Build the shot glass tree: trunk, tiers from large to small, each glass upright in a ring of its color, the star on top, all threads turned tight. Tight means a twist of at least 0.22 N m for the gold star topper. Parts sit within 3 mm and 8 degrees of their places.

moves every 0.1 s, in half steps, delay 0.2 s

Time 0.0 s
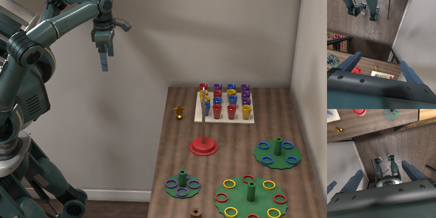C531 R443672618500600500493500400110e390634567 L434691696501600500507500600110e376653742

hold
R500494500 L500494500
R500482500e500482500 L500482500e500482500
R500470500e500468500 L500470500e500468500
R500470500e501466498 L500470500e499466502
R500484500e501480498 L500484500e500482500
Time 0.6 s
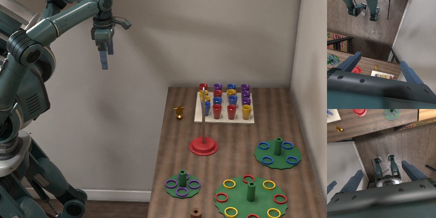C531 R443668618500600500493500400110e390630567 L434688696501600500507500600110e376649742

hold
hold
hold
hold
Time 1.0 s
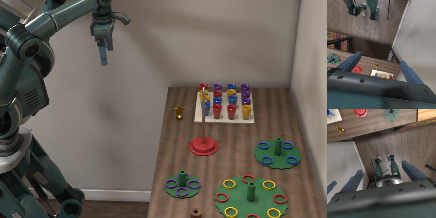C531 R443666618500600500493500400110e390628567 L434686696501600500507500600110e376647742

B501500500
B508500500
B519499500
B531498500
B542497499
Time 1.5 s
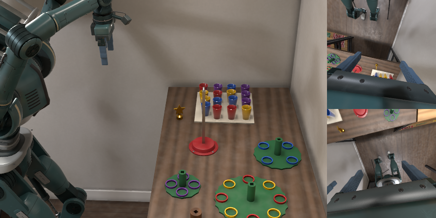C531 R446666618501600500493500400110e393628567 L436685695501600500507500600110e380647742

B551496499
B559496499
B564496499
B568496499
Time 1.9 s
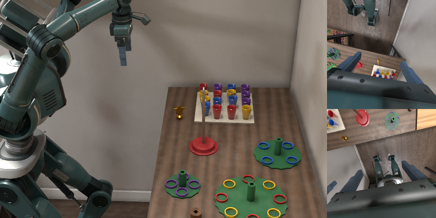C531 R466666614501600500493500400110e413628564 L457686692501600500507500600110e400647739

B568496499
B567496499
B563496499
B557496500
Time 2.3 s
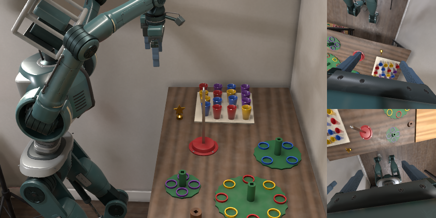C531 R495666610500600500492500400110e441628560 L486686688500600500507500600110e429647735

B550497500
B540497499
B529498499
B517499500
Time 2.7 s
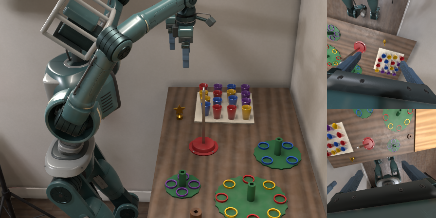C531 R517666607500600500492500400110e462628557 L508686685500600500508500600110e450647731

hold
hold
hold
hold
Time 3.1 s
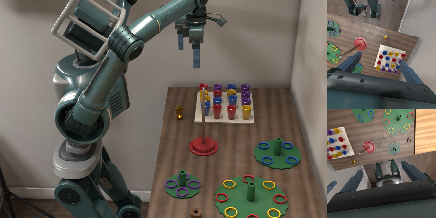C531 R520666606500600500492500400110e467628556 L512686684500600500508500600110e455647731

hold
hold
hold
hold
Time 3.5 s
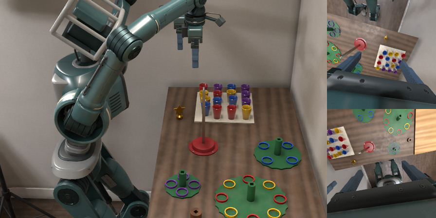C531 R520666606500600500492500400110e466628556 L511686684501600500508500600110e454647731

hold
L501500504500496500500
L499498508498492499500
L500498513496488499500
L500498519496482499500e484504509
L498498525496478499500e478504509
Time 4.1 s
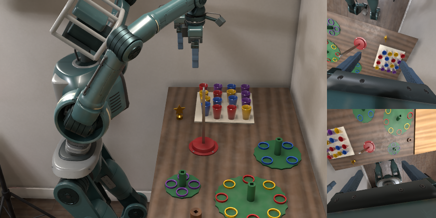C531 R520666606500600500492500400110e466628556 L511686685501600498503502600110e453648732

L497498527494474498500e475506512
L498500531492470497500e474512514
L498500535490466499500e471516517
L495502539490462499500e470520519
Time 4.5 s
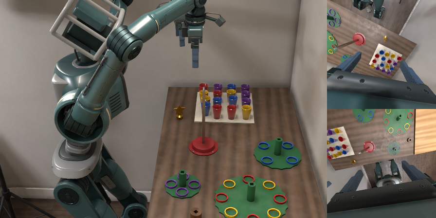C531 R520666606500600500492500400110e466628556 L511685691503600495484506599110e448649734

L494502540487458500500e467522520
L494506542485454501500e467526520
L494510542482452502500e467530522
L494514540482452502500e469534523
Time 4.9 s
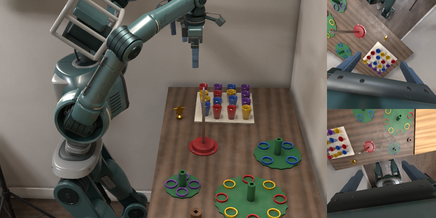C531 R520666606500600500492500400110e466628556 L510686700506599486455515588110e442654739

L495516539480450504500e471538522
L496520537478450507500e474542521
L497524533475450510500e478546520
L500528525475450512500
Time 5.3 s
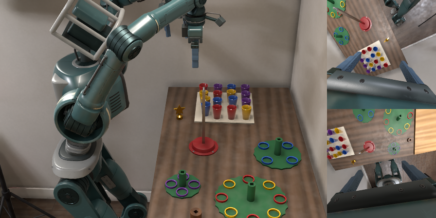C531 R520666606500600500492500400110e466628556 L509689708511596474427525563110e436662743

L502532520472452514500
L506534513473454516500e494556517
L509536503473456518500e503558516
L514538496473456522500e512556513
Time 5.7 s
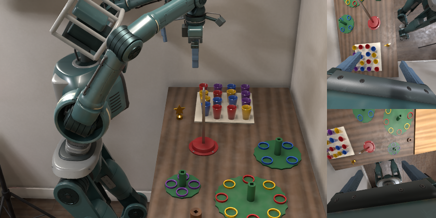C531 R520666606500600500492500400110e466628556 L509696712513590459408526529110e433673747

L517536489472460524500e516552510
L520536479474462527500e527550507
L523532470475466529500e532544505
L525530464479468531500e537538504
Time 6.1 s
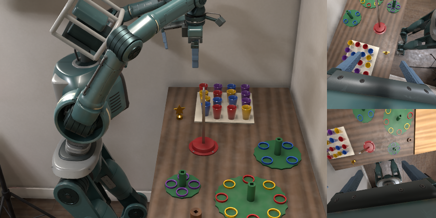C531 R520666606500600500492500400110e466628556 L512703710512583445401512495110e436684750

L525528458482470532500e542534502
L527520454486474533500e546528497
L528518450490476535500e551522494
Re501496498 L526514450493476533500e549510492
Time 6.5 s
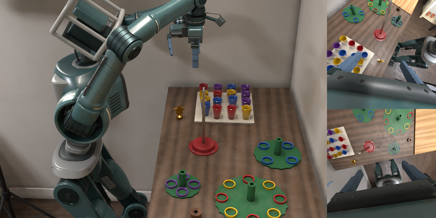C531 R520666606500600500492500400110e466628556 L518709702507577436404487474110e445692749

Re501502498 L524512449497476533500e546500490
Re500506500 L525504447501476532500e549492487
L522504450506478532500e550488484
L520502456509478529500e544482484
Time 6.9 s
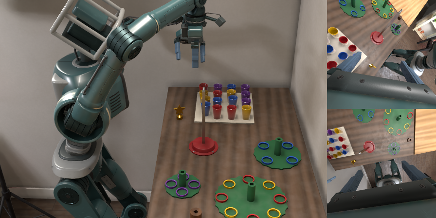C531 R520666606501600500492500400110e467628556 L523711691499576435416464460110e455692747

L518500462512476527500e538472483
L516498465514476526500e533464484
L514496471516474522500e531464483
L512496477516474520500e527464484
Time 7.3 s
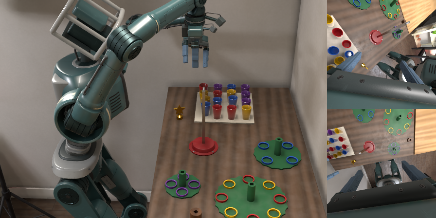C531 R520666606500600500492500400110e467628556 L527712682494580440433452444110e464687744

L512496485517474519500e520460484
L512494489517474517500e516458484
L511492493519474513500e512460485
L509492499519472511500e507460486
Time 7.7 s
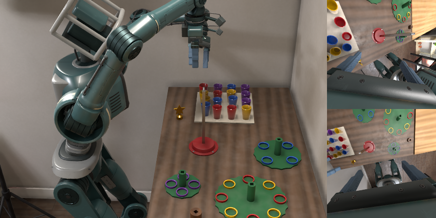C531 R520666606500600500492500400110e467628556 L530710679493586449452452427110e469679741

L509492503518472510500e505462487
L508490507514474509500e502464488
L507490509514478507500e500468489
L506490508513478505500e498470489
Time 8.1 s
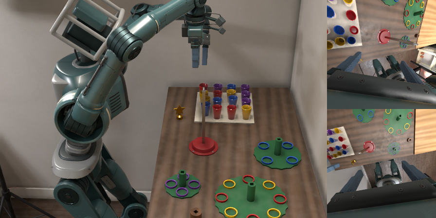C531 R520666606500600500492500400110e467628556 L532709679495591458472459413110e470671738

L506490508511480504500e495470490
L505492510509482503500e494474492
L505494510508486503500e496480494
L504494508506488500500e498486495
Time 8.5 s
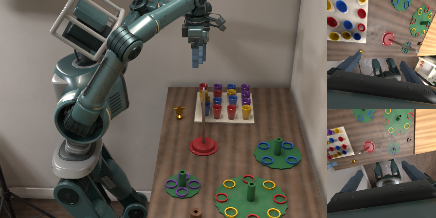C531 R520666606500600500492500400110e467628556 L533707681497594466486466407110e469665736

L502494505504492499500
L501498504504496501500
L499500502502498501500
L500500500
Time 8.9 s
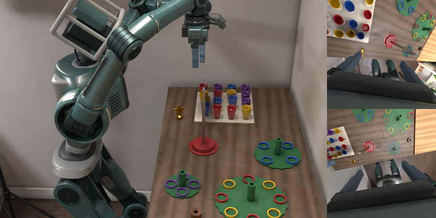C531 R520666606500600500492500400110e467628556 L533706682499595469492469405110e468663735

hold
hold
R500522483501506504460 L507500511502500501500
R497544465500512511460 L516500527506502500500e511512500
R498562451503518516461 L527502545511504500500e517520500
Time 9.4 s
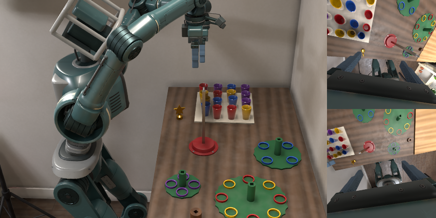C531 R520667606500600500492500400109e467628555 L534706683499595469493469405110e469663735

R497572442504522518500e521524433 L533502562515504499500e518514496
R496586433505526521500e524532424 L541502576518504498500
R495596424507528523500e525544416 L546500582520506498500
R496600420507528523500e526554414 L548502587520506498500
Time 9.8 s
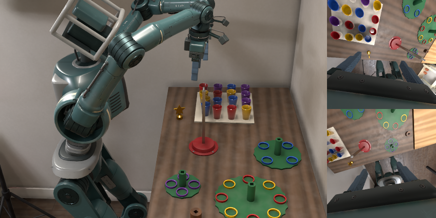C531 R520680595489599503478501402074e470633542 L539706694499597477490477403110e472665734

R496600420509528524500e526570407 L547500584520506496500
R496600420510530525500e521578408 L543502576520506498500
R496602420511530523500e514584412 L536500566518504498500
R497600423512530521500e506590415 L528500548511504498500
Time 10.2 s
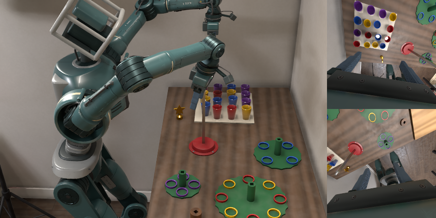C531 R519701579473595513458500409066e475646523 L549706711499600491486491401110e477664730

R497600423514530522500e499592423 L517500531507502498500
R497598423514530520500e490592431 L507500515504500499500
R498600421516530520500e485588440
R499598423517530519500
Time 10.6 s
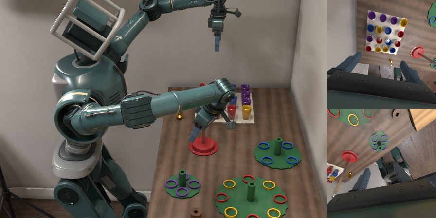C531 R519722562463588529439500421066e475666506 L554706720500600499484499401110e480663728

R500598426517528517500
R501598424518528515500e482582466
R501598424518530515500e486582474
R500594426518530515500e490568486
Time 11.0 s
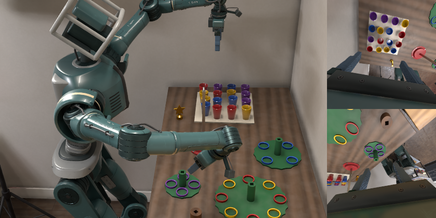C531 R519743546460578548424500435066e472682497 L554706721500600500484500401110e480663728

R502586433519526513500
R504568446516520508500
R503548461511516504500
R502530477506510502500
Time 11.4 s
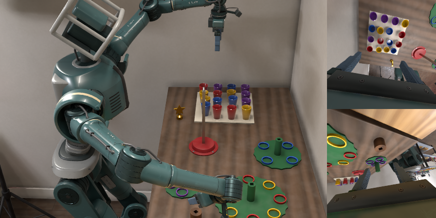C531 R520762531463566566412500452066e471696496 L554706721500600500484500401110e480663728

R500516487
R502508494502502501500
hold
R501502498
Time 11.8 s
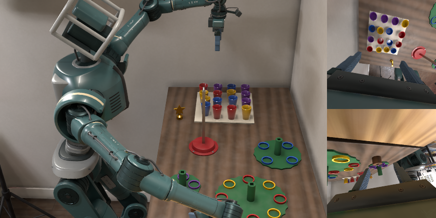C531 R520768527467562571410500457066e472700496 L554706721500600500484500401110e480663728

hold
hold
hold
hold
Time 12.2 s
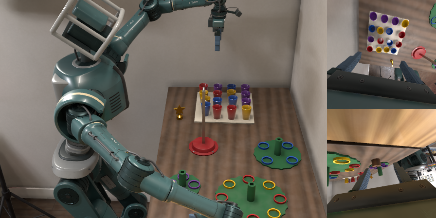C531 R521768526467562572409500458066e472700497 L554706721500600500484500401110e480663728

R504500514500494500500
R507500528500488500500
R511500546500478500500
R514500556500474500500
R513500553500474500500
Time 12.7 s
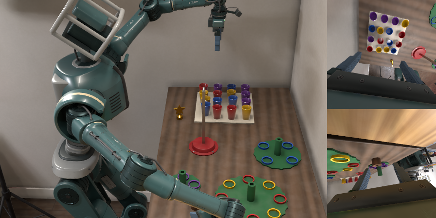C531 R522768531461562569413500451066e476701500 L554706721500600500484500401110e480663728

R510500539500480500500
R506500525500488500500
R503500516500494500500
R502500507500496500500
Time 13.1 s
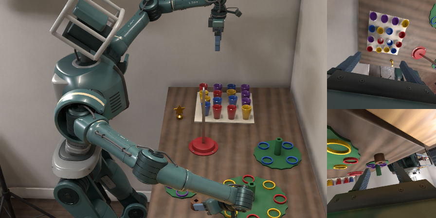C531 R524768540451562562421500438066e482702506 L554706721500600500484500401110e480663728

R501500504
Re505494504
hold
hold
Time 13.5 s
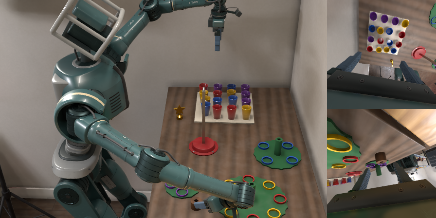C531 R524768542450562561423500437066e483702507 L554706721500600500484500401110e480663728

hold
hold
R495508507
R488520515
R479532524
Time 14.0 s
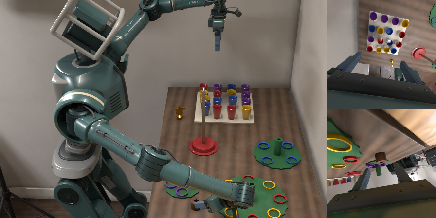C531 R524769542450562561423500437066e483701507 L554706721500600500484500401110e480663728

R475538529501498498490
R477534528
R481528523
R483522517
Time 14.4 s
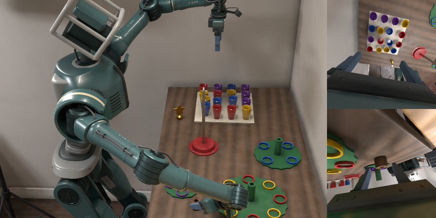C531 R519776548450562561423501436056e482704506 L554706721500600500484500401110e480663728

R487516514
R493508508
hold
hold
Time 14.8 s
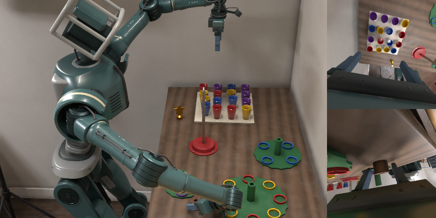C531 R517779551450562561423501436056e481705506 L554706721500600500484500401110e480663728

R500500500500500500474
hold
hold
hold
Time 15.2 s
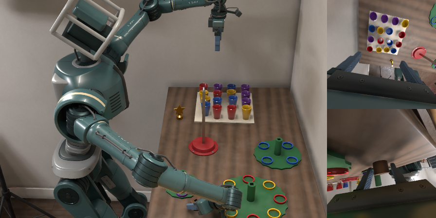C531 R516779551450562561423501436042e481705505 L554706721500600500484500401110e480663728

hold
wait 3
R502480501
R501456503
R503424510500502500500e486454480
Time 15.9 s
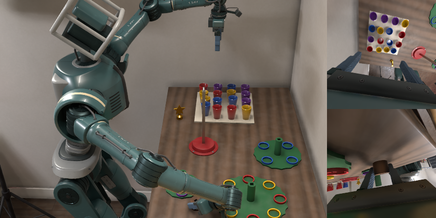C531 R516779551450562561423501436039e481704505 L554706721500600500484500401110e480663728

R503404522500506500500e483444477
R510392546500514500500e483442481
R514394569502520501500e484450486
R519398585502524501500e489450494
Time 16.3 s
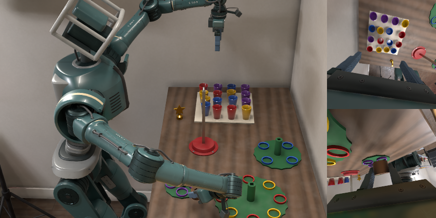C531 R517762554453563562421501439039e478693501 L554706721500600500484500401110e480663727

R519406591500526500500
R520408596500528500500
R520404596502528501500
R520406596502528501500e507452517
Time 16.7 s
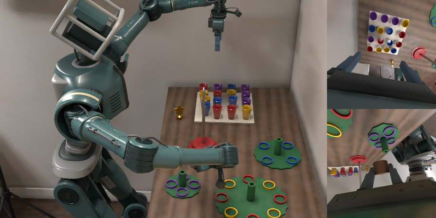C531 R520741572464562569412501453039e476684500 L554706721500600500484500401110e480663728

R520406594502528501500e507446522
R520408594500528500500e508444526
R520408594501526498500e512444534
R520414600501526498500e516444544
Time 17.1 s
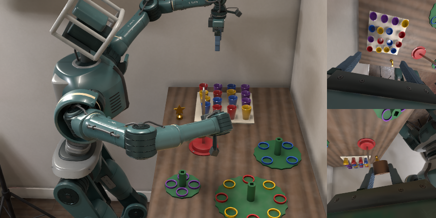C531 R524722592478562576404501472039e478673505 L554706721500600500484500401110e480663728

R521426605502528501500e518442553
R522444607502526501500e523446563
R523462605500524500500e524452570
R518482587501518498500e521468562
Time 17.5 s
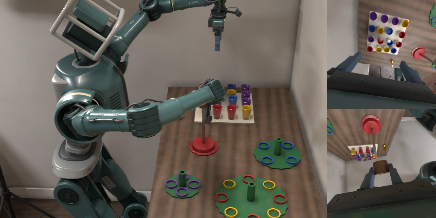C531 R528705613493562578400501491039e482661516 L554706721500600500484500401110e480663728

R512496563503512499500
R508500537502508501500
R505502521
R503502510
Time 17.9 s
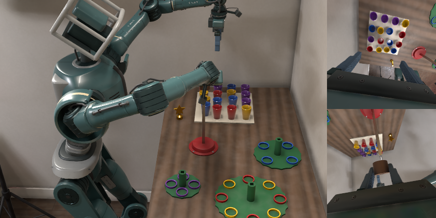C531 R531702630502561579400501502039e485656527 L554706721500600500484500401110e480663728

R501502504500502500500
hold
R500502500
hold
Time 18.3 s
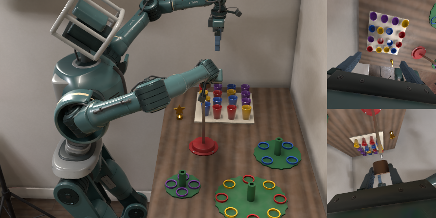C531 R531702632504561579400500504039e486656528 L554706721500600500484500401110e480663728

hold
R500500500
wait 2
R499500502
R500502506
R499504510
R498506512
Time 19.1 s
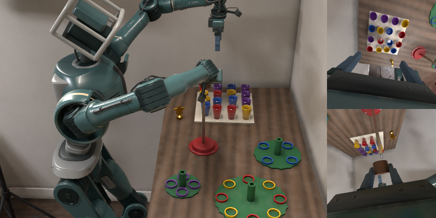C531 R531702632504561579400501504039e486656528 L554706721500600500484500401110e480663728

R498506512500498500500
R499506510
R499506510
R499506510
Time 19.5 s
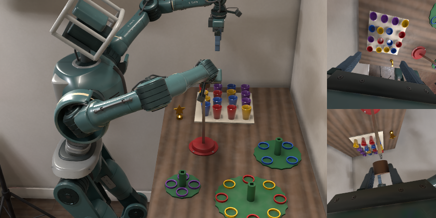C531 R531703634503561579400500504039e487656530 L554706721500600500484500401110e480663728

R499506510
R499506510
R499504510
R499506510
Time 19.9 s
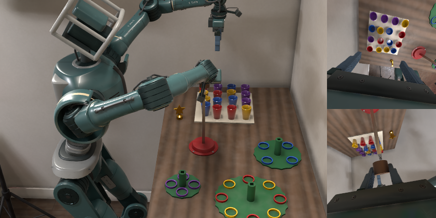C531 R531705636503561579400500503039e488657532 L554706721500600500484500401110e480663728

R499506508
R500508506
R500510506
R499512504
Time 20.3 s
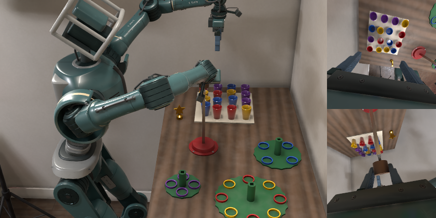C531 R530706638503561579400501504039e489657533 L554706721500600500484500401110e480663728

R499512502
R500512500
R500512500
R500512500
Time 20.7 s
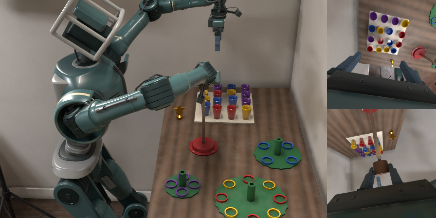C531 R530708639503561579400500504039e490658533 L554706721500600500484500401110e480663728

R500512500
R500512500
R500512500
R500514500
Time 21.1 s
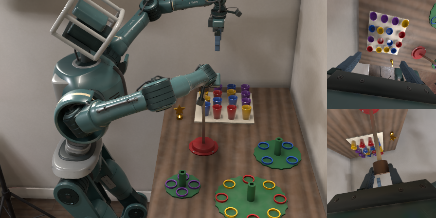C531 R530711639503561579400501504039e490659533 L554706721500600500484500401110e480663728

R501514498
R500514500
R500510500
R500510500
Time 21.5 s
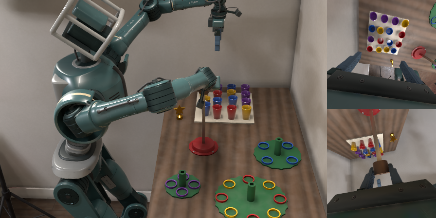C531 R530714639503561579400500503039e491661533 L554706721500600500484500401110e480663728

hold
hold
hold
R500516500
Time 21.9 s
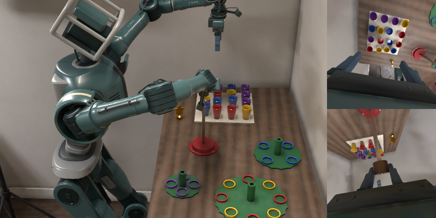C531 R530715639503561579400500504039e491661533 L554706721500600500484500401110e480663728

R500534500
R500556500
R500566500e515530505
R498572499
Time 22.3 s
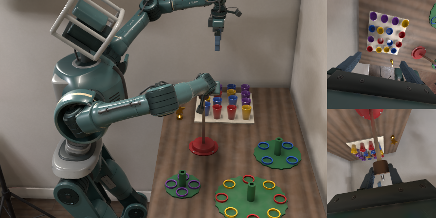C531 R530721639503561579400500503039e493665533 L554706721500600500484500401110e480663728

R499572497497498501500
R499576497
R499576497
R499576497500500500500
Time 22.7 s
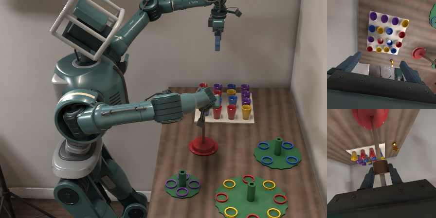C531 R530737639502562579400500503039e496673535 L554706721500600500484500401110e480663728

R499574497
R497574497
R497574497
R497576497
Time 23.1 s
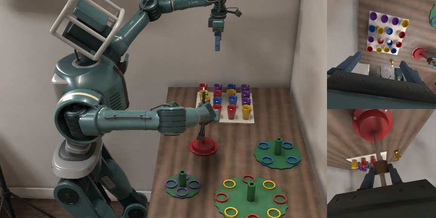C531 R531752639503561579400500503039e499685535 L554706721500600500484500401110e480663728

R497574497
R497564497
R497554497
R497540497
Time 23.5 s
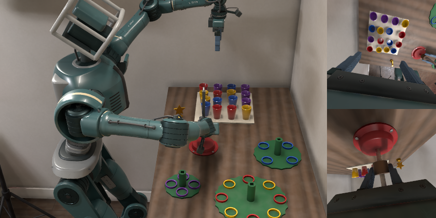C531 R531767639503561579400500503039e500697536 L554706721500600500484500401110e480663728

R495526496
R495518496
R495516496497498501500
R495512496
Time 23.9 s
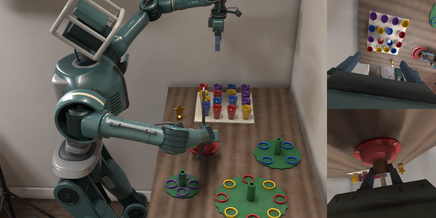C531 R531773639503561579400500504039e500702537 L554706721500600500484500401110e480663728

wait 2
R497504497
R499504497
hold
R499506497
R499508497
R499510497
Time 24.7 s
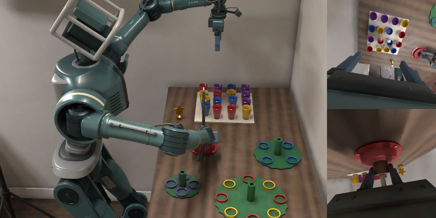C531 R531774639502561579400500503039e500703537 L554706721500600500484500401110e480663728

R500500500500500500500
hold
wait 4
R499500497499500502512
R499500497497500501500
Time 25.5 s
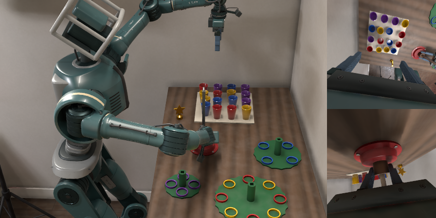C531 R531774639502561579400500503039e500703537 L554706721500600500484500401110e480663728

hold
hold
hold
hold
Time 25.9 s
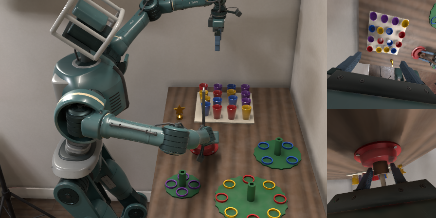C531 R531774639502562578400500503051e500702538 L554706721500600500484500401110e480663728

R499486485500500500516
R500472464
R503456436500504500500
R508448412502508501493
R521456391502518501500
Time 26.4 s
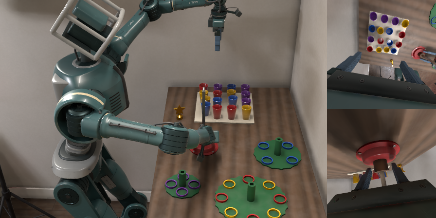C531 R531770634502562578400500503066e498697531 L554706721500600500484500401110e480663728

R536472379500530500500
R545486376500538500500
R549492371500540500500
R549496373500540500500
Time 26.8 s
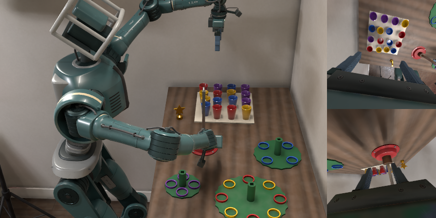C531 R536762611515562577402500520054e488691513 L554706721500600500484500401110e480663728

R551496372500542500500
R551496372500542500500
R552494370500542500500e457484464
R547496372500540500500
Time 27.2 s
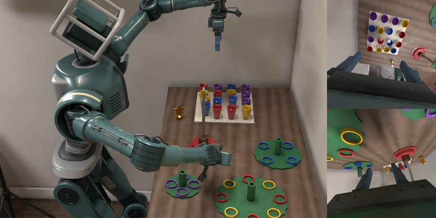C531 R547760584538561569412500548054e477689500 L554706721500600500484500401110e480663728

R543496382500538500500
R535498404500530500500
R526496433500522500500
R517498457498514499500
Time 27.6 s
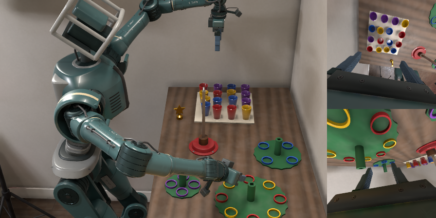C531 R557759558555561556429499570054e470687495 L554706721500600500484500401110e480663728

R510500478498508499500
R504500489500504500500
R502500494
R501500496
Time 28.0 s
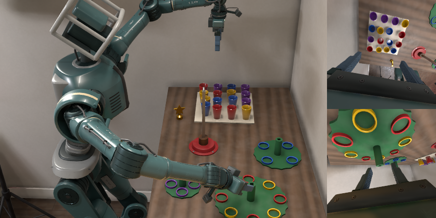C531 R560759550560561551436500577054e469686494 L554706721500600500484500401110e480663728

hold
hold
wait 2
R508510507
R517520512
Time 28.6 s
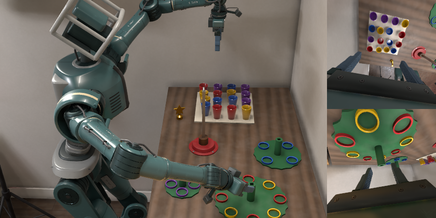C531 R560759549561561551436499577054e468687494 L554706721500600500484500401110e480663728

R525530519500502500500
R529536521498502499490
R528536523
R525528519
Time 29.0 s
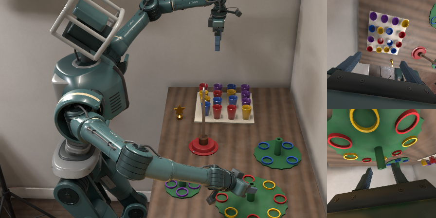C531 R565765553561561550437500577052e474691498 L554706721500600500484500401110e480663728

R520522515
R513516511
R508508507
R504502501
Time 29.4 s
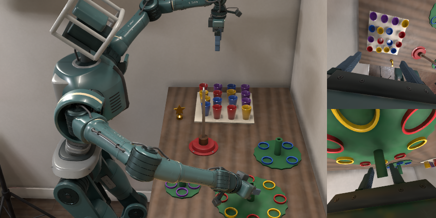C531 R569770557561561550436500577044e478696501 L554706721500600500484500401110e480663728

hold
R498500499500500500474
hold
R500500500
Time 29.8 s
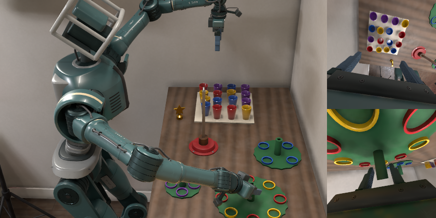C531 R570770557561561550437500577043e478696502 L554706721500600500484500401110e480663728

hold
hold
hold
hold
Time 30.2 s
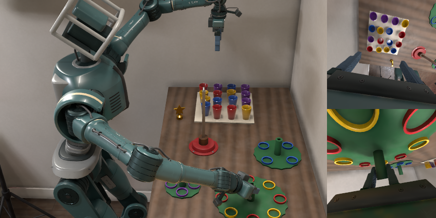C531 R570770557561561550437500577028e478696502 L554706721500600500484500401110e480663728

hold
R500480500
R500456500
R500418506501496498500
R494396517501488498500
R486382535500476500500
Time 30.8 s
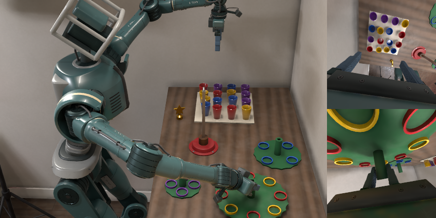C531 R569762557561561551436500577028e478689501 L554706721500600500484500401110e480663728

R477384553500462500500e490444503
R470386568500452500500e495458507
R466388573501448498500e504470512
R465388575501446498500
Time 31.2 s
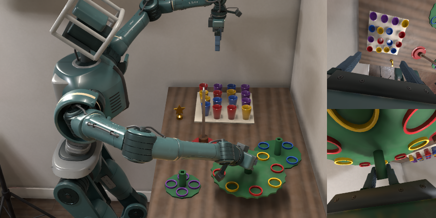C531 R565738567546562564419500559028e476677502 L554706721500600500484500401110e480663728

R463388576500446500500
R464390574500446500500
R461390575502446501500
R460398579502446501500e538470560
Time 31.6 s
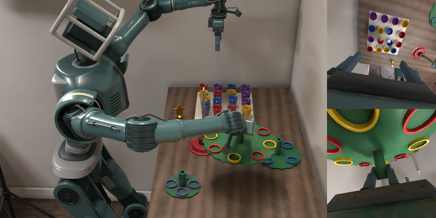C531 R557715583518562576403501523028e479671507 L554706721500600500484500401110e480663728

R456408584500446500500e541470571
R451426597501446498500e542476580
R448446607501448498500e544486587
R445470616502452501500e542494591
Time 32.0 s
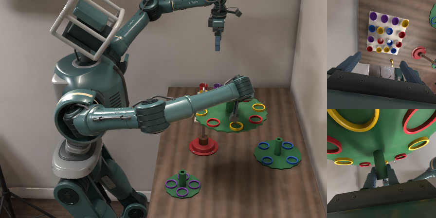C531 R547696600487562577401501484028e488666522 L554706721500600500484500401110e480663728

R444490618502456501500e537498593
R448502613500460500500
R451504604500464500500
R461506582500472500500
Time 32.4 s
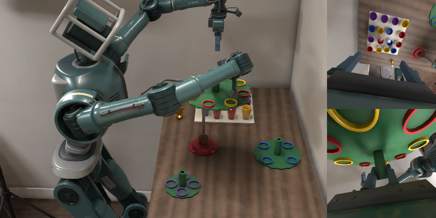C531 R535692624463562569412501452028e495665542 L554706721500600500484500401110e480663728

R473504558500480500500
R486502533500488500500
R491500520
R495498509502498501500
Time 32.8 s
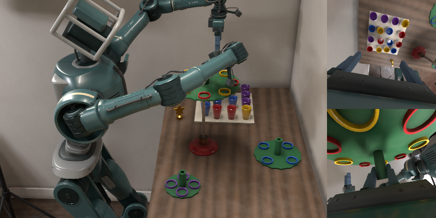C531 R529693638452562562421500438028e498667555 L554706721500600500484500401110e480663728

R496498505
hold
hold
R500500500
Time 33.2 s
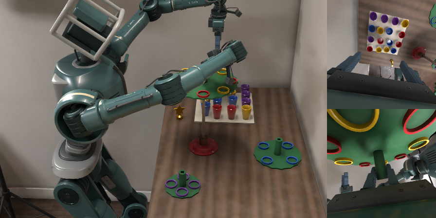C531 R528693639451561562422501437028e498667556 L554706721500600500484500401110e480663728

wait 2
R500502500
R500506500498498499500
R500510500
R500510500
R500512500
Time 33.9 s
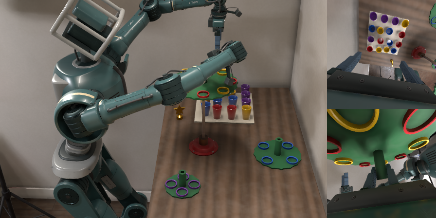C531 R528694639451562561422500437028e499668557 L554706721500600500484500401110e480663728

R501512498
R500512500
R500510500
R500510500
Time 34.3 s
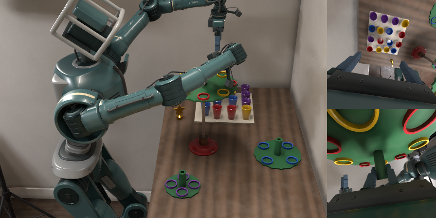C531 R528697639451562561422500437028e499669556 L554706721500600500484500401110e480663728

R501510498
R500510500
R500510500
R498512499
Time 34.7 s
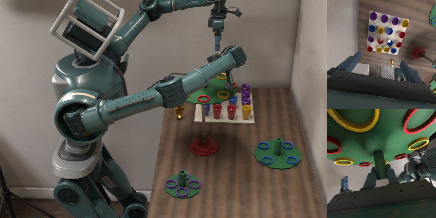C531 R528699639451562561422500437028e499670556 L554706721500600500484500401110e480663728

R498512499
R500510500
R500510500
R500512500
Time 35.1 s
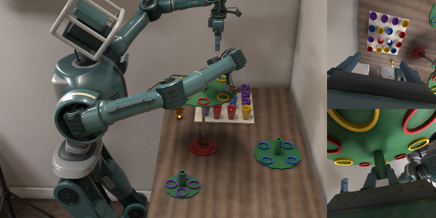C531 R528702639451562561422500437028e500671555 L554706721500600500484500401110e480663728

R500512500
R500510500
R500510500e500500500
R500510500e500500500
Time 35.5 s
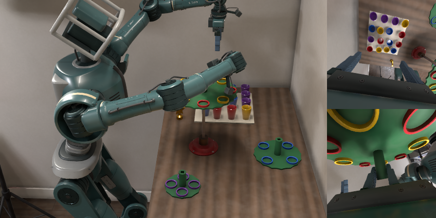C531 R528705639451562561422500437028e500673555 L554706721500600500484500401110e480663728

R500506500e498498499
hold
hold
R500514500
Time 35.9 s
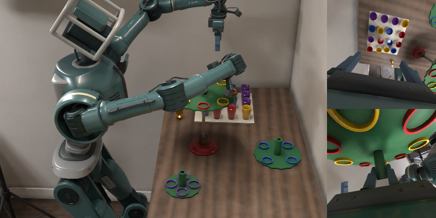C531 R528706639451562561422500437028e500672555 L554706721500600500484500401110e480663728

R500534500
R498554499
R499566497
R501572498
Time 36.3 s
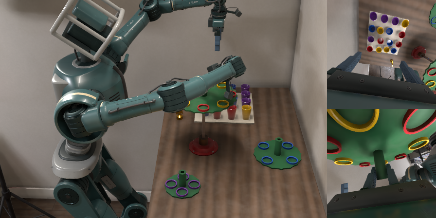C531 R528711640451562561422500437028e501675554 L554706721500600500484500401110e480663728

R500572500
R498572499e506530502
R498572499
R498572499
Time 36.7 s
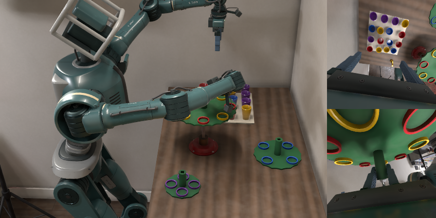C531 R528726639451562561422500437028e502683553 L554706721500600500484500401110e480663728

R498574499
R498574499
R498572499
R498564499
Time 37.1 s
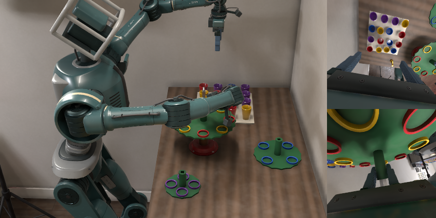C531 R528741639451562561422501437028e503692554 L554706721500600500484500401110e480663728

R496554499
R496538499
R496524499
R498516499
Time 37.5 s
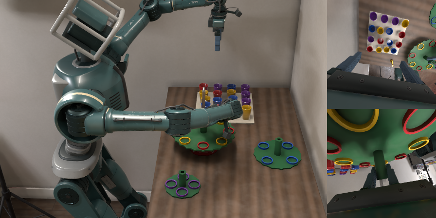C531 R528754639451562561422501437028e503699556 L554706721500600500484500401110e480663728

R496514499
hold
hold
R500498500500500500500
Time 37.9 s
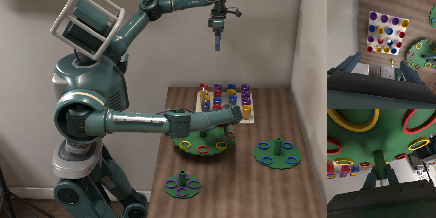C531 R528757639451562562422501437028e503700557 L554706721500600500484500401110e480663728

hold
hold
hold
R500500500500500500510
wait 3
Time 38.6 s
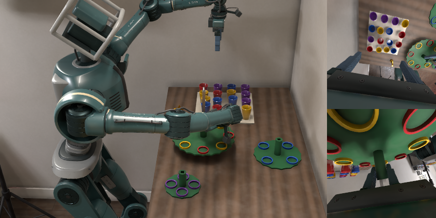C531 R528757639451562562422501437037e503701557 L554706721500600500484500401110e480663728

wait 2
R509488486500500500516 L509512480499502496460
R519474471 L521524459498506489460
R531452447499498496500 L531536437497508484460
R535434430501498492500 L535544425496510480460
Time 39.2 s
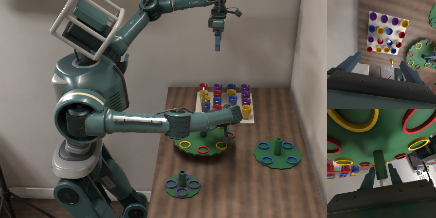C531 R529756638451562561422501437047e503699555 L555708718502600499483500401104e480664728

R523420415500496481500 L542552409495512477464
R504418404500492470500 L548558398492514474500
R489416399500490464500e462414385 L550560393493514472500e526512481
R482418400503490461500e446422386 L548560392491514471500
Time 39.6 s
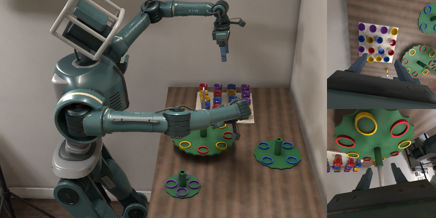C531 R535742623456567560424508436054e501688540 L563717701517599496475500403068e483667727

R479418402506490460500e435436388 L548560392490516473500
R482418400507490460500e425452393 L550558393490516473500
R482416400509490461500e420464402 L551558391488514473500
R481416402511490462500 L551560391488514473500
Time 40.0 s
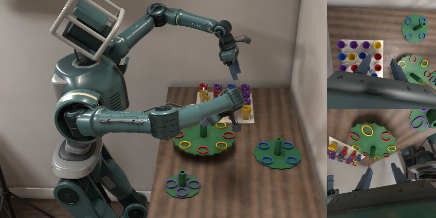C531 R531724601473575560434531431054e488674516 L574730679534593487465500406054e491670721

R480416404512490464500 L550558393488514475500
R480416404513492462500 L550558393488514475500
R480414404515492463500 L550558393486514474500
R479412404517490464500e419512446 L550558393486514474500
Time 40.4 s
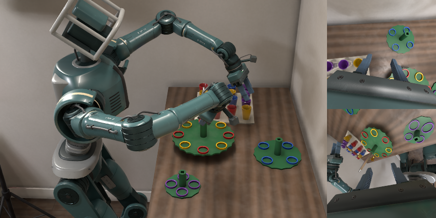C531 R528707581490575566451554431054e470672498 L584742656548584476455500411054e500677711

R480418411519490469500e430514459 L548554398486514474500
R483428422518492472500e443516470 L543548407487512476500
R487446440514494479500 L533538429491508484500
R492464461509496486500 L523526451493506489500
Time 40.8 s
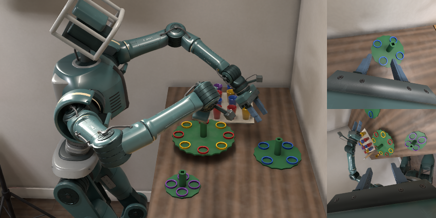C531 R523689561504566575471572437054e454675489 L594754634559571462446500416054e508688697

R498482482 L516514472494504492500
L510508484498502495500
R499500502 L506502494
L503502497
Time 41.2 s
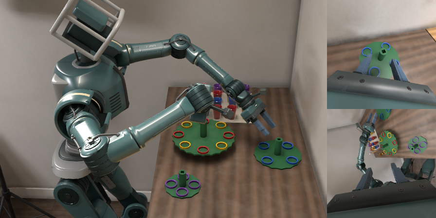C531 R522682554508561578479578441054e451676487 L598759624562565456442500418054e510693691

L501502498
L501502498
hold
L500500500498500499500
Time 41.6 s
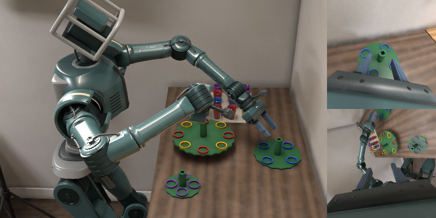C531 R522682554508562578479578441054e451676487 L598759623563565457442501418054e510694690

hold
hold
hold
L508510496
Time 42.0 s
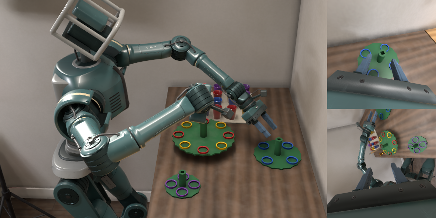C531 R522682554508562578479578441054e451676487 L599759623563564456442500418054e510694690

L515522488
L522536480501502498500
L527540478499502497490
L528538480
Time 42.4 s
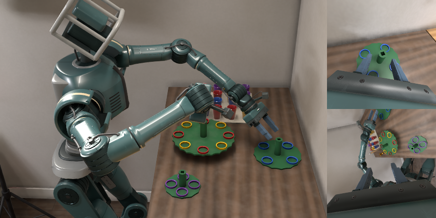C531 R522682554508562578479578441054e451676487 L601763621563564456442501419054e511699686

L526530481
L520524484
L515518488
L508510494
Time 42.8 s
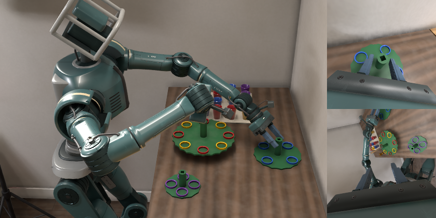C531 R522682554508562578479578441054e451676487 L606770617563564455442500419044e510710677

hold
hold
L500500500500500500474
hold
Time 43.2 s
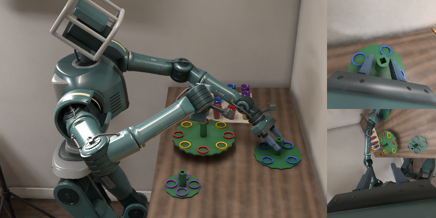C531 R522682554508562578479578441054e451676487 L607772616563563455442501419044e510712674

hold
hold
hold
hold
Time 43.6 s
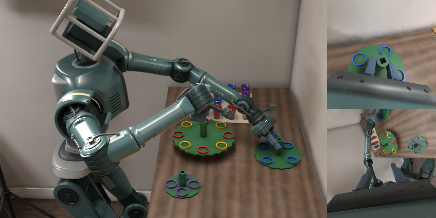C531 R522682554508562578479578441054e451676487 L607772616563563456442501419027e510712674

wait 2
L500480500
L498454499
L495418502
L483396505
L469380510
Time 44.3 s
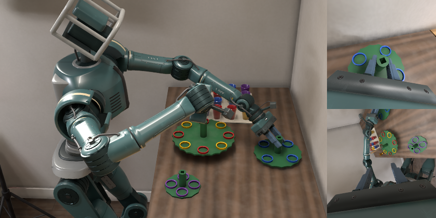C531 R522682554508562578479578441054e451676487 L607766616563564456442501419027e511705678

L450380515e488386564
L439382517500502500500e478390564
L431384516e468400563
L429388515e463418559
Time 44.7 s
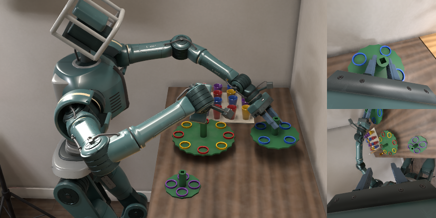C531 R522682554508562578479578441054e451676487 L600741618563563455442501419027e509682691

L429384515500502500500e457426557
L429384515500504500500e454434554
L426388517e451442551
L419398520e446450551
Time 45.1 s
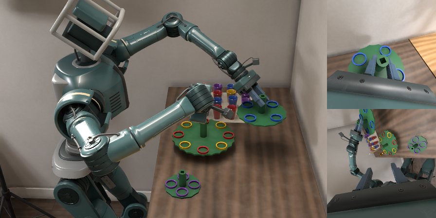C531 R522682554508562578479578441054e451676487 L585717622563563455441501419027e500666703

L405408522500502500500e440456555
L389432527e436468562
L379452530499504502500e433478566
L379480530e433492564
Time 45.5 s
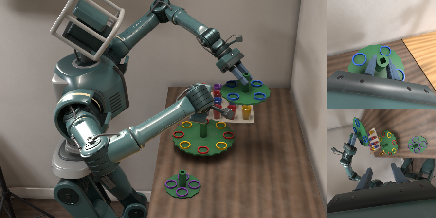C531 R522682554508562578479578441054e451676487 L567697626562563454440501420027e488656715

L385496528
L405504522
L433504515
L461504510
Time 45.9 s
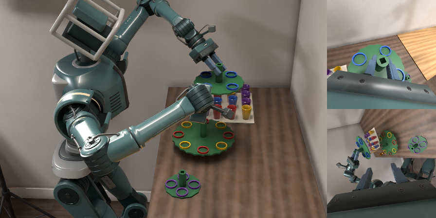C531 R522682554508562578479578441054e451676487 L542694632561563453439500421027e475656727

L477502505
L489500502
L493500502
L496500501
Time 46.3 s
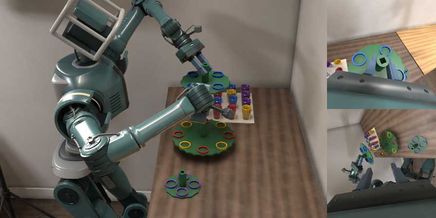C531 R522682554508562578479578441054e451676487 L535694634561564453439499421027e472658730

hold
hold
hold
L500498500501500498500
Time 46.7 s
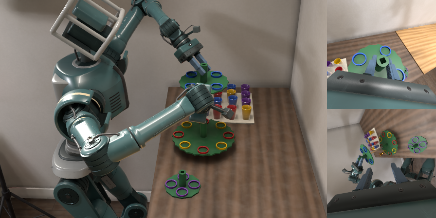C531 R522682554508562578479578441054e451676487 L534694634561564453439499421027e472658730

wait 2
L500500500
hold
L500504500
L500510500500502500500
L499512497
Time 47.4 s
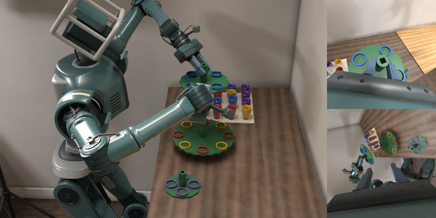C531 R522682554508562578479578441054e451676487 L534695634561563453439500421027e472658730

L499512497
L499512497e501496498
L500512500
L500510500
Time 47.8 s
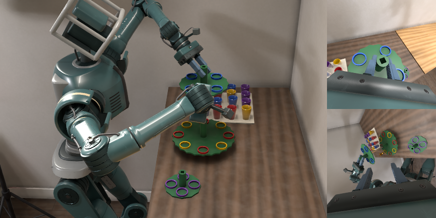C531 R522682554508562578479578441054e451676487 L534697634561563452438500421027e473658730

L500510500
L500510500
L500512500
L500512500
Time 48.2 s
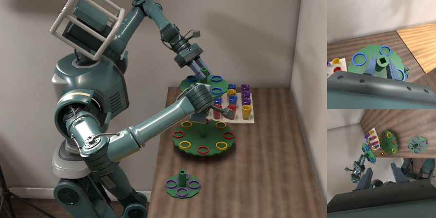C531 R522682554508562578479578441054e451676487 L534700634561563452438500422027e473659730

L500512500
L500510500
L500512500
L500512500
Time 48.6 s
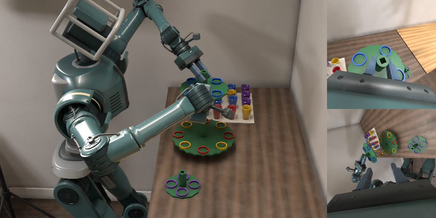C531 R522682554508562578479578441054e451676487 L534702634561563452438500421027e474660730

L500512500
L499510502
L500512500
L500512500
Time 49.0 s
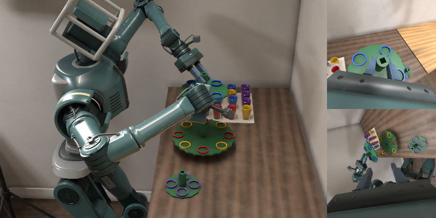C531 R522682554508562578479578441054e451676487 L534705634561563452438500421027e475661730

L500512500
L500508500
L500504500
hold
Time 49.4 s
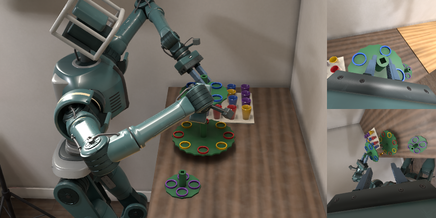C531 R522682554508562578479578441054e451676487 L534707634561563452438500421027e475662730

hold
L500512500
L500528500e507506498
L500548500e513514498
L500560500e518524498
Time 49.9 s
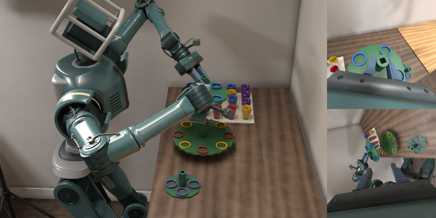C531 R522682554508562578479578441054e451676487 L534709634561563452438500421027e476663730

L500566500e522532499
L500566500e522534497
L500568500e524538498
L500566500e522540497
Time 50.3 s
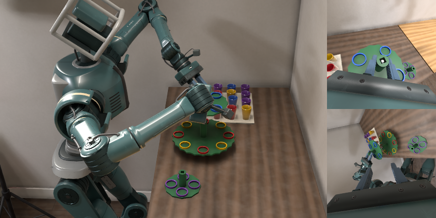C531 R522682554508562578479578441054e451676487 L534721634561563452438500422027e480668730

L500554500e517542500
L502542501e512542502
L502528501
L502518501
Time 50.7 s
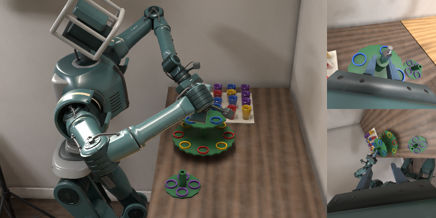C531 R522682554508562578479578441054e451676487 L534734634561563452438500422027e484677730

L502514501
L502512501
L502508501
hold
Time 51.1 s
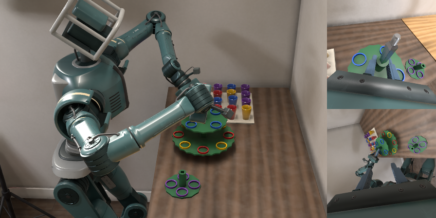C531 R522682554508562578479578441054e451676487 L534738634561564452438500422027e485680730

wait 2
L502502501
L502504501
L502506501
L502508501
L502510501
L500500500
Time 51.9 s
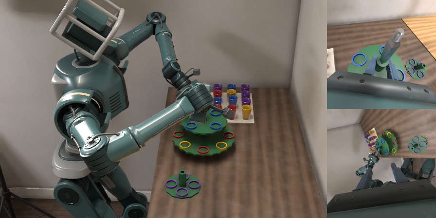C531 R522682554508562578479578441054e451676487 L534739634561563452438500422027e485681730

hold
hold
hold
hold
hold
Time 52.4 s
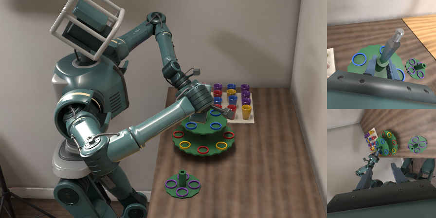C531 R522682554508562578479578441054e451676487 L534739634561563452438500422027e485681730

L502500501500500500511
hold
hold
hold
hold
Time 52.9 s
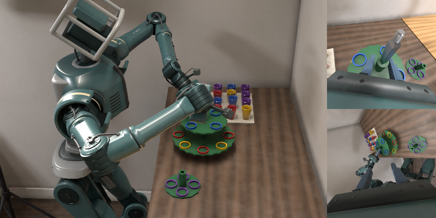C531 R522682554508562578479578441054e451676487 L534739634561563452438500422038e485681730

hold
R497520503494506504500 L492486506500500500516
R493546508488510511500 L480468514
R488576515481518517500 L469446529501500503500
R486598521475524523500 L466436550506498506500
R481612525473528529500e502500501 L479452579515496518500
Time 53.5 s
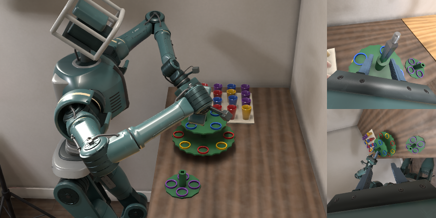C531 R521689555509566574472573438054e450677487 L531735636561564452438500422054e480678734

R478620526474530533500e511498504 L494476604522496529500e424504543
R478624526476530538500e521500507 L515490615524496534500
R478626526477530541500e537498515 L533492617525494536500
R477624528480530540500 L550486613524492534500
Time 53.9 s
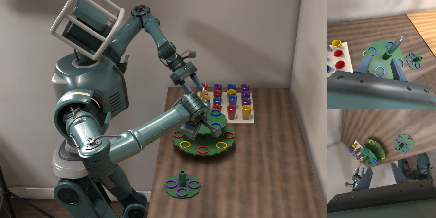C531 R517713561506581558445552434054e452678487 L528726653552576461440500420054e465678742

R475626529484532541500 L559480610521488531500
R475618529487530542500 L567484606520486528500
R476606526491528539500e554514527 L572490603518486527500
R483584519494522530500 L577500601516486527500
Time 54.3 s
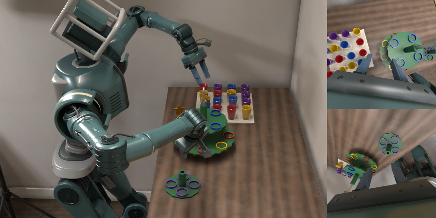C531 R512739567492588547420523445054e463680492 L538723677535591477446499416054e466675741

R487558514497516520500 L578506599515484524500
R492534510500510513500 L576512598513484524500
R495520507499506508500 L577514597513484524500e568486443
R499510504 L573516589512484521500e574492435
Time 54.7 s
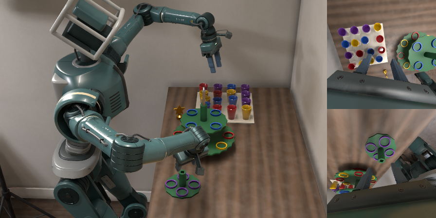C531 R509755571481587546410503456054e469682495 L554723698518598490455499411054e477671734

R500504500 L566516578511486518500
R500502500500500500500 L548514557508490513500
L532510536507492509500
L517506519
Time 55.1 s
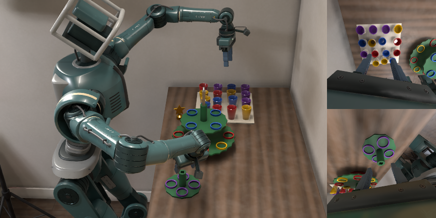C531 R508757571480587546409501458054e470683496 L567726715503600497464499407054e492672720

L507502509502498501500
hold
hold
hold
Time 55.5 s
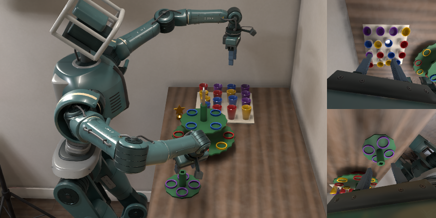C531 R508757571480587545409501458054e470683496 L570726719501600499467500406054e495673717

R498514506
R496528511
R494542517499500502500
R493550521499502502490e523514514
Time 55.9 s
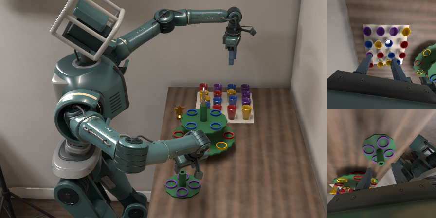C531 R508759572480587546409501458054e471684496 L570726719501600500467500406054e495673717

R491548520e522514516
R492540518e517514512
R495532515e512514508
R495524513e510510508
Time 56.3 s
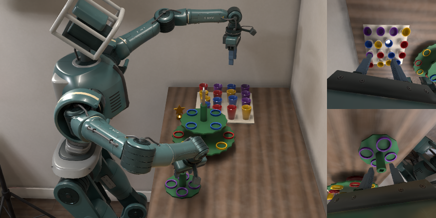C531 R506769576479587545409500459044e476688499 L570727719501600500467500406054e495673717

R495514507e505506504
Re503500503
hold
R500500500500500500474
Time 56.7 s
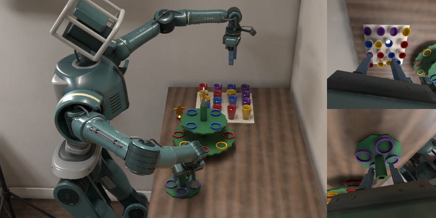C531 R506773578479587545409500459044e477689501 L570726719501600500467500406054e495673717

hold
hold
hold
hold
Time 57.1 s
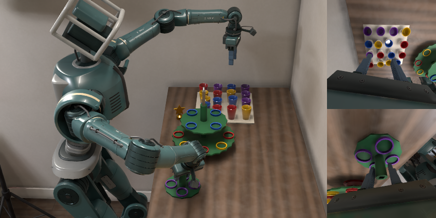C531 R506773578479587546409500459028e477689501 L570726719501600500467500406054e495673717

hold
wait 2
R501482498
R502458501
R504426506
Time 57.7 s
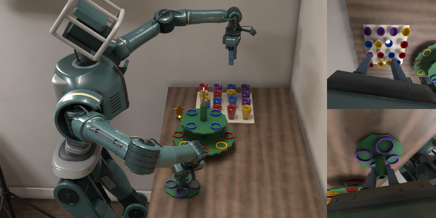C531 R505772578479587545409500459027e477688500 L570726719501600500467500406054e495673717

R504404512
R510388525e494450504
R517384538502500501500e505446517
R521386550e515446529 L500502500
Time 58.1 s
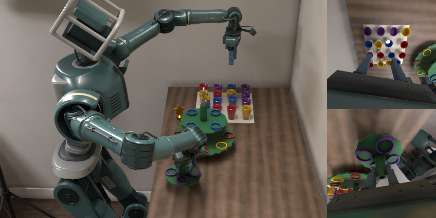C531 R507753581480587545409500459027e474680500 L570726719501600500467500406054e495673717

R523388555e521450537
R524388559e522450541
R524388559e522452546
R524388559e521452550
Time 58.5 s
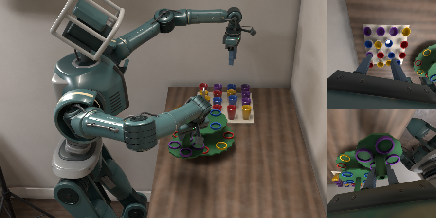C531 R511729592479586546409500459027e478669507 L570727719501600500467500406054e495673717

R524390559e519452555
R527398569e524456565
R532408579e528460578
R539428594e535468595
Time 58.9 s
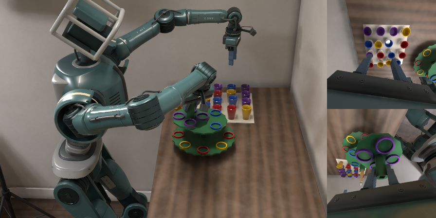C531 R516706605479586546409500459027e483659519 L570727719501600500467500406054e495673717

R542448604e537480606
R542472604e535494605
R539490596e531506600
R531502574e521510579
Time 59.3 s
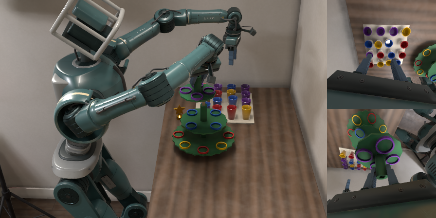C531 R524695625478586545409499458027e490655540 L570727719501600500467500406054e495673717

R523506550
R514504528
R507502515
R504502508
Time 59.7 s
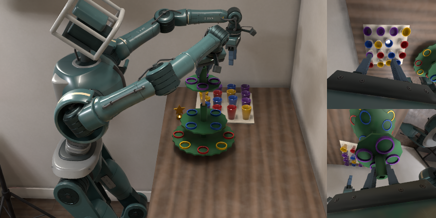C531 R528695638479586546409500458027e493657554 L570727719501600500467500406054e495673717

R503502503
hold
R502500501
hold
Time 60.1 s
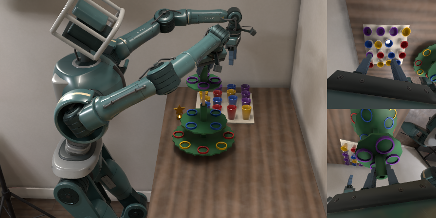C531 R529695639479586546409500459027e494657555 L570727719501600500467500406054e495673717

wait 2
R500502500
R500506500
R499510502
R499512502501500498500
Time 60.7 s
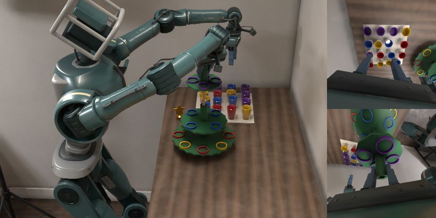C531 R529696639479586546409500459027e494657555 L570727719501600500467500406054e495673717

R500512500
R500512500
R500512500
R500512500
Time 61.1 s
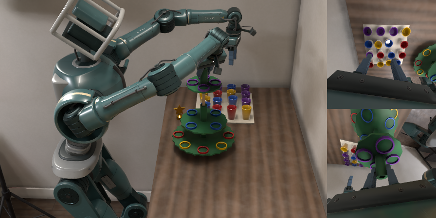C531 R529699639480586546409501459027e494658554 L570727719501600500467500406054e495673717

R500510500
R500510500
R500512500
R500512500
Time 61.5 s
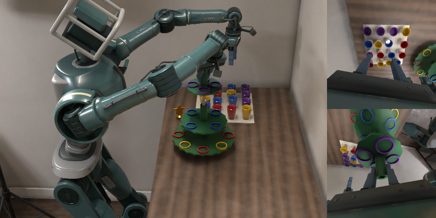C531 R529701639480586546409501459027e495659554 L570727719501600500467500406054e495673717

R500512500
R500512500
R500512500
R500510500
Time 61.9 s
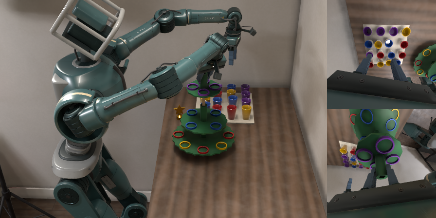C531 R529704639480586546409501459027e495660553 L570727719501600500467500406054e495673717

R500510500
R500512500
R500512500
R500512500
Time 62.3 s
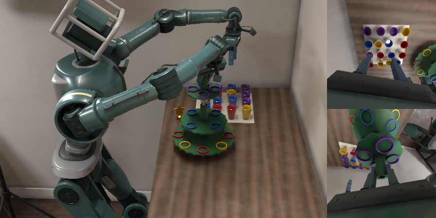C531 R529706639480586546409501459027e496661553 L570726719501600500467500406054e495673717

R500512500
R500510500
R500506500
hold
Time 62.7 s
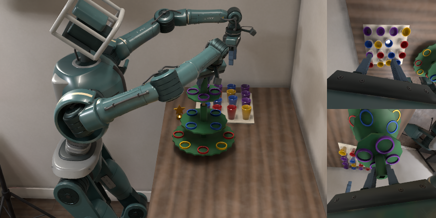C531 R529709639480586546409501459027e496662553 L570727719501600500467500406054e495673717

hold
hold
R498514499498500499500
R498532499
R500544500e504512499
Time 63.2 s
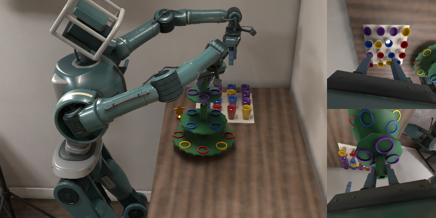C531 R529710639480587546409501459027e496663552 L570727719501600500467500406054e495673717

R500546500499500502500
R498536499
R498524499
R498514499
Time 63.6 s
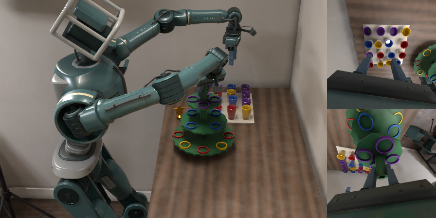C531 R529719639480587545409500459027e497666552 L570727719501600500467500406054e495673717

R498512499
R498510499
hold
hold
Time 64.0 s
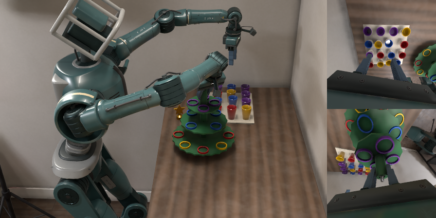C531 R529721639480587546409500459027e498667552 L570726719501600500467500406054e495673717

R500500500500500500500
hold
hold
hold
R500500500500500500511
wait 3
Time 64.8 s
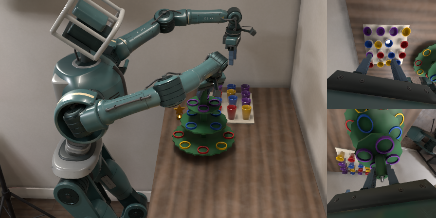C531 R529721639480587546409500459037e498667552 L570727719501600500467500406054e495673717

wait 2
R502484494500500500516 L500514500501510503500
R505466485 L500532500502520505500
R509440467499498496500 L502556501505534510500
R511426449499494491500 L502574501507546511500
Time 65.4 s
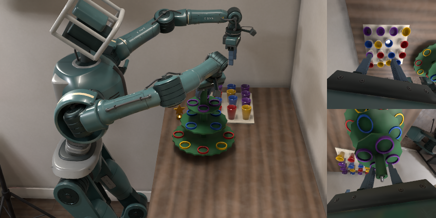C531 R529719638480587546409500459043e497665551 L570728719500600500462500407054e496675716

R505438419503484480500 L501588503509554512500
R498464391505476468500e460476395 L502594505511558512500
R490486378507472462500e449488374 L505588504513556511500
R485494374509470461500e440506369 L506580502512552508500
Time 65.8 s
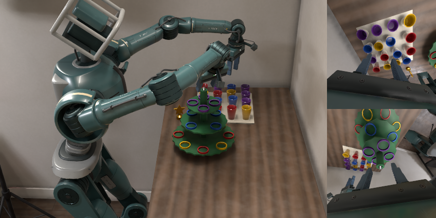C531 R531706625486588545413510452054e492660537 L571744720492599507434500425054e501683712

R481500377512472460500e432524368 L503560503511540506500
R480500381513474462500e423540374 L503542503507526505500
R478498380517474464500e416552384 L503524503504516501500
R479498378520472467500e408564394 L501514503502508501500
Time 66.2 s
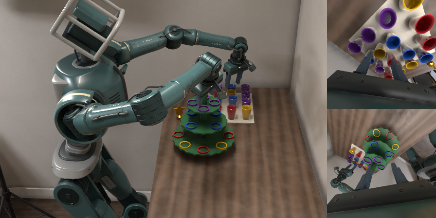C531 R528705599502586551431538438054e477664509 L571759720490598518413500451054e504690708

R483496380522470467500e406570410 L500506500502504501500
R483494384523470470500e412566431
R485494391524470472500e422558450 L500502500500502500500
R487492404523474476500e439542468
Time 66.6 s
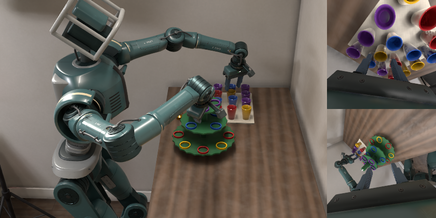C531 R524704574511575565457562434054e458678490 L572762721490597520410500456054e504691707

R491494429518480485500
R495494454512486489500
R498496480
R500500494 L500502500
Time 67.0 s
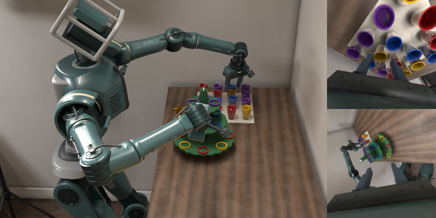C531 R522703556509563577478577440054e448684485 L572762721490597520410500457054e504691708

hold
hold
hold
hold
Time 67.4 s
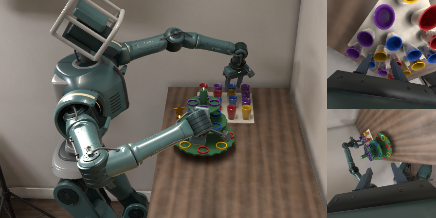C531 R522702554508562578480578440054e448685485 L572762721490597520410500457054e504691708

L501512504
L500524506501500498500
L499532508
L497532509
L497528508
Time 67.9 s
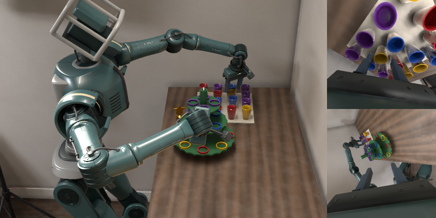C531 R522702554508562578480578440054e448685485 L572766722491597521410501457054e504694708

L498522506
L499512502
hold
hold
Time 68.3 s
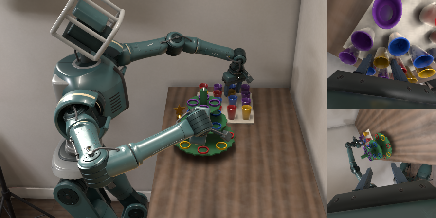C531 R522702554508562578480578440054e448685485 L571771723491597520410501457054e504696707

L500500500502500501484
hold
L500500500500500500500
hold
hold
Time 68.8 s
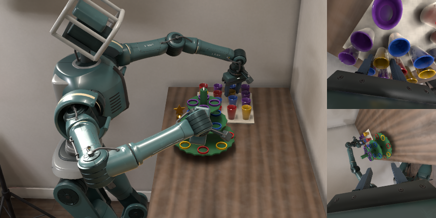C531 R522702554508562578480578440054e448685485 L571771723491597521410501457043e504696707

hold
L500482500500500500495
L500458500
L501426498
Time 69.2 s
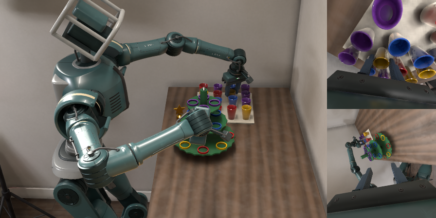C531 R522702554508562578480578440054e448685485 L571771723491597521410501457042e504696708

L499406491
L497408459
L495424422
L493448394
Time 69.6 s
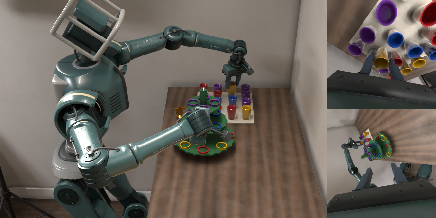C531 R522702554508562578480578440054e448685485 L571755721492597521410501457042e502686710

L493464381
L492476377
L491478374500496500500
L490478376500494500500
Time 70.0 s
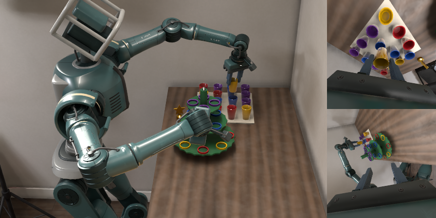C531 R522702554508562578480578440054e448685485 L570745699491597521410501457042e503679705

L492478377500492500500
L492480377499490502500
L493482375499490502500
L493482375500490500500
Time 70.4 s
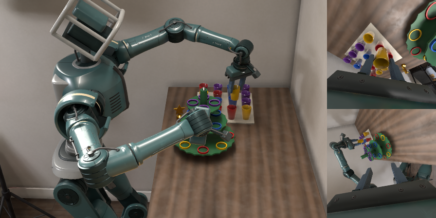C531 R522702554508562578480578440054e448685485 L568740673491597521412501453042e507676692

L493480375500488500500
L490484376500488500500
L485490374500488500500
L476498375500488500500
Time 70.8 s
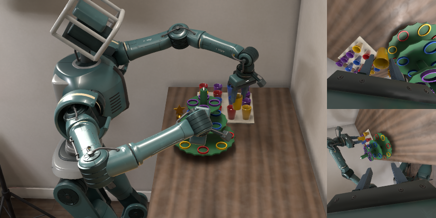C531 R522702554508562578480578440054e448685485 L567736646488597519416501445042e510677673

L469506381500488500500
L456522400500490500500
L450534423500492500500
L454536454
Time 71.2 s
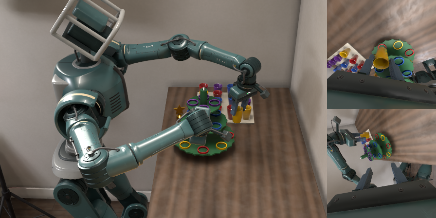C531 R522702554508562578480578440054e448685485 L562737621486597519421501438042e509681655

L466530477
L479520493e501494515
L488512498e499490510
L494504500e500496506
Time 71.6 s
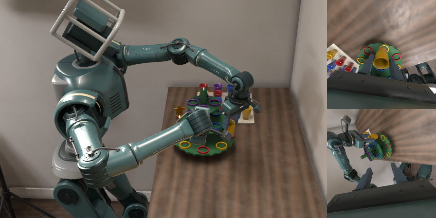C531 R522702554508562578480578440054e448684485 L553744612486597518423501437042e509681656

L496502501e501500504
L498502499500500500500
hold
L500500500
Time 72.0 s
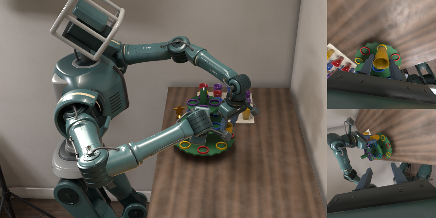C531 R522702554508562578480578440054e448684485 L552745612486597518423501436042e510680657

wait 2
L499504502
L497510501
L496520501
L495528502
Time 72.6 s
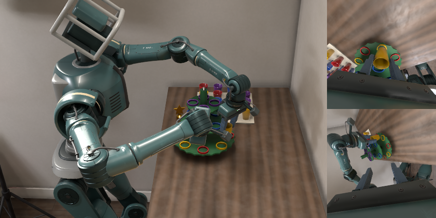C531 R522702554508562578480578440054e448684485 L552746612486597518423501436042e510681658

L497534503
L499534504
L499528502
L497522501
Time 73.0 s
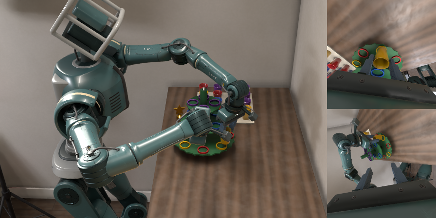C531 R522702554508562578480578440054e448684485 L551752612486597518423501436042e510684658

L497514503
L496510505
L493504508
L490500511
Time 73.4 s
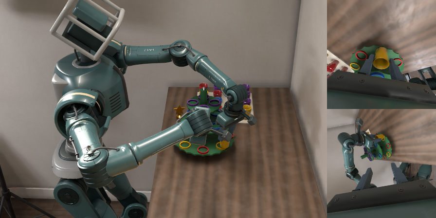C531 R522702554508562578480578440054e448684485 L550756613486597518423501436042e511685659

L490498511
L492498510
L495500507
L498502506
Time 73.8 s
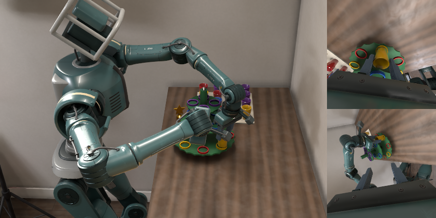C531 R522702554508562578480578440054e448684485 L548756615486597518423501437042e511684663

L499504504
L498506499
L498510499
L500510500
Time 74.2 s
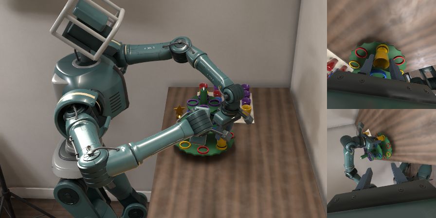C531 R522702554508562578480578440054e448684485 L548757616486597518423501436042e511684664

L502508501
L500506500
hold
L500502500
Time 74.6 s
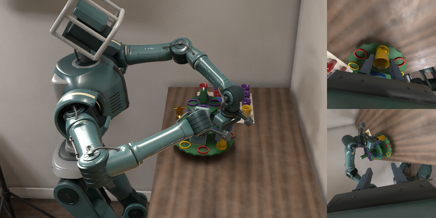C531 R522702554508562578480578440054e448684485 L548759616486597518423501436042e511685663

hold
L500500500
L500500500500500500511
hold
hold
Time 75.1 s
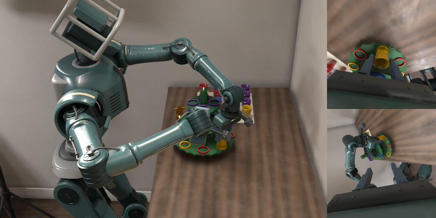C531 R522702554508562578480578440054e448684485 L548759616486597518423501436047e511685663

hold
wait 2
L505484493
L512466485
L517450476
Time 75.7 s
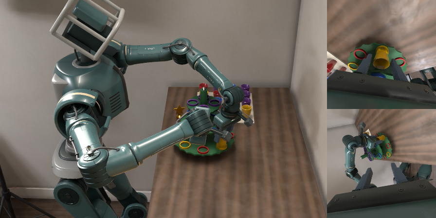C531 R522702554508562578480578440054e448684485 L548758616486597518423501436053e511685663

L522444480500502500500
L538444507500518500500
L555448542500536500500
L563464581500550500500
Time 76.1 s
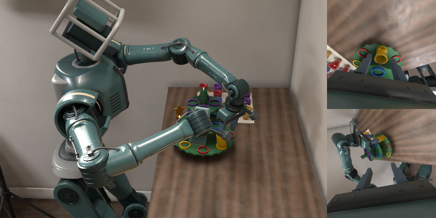C531 R522702554508562578480578440054e448684485 L553747613487597519420501440053e510682657

L560482608500558500500
L548500623500564500500
L536508627500566500500
L521516628500566500500e490480615
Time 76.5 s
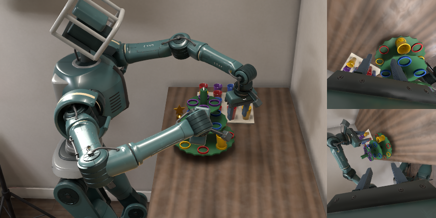C531 R522702554508562578480578440054e448684485 L565742634495597522403501476053e511679669

L510526629500568500500
L501538625500568500500
L497548618500564500500
L494554608500562500500
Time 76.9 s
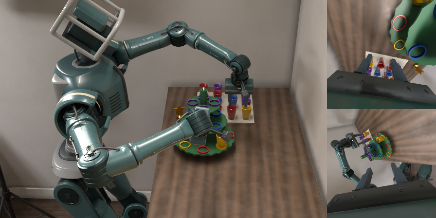C531 R522702554508562578480578440054e448684485 L568747660507597522403501525053e507677694

L492558597500558500500
L491550575500546500500
L493538551500532500500
L496524530502522501500
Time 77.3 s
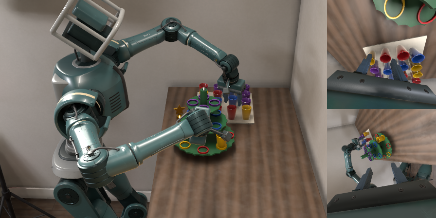C531 R522702554508562578480578440054e448684485 L566759680515597518421501561053e500681712

L496516518502512501500
L499506508500506500500
L501504504
hold
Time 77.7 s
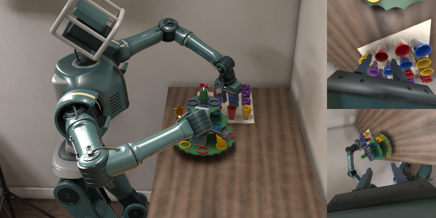C531 R522702554508562578480578440054e448684485 L565762685517597517428500570053e498683716

L499500502
hold
hold
L500500500
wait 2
L502512501499502502500
L505526504
R500500500 L505532504
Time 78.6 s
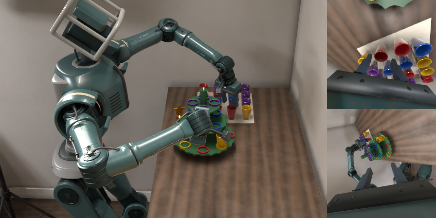C531 R522702554508562578480578440054e448684485 L565763685517597516428501570053e498684716

L505532504
L505528504
L503522503
L502512501
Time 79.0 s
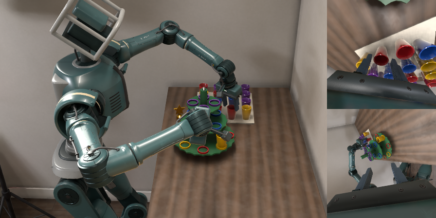C531 R522702554508562578480578440054e448684485 L567769686516597516429500570053e499687715

hold
hold
L500500500500500500485
hold
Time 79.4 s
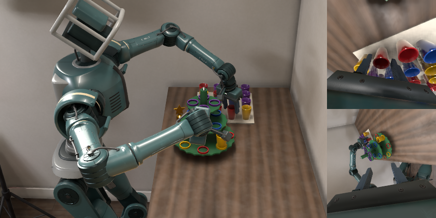C531 R522702554508562578480578440054e448684485 L567771687516597516429500570053e499688715

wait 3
L500500500500500500494
hold
hold
L500480500e497486501
L500454500e494474504
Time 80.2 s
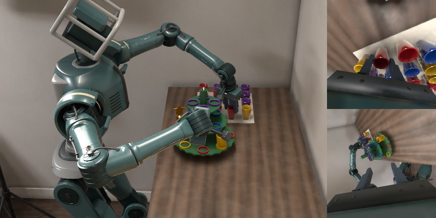C531 R522702554508562578480578440054e448684485 L567771687516597516429500570043e499688715

L498420499e488462511
L490400492500506500500e482452515
L466400471500520500500
L437416450500534500500
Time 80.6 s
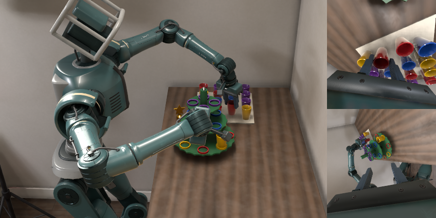C531 R522702554508562578480578440054e448684485 L567760686516597516429500571043e497681717

L412430442500538500500
L400438446499536502500
L393440454501532503500
L389438461502528501500e456470529
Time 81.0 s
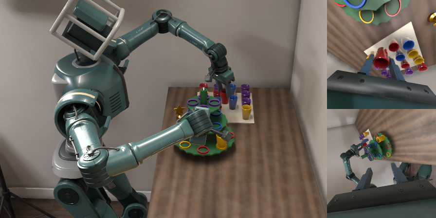C531 R522702554508562578480578440054e448684485 L553742676520597512447501585043e489673724

L387438465500524500500e454470528
L387440465499522502500
L385450458499526502500
L387468448501530503500
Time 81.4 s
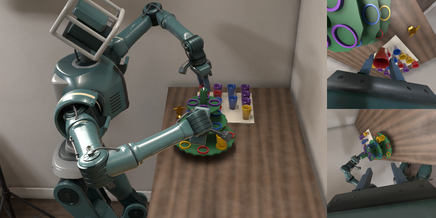C531 R522702554508562578480578440054e448684485 L530729668522597508465501593043e480667730

L397504432501534503500e512476479
L413540421499536502500e537478456
L437568419499534502500e557488439
L459582424499530502500e569502429
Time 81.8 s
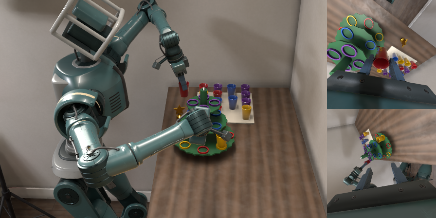C531 R521702554508562578480578440054e448684485 L508726656523597503486500599043e481663726

L479574440497524501500
L490556456497516501500
L494536475498510499500
L497520484
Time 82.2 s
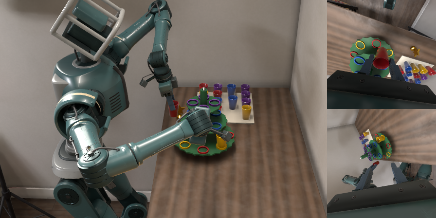C531 R522702554508562578480578440054e448684485 L500740642523597499506500600043e494664713

L498510493500502500500
L499506496
hold
hold
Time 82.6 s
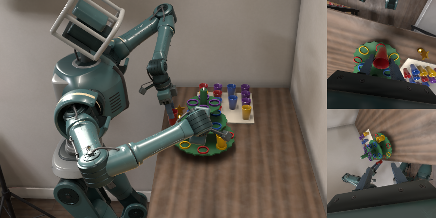C531 R522702554508562578480578440054e448684485 L500745639523597498509500600043e496666711

hold
L500500500500502500500
hold
hold
L500504500
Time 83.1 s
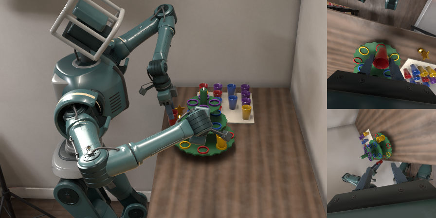C531 R522702554508562578480578440054e448684485 L500745639523597498510500599043e496666710

L503510499
L503520497
L503526497497500501500
L503532497
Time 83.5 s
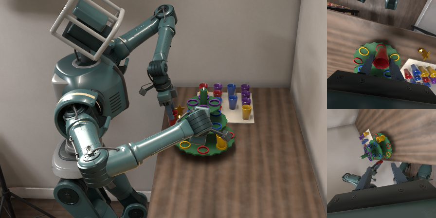C531 R522702554508562578480578440054e448684485 L500746639523597498510500599043e497667710

L503534499
L503530499
L503522499
L503514499e505502493
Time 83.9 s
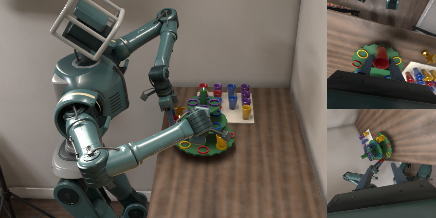C531 R522702554508562578480578440054e448684485 L500753638522597497510501599043e499671709

L506508500
L513502500
L515502499
L513500498
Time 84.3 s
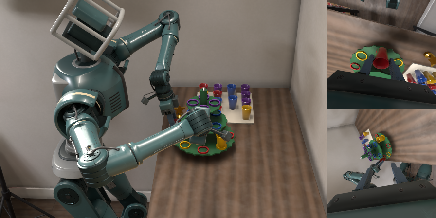C531 R522702554508562578480578440054e448684485 L502756638522597497510501599043e500672708

L511500498
L509500499
L506500500
L502502501
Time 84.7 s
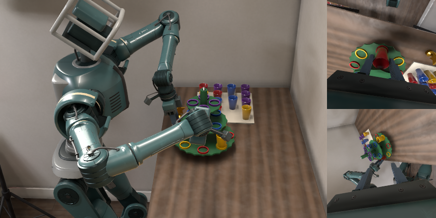C531 R522702554508562578480578440054e448684485 L504756638522597497510501599043e500672708

L502506501
L500510500
L500510500
L500510500
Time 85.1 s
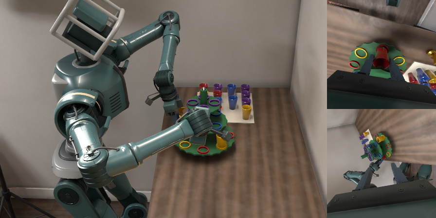C531 R522702554508562578480578440054e448684485 L505757638522597497510501599043e500673708

L500506500
hold
hold
hold
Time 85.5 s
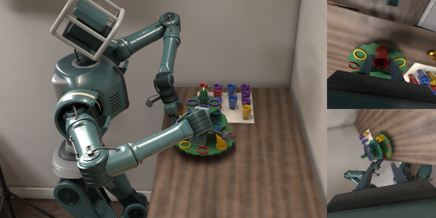C531 R522702554508562578480578440054e448684485 L505759638522597497510501599043e501674708

L500502500500500500510
hold
hold
hold
hold
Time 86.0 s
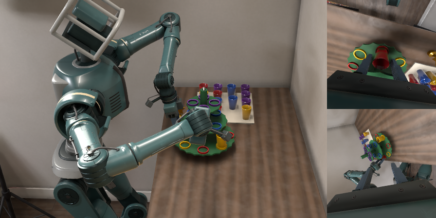C531 R522702554508562578480578440054e448684485 L505759638522597497510501599053e501674708

hold
L491484501
L480466502
L473452503
L474444508
L495432521500508500500
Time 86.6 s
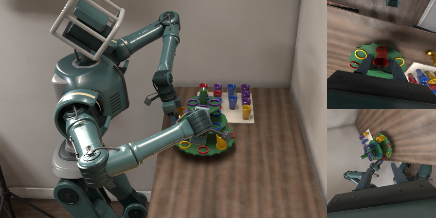C531 R522702554508562578480578440054e448684485 L502754638522597496510501599053e499671709

L519432543500518500500e440476570
L539458575500526500500e419504599
L548494599500528500500e409540608
L543526614502526501500e404568604
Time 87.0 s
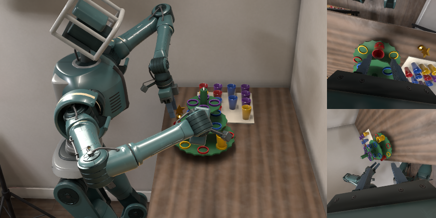C531 R522702554508562578480578440054e448684485 L503741645522597494519501598053e487667723

L536542616502522501500e404576587
L545552609
L561554598501502498500
L586552583503490499500
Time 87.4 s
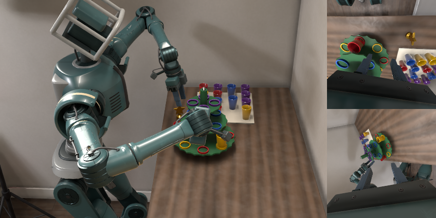C531 R522702554508562578480578440054e448684485 L512746668521597491535502594053e468681742

L602548565503480499500
L609542546503472499500
L605534532501470498500
L586524520500474500500
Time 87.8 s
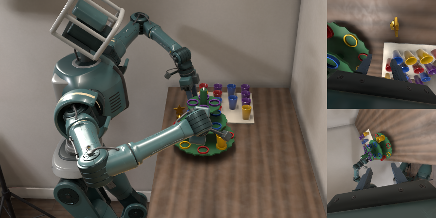C531 R522702554508562578480578440054e448684485 L530757684522597493526501596053e470685741

L564516510500482500500
L539508503501488498500
L521504501501492498500
L510502501
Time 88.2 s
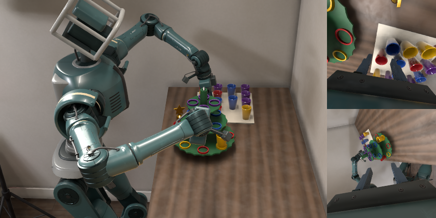C531 R522702554508562578480578440054e448684485 L546762689523597497510501599053e479684736

L506502500500498500500
hold
L503500499
hold
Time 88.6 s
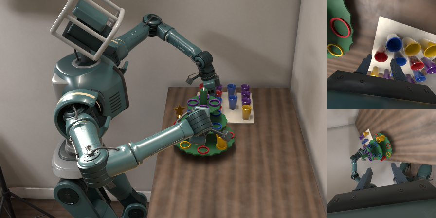C531 R522702554508562578480578440054e448684485 L548762689523597498507500600053e480685735

hold
hold
L504514501
L506526500
L509532499
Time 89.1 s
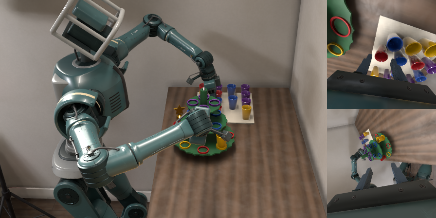C531 R522702554508562578480578440054e448684485 L548762689523597498507500600053e480685735

L509532499
L506528500
L504524499
hold
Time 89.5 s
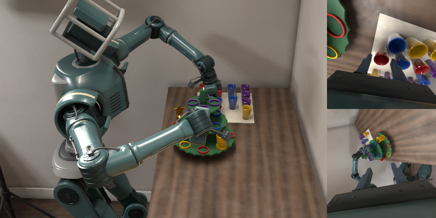C531 R522702554508562578480578440054e448684485 L550769689523597498507500600053e483687733

L502504501
hold
L500500500500500500485
hold
hold
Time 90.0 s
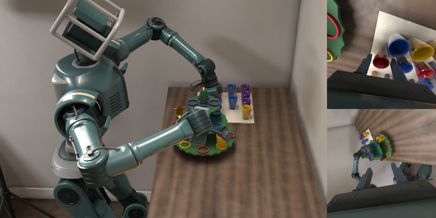C531 R522702554508562578480578440054e448684485 L551771689523597498508500600053e483688732

hold
hold
hold
L500500500500500500496
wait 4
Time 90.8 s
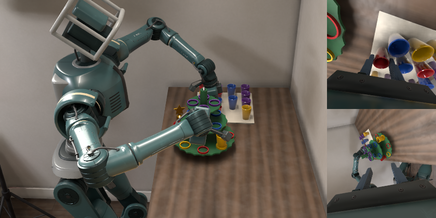C531 R522702554508562578480578440054e448684485 L551771689523597498508500600041e483688732

L500480500
L500456500
L503422499
L505398493500496500500
L518390472502480501500e513454481
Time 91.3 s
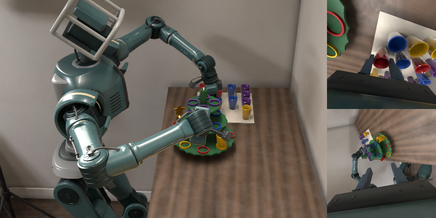C531 R522702554508562578480578440054e448684485 L551763689523597498507500600041e482685734

L531398447502462501500e539446454
L538412420502452501500
L536428402500448500500
L529444392500454500500
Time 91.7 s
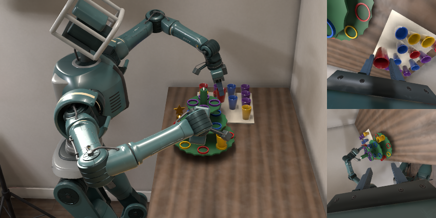C531 R522702554508562578480578440054e448684485 L556742679523597504484500599041e488675726

L522456383500462500500
L516466376500468500500e550472393
L512470373498470499500e543476388
L510472374498474499500e536482385
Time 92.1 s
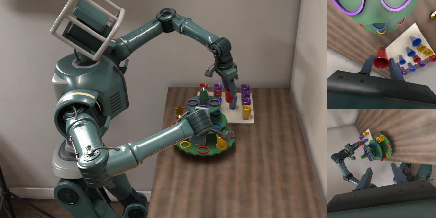C531 R522702554508562578480578440054e448684485 L561731655520597511456499590041e501668704

L506474373500474500500
L500480371500472500500
L490488371501468498500
L470502379501460498500
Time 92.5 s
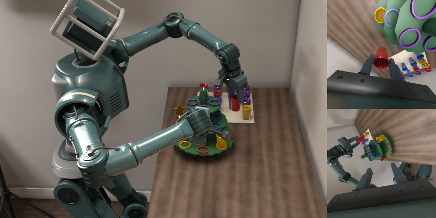C531 R522702554508562578480578440054e448684485 L563726628517598514439499579041e507666679

L447516390500450500500
L423536418500442500500
L406554448500440500500
L399564480500442500500e499500497
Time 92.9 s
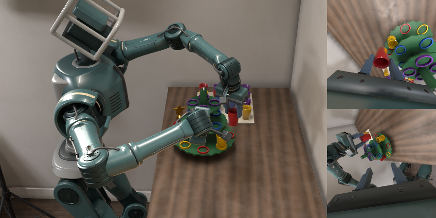C531 R522702554508562578480578440054e448684485 L553729605511597519415499553041e507669658

L403562498500448500500
L425548508500460500500
L446534509500472500500
L468522508500482500500
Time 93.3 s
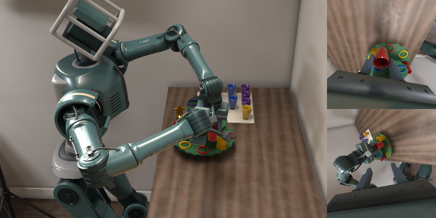C531 R522702554508562578480578440054e448684485 L533742603504597522402500520041e507669659

L481512506500490500500
L490506503
L496502501500498500500
hold
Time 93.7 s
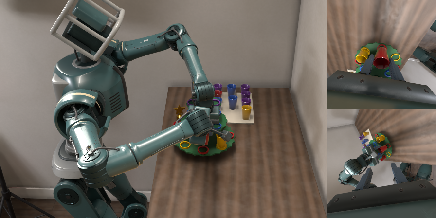C531 R522702554508562578480578440054e448684485 L528745604502597522401500511041e507669660

L500500500
hold
hold
L500500500
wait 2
L499504502
L499510502
L500520506
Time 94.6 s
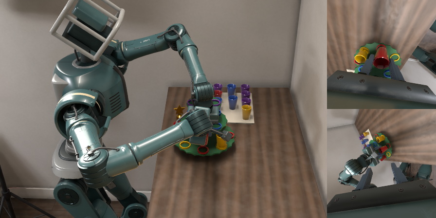C531 R522702554508562578480578440054e448684485 L528745604502597522401500511041e507669661

L502526507
L502532507
L501534504
L499530504
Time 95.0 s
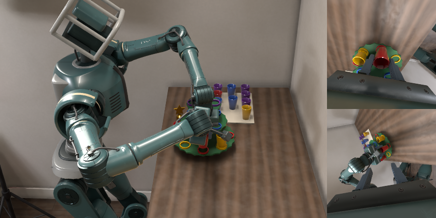C531 R522702554508562578480578440054e448684485 L528751605502597523401500511041e508671661

L499520502
L501512504
L500508506
L500504511500498500500
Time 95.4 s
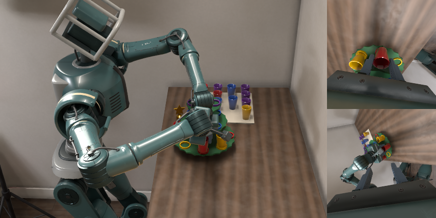C531 R522702554508562578480578440054e448684485 L528756606502597523401500511041e509674661

L501502515
L501500515
L502500513
L501500509
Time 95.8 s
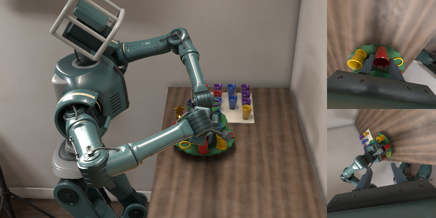C531 R522702554508562578480578440054e448684485 L528756609502597522400500510041e509674663

L502500505
L501502503
L499506502
L498510499
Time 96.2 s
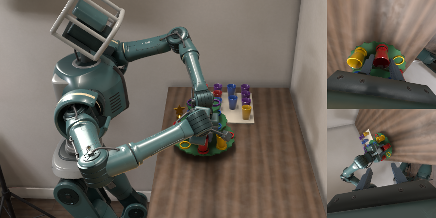C531 R522702554508562578480578440054e448684485 L529756610502597523400500510041e509674664

L500512500
L500510500
L500506500
hold
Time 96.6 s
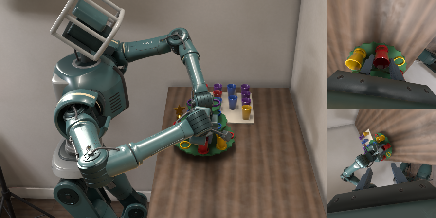C531 R522702554508562578480578440054e448684485 L529759610502597523400500510041e509675664

hold
L501502498500500500512
hold
hold
hold
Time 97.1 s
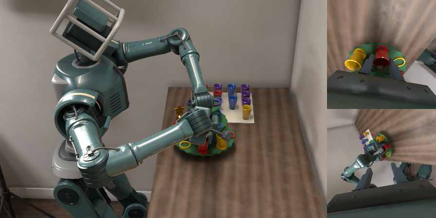C531 R522702554508562578480578440054e448684485 L529759610502597523400500510049e509675664

hold
hold
L498484493
L498466482
L497450473
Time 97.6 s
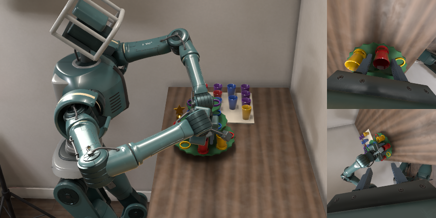C531 R522702554508562578480578440054e448684485 L528758609502597523400500510053e509675664

L503446473
L529444483
L564450499
L594464522e501502498
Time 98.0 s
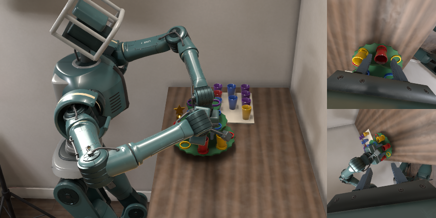C531 R521702554508562578480578440054e448684485 L530747605502597523400500510053e508671661

L610480543e504512501
L612490560500502500500
L608494574498504499500
L591498591498506499500
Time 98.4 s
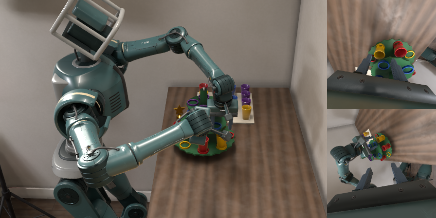C531 R522702554508562578480578440054e448684485 L552742612502597523401500510053e509673661

L573502606500510500500
L552508618501514498500
L536514623501518498500
L527524624501518498500
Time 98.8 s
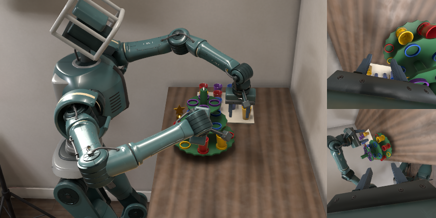C531 R522702554508562578480578440054e448684485 L568742634503597522401500517053e510676671

L529534622500518500500
L533544617500518500500
L537552612500516500500e492526552
L537554602500514500500
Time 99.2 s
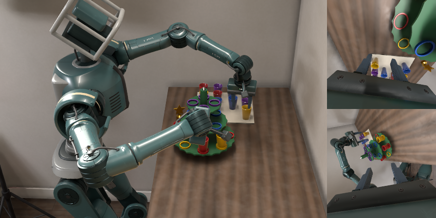C531 R522702554508562578480578440054e448684485 L574749660507597521405500530053e509679689

L535554588500514500500
L529544567500512500500
L521532548501508498500
L514518528499504497500
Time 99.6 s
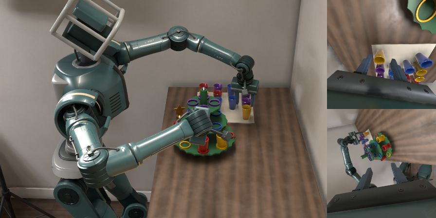C531 R522702554508562578480578440054e448684485 L581759679508597521408500539053e509686695

L507510515
L504504508500502500500
hold
L500502500
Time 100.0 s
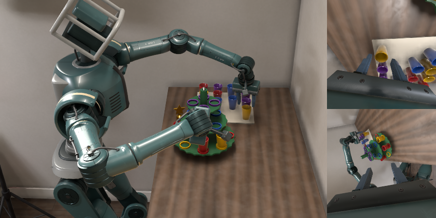C531 R522702554508562578480578440054e448684485 L583762683510598520409501542053e509689696

L500502500
hold
hold
hold
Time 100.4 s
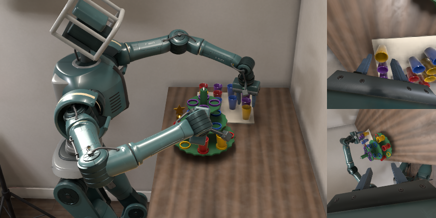C531 R522702554508562578480578440054e448684485 L583762683510597520409500542053e509689695

L501512503
L502524505500498500500
L504532508
L504530508
L502528507
L502522505
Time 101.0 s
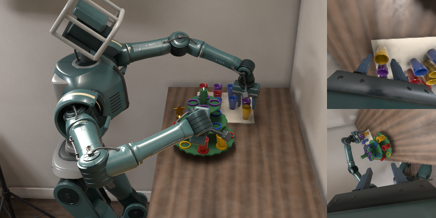C531 R522702554508562578480578440054e448684485 L583767685509597520409500541053e509693694

L501514503
hold
hold
L500498500500500500485
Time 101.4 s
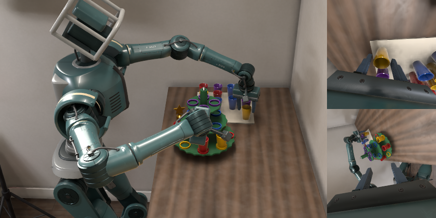C531 R522702554508562578480578440054e448684485 L583771685509597520409500541053e509695694

hold
hold
hold
hold
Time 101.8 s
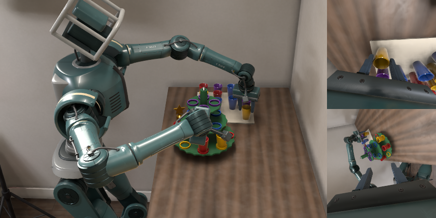C531 R522702554508562578480578440054e448684485 L583771685509597520409500541043e509695694

L500500500500500500495
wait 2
L500480500
L500454500
L497420501
L489398502
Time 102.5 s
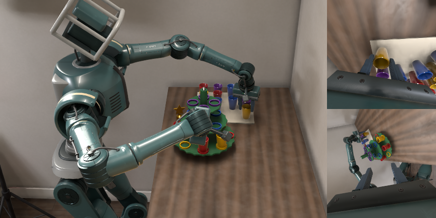C531 R522702554508562578480578440054e448684485 L584767685510597520409500541042e509692695

L461392501500502500500
L428400500500504500500e453416575
L401416497500506500500e442422581
L388434488499506502500
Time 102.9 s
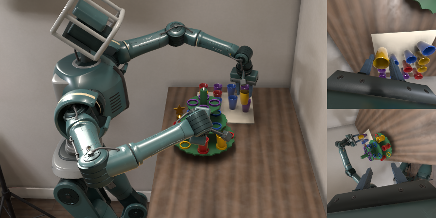C531 R522702554508562578480578440054e448684485 L576746685511597520409501543042e503677705

L383448472501508503500
L382458457501510503500
L383464447501512503500
L382468442499512502500e465470522
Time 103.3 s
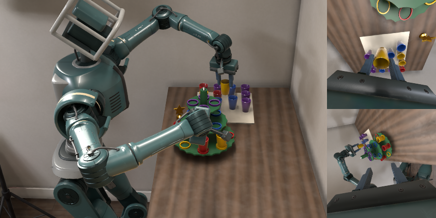C531 R522702554508562578480578440054e448684485 L552734680512597520412501548042e491667719

L384472438499514502500e473470512
L384476436499514502500e482474502
L388478433499514502500e491470490
L389478430499512502500
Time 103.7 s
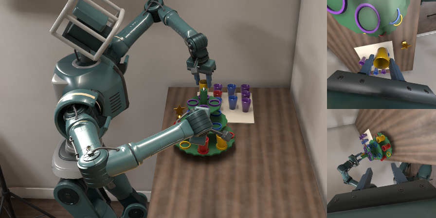C531 R522702554508562578480578440054e448684485 L528727667514597518417501556042e485661722

L391482424499514502500
L394490416499516502500
L405502408499516502500e526456418
L421516398499516502500
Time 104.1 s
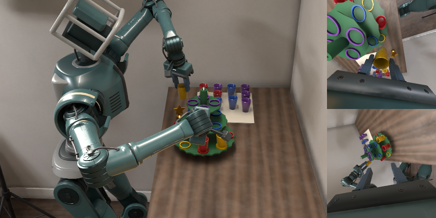C531 R522702554508562578480578440054e448684485 L506724652516597517424501565042e486654715

L453538391499516502500
L486558387499516502500
L522570400499514502500e553526385
L542574417497510501500e542538409
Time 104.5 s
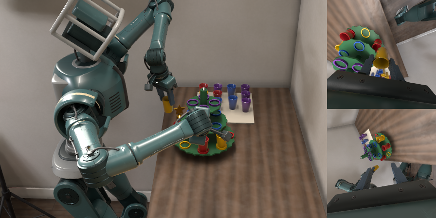C531 R522702554508562578480578440054e448684485 L496730630517597516431500573042e495649691

L546562440497506501500e532538439
L539546461497504501500
L528530476498504499500
L515518486
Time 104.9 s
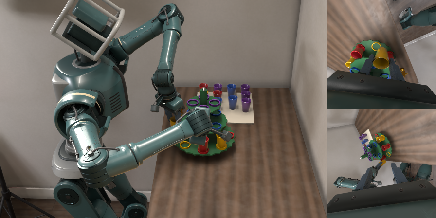C531 R522702554508562578480578440054e448684485 L504743617517597514435500576042e502656677

L509508493
hold
L501502498
L501502498
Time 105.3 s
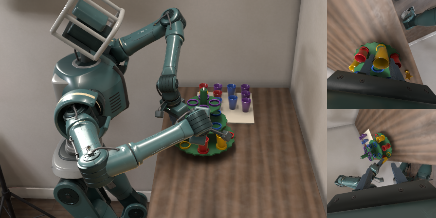C531 R522702554508562578480578440054e448684485 L506745616518597514436501577042e503658675

hold
hold
hold
L500504500
L502510501
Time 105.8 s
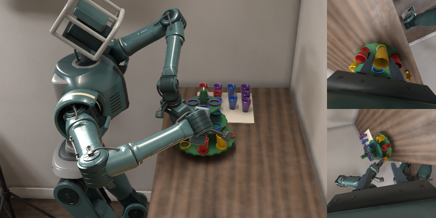C531 R522702554508562578480578440054e448684485 L507745615518597514436501577042e504658675

L504518501
L506526502
L505532504
L503534503499500502500
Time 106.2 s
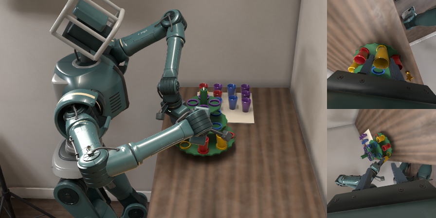C531 R522702554508562578480578440054e448684485 L507749616518597514436501577042e505660674

L502528501
L502522501
L503514503
L505508504
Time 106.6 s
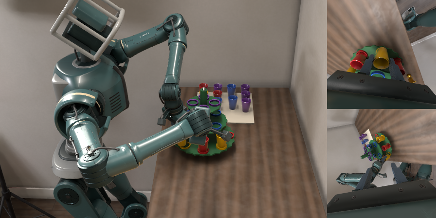C531 R522702554508562578480578440054e448684485 L508755616517598513436500577042e506664673

L508504507
L511500510
L511500510
L510500508
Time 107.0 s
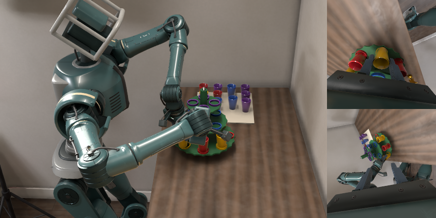C531 R522702554508562578480578440054e448684485 L509756617517598513436500577042e507665675

L507500505
L505500504
L503504503
L502506501
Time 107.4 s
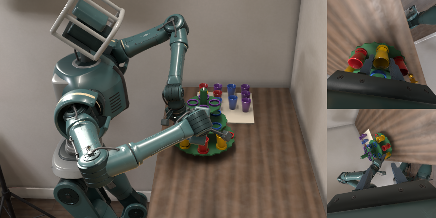C531 R522702554508562578480578440054e448684485 L511756619517598513436500577042e507665676

L500508500
L498510499
L498510499
L500506500
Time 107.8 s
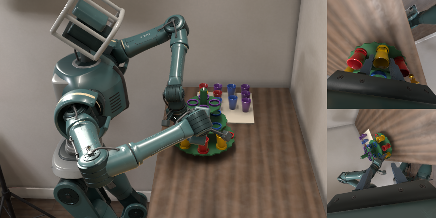C531 R522702554508562578480578440054e448684485 L511758619517598513436500577042e507666676

hold
hold
L500502500500500500511
hold
hold
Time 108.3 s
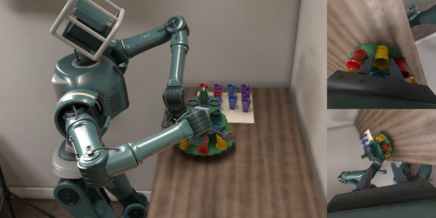C531 R522702554508562578480578440054e448684485 L511759619517598513436501577043e507666676

hold
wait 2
L493482495
L485464488
L479450482e486466491
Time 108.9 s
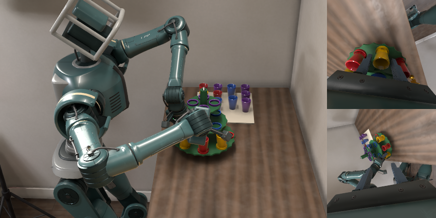C531 R522702554508562578480578440054e448684485 L511759619517598513436500577053e507666676

L473446486500498500500
L466446520500486500500
L460454560500474500500
L463470599500464500500
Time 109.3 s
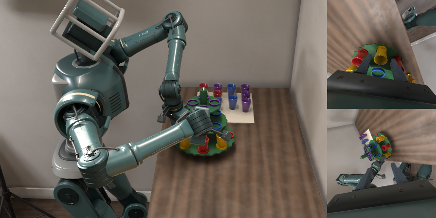C531 R522702554508562578480578440054e448684485 L506748616517598513435501576053e504659676

L468486622500460500500
L484498632500462500500e456492620
L500504633502468501500
L525508629502476501500
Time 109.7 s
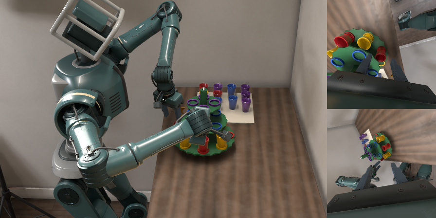C531 R522702554508562578480578440054e448684485 L499743637513598517418501557053e496655698

L545514621502484501500e446564631
L565518616e445588621
L578524612502496501500e447590598
L584526605502494501500e452570570
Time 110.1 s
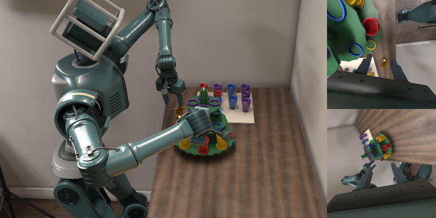C531 R522702554508562578480578440054e448684485 L505745664510598519410501544053e485666725

L590528601503490499500e465554545
L590530599503486499500e477548530
L591534597503482499500
L593536598501478498500
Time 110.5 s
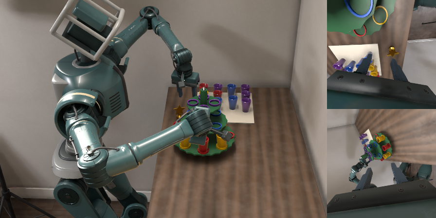C531 R522702554508562578480578440054e448684485 L522750685509598520408501539053e477679736

L592536595500476500500
L589534592500474500500
L583532584503476499500
L567526568503480499500
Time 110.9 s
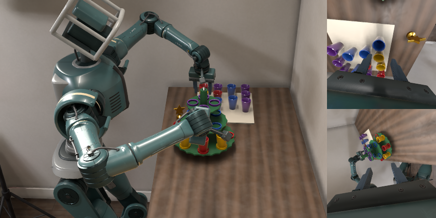C531 R522702554508562578480578440054e448684485 L540757705505598521403500523053e479683735

L549520547501486498500
L532512530501492498500
L519508517501494498500
L510504508
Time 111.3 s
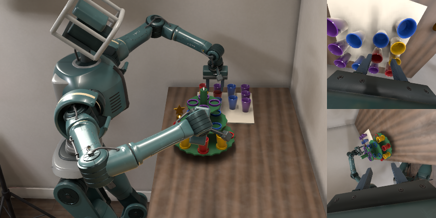C531 R522702554508562578480578440054e448684485 L552762718503598522400501510053e484686732

L504504506
L503502503502500501500
hold
L500500500
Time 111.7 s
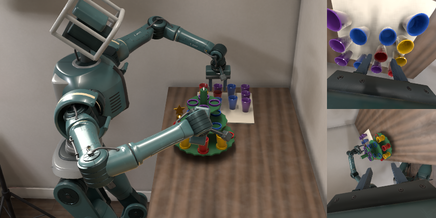C531 R522702554508562578480578440054e448684485 L554763720503598522400501508053e485686731

hold
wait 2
L501512504
L502524507
L502532507e506508496
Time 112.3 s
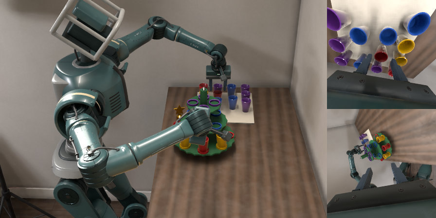C531 R522702554508562578480578440054e448684485 L554763720503597522400501508053e485686731

L501530504e506506496
L500526506e506506496
L500522506
hold
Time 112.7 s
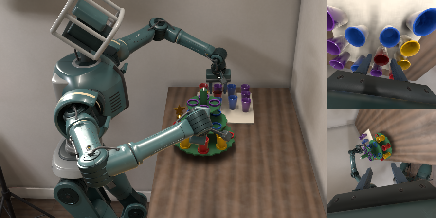C531 R522702554508562578480578440054e448684485 L555769721502597522400501508053e487688730

L500504500
hold
L500500500500500500485
L500500500
hold
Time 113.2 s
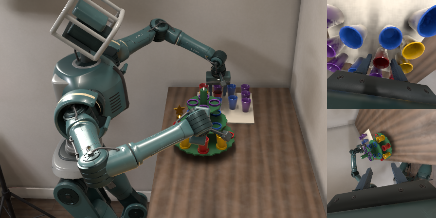C531 R522702554508562578480578440054e448684485 L555771722502597522400501508053e487689730

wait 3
L500500500500500500494
hold
hold
L500480500
L500454500
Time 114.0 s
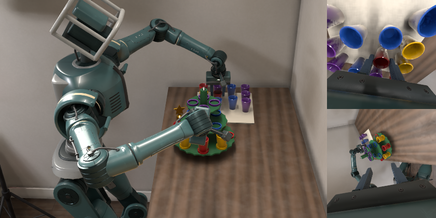C531 R522702554508562578480578440054e448684485 L555771722502597523400501508043e487689730

L501420498500498500500
L500400487500494500500
L503414448500474500500
L507442407499454502500
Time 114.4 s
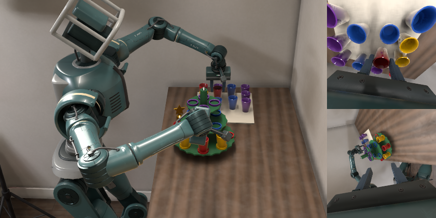C531 R522702554508562578480578440054e448684485 L555760721502597522400501507043e484684731

L510470381501440503500e559476434
L511484370499436502500e562482424
L509492372500434500500
L509494370500434500500
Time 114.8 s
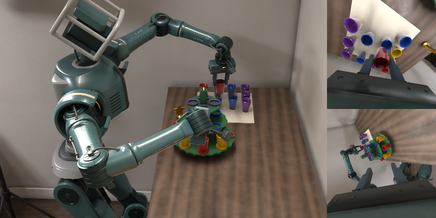C531 R522702554508562578480578440054e448684485 L556749702494597522404500473043e495679719

L510494368500434500500
L512492369500434500500
L510492368499432502500
L512492369499434502500
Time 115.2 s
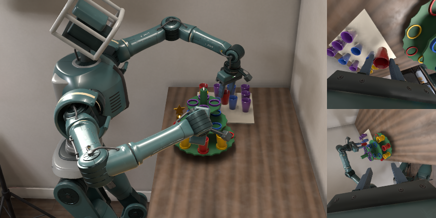C531 R522702554508562578480578440054e448684485 L559747674485597516427500432043e505680702

L513494371500436500500
L512494381500440500500
L508494405500452500500
L507496432500466500500
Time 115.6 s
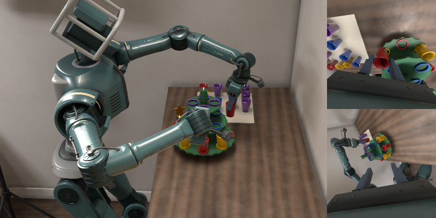C531 R522702554508562578480578440054e448684485 L561746647478597507466499406043e511683681

L504498459501480498500
L502498477501488498500
L501498490498494499500
L502498494498496499500
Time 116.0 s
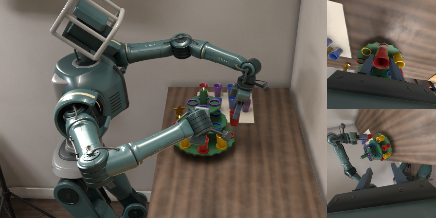C531 R522702554508562578480578440054e448684485 L562745634477597502488500401043e512684673

L501500496500498500500
hold
hold
hold
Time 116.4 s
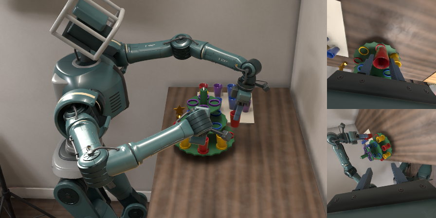C531 R522702554508562578480578440054e448684485 L563745633478597501491499400043e512684672

hold
L499504502
L497510501
L497520503
L494528504
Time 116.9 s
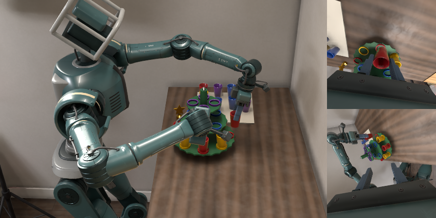C531 R522702554508562578480578440054e448684485 L562746633477597501491499400043e512685672

L494534504e500504506
L495536502502500501500e499510502
L497530501e501514498
L498524499e500512500
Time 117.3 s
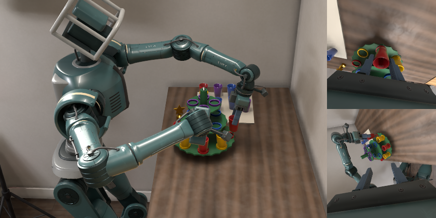C531 R522702554508562578480578440054e448684485 L561752633477597502491500400043e512686673

L497514501
L494508500
L489504502
L485500501
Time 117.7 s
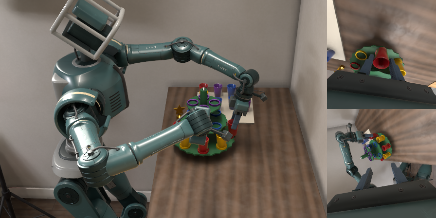C531 R522702554508562578480578440054e448684485 L561756634477597502491500400043e512688674

L485498501
L487498502
L491500501
L496502501
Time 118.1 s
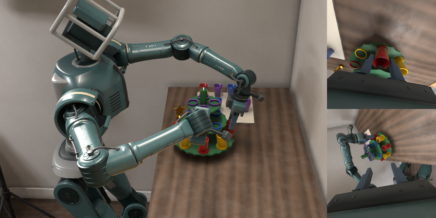C531 R522702554508562578480578440054e448684485 L558756634477597502491500400043e512687677

L497504501
L498506499
L500508500
L500510500
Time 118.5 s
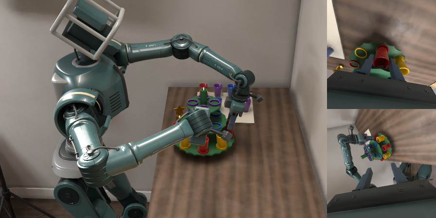C531 R522702554508562578480578440054e448684485 L557757634477597502491500400043e512687678

L500510500
L500508500
hold
hold
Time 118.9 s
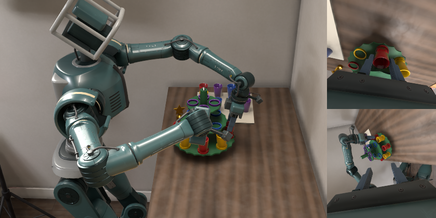C531 R522702554508562578480578440054e448684485 L557759634477597502491500400043e512688678

L500502500501500498510
hold
hold
hold
hold
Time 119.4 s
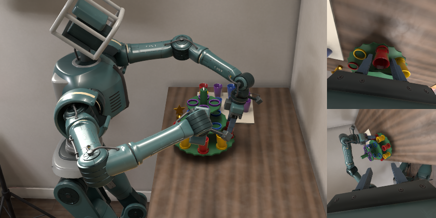C531 R522702554508562578480578440054e448684485 L557759634478598502491500400053e512688678

hold
L509482499
L520466498
L527450497
L528448504499498502500
L520454533500486500500
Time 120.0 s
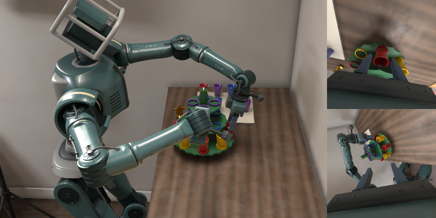C531 R522702554508562578480578440054e448684485 L559755634478598502491500400053e512686675

L505472570500472500500
L487494604500460500500
L474514618500456500500
L464524621500454500500e460486628
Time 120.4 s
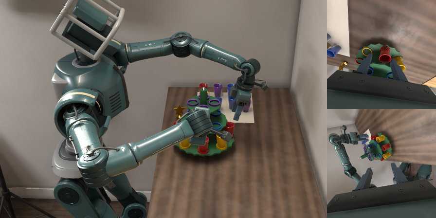C531 R522702554508562578480578440054e448684485 L562747643478597499504500400053e510682686

L464524623500452500500
L464524621499452502500
L466524622499454502500
L466526622500454500500
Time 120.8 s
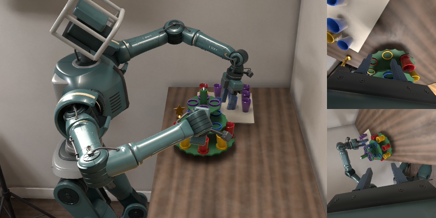C531 R522702554508562578480578440054e448684485 L555751669480598491538500407053e500681711

L465524624500454500500
L466524622500454500500
L466524622500454500500
L468524616501456503500
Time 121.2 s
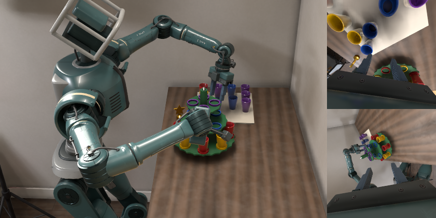C531 R522702554508562578480578440054e448684485 L548756694484597484567499425053e486684729

L471522607501458503500
L477518585500466500500
L483512562500478500500
L491508537502486501500
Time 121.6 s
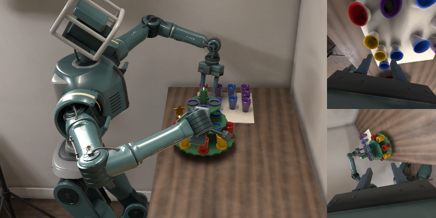C531 R522702554508562578480578440054e448684485 L541761718489597480587500450053e474687739

L495504520502492501500
L499502510500496500500
L498500506
L499502502
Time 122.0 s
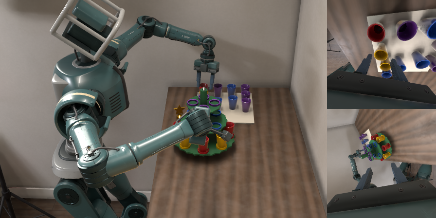C531 R522702554508562578480578440054e448684485 L539763725491597479591500458053e472688740

hold
L500500500
hold
hold
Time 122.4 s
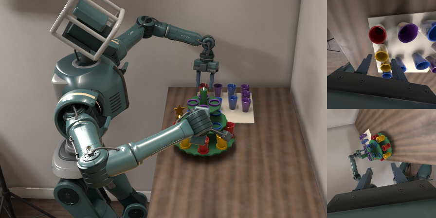C531 R522702554508562578480578440054e448684485 L539763726491597479591500459053e472689740

L501512498
L501524496503498499500
L499532496
L498530495502500501500
L498526495
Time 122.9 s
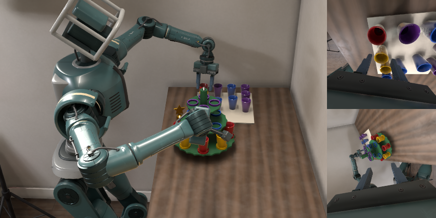C531 R522702554508562578480578440054e448684485 L539767725491598480591500459053e472689740

L499522496
hold
hold
L500500500
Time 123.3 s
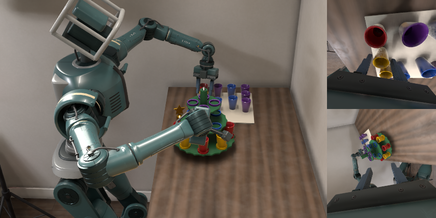C531 R522702554508562578480578440054e448684485 L538771724491598480591501459053e473691740

L500500500501500498485
hold
L500500500500500500500
hold
hold
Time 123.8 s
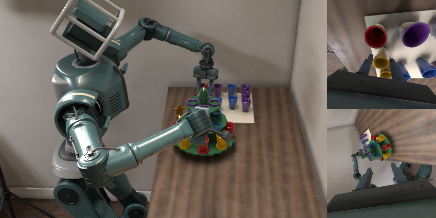C531 R522702554508562578480578440054e448684485 L538771724491598481591500459042e473691740

hold
L500480500
L500456500
L501426498
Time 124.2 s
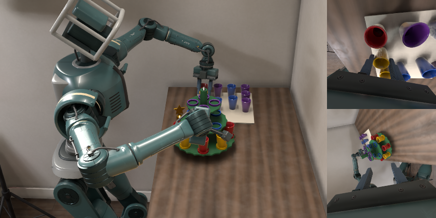C531 R522702554508562578480578440054e448684485 L538770724491598481591500459041e473690740

L502406488500502500500
L511414455500510500500
L520436418500516500500
L528464389499520502500
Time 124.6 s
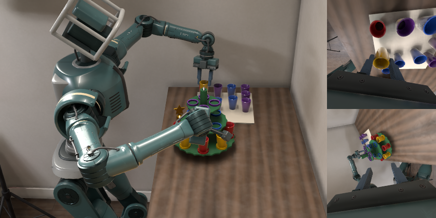C531 R521702554508562578480578440054e448684485 L539753721491598481590500457041e471686741

L529482379499522502500e563474454
L531492375500524500500
L531490375500524500500
L530492377498524499500
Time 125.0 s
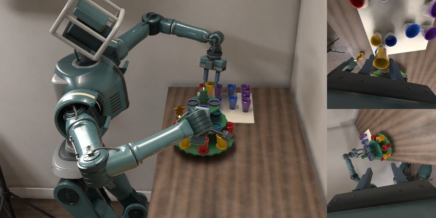C531 R522702554508562578480578440054e448684485 L546748696487598483582500443041e483681732

L532492378498524499500
L529492385498522499500
L525492397500520500500
L519492422500514500500
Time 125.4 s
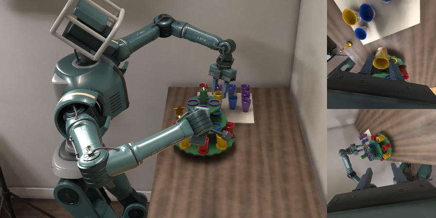C531 R522702554508562578480578440054e448684485 L552746671484598485571500430041e497680717

L513496445500510500500
L509496469
L506498483499504497500
L503498491
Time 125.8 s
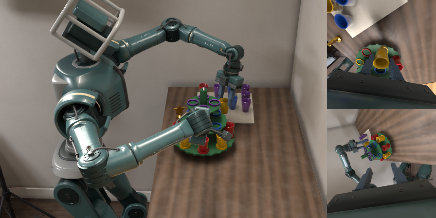C531 R522702554508562578480578440054e448684485 L555745658483598486565501424041e503680707

hold
L501500498
hold
hold
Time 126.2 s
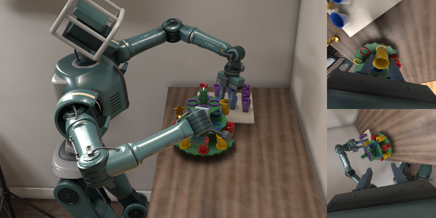C531 R522702554508562578480578440054e448684485 L556745657484598486564499424041e503680706

L500500500
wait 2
L498504499
L498510499499500502500
L496520499
L494526498
L494532498
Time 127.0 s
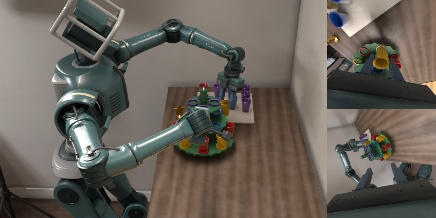C531 R522702554508562578480578440054e448684485 L556747656483597485564500424041e503681706

L497534497
L497530497
L499522497
L497514497
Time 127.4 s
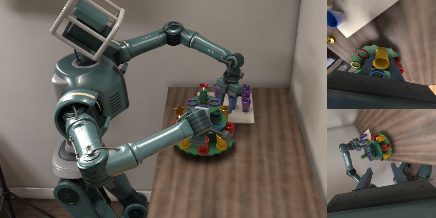C531 R522702554508562578480578440054e448684485 L555754656483597486564500423041e504684706

L495508496
L491502495e500494500
L488500492e501490498
L489498490
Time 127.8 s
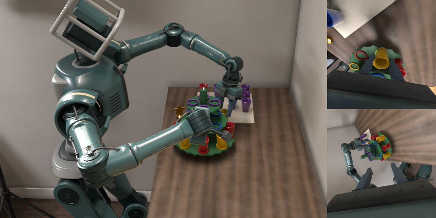C531 R522702554508562578480578440054e448684485 L553756655483597486564500423041e504685706

L491500490
L494500494
L495502496
L498502499
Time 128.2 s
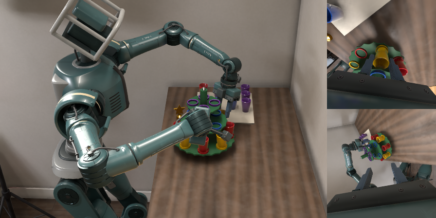C531 R522702554508562578480578440054e448684485 L552756653483597486564500423041e504684706

L500506500
L500508500
L500510500
L500510500
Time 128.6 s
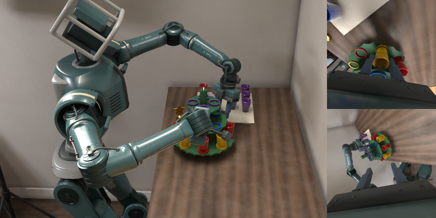C531 R522702554508562578480578440054e448684485 L551757653483597485564500423041e504684706

L500508500
hold
hold
L500502500502500501512
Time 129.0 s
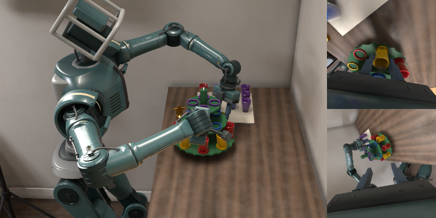C531 R522702554508562578480578440054e448684485 L551759653483597485564500423041e504685706

hold
hold
hold
hold
hold
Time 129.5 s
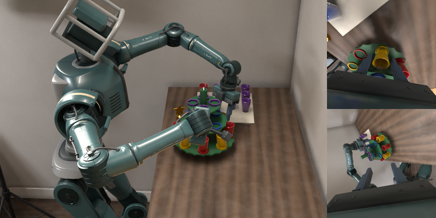C531 R522702554508562578480578440054e448684485 L551759653483598486564501423053e504685706

L506482506
L513466511
L522450516
L524448523500502500500
L518456553500512500500
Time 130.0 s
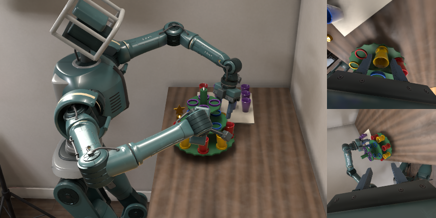C531 R522702554508562578480578440054e448684485 L553755655483598486564501424053e504683706

L508472586500524500500
L493496612500532500500
L480518624500540500500
L472530628499542502500
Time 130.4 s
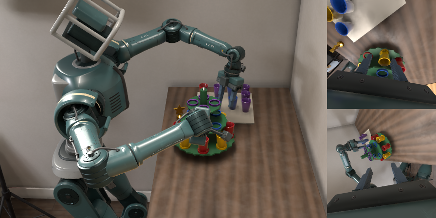C531 R522702554508562578480578440054e448684485 L556747668482598488555500417053e500681712

L474532629500544500500
L475530627500544500500e462508548
L474530629500544500500
L477528627500542500500
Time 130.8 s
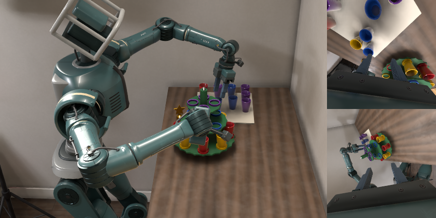C531 R522702554508562578480578440054e448684485 L550752694479598494528500404053e492685724

L475530627500542500500
L477528621500542500500
L478526611500538500500
L485520586500530500500
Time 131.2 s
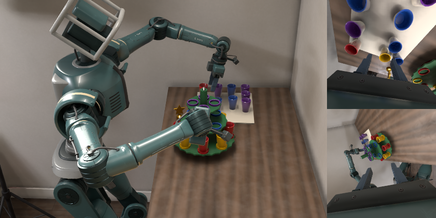C531 R522702554508562578480578440054e448684485 L545758721478597501497500400053e484688732

L488514564500522500500
L494510536500514500500
L497506520
L499502510503502499500
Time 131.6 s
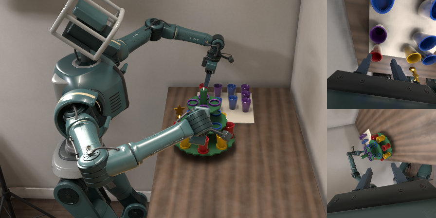C531 R522702554508562578480578440054e448684485 L542762738478597505478500403053e481690735

L498500506503502499500
L499500502500502500500
hold
hold
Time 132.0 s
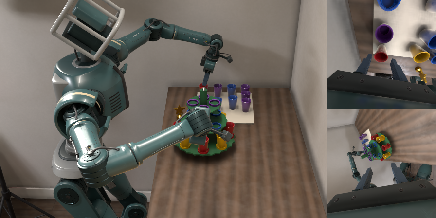C531 R522702554508562578480578440054e448684485 L541763740478597506475501403053e480690735

hold
hold
L498512499
L496522501
L493530502501500498500
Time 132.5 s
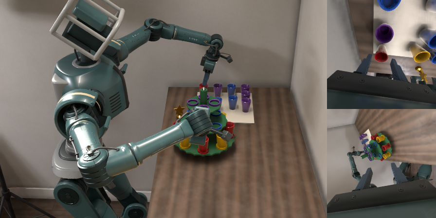C531 R522702554508562578480578440054e448684485 L541764740478597506475500403053e480690735

L493530502
L495528502
L495522502
L497512501
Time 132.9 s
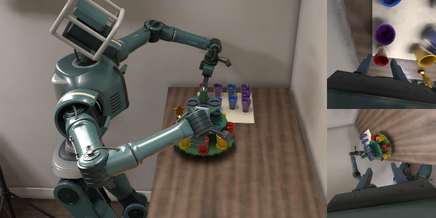C531 R522702554508562578480578440054e448684485 L540770740479598506475501403053e480692735

hold
hold
L500500500500500500485
hold
hold
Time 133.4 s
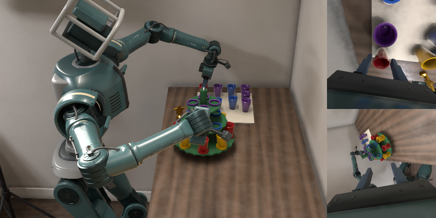C531 R522702554508562578480578440054e448684485 L539771741479598506475501403053e480693735

hold
hold
L500500500500500500496
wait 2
L500480500
L500456500e492476504
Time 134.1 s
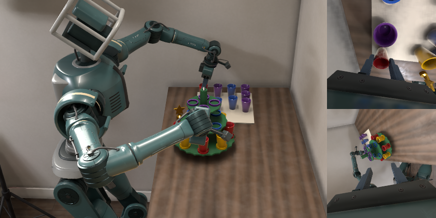C531 R522702554508562578480578440054e448684485 L539771741479598506475501403041e480693735

L501422498500498500500
L499404491500494500500
L496414463500476500500
L491440433499456502500
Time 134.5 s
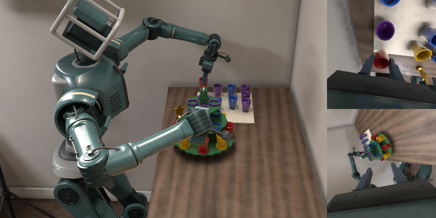C531 R522702554508562578480578440054e448684485 L539757740479598506477501403041e477687737

L490468414499442502500
L492484406499436502500
L491494404500434500500
L492494406500434500500
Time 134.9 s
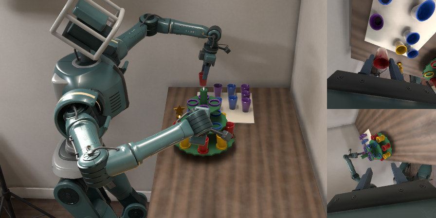C531 R522702554508562578480578440054e448684485 L538749724478598497515501401041e476685737

L491494406500434500500e501492498
L492494406498436499500e501486496
L493494404498434499500e504488495
L492492406499434502500
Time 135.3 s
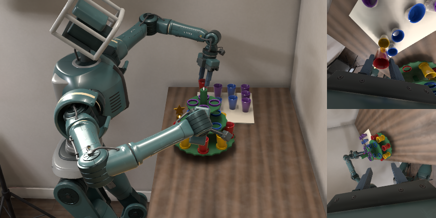C531 R522702554508562578480578440054e448684485 L536748704482598488558500418041e476683737

L494494409499434502500
L494494407500434500500
L495494411500438500500
L494492420498444499500
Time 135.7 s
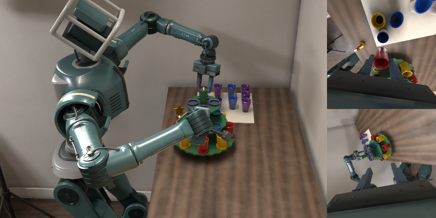C531 R522702554508562578480578440054e448684485 L535746684490598481589500454041e478681735

L496494439498454499500
L497498459500468500500
L498498474500480500500
L499498485500488500500
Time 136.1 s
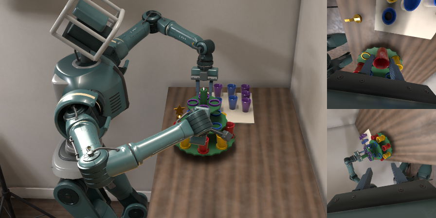C531 R522702554508562578480578440054e448684485 L534745670497598478599499485041e481680733

L500500494
L499500496500498500500
hold
hold
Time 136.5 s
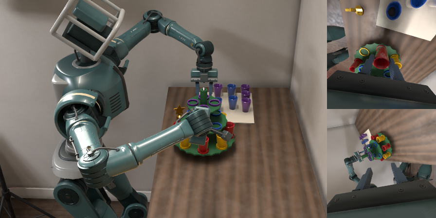C531 R522702554508562578480578440054e448684485 L534745668498598478600499491041e482679732

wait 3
L500504500
L501510498
L499518496
L498526493
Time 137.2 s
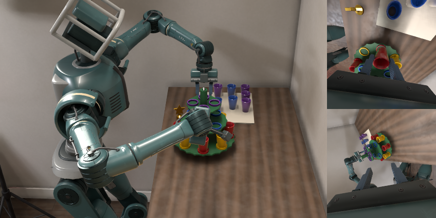C531 R522702554508562578480578440054e448684485 L534746668499598478600499491041e482679732

L498532495
L499534496497498501500
L501530498
L501522498500500500500e506500496
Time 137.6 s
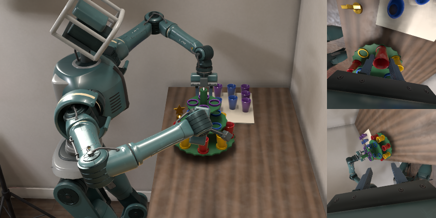C531 R522702554508562578480578440054e448684485 L534751667498597478600500491041e484682731

L499514496
L498506493
L498504489
L498500487
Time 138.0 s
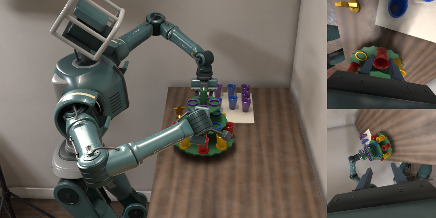C531 R522702554508562578480578440054e448684485 L534756666498597477600500491041e485682731

L499500485
L498500487
L499500491
L499500496
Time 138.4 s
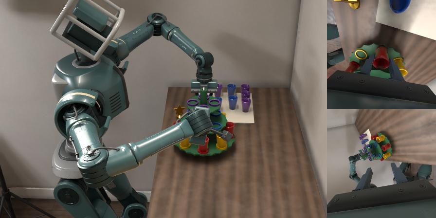C531 R522702554508562578480578440054e448684485 L534756663498597477600500491041e486682729

L501504498
L501506498
L500510500
L500510500
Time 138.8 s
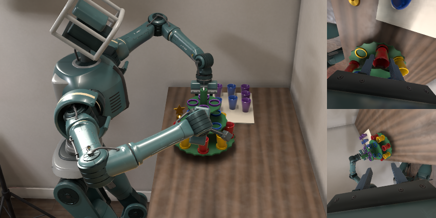C531 R522702554508562578480578440054e448684485 L534757662498597477600500491041e487682729

L500510500
L500506500
hold
hold
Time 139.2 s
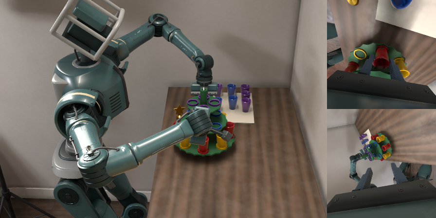C531 R522702554508562578480578440054e448684485 L534759662498597477600500491041e487682729

L500502500500500500512
hold
hold
hold
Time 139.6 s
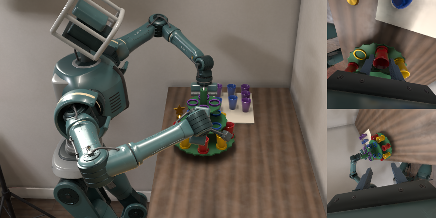C531 R522702554508562578480578440054e448684485 L534759662498597477600500491051e487683729

hold
hold
L501482509
L502464518
L503450527
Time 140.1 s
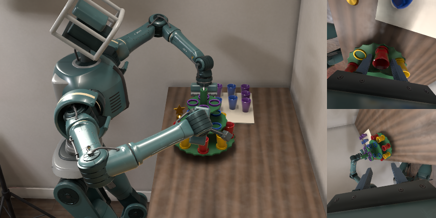C531 R522702554508562578480578440054e448684485 L534758663498597477600500491053e487682729

L503446533500502500500
L505454542500518500500
L503468546500538500500
L505490542500554500500
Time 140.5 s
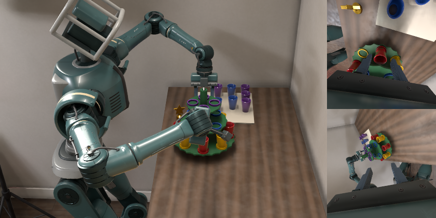C531 R522702554508562578480578440054e448684485 L534747670497597478599499486053e482680733

L505506535500562500500
L505518534500566500500e512502491
L505518534500566500500
L505516535501566498500
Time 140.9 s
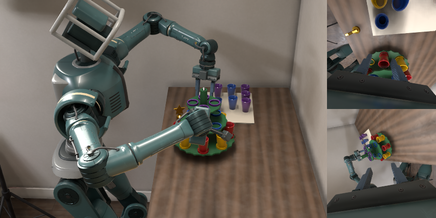C531 R522702554508562578480578440054e448684485 L535748678488597480585499447053e482681733

L505516535501566498500
L505518534502566501500
L505518534502566501500
L505518535500566500500
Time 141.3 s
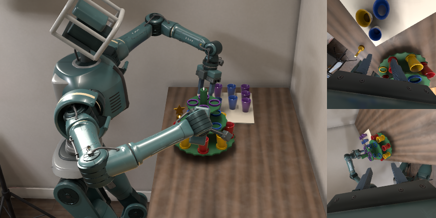C531 R522702554508562578480578440054e448684485 L536751685481598489551500414053e484683731

L506518536500564500500
L506518536501566498500
L507516534501566498500e503500497
L507516534500566500500e503498497
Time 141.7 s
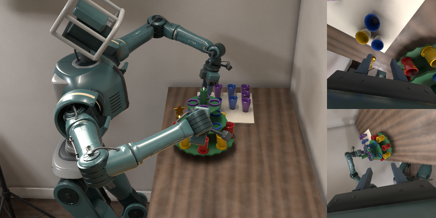C531 R522702554508562578480578440054e448684485 L537755693478598499505500400053e486685730

L509518535500566500500
L509518535500566500500
L509518535500564500500
L510516533500562500500
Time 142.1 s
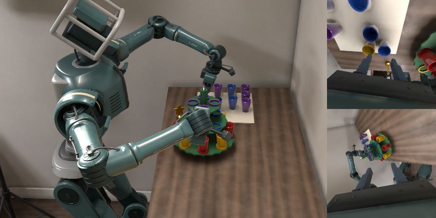C531 R522702554508562578480578440054e448684485 L539758700480598510459501409053e486685730

L508516530500558500500
L507512523500548500500
L504508518500534500500
L502506511500520500500
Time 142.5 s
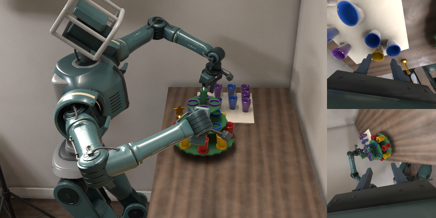C531 R522702554508562578480578440054e448684485 L541762706485597517426500433053e485687731

L502504507500510500500
L501502503500506500500
hold
hold
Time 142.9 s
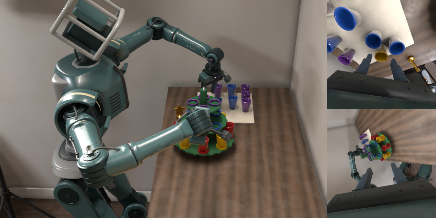C531 R522702554508562578480578440054e448684485 L541762708487597518419500441053e484687732

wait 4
L497512501
L496524505
L495532507500502500500
L496532505
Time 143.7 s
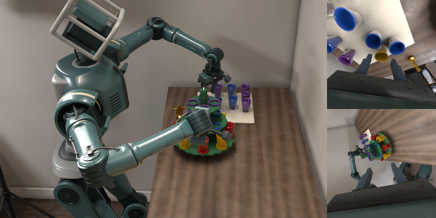C531 R522702554508562578480578440054e448684485 L541764708487597518419500441053e484688732

L496530505e500504500
L496522505e500502500
L499512502
hold
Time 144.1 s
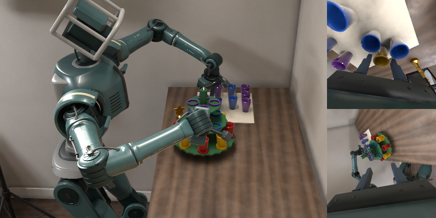C531 R522702554508562578480578440054e448684485 L540770710488597519418501442053e484689732

hold
L500498500500500500485
hold
L500500500
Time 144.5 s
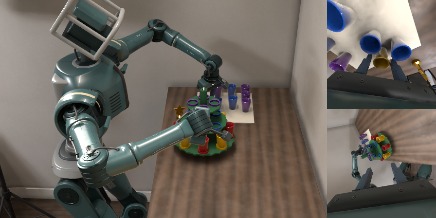C531 R522702554508562578480578440054e448684485 L540771710488597519418501442053e485690732

hold
hold
L500500500500500500494
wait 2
L500482500
L500458500
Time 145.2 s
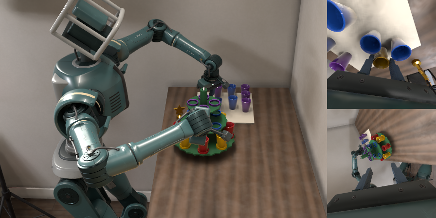C531 R522702554508562578480578440054e448684485 L540771710488597519418501442043e485690732

L498424499
L497406497500506500500
L492416487500524500500
L486442478502544501500
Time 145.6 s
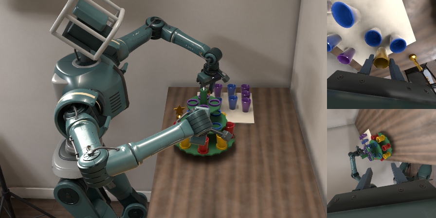C531 R522702554508562578480578440054e448684485 L539757709488598519418501443043e482686734

L484470473502556501500e487482506
L481488470500562500500
L481496468500564500500
L481496468500562500500
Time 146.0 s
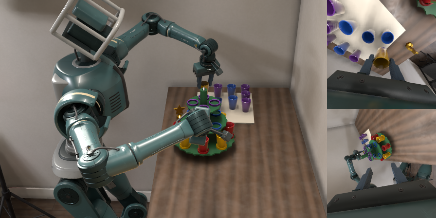C531 R522702554508562578480578440054e448684485 L536749704496597522403501478043e479682735

L482496466499562502500
L482496466499562502500
L482498466500564500500
L480498466500564500500e490496505
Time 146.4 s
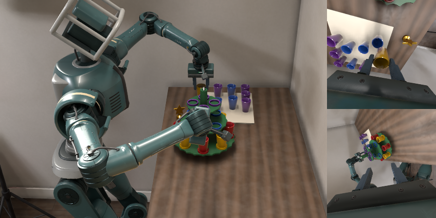C531 R522702554508562578480578440054e448684485 L532749697506597522403501523043e476682737

L480498466500562500500e490494505
L481496464500562500500
L481496464500564500500
L480496466500564500500
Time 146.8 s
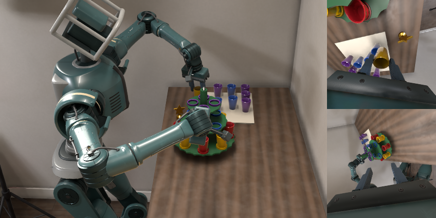C531 R522702554508562578480578440054e448684485 L528748689515597517423501564043e474682738

L478496465500562500500
L479498463500562500500
L479498463500562500500
L479496463501564503500e494494504
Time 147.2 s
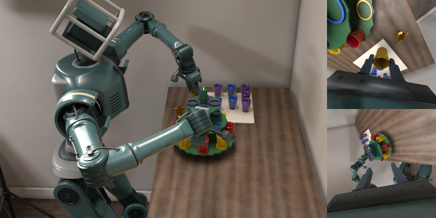C531 R522702554508562578480578440054e448684485 L524747682522597509460501592043e472683740

L479496463502564501500e497496501
L479496463500562500500e498496499
L476498464500562500500
L476496464500564500500
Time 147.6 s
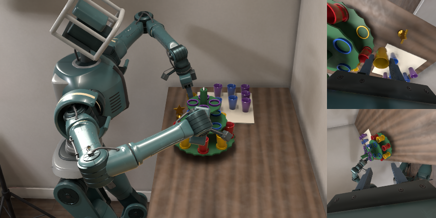C531 R522702554508562578480578440054e448684485 L520747674523597499505500600043e471683740

L475496464500564500500
L476496464499564502500
L478496465500560500500
L481498470500554500500
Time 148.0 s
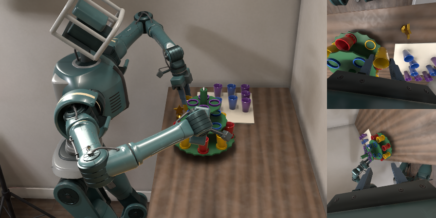C531 R522702554508562578480578440054e448684485 L515746666520597489549500587043e471683740

L483498477500540500500
L489498483500528500500e506490494
L493498489500518500500
L498498495500510500500
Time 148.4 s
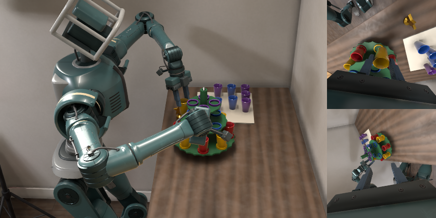C531 R522702554508562578480578440054e448684485 L511745661516597483573500568043e473682739

L498500499500504500500
L498500499500502500500
hold
hold
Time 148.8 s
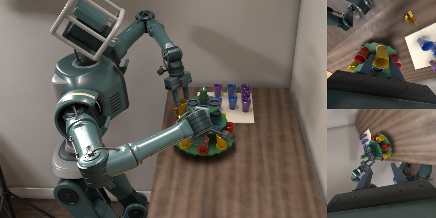C531 R522702554508562578480578440054e448684485 L511745660515597482577500564043e473682739

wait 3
L501504498
L501510498
L503518497
L504526495
L504532495499500502500
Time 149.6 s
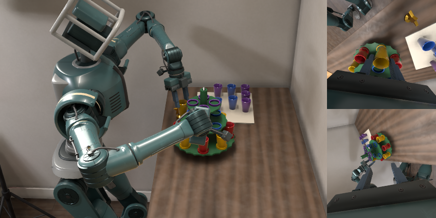C531 R522702554508562578480578440054e448684485 L511747660515597482577500564043e474682738

L503532497
L503528499
L501520498
L501514496
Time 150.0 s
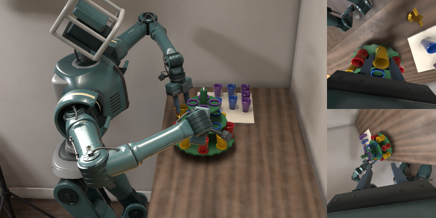C531 R522702554508562578480578440054e448684485 L512753659514597482577500564043e476684737

L504508495
L507504492
L510500489
L510498489
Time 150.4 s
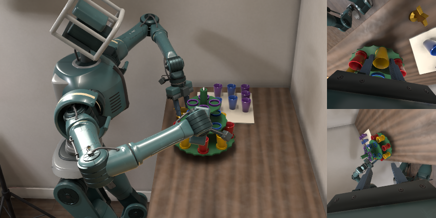C531 R522702554508562578480578440054e448684485 L512756658514597482577500564043e478685736

L508498490
L505500493
L504502495
L503504499
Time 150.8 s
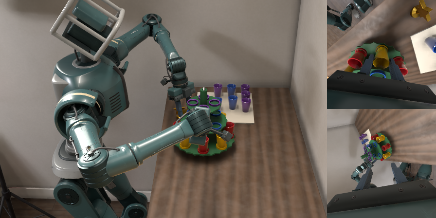C531 R522702554508562578480578440054e448684485 L514756656514597482577500564043e481684734

L501506498
L500510500
L500510500
L500508500
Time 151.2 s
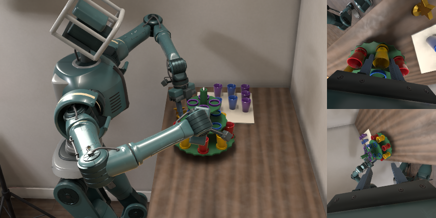C531 R522702554508562578480578440054e448684485 L514757656514597482577500564043e481685734

L500506500
hold
hold
hold
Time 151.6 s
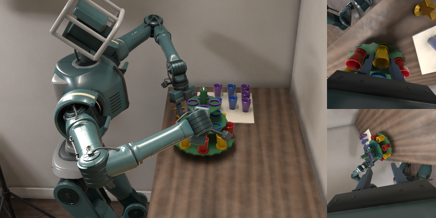C531 R522702554508562578480578440054e448684485 L514759656514597482577500564043e482685734

L500502500500500500510
hold
hold
hold
hold
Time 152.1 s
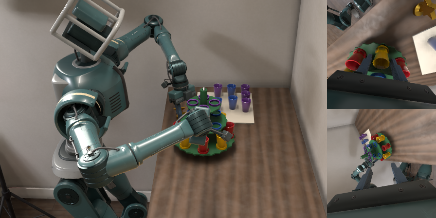C531 R522702554508562578480578440054e448684485 L514759656514597482577500564053e482685734

hold
L494482506
L487464514
L481450523
L483448530500498500500
L505466553498486499500e445498532
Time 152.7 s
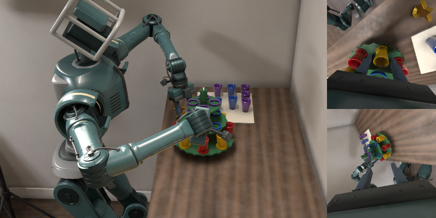C531 R522702554508562578480578440054e448684485 L513754658515597482577500564053e477684737

L530492578498470499500
L556522596499456497500
L571544599499450496500
L575552594499450496500
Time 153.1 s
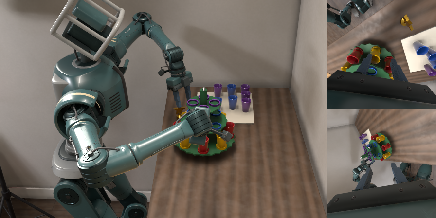C531 R522702554508562578480578440054e448684485 L515749671518597483567501575053e465686744

L571550588499452496500
L557542573499462496500
L540530554499472497500
L525518532499482497500
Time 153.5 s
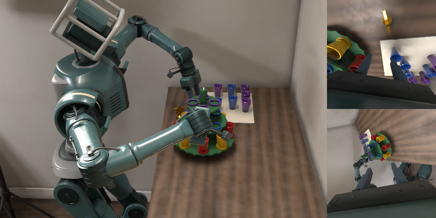C531 R522702554508562578480578440054e448684485 L530759690525596490537500593053e462690745

L515510518501490498500
L507504509
L505502504500498500500
hold
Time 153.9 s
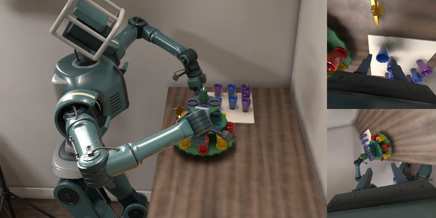C531 R522702554508562578480578440054e448684485 L535763697527596493526500597053e462691745

L502500501
hold
L500500500
hold
hold
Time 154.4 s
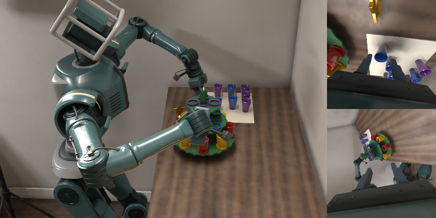C531 R522702554508562578480578440054e448684485 L535763697527596493526500597053e462691745

L503512499
L505524498502498501500
L507532498e520494490
L509532499e517496493
L509526499
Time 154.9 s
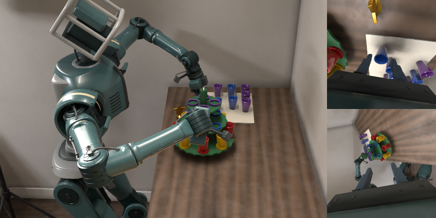C531 R522702554508562578480578440054e448684485 L536767697527596494525499597053e465691744

L505522498
L503512499
hold
L500500500
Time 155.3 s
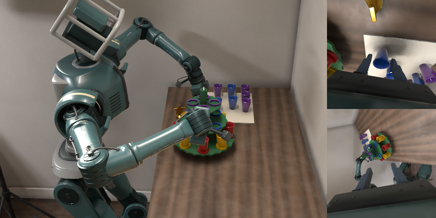C531 R522702554508562578480578440054e448684485 L538772696527596494525499597053e467691743

L500500500499500502485
hold
L500500500500500500500
hold
hold
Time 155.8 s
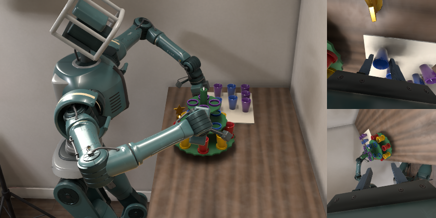C531 R522702554508562578480578440054e448684485 L538772696526596493525500597042e468691743

hold
L500482500
L500458500
L500428500
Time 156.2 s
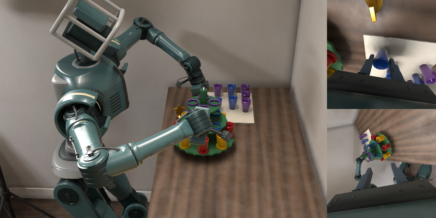C531 R522702554508562578480578440054e448684485 L537771696527596494525500597042e467691743

L496408494500502500500
L483400471500514500500
L468404445500526500500
L456420421500534500500e506476496
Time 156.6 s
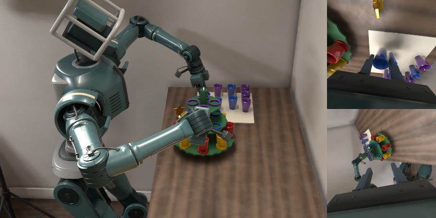C531 R522702554508562578480578440054e448684485 L536753694527596492528500596042e463688744

L447434408500540500500e516472491
L443442402500544500500e524470485
L444444404499544502500e529468483
L448446412499540502500e533466478
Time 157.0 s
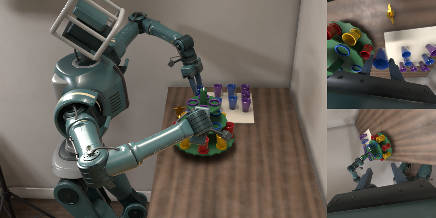C531 R522702554508562578480578440054e448684485 L526738676524596486553499585042e466683743

L455454423497536501500e532470475
L467466442498526499500e524474481
L480476461500518500500
L487486476500510500500
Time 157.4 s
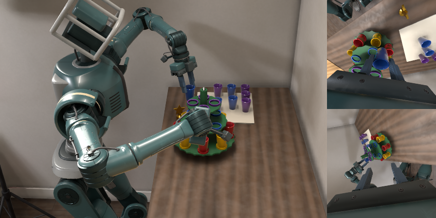C531 R522702554508562578480578440054e448684485 L517728660519596480573500568042e472677738

L492492487499506502500
L496496494
L499498497500502500500
hold
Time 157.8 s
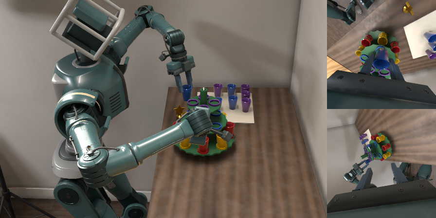C531 R522702554508562578480578440054e448684485 L515726656517596479576500564042e474675736

hold
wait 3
L501504498
L501508498
L502518494
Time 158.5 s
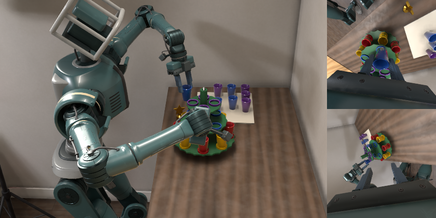C531 R522702554508562578480578440054e448684485 L515726656518596479577500564042e474675736

L505526493498500499500
L504532495
L503534497
L503528499
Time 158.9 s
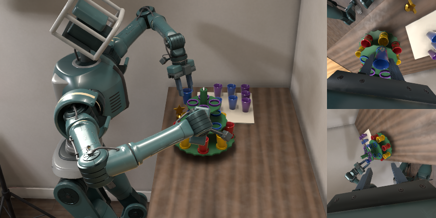C531 R522702554508562578480578440054e448684485 L515731655518596478577500564042e476676736

L501522498
L503514497
L504508495
L507502492
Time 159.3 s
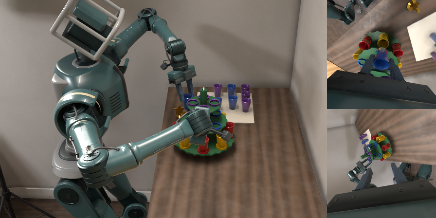C531 R522702554508562578480578440054e448684485 L516736654518596478577500564042e477678736

L510500489
L512500485
L512500485
L510498489
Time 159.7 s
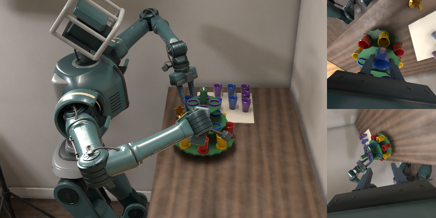C531 R522702554508562578480578440054e448684485 L518737652518596478577500564042e480677734

L508498490
L505500493
L504502495
L503504499
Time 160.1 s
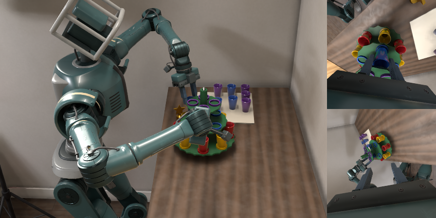C531 R522702554508562578480578440054e448684485 L519737650518596478577500564042e482677732

L500506500
L500510500
L500510500
L500510500
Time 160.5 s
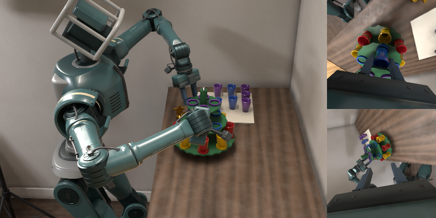C531 R522702554508562578480578440054e448684485 L520738650518596478577500564042e482677731

L500506500e501496496
hold
L500500500
hold
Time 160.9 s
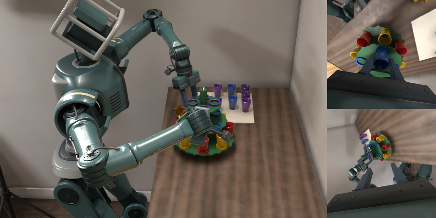C531 R522702554508562578480578440054e448684485 L520739650518596478577500564042e483677731

hold
hold
L500500500500500500511
hold
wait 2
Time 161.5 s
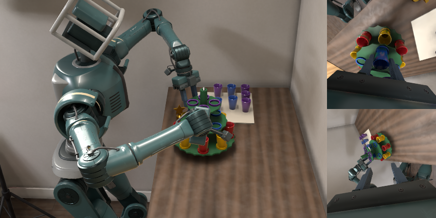C531 R522702554508562578480578440054e448684485 L520739650518596478577500564050e482677731

hold
hold
L494484506
L488466515
L482452521
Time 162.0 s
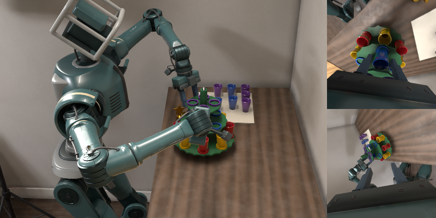C531 R522702554508562578480578440054e448684485 L519738650518596478577500564053e482677732

L484450528500498500500
L500470549502488501500
L521496573502476501500
L544532587500464500500
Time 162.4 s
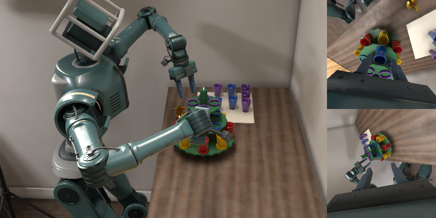C531 R522702554508562578480578440054e448684485 L517729657519596479575500566053e475677737

L560558591500460500500e466532524
L568570591500458500500e478526514
L568570589502456501500e485522512
L568570591502456501500e496520505
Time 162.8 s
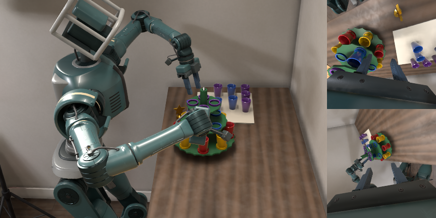C531 R522702554508562578480578440054e448684485 L528739675523596484554500584053e467683742

L566570589500458500500
L563568586501460498500
L558562577501462498500
L547548561501470498500
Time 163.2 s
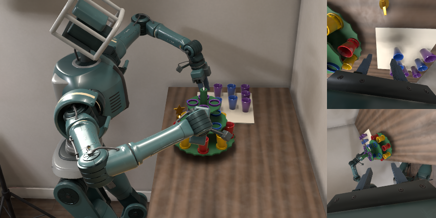C531 R522702554508562578480578440054e448684485 L541754694526596492526500597053e467687742

L532532541500480500500
L521518526500488500500
L512510515501492498500
L506506506
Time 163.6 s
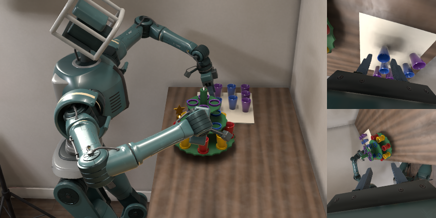C531 R522702554508562578480578440054e448684485 L549762704527596497510500599053e470689741

hold
L502502501
hold
hold
hold
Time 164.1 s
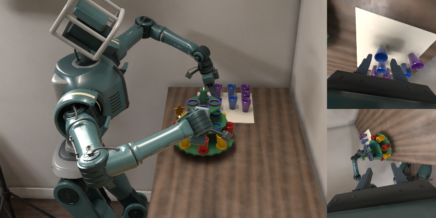C531 R522702554508562578480578440054e448684485 L549763706528596498508500600053e470689741

hold
L503512499499498502500
L506524500
L508532501
L508532501
L507528498
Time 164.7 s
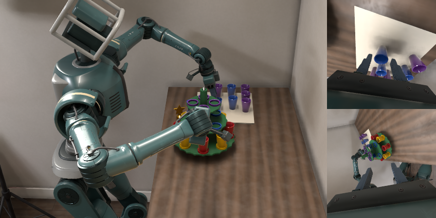C531 R522702554508562578480578440054e448684485 L551767706527596498507500600053e472690740

L507522498e513500492
L504512499e511496493
L502504501
hold
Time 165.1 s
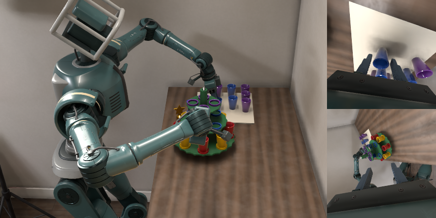C531 R522702554508562578480578440054e448684485 L552771705527596498507500600053e475690739

L500500500502500501485
L500500500
hold
hold
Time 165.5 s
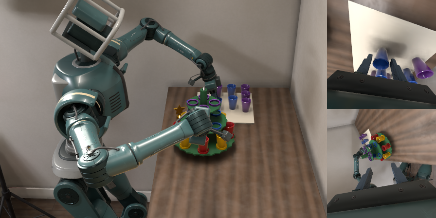C531 R522702554508562578480578440054e448684485 L552772705527596499508499600042e475690738

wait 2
L500480500
L500456500
L498424499
L494402494
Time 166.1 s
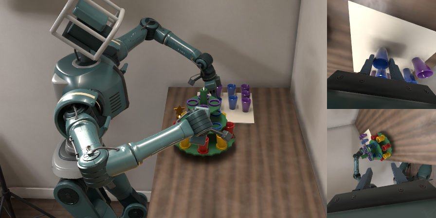C531 R522702554508562578480578440054e448684485 L552769705527596498507500600041e474689739

L478392478500494500500
L458396458500490500500
L442408442500486500500
L433416432499484502500e489470500
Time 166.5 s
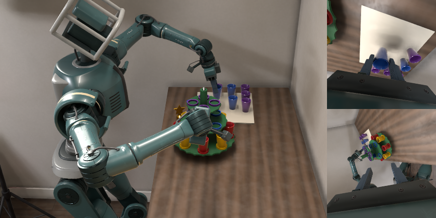C531 R522702554508562578480578440054e448684485 L549749702527596499505500600041e469685741

L428424426499484502500
L425428423500484500500
L425434419500484500500
L424440414499486502500
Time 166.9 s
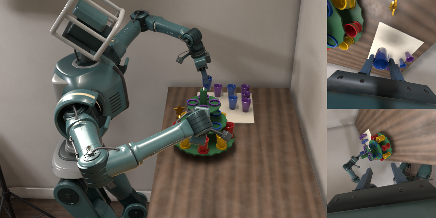C531 R522702554508562578480578440054e448684485 L535731688527596502494500600041e468679741

L423448410499488502500
L425454406500490500500e539440456
L422462401500490500500e543430443
L423468399499490502500e546428429
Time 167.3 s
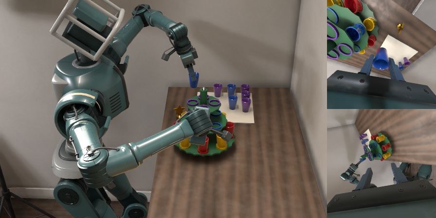C531 R522702554508562578480578440054e448684485 L519719670527596504484500599041e474669735

L429478395497490501500e547428413
L440486388497486501500e550426393
L460504382497474501500e555434371
L488524382497462501500e556454357
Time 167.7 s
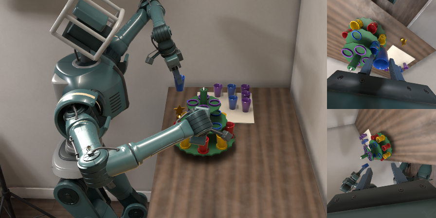C531 R522702554508562578480578440054e448684485 L504713649527596506477500597041e484654717

L519542397497456501500e551480365
L542552417497456501500
L544546446497464501500
L536536464498474499500
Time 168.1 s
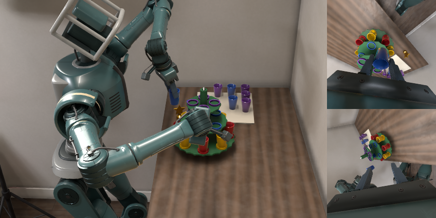C531 R522702554508562578480578440054e448684485 L504718627524596513452500588041e495648691

L524522479498482499500
L515514488498490499500
L508508496500496500500
L503504499500498500500
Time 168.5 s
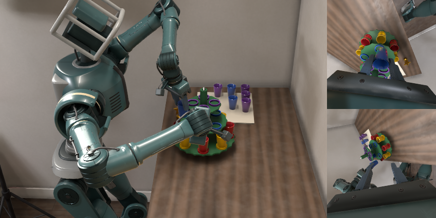C531 R522702554508562578480578440054e448684485 L510724620521596516437501578041e498651683

L501500498
L501500498
hold
hold
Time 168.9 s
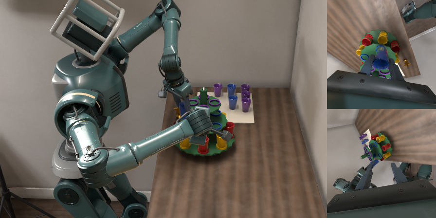C531 R522702554508562578480578440054e448684485 L511725620521596516436501577041e498651683

hold
L502504501
L502510501
L504520499
L506528500
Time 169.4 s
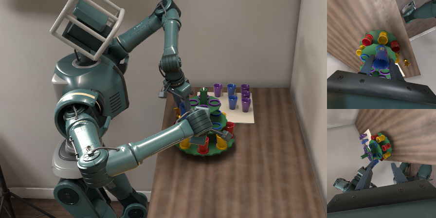C531 R522702554508562578480578440054e448684485 L511726620521596516436501577041e499651683

L506534502
L503536503
L502530501
L500524500
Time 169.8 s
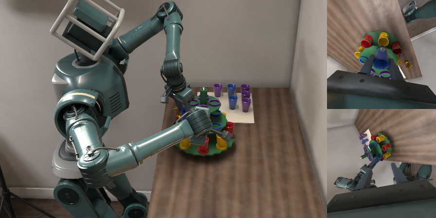C531 R522702554508562578480578440054e448684485 L512733620521596516436501577041e501655682

L503514503
L504508506
L510504508
L512502508
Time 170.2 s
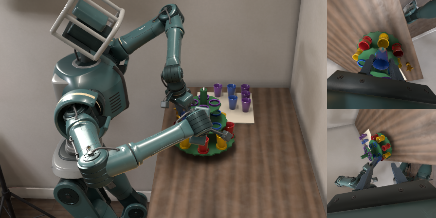C531 R522702554508562578480578440054e448684485 L513737621521596516436501577041e502656682

L514500509e495494507
L513498511e495494509
L511498510
L509500510
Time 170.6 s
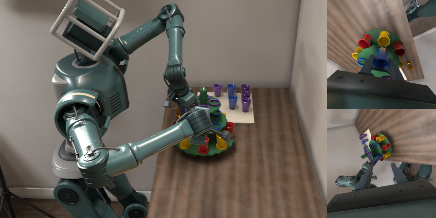C531 R522702554508562578480578440054e448684485 L516737623521596516436501577041e501656684

L508500507
L505502504
L502504501
L500506500
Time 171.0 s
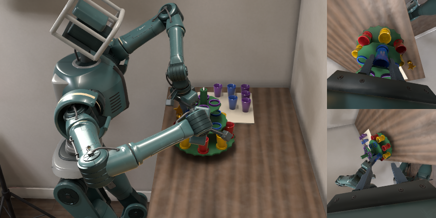C531 R522702554508562578480578440054e448684485 L517737624521596516436501577041e501656685

L500508500
L500510500
L500510500
L500506500
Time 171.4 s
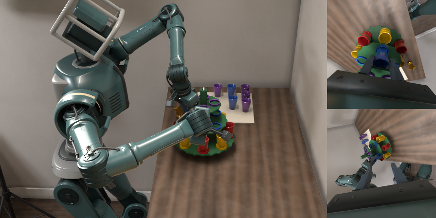C531 R522702554508562578480578440054e448684485 L517739624521596516436501577041e502657685

hold
hold
L498502499500500500512
hold
L500500500
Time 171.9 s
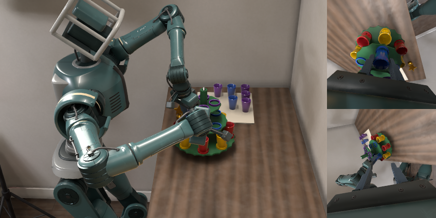C531 R522702554508562578480578440054e448684485 L517739624521596516436501577041e502658685

hold
hold
hold
L494484494
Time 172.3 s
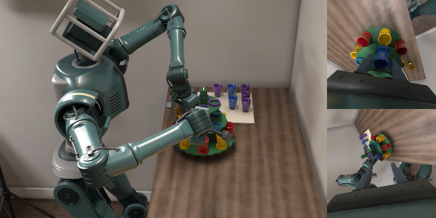C531 R522702554508562578480578440054e448684485 L517740624521596516436501577053e502658685

L485466488
L478452484
L475446487500498500500
L477442517500490500500
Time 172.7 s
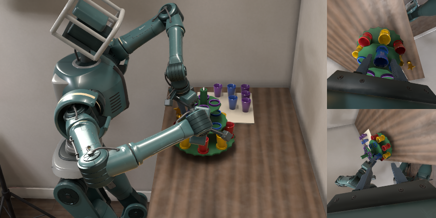C531 R522702554508562578480578440054e448684485 L515734622521596516436501577053e501655684

L478444556500480500500
L487458597500472500500e461480588
L500474623500466500500e454494607
L519490629500460500500e456512608
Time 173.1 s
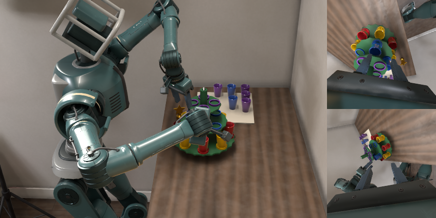C531 R522702554508562578480578440054e448684485 L511722632519596519427501568053e495650694

L538504621502458501500e463526593
L562518606502456501500e480534565
L583532590502454501500e497536539
L598544572502454501500e515536512
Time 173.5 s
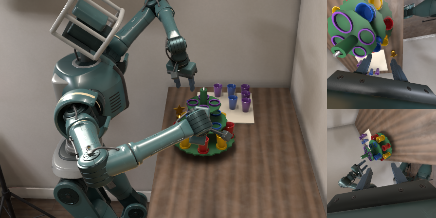C531 R521702554508562578480578440054e448684485 L518722657513596523410501544053e487654714

L604552560502456501500e528536493
L605560558502458501500e535538485
L602564561501460498500e536540483
L595566567501462498500e536556489
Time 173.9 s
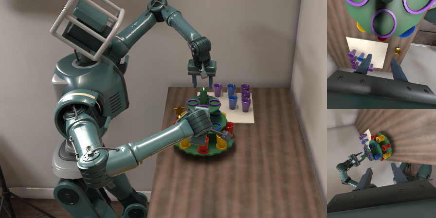C531 R522702554508562578480578440054e448684485 L538732671503596526401500513053e491662714

L588568571501462498500e535568491
L583572578501460498500e532564486
L580572581501462498500
L572570578501464498500
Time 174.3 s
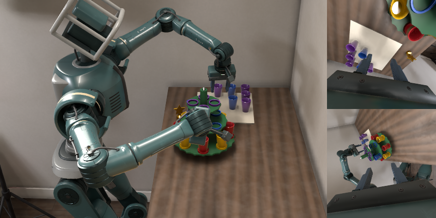C531 R522702554508562578480578440054e448684485 L556746686496596526401500485053e498674712

L564566571502468501500
L550552556503474499500
L537538540501482498500
L521522524501490498500
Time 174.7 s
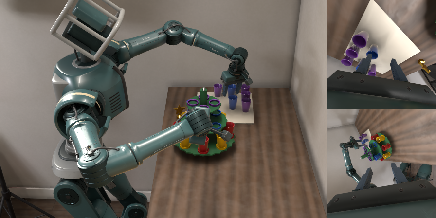C531 R522702554508562578480578440054e448684485 L569759701489596525408499462053e505686705

L512514515501494498500
L507508505
L503504503
L504502501500500500500
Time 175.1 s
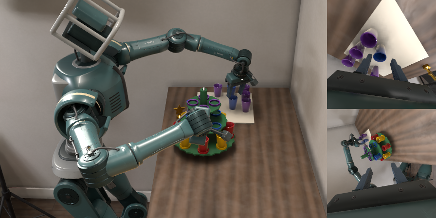C531 R522702554508562578480578440054e448684485 L572763705488596525410500457053e506690702

hold
hold
hold
hold
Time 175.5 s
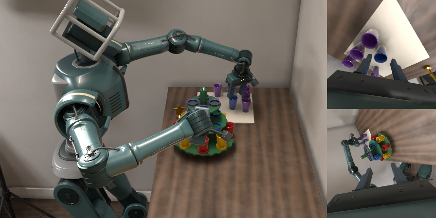C531 R522702554508562578480578440054e448684485 L572763705488596525410500457053e507691701

L499512504
L497524508
L497532509
L497532509
L497526508
L498522506
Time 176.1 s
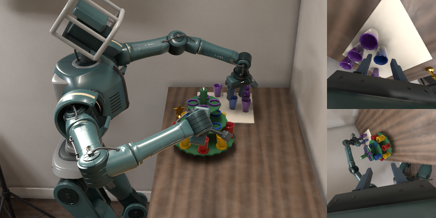C531 R522702554508562578480578440054e448684485 L572768707488596525410500457053e507694701

L499512504
hold
L500500500
L500500500501500498485
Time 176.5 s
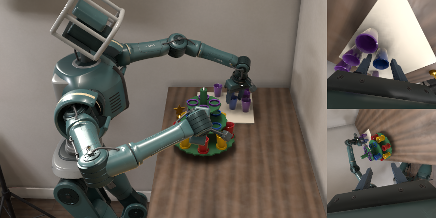C531 R522702554508562578480578440054e448684485 L571772708488596525410500457053e507696701

hold
hold
hold
hold
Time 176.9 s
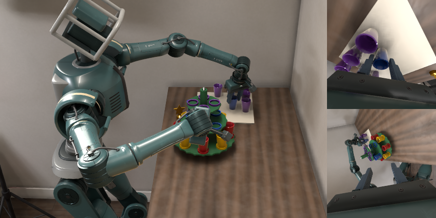C531 R522702554508562578480578440054e448684485 L571772708489596525410501457041e506695702

L500500500500500500496
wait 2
L500480500
L500454500
L501420498
L498398487
L495392458499496502500
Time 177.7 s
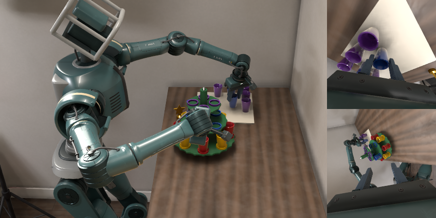C531 R522702554508562578480578440054e448684485 L571765708489596525410501457041e506690704

L491402427501494503500
L488416401501494503500e502446465
L486428389500494500500
L485440380500492500500
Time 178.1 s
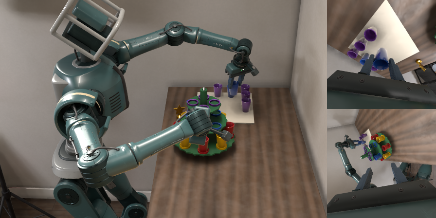C531 R522702554508562578480578440054e448684485 L571744697488596525411501454041e505679701

L486452376499494502500
L487462373499496502500
L488470369499496502500
L489480367
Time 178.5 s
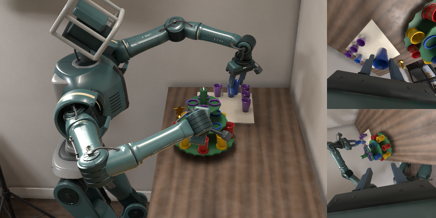C531 R522702554508562578480578440054e448684485 L568732672487596524413500450041e508673688

L487488368500498500500
L480490370500496500500
L468492372498494499500
L452492384500490500500
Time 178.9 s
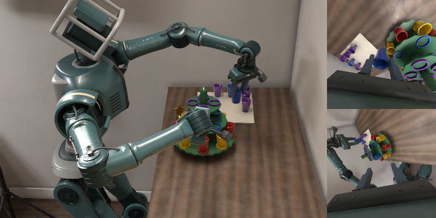C531 R522702554508562578480578440054e448684485 L565728644486596524414500448041e510674669

L441492401500486500500
L440490428500484500500e491480482
L449494457499486502500e491478501
L465496479499490502500
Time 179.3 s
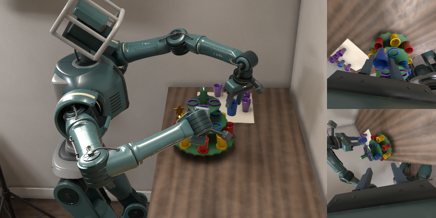C531 R522702554508562578480578440054e448684485 L555727621484596522419500441041e508672659

L478498490
L489498494500498500500
L495498496500498500500
hold
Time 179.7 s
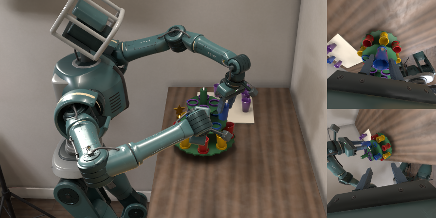C531 R522702554508562578480578440054e448684485 L548726616482596521423499437041e507670660

L498500499
hold
hold
hold
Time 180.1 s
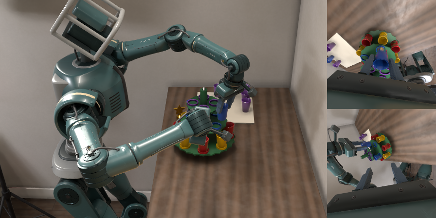C531 R522702554508562578480578440054e448684485 L548726616482596521423499436041e507669660

L499504502
L499510504501500498500
L498520506
L495526507
L495534507501500498500
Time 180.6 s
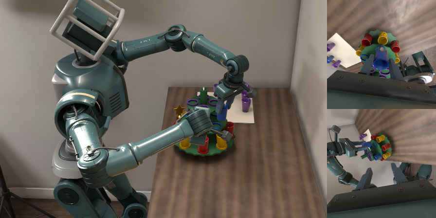C531 R522702554508562578480578440054e448684485 L547727616483596521423500436041e508670661

L497536503
L499530502
L499522502
L497514503
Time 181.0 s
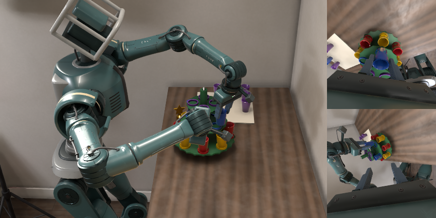C531 R522702554508562578480578440054e448684485 L547734617484596521423501436041e509672663

L495508507
L493502508
L490500511
L489500513
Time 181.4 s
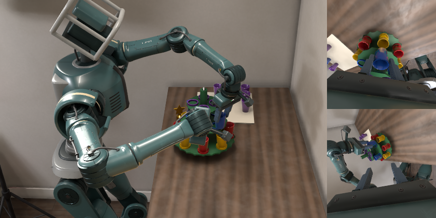C531 R522702554508562578480578440054e448684485 L546737618484596521423501436041e509673665

L489498513
L490498511
L492500510
L495502507
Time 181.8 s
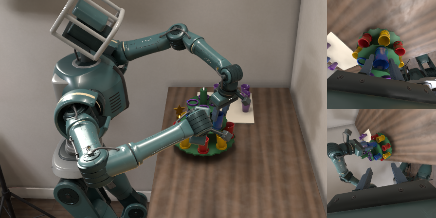C531 R522702554508562578480578440054e448684485 L544737621484596521423501436041e509671669

L497502503
L497504501
L499506502
L499508502
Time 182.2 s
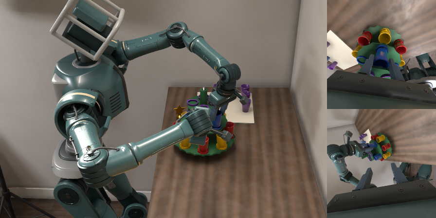C531 R522702554508562578480578440054e448684485 L543737622484596521423501436041e509671671

L500510500
L500510500
L500508500
hold
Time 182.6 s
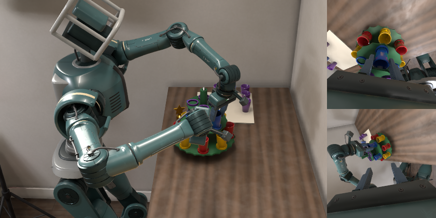C531 R522702554508562578480578440054e448684485 L543739622483596521423501436041e509672671

hold
hold
L500500500500500500512
hold
hold
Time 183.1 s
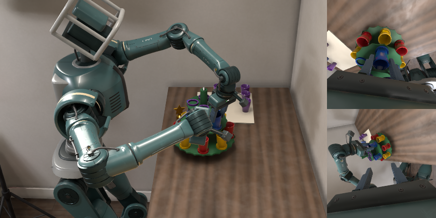C531 R522702554508562578480578440054e448684485 L543740622484596521423501436041e509672671

hold
hold
hold
L505484493
L512466485
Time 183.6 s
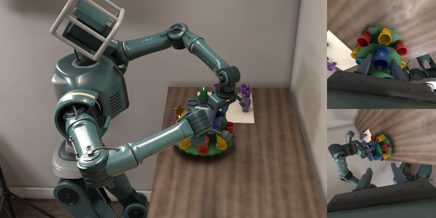C531 R522702554508562578480578440054e448684485 L543740622484596521423501436053e509672671

L518450479
L521444482500502500500
L526440516500512500500
L529442557500526500500
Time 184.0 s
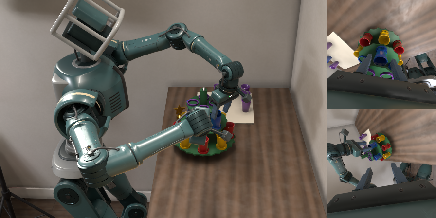C531 R522702554508562578480578440054e448684485 L546731619484596521423501437053e508670665

L526458600498534499500
L520480624500536500500e487472599
L513504632500532500500
L507518632500526500500
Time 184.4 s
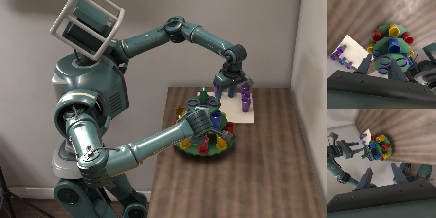C531 R522702554508562578480578440054e448684485 L551722637489596524411501455053e506664678

L501534630500518500500
L498546626502514501500
L502554621502510501500
L507556619500510500500e474526574
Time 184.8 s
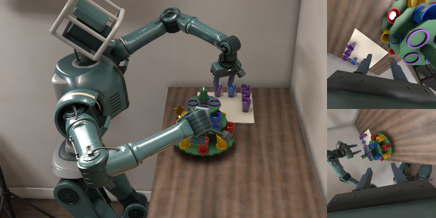C531 R522702554508562578480578440054e448684485 L552728664493596526405501469053e501666701

L517558616500514500500e474526563
L525558617500516500500e480532550
L534560616500518500500e486536540
L539560613500518500500
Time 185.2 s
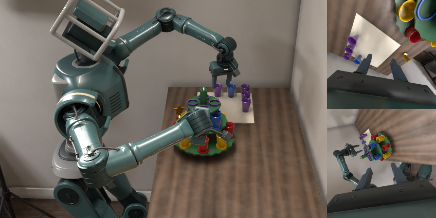C531 R522702554508562578480578440054e448684485 L555740689495596526402501478053e496672715

L543558613500520500500
L547558609500522500500
L548556606500522500500
L547552595501520498500
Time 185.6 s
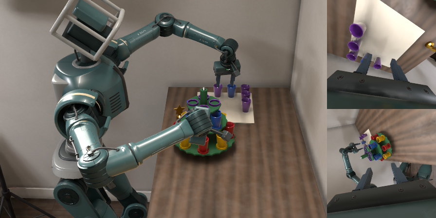C531 R522702554508562578480578440054e448684485 L563753713498596527400500492053e495681720

L539542575501518498500
L530530553501514498500
L520518533501508498500
L513510517501504498500
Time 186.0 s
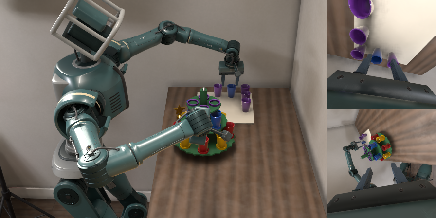C531 R522702554508562578480578440054e448684485 L571762730502596527400500505053e497689718

L508504507
L505502504500502500500
hold
hold
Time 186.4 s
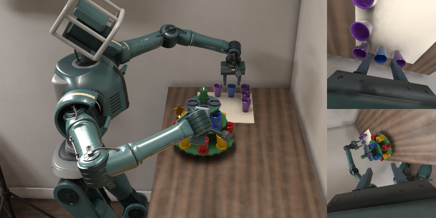C531 R522702554508562578480578440054e448684485 L573763733503596527400501508053e499691716

L500500500
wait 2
L500512506
L500522511
L500530511
L501530509
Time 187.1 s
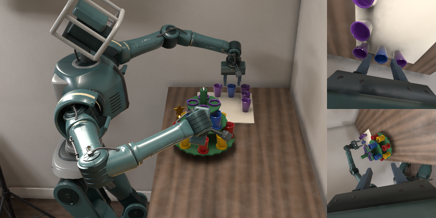C531 R522702554508562578480578440054e448684485 L573765733503596527400501508053e499693716

L501526509
L500520506
L501512503
hold
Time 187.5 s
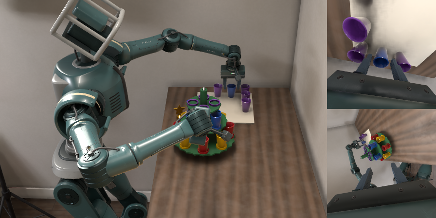C531 R522702554508562578480578440054e448684485 L573771735503596527400500508053e500696715

hold
L499498502500500500485
hold
L500500500
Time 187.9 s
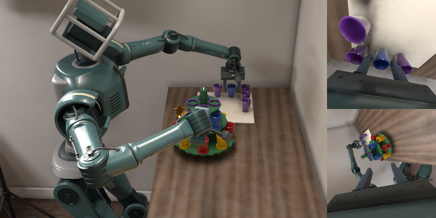C531 R522702554508562578480578440054e448684485 L573772736503596527400501508053e500697714

hold
hold
L500500500500500500494
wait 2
L500482500
L500458500
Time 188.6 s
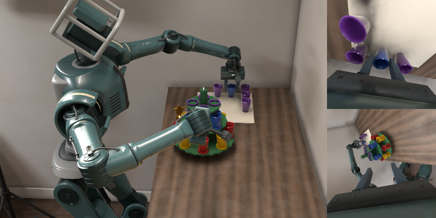C531 R522702554508562578480578440054e448684485 L573771736503596528400500508043e500696714

L500424500500498500500
L498406493500494500500
L490410473500478500500e495446502
L483426452502458501500
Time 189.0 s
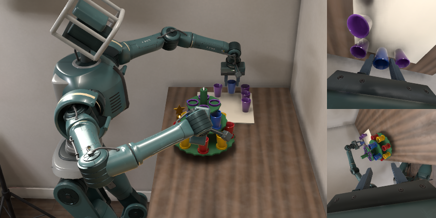C531 R522702554508562578480578440054e448684485 L573761736503596527400501507043e498689717

L479448433501446503500
L478468424499440502500
L476478422500436500500
L476478424500436500500
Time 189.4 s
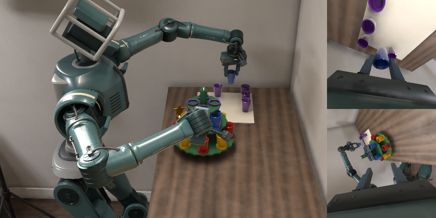C531 R522702554508562578480578440054e448684485 L570747725494596527403500477043e499682714

L476476422500436500500
L476476422500436500500
L477476420500436500500
L476476422500436500500
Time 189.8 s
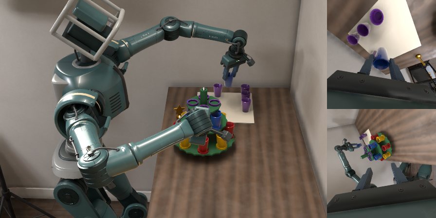C531 R522702554508562578480578440054e448684485 L565742708483596522423501436043e501679710

L478478423499438502500
L478478423497436501500e503482486
L479478421498436499500
L479476421500436500500
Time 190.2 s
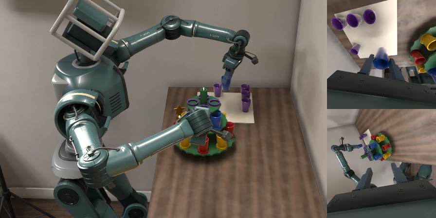C531 R522702554508562578480578440054e448684485 L560737692475596511460500408043e502676706

L479476421500436500500
L481476419500436500500
L481476421500436500500
L481478421499436502500
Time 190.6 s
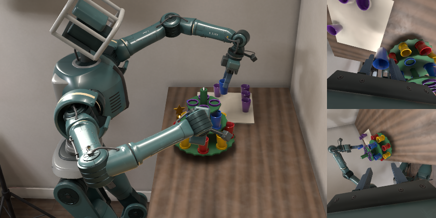C531 R522702554508562578480578440054e448684485 L556733675474596499505500400043e502672705

L483478426499440502500
L486480436500448500500
L489486452500460500500
L492490468500472500500
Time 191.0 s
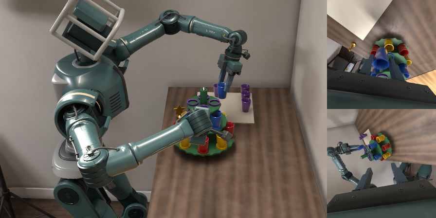C531 R522702554508562578480578440054e448684485 L552728659476596487547500412043e501669705

L496494482500482500500
L498496489500490500500e498488495
hold
L501498496500498500500
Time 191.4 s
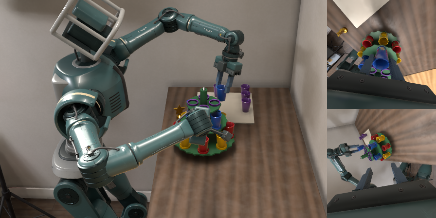C531 R522702554508562578480578440054e448684485 L551726653479596483563499422043e500667704

L501500498
hold
hold
hold
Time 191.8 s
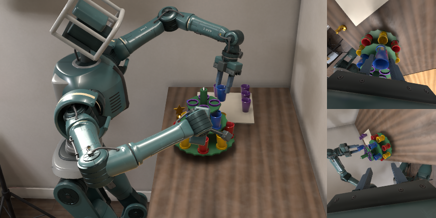C531 R522702554508562578480578440054e448684485 L551726652480596482564499423043e500666704

hold
L500504500
L498510499
L496518499
L496526501
L496534501
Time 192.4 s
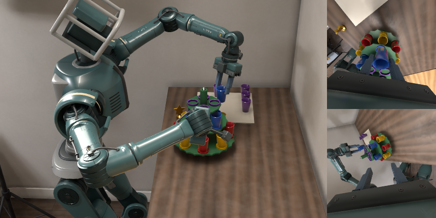C531 R522702554508562578480578440054e448684485 L551728652480596482564499423043e500667704

L496536499
L497530497
L499522497
L497514497
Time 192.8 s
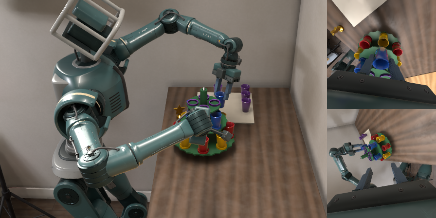C531 R522702554508562578480578440054e448684485 L550735652479596482564499423043e501670705

L495508496
L492502493
L488500492
L487500489
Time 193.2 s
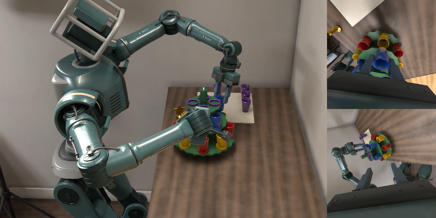C531 R522702554508562578480578440054e448684485 L549737651480596482564499423043e501670705

L487500489
L489498490
L490498492
L494500494
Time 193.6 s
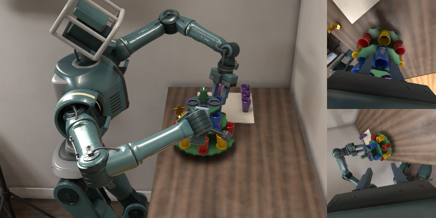C531 R522702554508562578480578440054e448684485 L546737648479596482564500423043e501670705

L495502496
L497504497
L498506499
L500510500
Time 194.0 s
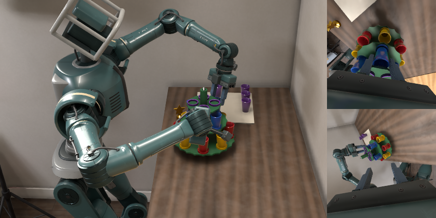C531 R522702554508562578480578440054e448684485 L545737647480596482564499423043e500669706

L500510500
L500508500
L500506500
hold
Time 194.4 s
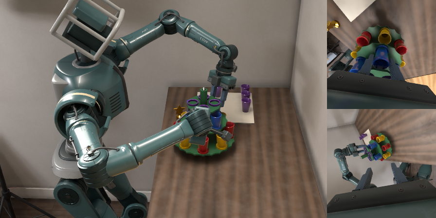C531 R522702554508562578480578440054e448684485 L545739647479596482564499423043e501670705

hold
hold
L500502500500500500510
hold
hold
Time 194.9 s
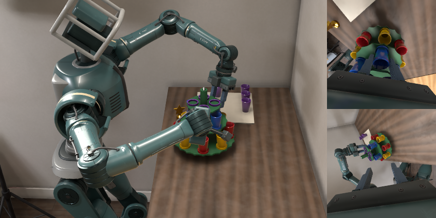C531 R522702554508562578480578440054e448684485 L545740647480596482564499423043e501670705

hold
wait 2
L506484506
L515466512
L519452517
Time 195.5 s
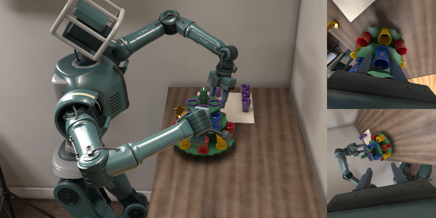C531 R522702554508562578480578440054e448684485 L545740648479596482564499423053e501670706

L522450522
L526460547500504500500
L527478575501508498500
L522510601501512496500
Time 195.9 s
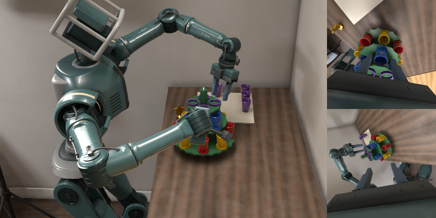C531 R522702554508562578480578440054e448684485 L549730652480596482563499423053e500668706

L513538615503514497500e480518544
L508552617503516497500e480522544
L508552617503516497500
L508552617503516497500
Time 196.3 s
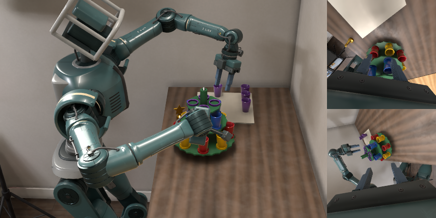C531 R522702554508562578480578440054e448684485 L553734674480597486556499417053e496672714

L510552618503516497500
L510552616501518496500
L510552618501518496500
L508550617502516494500
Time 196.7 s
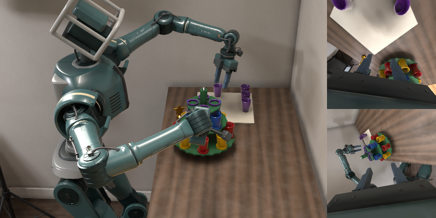C531 R522702554508562578480578440054e448684485 L555744698480598490546500411053e493679721

L509550615502516494500
L509546607502516494500
L509542594503514497500
R500500500 L507532572503510497500
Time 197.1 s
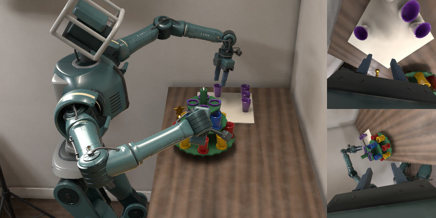C531 R522702554508562578480578440054e448684485 L556755723482598493535499406053e492686724

L504522548501508498500
L505512529
L503508516501502498500
L502504507
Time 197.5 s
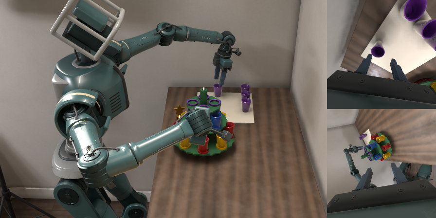C531 R522702554508562578480578440054e448684485 L557761737483598495528500404053e495692721

L500502506
hold
hold
hold
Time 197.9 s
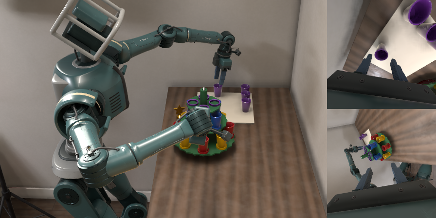C531 R522702554508562578480578440054e448684485 L557762739484599495528500404053e495693721

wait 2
L498514499502502501500
L498526499
L496534499
L496532499
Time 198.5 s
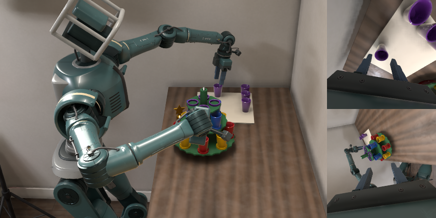C531 R522702554508562578480578440054e448684485 L557764738484599496527501404053e495694721

L494530500
L496522501
L498514499
hold
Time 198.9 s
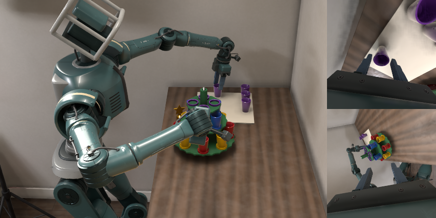C531 R522702554508562578480578440054e448684485 L556770738484599496527501404053e495697721

hold
L500498500502500501485
hold
hold
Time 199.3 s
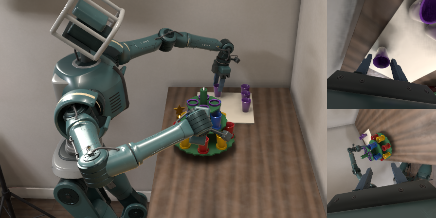C531 R522702554508562578480578440054e448684485 L556771738484599496527501404053e495697721

hold
hold
L500500500500500500494
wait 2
L500480500
L500456500
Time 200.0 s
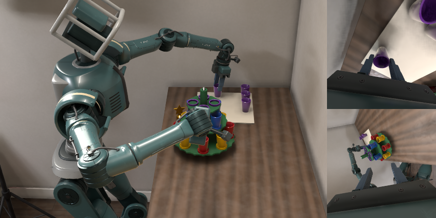C531 R522702554508562578480578440054e448684485 L556771738483599497527502404043e495697721

L499422497
L498400489500502500500
L495396460500506500500
L490408425499508502500
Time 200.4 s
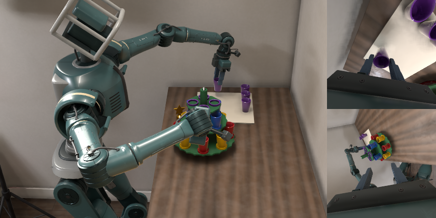C531 R522702554508562578480578440054e448684485 L556757737484599497526502404043e492689724

L487426398499510502500
L486438387498512499500
L484444382498512499500
L485444380499512502500e504464482
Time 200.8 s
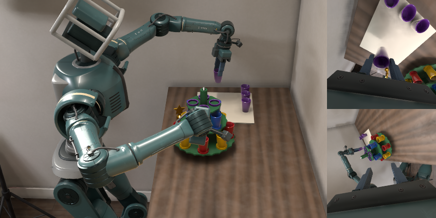C531 R522702554508562578480578440054e448684485 L554740718484599498519501402043e488679726

L485444380499512502500e514460471
L486446381499512502500
L486446381497512501500
L486446383497512501500
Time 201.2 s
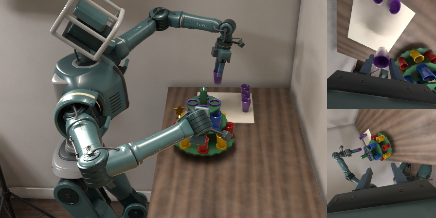C531 R522702554508562578480578440054e448684485 L551729693483599499511501401043e490671721

L486444381498512499500
L486444381500512500500
L486444383500512500500
L487444385500512500500e522464425
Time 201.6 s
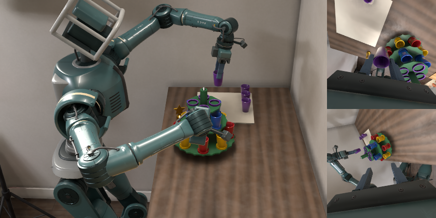C531 R522702554508562578480578440054e448684485 L548717668483599500502500400043e496665711

L488446388498510499500
L487452396498510499500
L490464418499508502500
L493474442499506502500
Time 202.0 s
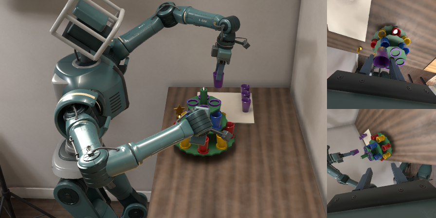C531 R522702554508562578480578440054e448684485 L546706645483599501494500400043e500659695

L497484465
L498490482500502500500
L499494491
L499496496
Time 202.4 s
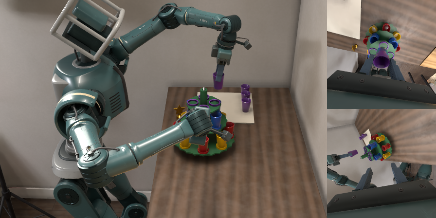C531 R522702554508562578480578440054e448684485 L545702636482598502491500400043e501657688

hold
L501500498
hold
hold
hold
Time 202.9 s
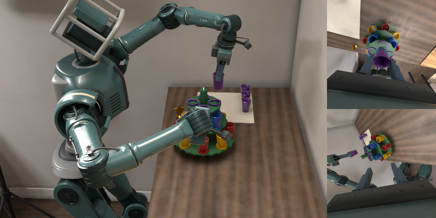C531 R522702554508562578480578440054e448684485 L545702635482598502491500400043e501657687

L496506499
L494516500
L490530499
L487542500499500497500
L487546500
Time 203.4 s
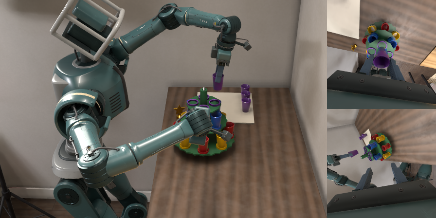C531 R522702554508562578480578440054e448684485 L544704635483598502491500400043e502658688

L491544501
L496538501
L498530499
L501520498
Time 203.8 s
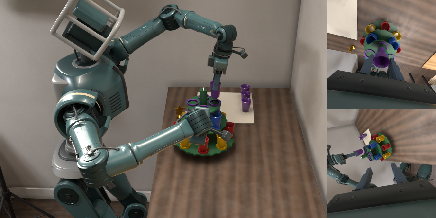C531 R522702554508562578480578440054e448684485 L542713635484599501491500400043e502661692

L500516500
L500512500
L500512500
L500510500
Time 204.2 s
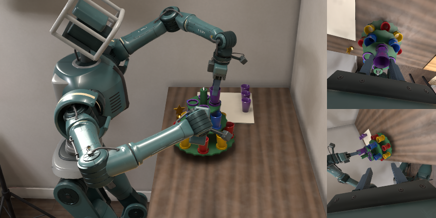C531 R522702554508562578480578440054e448684485 L541718635483599501491500400043e503663692

L500508500e499496497
L500504500
L500502500
hold
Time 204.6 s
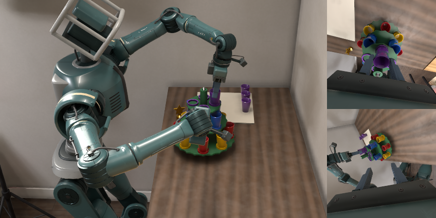C531 R522702554508562578480578440054e448684485 L542720635483599501491500400043e503662692

hold
L500502500500500500510
L500502500500500500507
hold
hold
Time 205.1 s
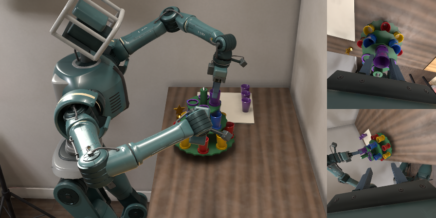C531 R522702554508562578480578440054e448684485 L541720635483599501491500400050e503663692

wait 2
L502480501
L502462505500502500503
L505450523500512500500
L510448546500526500500
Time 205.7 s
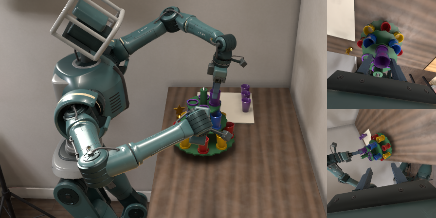C531 R522702554508562578480578440054e448684485 L542717635484599501491500400050e502661692

L519448579500542500500
L526456602502554501500
L531482606502562501500
L535514595500566500500
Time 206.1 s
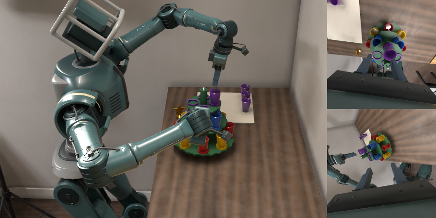C531 R522702554508562578480578440054e448684485 L544707647484599505469500405053e499660698

L538554579499568502500
L542582568502566501500e506536525
L547600561502566501500e508540520
L552604558500566500500
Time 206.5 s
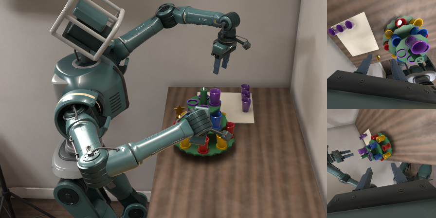C531 R521702554508562578480578440054e448684485 L552712666488599512429500430053e499666705

L557604562500568500500
L562598564501568498500
L566596565501568498500
L570592567500566500500
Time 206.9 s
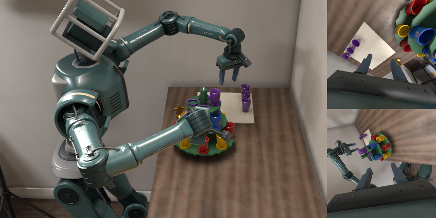C531 R522702554508562578480578440054e448684485 L563734679495598517404500471053e501676708

L571586565500564500500
L568578560501560498500
L555562549501548498500
L541544535500536500500
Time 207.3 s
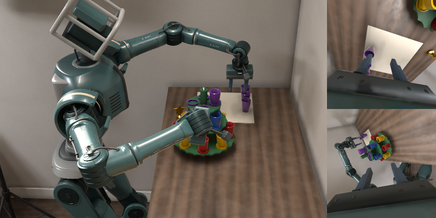C531 R522702554508562578480578440054e448684485 L577753693503598518401499517053e505688705

L527526520498522499500
L516514510499512497500
L509506505501506498500
L506504502500504500500
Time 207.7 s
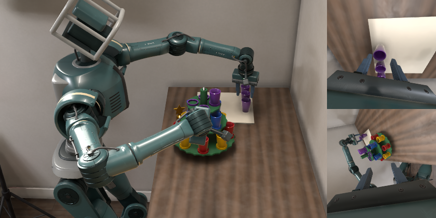C531 R522702554508562578480578440054e448684485 L584761700507598517408499539053e507694700

L503502499500502500500
hold
L499500502
hold
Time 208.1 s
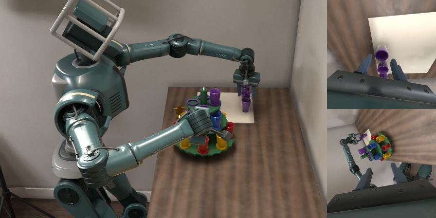C531 R522702554508562578480578440054e448684485 L585762700508598517409500542053e507695699

hold
hold
L501512503
L501524503498500499500
L503534503
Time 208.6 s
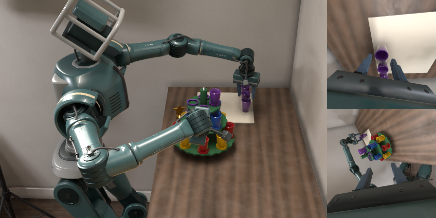C531 R522702554508562578480578440054e448684485 L585763701508598517409500541053e507695699

L502532505
L502530505
L503522503
hold
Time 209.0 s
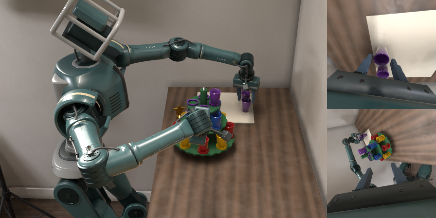C531 R522702554508562578480578440054e448684485 L586769702508598516409500541053e508699697

L499504502
hold
L500500500500500500485
hold
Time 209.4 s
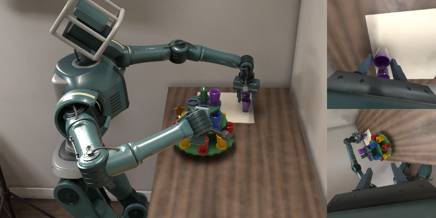C531 R522702554508562578480578440054e448684485 L586771702508598516409500541053e508701697

hold
hold
hold
hold
hold
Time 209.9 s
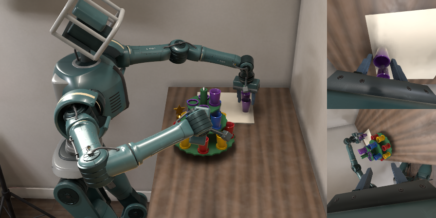C531 R522702554508562578480578440054e448684485 L586771702508598516409500541050e508701697

hold
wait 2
L500480500
L500454500
L498420499
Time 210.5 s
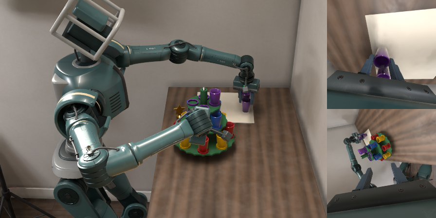C531 R522702554508562578480578440054e448684485 L586771702508598516409500542041e508700697

L492398493
L472394476500496500500
L452402456499492502500e473430546
L433414438499488502500e467432546
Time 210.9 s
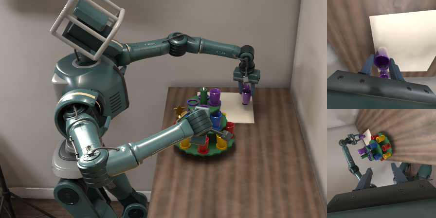C531 R522702554508562578480578440054e448684485 L585754701508598516409501541041e505688704

L423422429499486502500
L418428425499486502500
L419426423499486502500
L419428423499486502500
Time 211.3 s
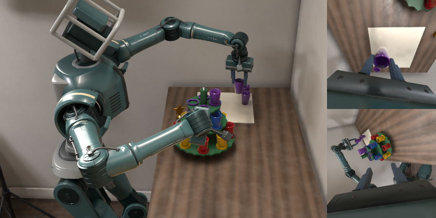C531 R522702554508562578480578440054e448684485 L571736688507598517406501533041e499676712

L419428423499484502500
L417428422500484500500
L419428421500486500500
L423430424499486502500e491452476
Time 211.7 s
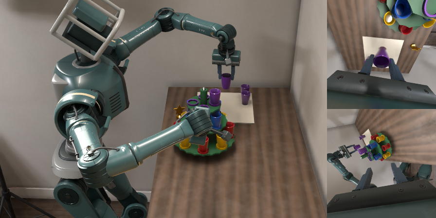C531 R522702554508562578480578440054e448684485 L554721672505598517403501523041e495667713

L428434428499486502500
L441448444499490502500
L457462460499494502500
L473478474499496502500
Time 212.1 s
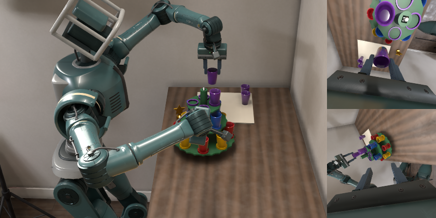C531 R522702554508562578480578440054e448684485 L538706657503598517401501514041e494658708

L484488484
L493494491500498500500
L497496497
hold
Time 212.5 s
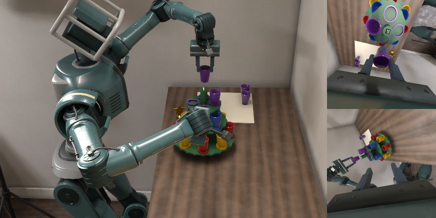C531 R522702554508562578480578440054e448684485 L533702652502598517401500511041e493656706

L500498500
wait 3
L499506496
L499514491
L498530482
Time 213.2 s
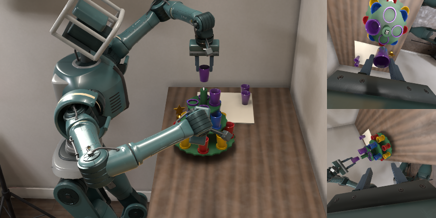C531 R522702554508562578480578440054e448684485 L533702651502598517401500511041e493656706

L497542478
L498546482
L500544489
L499536496
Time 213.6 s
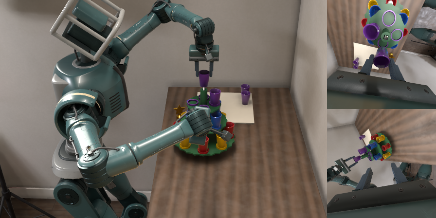C531 R522702554508562578480578440054e448684485 L533708648502598517401500511041e496659704

L500528500
L500520500
L500516500
L500514500
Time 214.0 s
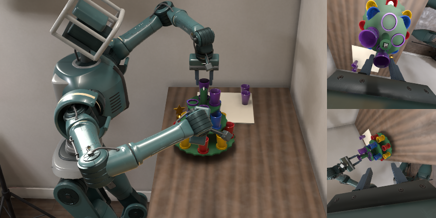C531 R522702554508562578480578440054e448684485 L532716647502598517401500511041e497661705

L500512500
L500510500
L500508500
hold
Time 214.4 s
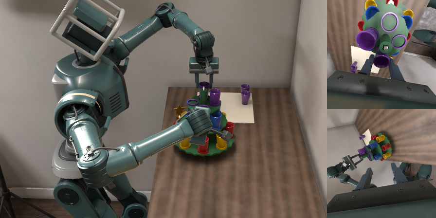C531 R522702554508562578480578440054e448684485 L532718647502598517401500511041e498662705

L500502500
hold
hold
hold
L500500500500500500510
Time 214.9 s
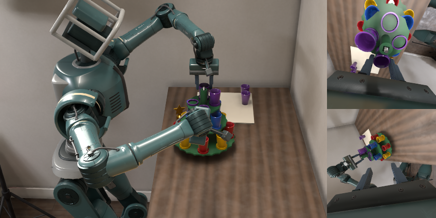C531 R522702554508562578480578440054e448684485 L532719647502598517401500511041e498663705

L500500500500500500508e499492497
hold
hold
hold
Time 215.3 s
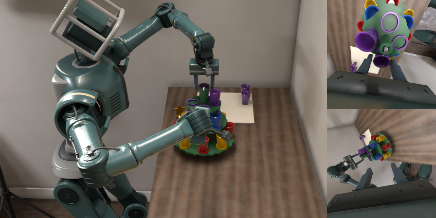C531 R522702554508562578480578440054e448684485 L532719647502598517401500511049e498662705

hold
L499482502
L501464504502502501504
L503454522504508499500
L510458544507516498500
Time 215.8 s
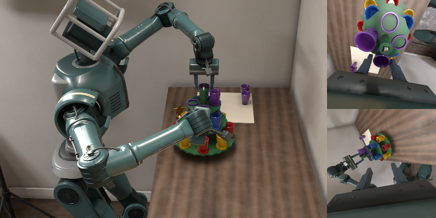C531 R522702554508562578480578440054e448684485 L532717647502598517401500511049e497661705

L527484573507524498500
L544516592510530497500
L560548595510530497500
L567564587507528498500e492536535
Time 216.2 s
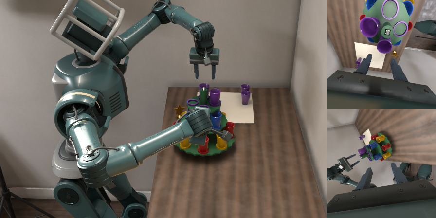C531 R521702554508562578480578440054e448684485 L536711658506598521403501524053e493662712

L571574582507526498500e494536530
L572576578505524498500
L573578576505524498500
L571578576503526497500
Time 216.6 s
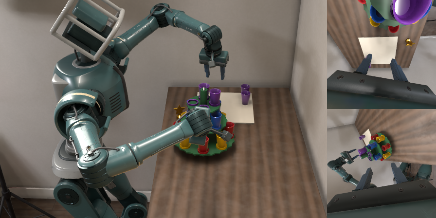C531 R522702554508562578480578440054e448684485 L550725677512596525410500543053e492670719

L570576577504526495500
L572574578504528495500
L574574581506530494500
L572574578505530493500
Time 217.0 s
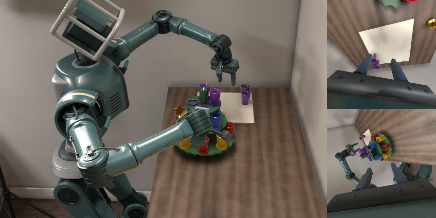C531 R522702554508562578480578440054e448684485 L565741693518595525419500559053e493679721

L568568572505528493500
L562560566504526495500
L549544549504522495500
L533530533501516496500
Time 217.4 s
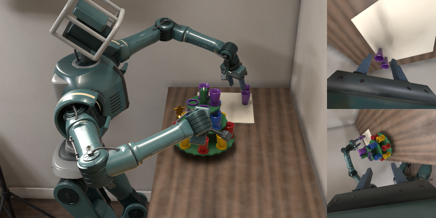C531 R522702554508562578480578440054e448684485 L579756710526593524433500574053e496688720

L521516518
L513510511501504498500
L507506505501504498500
hold
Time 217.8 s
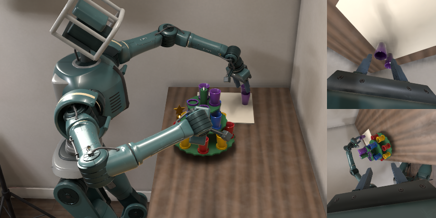C531 R522702554508562578480578440054e448684485 L585761717530593523441500580053e497691718

L502502501
hold
hold
hold
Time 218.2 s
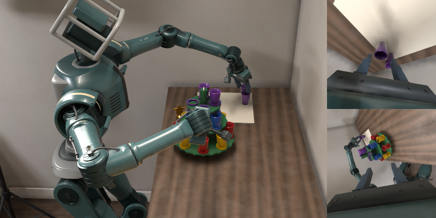C531 R522702554508562578480578440054e448684485 L586762717531592523442500581053e497692718

hold
L503512503
L509524505
L511532504497500501500
L511532504
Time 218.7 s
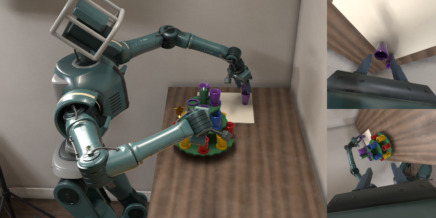C531 R522702554508562578480578440054e448684485 L586765718531592523442500581053e498693717

L511528506
L507522505
L506512502
hold
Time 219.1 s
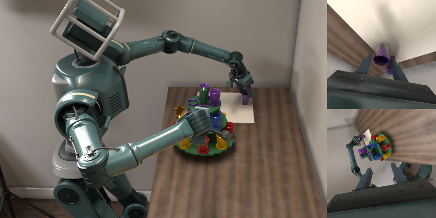C531 R522702554508562578480578440054e448684485 L588770718531593521442500581053e500697714

hold
L500498500500500500485
hold
hold
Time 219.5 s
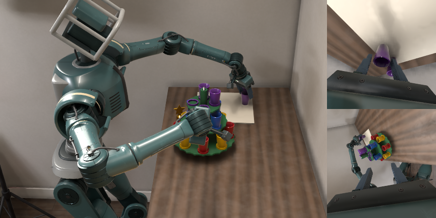C531 R522702554508562578480578440054e448684485 L589771719531593522442500581052e500698714

hold
hold
L500500500500500500495
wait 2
L500482500
L500458500
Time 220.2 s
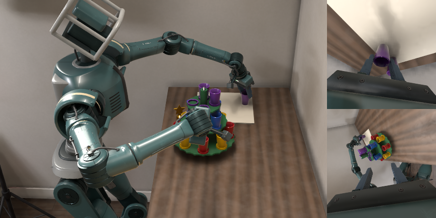C531 R522702554508562578480578440054e448684485 L589771719531593521442500581042e500698714

Re502500501 L499424497e491456514
L492404493500502500500e487444519
L472398476500506500500
L447406458500510500500
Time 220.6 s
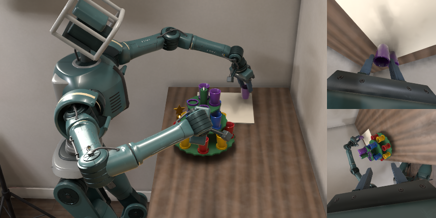C531 R522702554508562578480578440054e448684485 L588757718531593521442501582042e498690717

L427418441500514500500
L418432431499518502500
L414442425499518502500
L412442425499518502500
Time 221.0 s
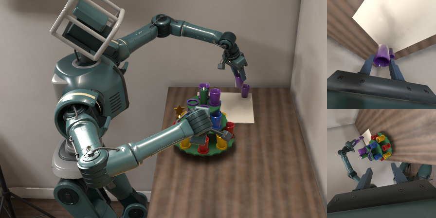C531 R521702554508562578480578440054e448685485 L575740707533593518450501587042e488680727

L410442424500518500500
L409444426502518501500
L407448427501518503500e471476515
L404448429499516502500e475474510
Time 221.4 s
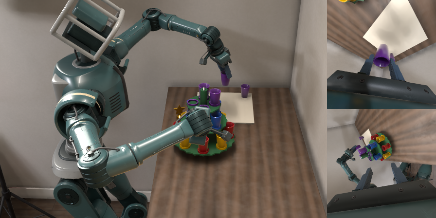C531 R522702554508562578480578440054e448685485 L556728691535592514462500592042e480676733

L404450429499516502500
L402452428499516502500
L406452423499518502500
L413452417500520500500
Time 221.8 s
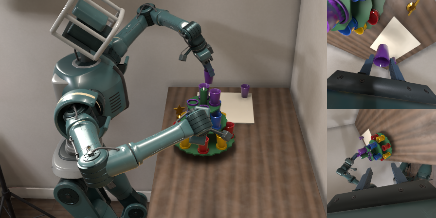C531 R522702554508562578480578440054e448684485 L537717676536593510473500596042e476671734

L425452406500524500500e517450464
L439456396499528502500e527442448
L459462393499530502500
L476468398499528502500
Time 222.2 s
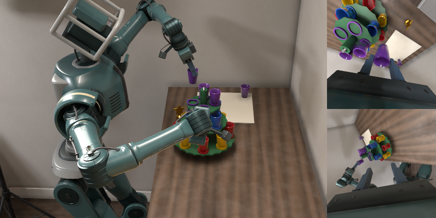C531 R522702554508562578480578440054e448684485 L521707657538592504489500599042e479661727

L490478418499524502500
L499486442499518502500
L501492466498510499500
L500496481498506499500
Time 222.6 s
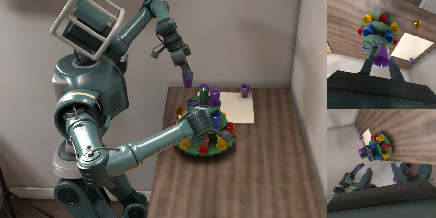C531 R522702554508562578480578440054e448684485 L518702640537593498506500600042e486655716

L501496490
L502498494500502500500
L501500496
hold
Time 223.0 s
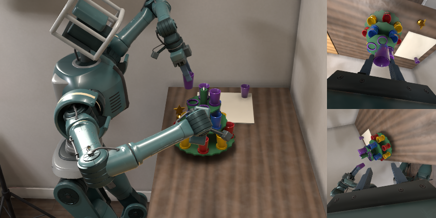C531 R522702554508562578480578440054e448684485 L518701637537593496509500600042e487654714

hold
L500498500
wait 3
L503506499
L507516498
L513530498e506508500
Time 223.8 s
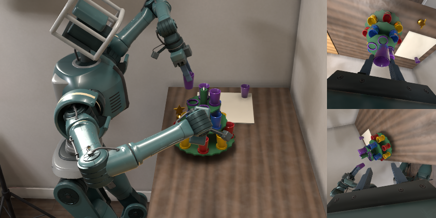C531 R522702554508562578480578440054e448684485 L518701637537593496509500600042e487654713

L518542498e509512499
L515546499498500499500e510516501
L511544500
L504534499
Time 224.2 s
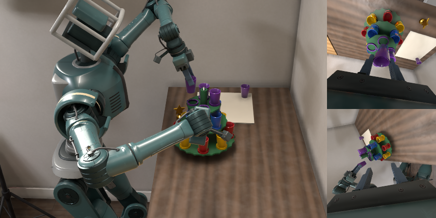C531 R522702554508562578480578440054e448684485 L521708637537593496509500600042e489657713

L500528500
L500520500
L500516500
L500514500
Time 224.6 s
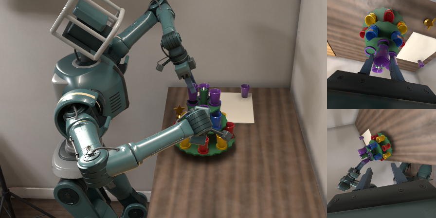C531 R522702554508562578480578440054e448684485 L522715636538593496509501600042e491659713

L500512500
L500510500
L500508500
hold
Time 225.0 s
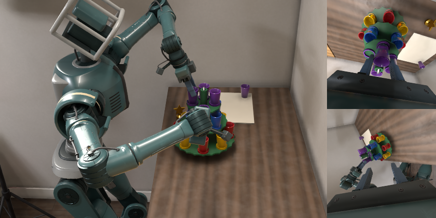C531 R522702554508562578480578440054e448684485 L522718636538593496510501600042e492660713

L500502500
hold
hold
L500500500500500500510
L500500500500500500507
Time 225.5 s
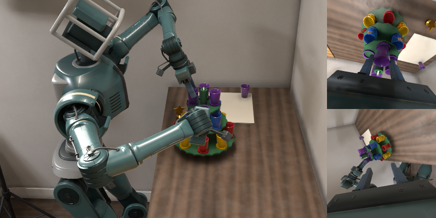C531 R522702554508562578480578440054e448684485 L522719636537593496509501600042e492661713

hold
hold
hold
hold
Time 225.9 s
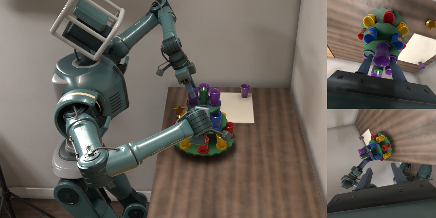C531 R522702554508562578480578440054e448684485 L522719636537593496509501600049e492661713

L500482500
L503462503499498502504
L514446513499496502500
L529442527500492500500
L551440547500484500500e477488517
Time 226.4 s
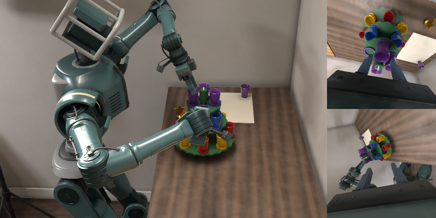C531 R522702554508562578480578440054e448684485 L523712638537593496508501600053e490659714

L572448567500476500500
L586480581500474500500
L593516585502474501500
L594546583502476501500
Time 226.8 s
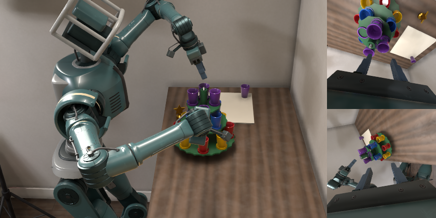C531 R521702554508562578480578440054e448685485 L537703650537593501493502600053e486659719

L591560580501478498500
L585568578501480498500e509532510
L583572578500480500500
L581576579500480500500
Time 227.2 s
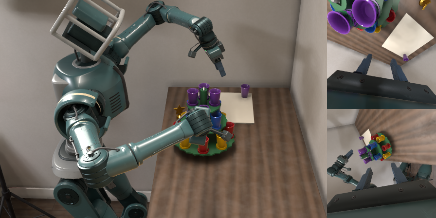C531 R522702554508562578480578440054e448684485 L556714668536593508477501597053e488667722

L575580581501482498500
L568578585501482498500
L563578592501482498500
L556578596501482498500
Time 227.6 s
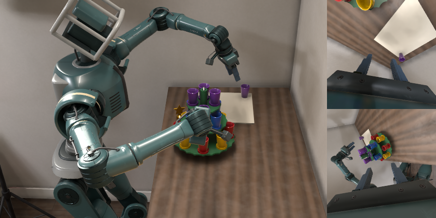C531 R522702554508562578480578440054e448684485 L571730686534593513464500593053e491675722

L548578599501484498500
L543576602500484500500
L538576604500484500500
L532572602501486498500
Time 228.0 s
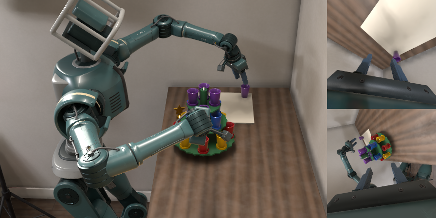C531 R522702554508562578480578440054e448684485 L581746707532593517452500588053e494684722

L526566596501486498500
L518552576501490498500
L511538555501492498500
L508522532
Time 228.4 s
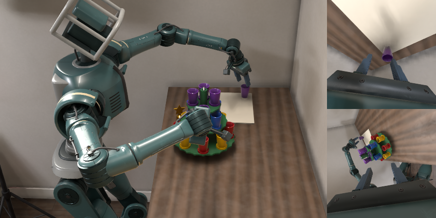C531 R522702554508562578480578440054e448684485 L586759727530593521444500583053e496692720

L504512518500498500500
L503506510
hold
L501502503
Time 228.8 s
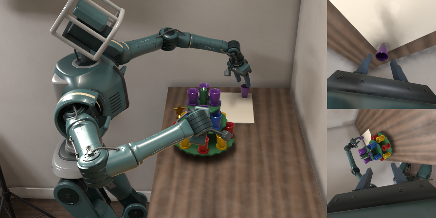C531 R522702554508562578480578440054e448684485 L587763733530593521442500582053e497695718

hold
hold
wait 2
L505512504
L510522508
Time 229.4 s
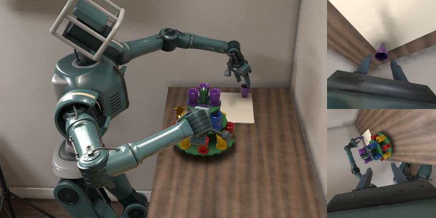C531 R522702554508562578480578440054e448684485 L587763733530593521442500582053e498695718

L513530506501498498500
L513530506
L511526506
L506520506
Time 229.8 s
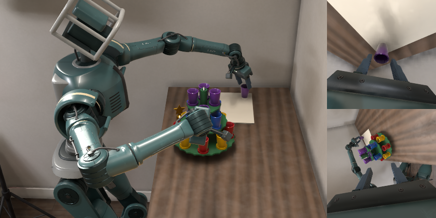C531 R522702554508562578480578440054e448684485 L590768734531593522441500581053e500700713

L503512503
hold
hold
L500500500500500500485
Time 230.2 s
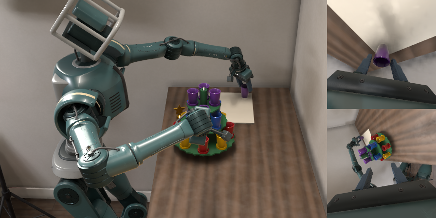C531 R522702554508562578480578440054e448684485 L591771735531593522441500581053e502703710

hold
hold
L500500500
hold
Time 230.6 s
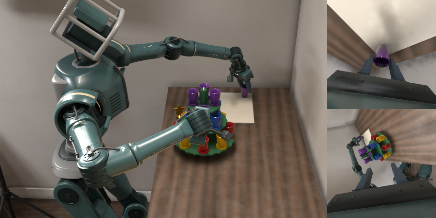C531 R522702554508562578480578440054e448684485 L591771735531593522441500581042e502703710

L500500500500500500495
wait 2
L500480500
L500454500
L498420499
L495398490500498500500
L482394462500486500500e479422529
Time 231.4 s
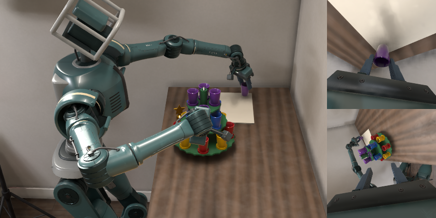C531 R522702554508562578480578440054e448684485 L591765735531593522441500581042e500697713

L467404431502474501500e481424523
L455422410501468503500e483436513
L451432398499466502500
L450438394499466502500
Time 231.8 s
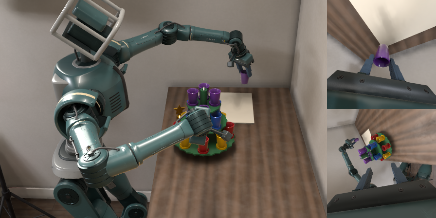C531 R522702554508562578480578440054e448684485 L586744725528592526432500573042e496683718

L453438392500470500500
L456436389500476500500
L458436388499480502500
L459436386499484502500
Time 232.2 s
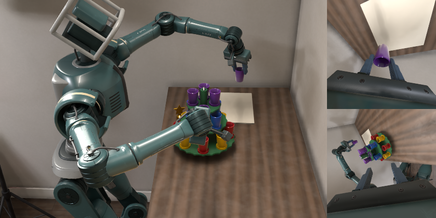C531 R522702554508562578480578440054e448684485 L576731703522592531417500556042e496673716

L461436387499488502500
L462436389500492500500e511456444
L463434388500494500500
L462436389500494500500
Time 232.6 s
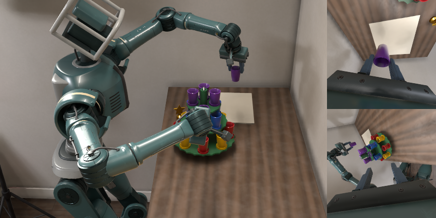C531 R522702554508562578480578440054e448684485 L568717680518593533412500547042e499665706

L460438389499494502500
L456444389499492502500
L448450389500488500500e498458421
L436460391500484500500e484446418
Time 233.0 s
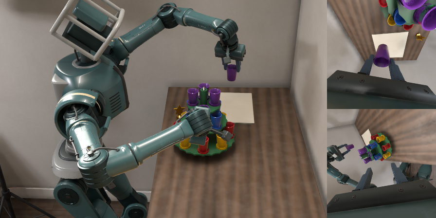C531 R522702554508562578480578440054e448684485 L560704656516593534410500543042e501658691

L424472395500478500500e477446420
L416492407500472500500e481464434
L414508424500470500500e480472447
L427518449499472502500e479476463
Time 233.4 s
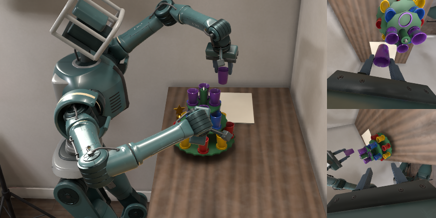C531 R522702554508562578480578440054e448684485 L546697633512593536405500531042e497648675

L444518468499478502500e484482478
L465514484500486500500
L482510492500492500500
L491506497
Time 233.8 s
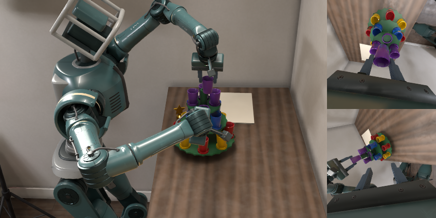C531 R522702554508562578480578440054e448684485 L532700623504593537401500513042e494644669

L494504498499498502500
hold
L498500499
hold
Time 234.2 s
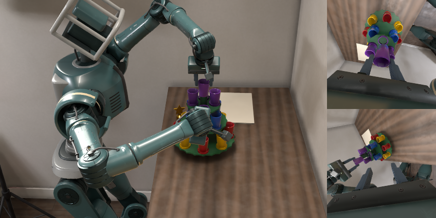C531 R522702554508562578480578440054e448684485 L530701622503593537400499510042e494644669

hold
hold
L501506504501500498500
L502516507
L503530516499500497500
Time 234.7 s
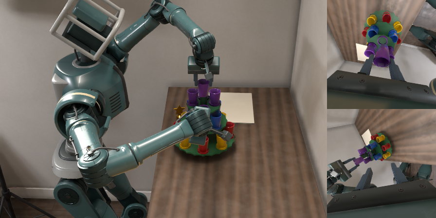C531 R522702554508562578480578440054e448684485 L530702623503593537400500510042e494644669

L504542520
L504548518
L502546511501500498500
L501538503
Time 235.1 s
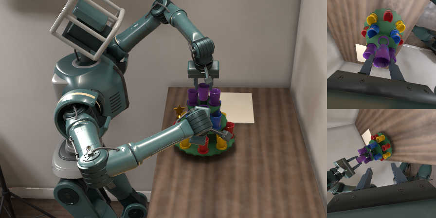C531 R522702554508562578480578440054e448684485 L530710626504593537400501510042e496646673

L498530499
L500522500
L500516500
L500512500
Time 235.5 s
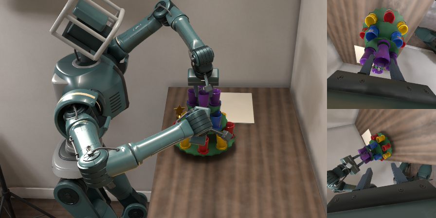C531 R522702554508562578480578440054e448684485 L530716627505593537401502510042e498649673

L500512500
L500510500
L500508500
L500506500
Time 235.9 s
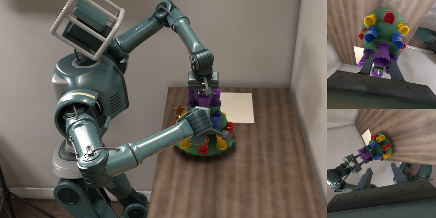C531 R522702554508562578480578440054e448684485 L531719627505593537401502510042e498650673

hold
hold
hold
L500500500500500500510
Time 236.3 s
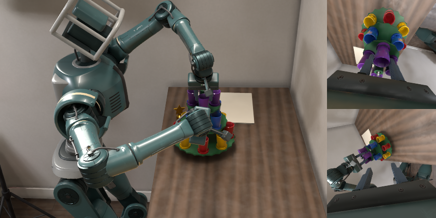C531 R522702554508562578480578440054e448684485 L531720627505593537401502510042e499650673

L500500500500500500507
hold
hold
hold
hold
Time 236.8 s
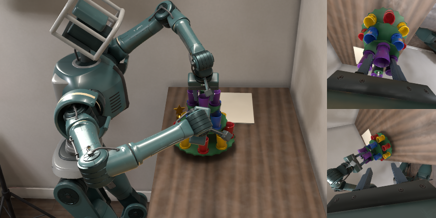C531 R522702554508562578480578440054e448684485 L531720627505593537401502510049e499650673

L500484500
L499466504500498500510
L499450516498492499500e482476515
L497446533497484501500
L493446561496472501500
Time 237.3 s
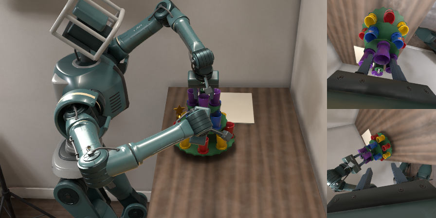C531 R522702554508562578480578440054e448684485 L530715627505593537400502509055e497647674

L487456586494460500500
L475488602494450500500
L464526604496444501500e471502596
L458560596496444501500e473512590
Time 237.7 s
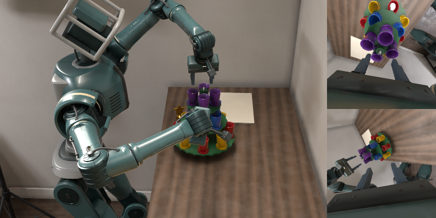C531 R522702554508562578480578440054e448684485 L528705641497594533401502486059e491644690

L457576587496446499500e478526588
L462586580498448499500e489552592
L467592577498452499500e494576595
L472596573496456499500e491592594
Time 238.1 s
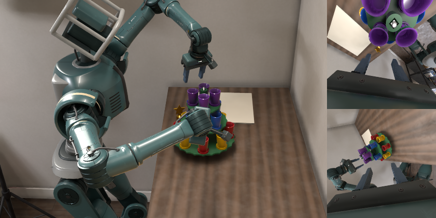C531 R522702554508562578480578440054e448684485 L520718661485595526414501448059e487650709

L475598572496458499500e482598589
L480598569497458497500e470592579
L483598566499460497500e466588567
L488592559499466497500e468576550
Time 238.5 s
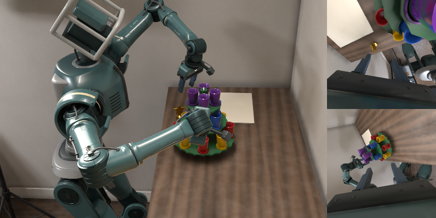C531 R522702554508562578480578440054e448684485 L514738676478596518436499424059e483669728

L490582552499472497500e467566541
L493562538499480497500e473546529
L497542527499486497500
L499522515499492497500
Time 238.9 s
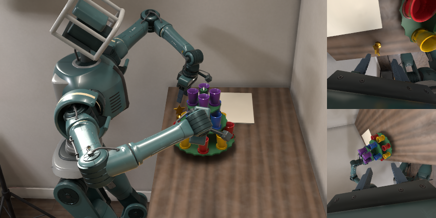C531 R522702554508562578480578440054e448684485 L511757688476596511455499410059e476683737

L499514508500494500500
L501506504
L501504503
hold
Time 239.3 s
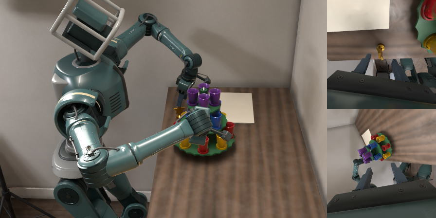C531 R522702554508562578480578440054e448684485 L510762691476597509461499408059e475685738

hold
hold
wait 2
L495516502
L492532506502500501500
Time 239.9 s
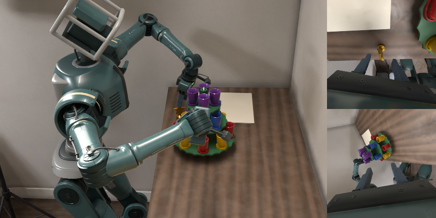C531 R522702554508562578480578440054e448684485 L511762692476597509461499408059e475685738

L488544509
L488544509e496526505
L489540507
L492530504
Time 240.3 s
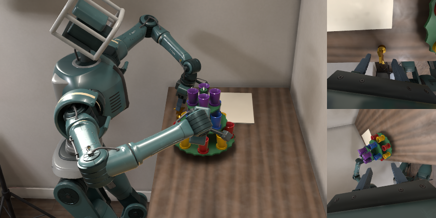C531 R522702554508562578480578440054e448684485 L508770693476596510461500408059e475688739

L497516501
hold
hold
L500500500501500498460
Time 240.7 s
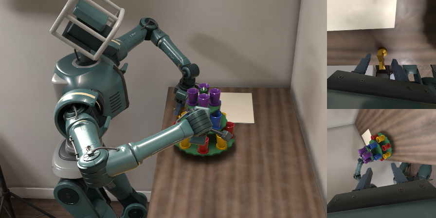C531 R522702554508562578480578440054e448684485 L507774693476597510461500408059e475690739

L500500500501500498460
L500500500500500500460
L500500500500500500460
L500500500500500500461
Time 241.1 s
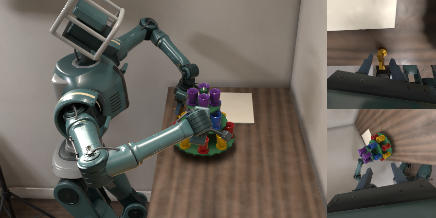C531 R522702554508562578480578440054e448684485 L507774693477597510461500408039e474690739

hold
hold
hold
hold
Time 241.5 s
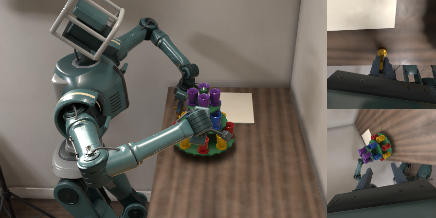C531 R522702554508562578480578440054e448684485 L507774693477597510461500408008e474690739

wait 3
L501480498
L501454496
L506424487500502500500
L511404474501504503500
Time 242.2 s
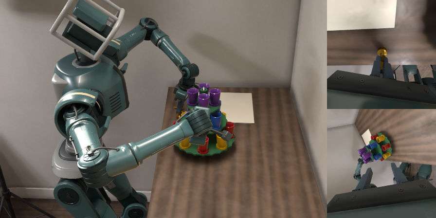C531 R522702554508562578480578440054e448684485 L507771693477597510461500408008e473689740

L522392455501508503500
L528392438500512500500e545450461
L529392430500512500500
L522390429500512500500
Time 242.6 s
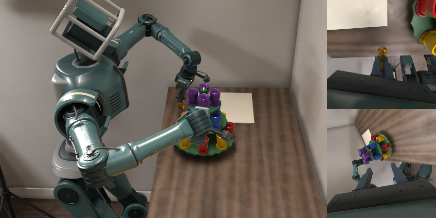C531 R522702554508562578480578440054e448684485 L511751686477597511457500410008e478682736

L517390432500512500500
L515388433500512500500
L513390432500512500500e531440441
L515390431499514502500e524426432
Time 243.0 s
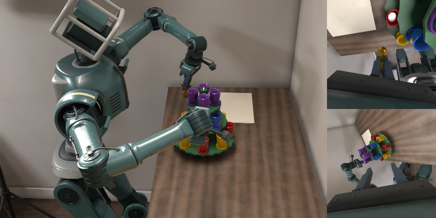C531 R522702554508562578480578440054e448684485 L516728672478597514449501414008e487671725

L523394428499518502500e518416417
L533402425500522500500e508410403
L546428416500522500500e514428393
L551458414500520500500e526462395
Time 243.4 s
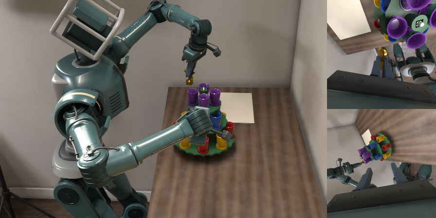C531 R522702554508562578480578440054e448684485 L520705657479596516440500420008e491654708

L543490426500512500500e529492417
L528510444500506500500
L516514467
L508510482
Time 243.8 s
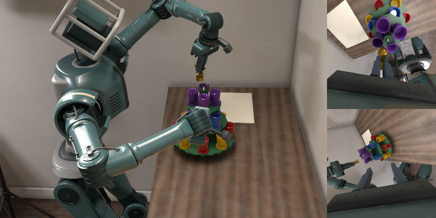C531 R522702554508562578480578440054e448684485 L529698640481596519431500428008e496650690

L505506491
hold
L501502498
hold
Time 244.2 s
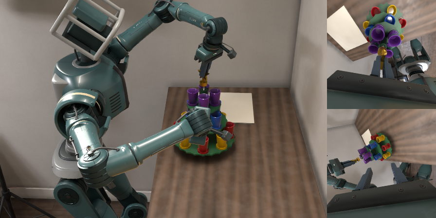C531 R522702554508562578480578440054e448684485 L531700637481596519430500428008e497650687

hold
hold
L500500500
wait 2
L501502498499500497500
L501506498
L501506498499500497500
L501508498
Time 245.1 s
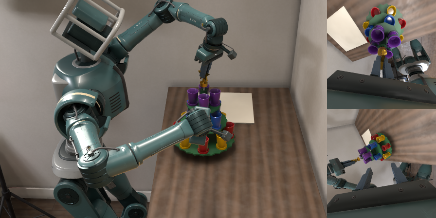C531 R522702554508562578480578440054e448684485 L531700636482597518430500428008e497651688

L500508500
L500508500
L500506500
L500508500
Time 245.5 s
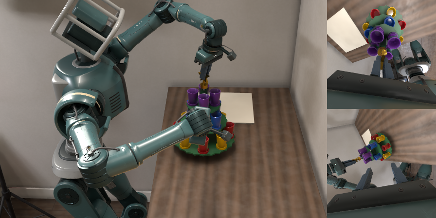C531 R522702554508562578480578440054e448684485 L531702636483597518430501428008e498651688

L500508500
L500508500
L500500500
hold
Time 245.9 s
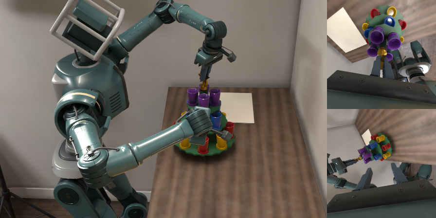C531 R522702554508562578480578440054e448684485 L531703636482597518430500428008e498652688

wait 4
L501500498500500500516
hold
hold
hold
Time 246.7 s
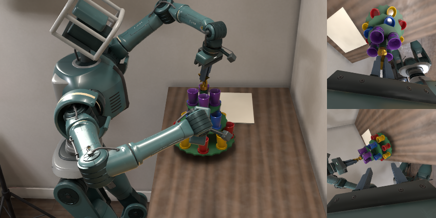C531 R522702554508562578480578440054e448684485 L531703636482597518430500428015e498652688

hold
hold
L500500500496500494537
L500498500491500490500
L499498502484500484500
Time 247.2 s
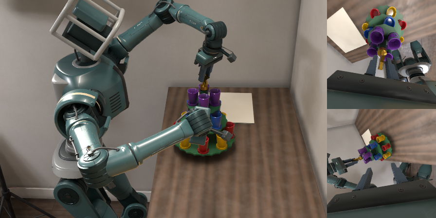C531 R522702554508562578480578440054e448684485 L531703636483597518430501428024e498651689

L502500501481500481500
L502500501483500483500
L503500499486500487500
L501500498491500490500
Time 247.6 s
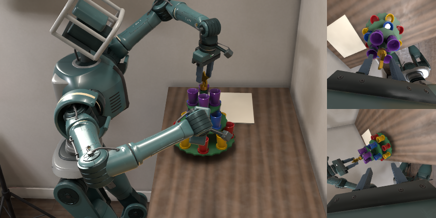C531 R522702554508562578480578440054e448684485 L531703636494600507430501428056e495651697

L500500500496500494500
L500500500497500497500
hold
hold
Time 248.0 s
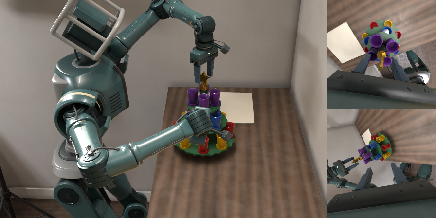C531 R522702554508562578480578440054e448684485 L531703636501600501430501428061e493651701

hold
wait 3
L506502477
L508502452499498502500
L495502435499488502500
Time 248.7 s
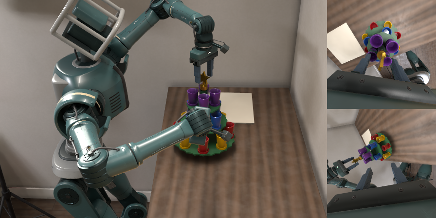C531 R522702554508562578480578440054e448684485 L531703636501600500430501428061e494651699

L476500436500476500500
L455500459501470498500
L443500487500470500500e480474504
L452500521500470500500
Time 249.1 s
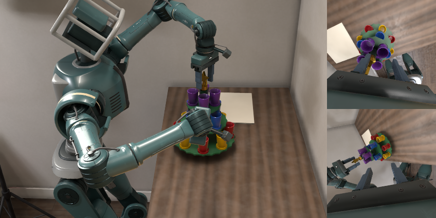C531 R522702554508562578480578440054e448684485 L529703623500600500439500421061e495649691

L472498550500470500500
L507500560500468500500
L541500552499468502500
L565502527500468500500
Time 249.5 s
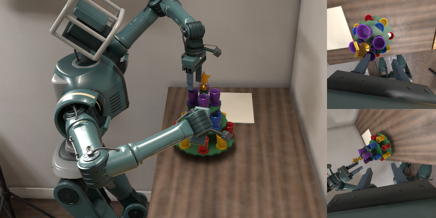C531 R522702554508562578480578440054e448684485 L521703628501600500457500410060e490646698

L574502494500470500500
L561502460500470500500
L534500438500470500500
L497500435503470499500
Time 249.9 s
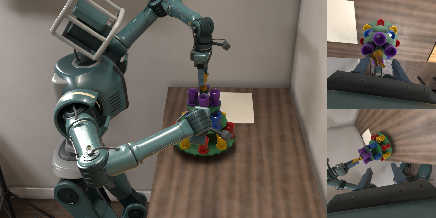C531 R521702555508562578480578440054e448684485 L534704632500600499479499402061e494648693

L467500450501470498500
L448500484500470500500e478474501
L447500518500470500500
L466500548500470500500
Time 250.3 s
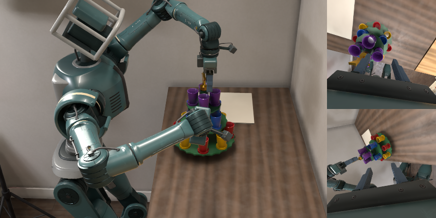C531 R522702554508562578480578440054e448684485 L532704620500600500501500400061e494645686

L497500564500470500500
L532500560499470502500
L560500542500470500500
L571502508500470500500
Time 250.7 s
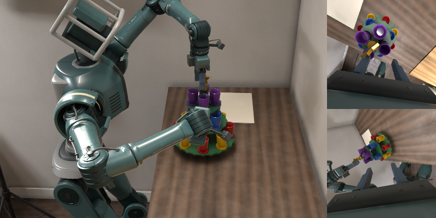C531 R521702554508562578480578440054e448684485 L528704630500600500523500403060e489644695

L568502475500470500500
L541502449500470500500
L508500439501470498500
L471500450501470498500
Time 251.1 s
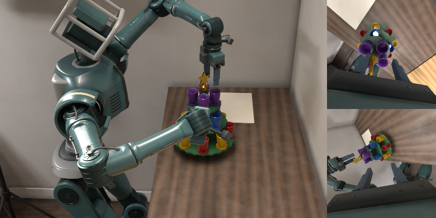C531 R522702554508562578480578440054e448684485 L541704630500600500544500410061e494646687

L449498476500470500500e477472494
L444500514500470500500
L456500546500468500500
L488500566500468500500
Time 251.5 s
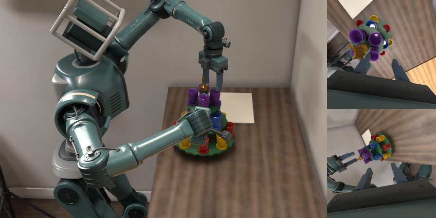C531 R522702554508562578480578440054e448684485 L535704623500600500562500422060e491641685

L520500570500470500500
L549500553500470500500
L567500526499470502500e525522490
L566502487502470501500e538528464
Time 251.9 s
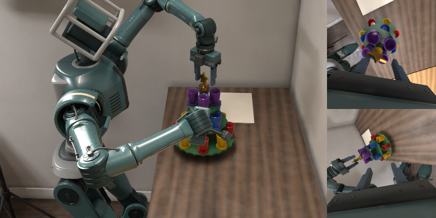C531 R521702554508562578480578440054e448684485 L534704635501600500578499438061e487641694

L547502457502470501500
L513502443501470498500
L478500448501470498500
L450500474501470498500
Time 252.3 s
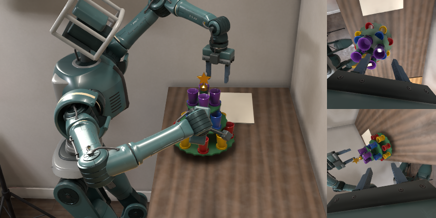C531 R522702554508562578480578440054e448684485 L546704632500600500590500457061e494645685

L439500506500470500500
L449500544499470502500
L469500565499470502500
L506500568500470500500e489508556
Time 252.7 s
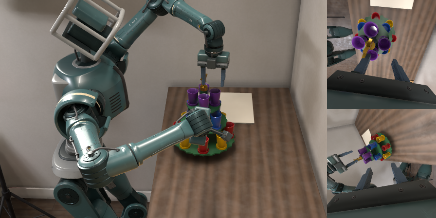C531 R522702554508562578480578440054e448684485 L536704629501600500597499477060e488640688

L530500553500472500500e505520535
L505502510500482500500
L465502473500492500460
L459498467500500500460
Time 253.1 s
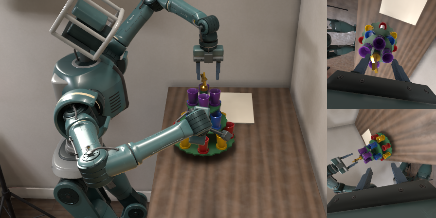C531 R522702554508562578480578440054e448685485 L537704641500600500600500498061e487642696

L482498485502500501460
L499500497500500500460
L502500501500500500463
hold
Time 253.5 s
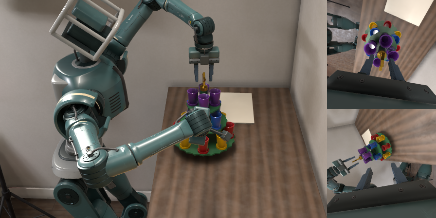C531 R521702554508562578480578440054e448684485 L531704636500600500600500500033e485640695

hold
hold
hold
hold
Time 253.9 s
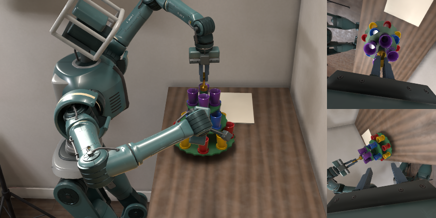C531 R522702554508562578480578440054e448684485 L531704636500600500600500499008e485640695

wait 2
L500500500500528500500
L500500500500558500500
L500500500499586502500
L500500500499600502500
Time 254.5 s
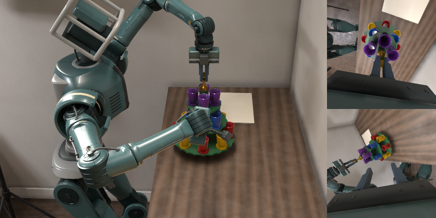C531 R522702554508562578480578440054e448684485 L531704636501600500598499480008e486641696

L502500501499610502500
L502500501499610502500e517524512
L502500501499610502500
L503500499499606502500
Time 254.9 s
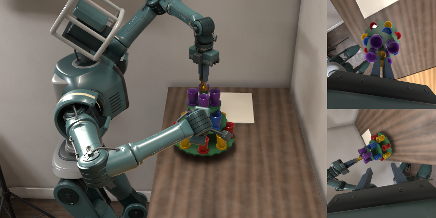C531 R521702554508562578480578440054e448684485 L531704636501600500557500418008e490647699

L503500499499586502500
L503500499499562502500
L503500499499544502500
L503500499500536500500
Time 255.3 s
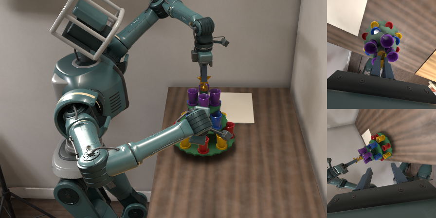C531 R521702554508562578480578440054e448684485 L531704636501600500499500400008e493651701

L503500499500534500500
L503500499500534500500e501502498
L503500499500534500500
L503500499500532500500
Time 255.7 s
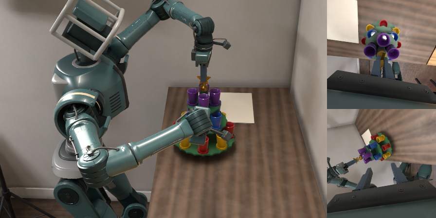C531 R521702554508562578480578440054e448684485 L531704636501600500473500404008e494653701

L503500499500532500500
L503500499500530500500
L503500499500524500500
L503500499500518500500
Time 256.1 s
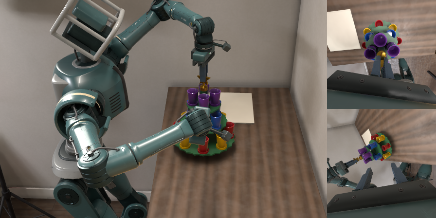C531 R521702554508562578480578440054e448685485 L531704636501600500452500412008e494654702

L500500500500496500500
hold
hold
hold
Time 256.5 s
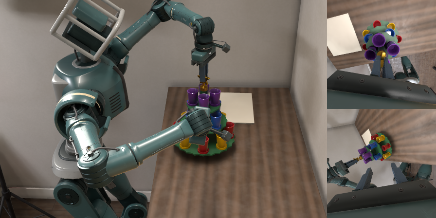C531 R522702554508562578480578440054e448685485 L531704636501600500449500414008e494654702

hold
L500500500500498500522
hold
hold
hold
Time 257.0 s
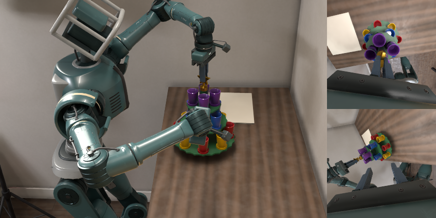C531 R522702554508562578480578440054e448685485 L531704636501600500450500414016e494654702

hold
hold
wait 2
L500484500
L498466499
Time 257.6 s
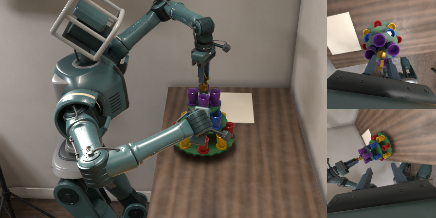C531 R522702554508562578480578440054e448685485 L531704636501600500450500413030e494654702

L489442500
L475430506
L444442514
L416466524
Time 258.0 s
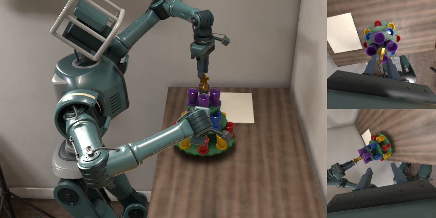C531 R522702554508562578480578440054e448685485 L529694636501600499450500413030e492650701

L399482528e455484550
L397488530e453486549
L404492526e458490542
L416494522
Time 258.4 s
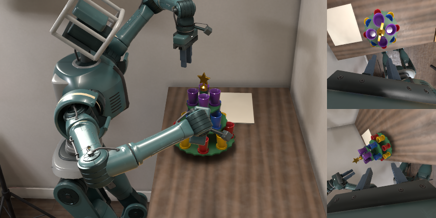C531 R522702554508562578480578440054e448684485 L510688641501600499450500413030e483647711

L437496516
L458496511
L481498506
hold
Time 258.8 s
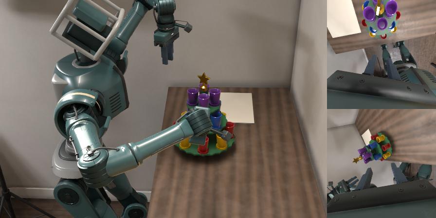C531 R522702554508562578480578440054e448684485 L496687645501600499450500413030e477647717

hold
L501500498
hold
hold
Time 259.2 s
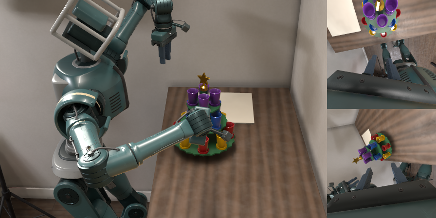C531 R522702554508562578480578440054e448684485 L495687645500600499450500413030e477647717

hold
hold
hold
hold
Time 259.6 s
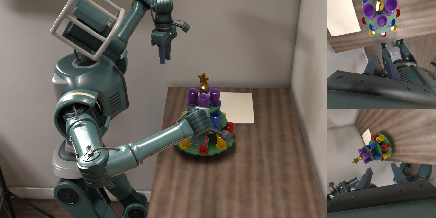C531 R522702554508562578480578440054e448684485 L495687645500600499450499413030e477647717

hold
hold
hold
hold
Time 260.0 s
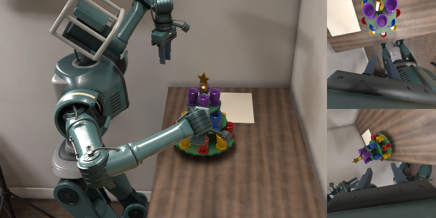C531 R522702554508562578480578440054e448684485 L495687645500600499450499413030e477647717

done
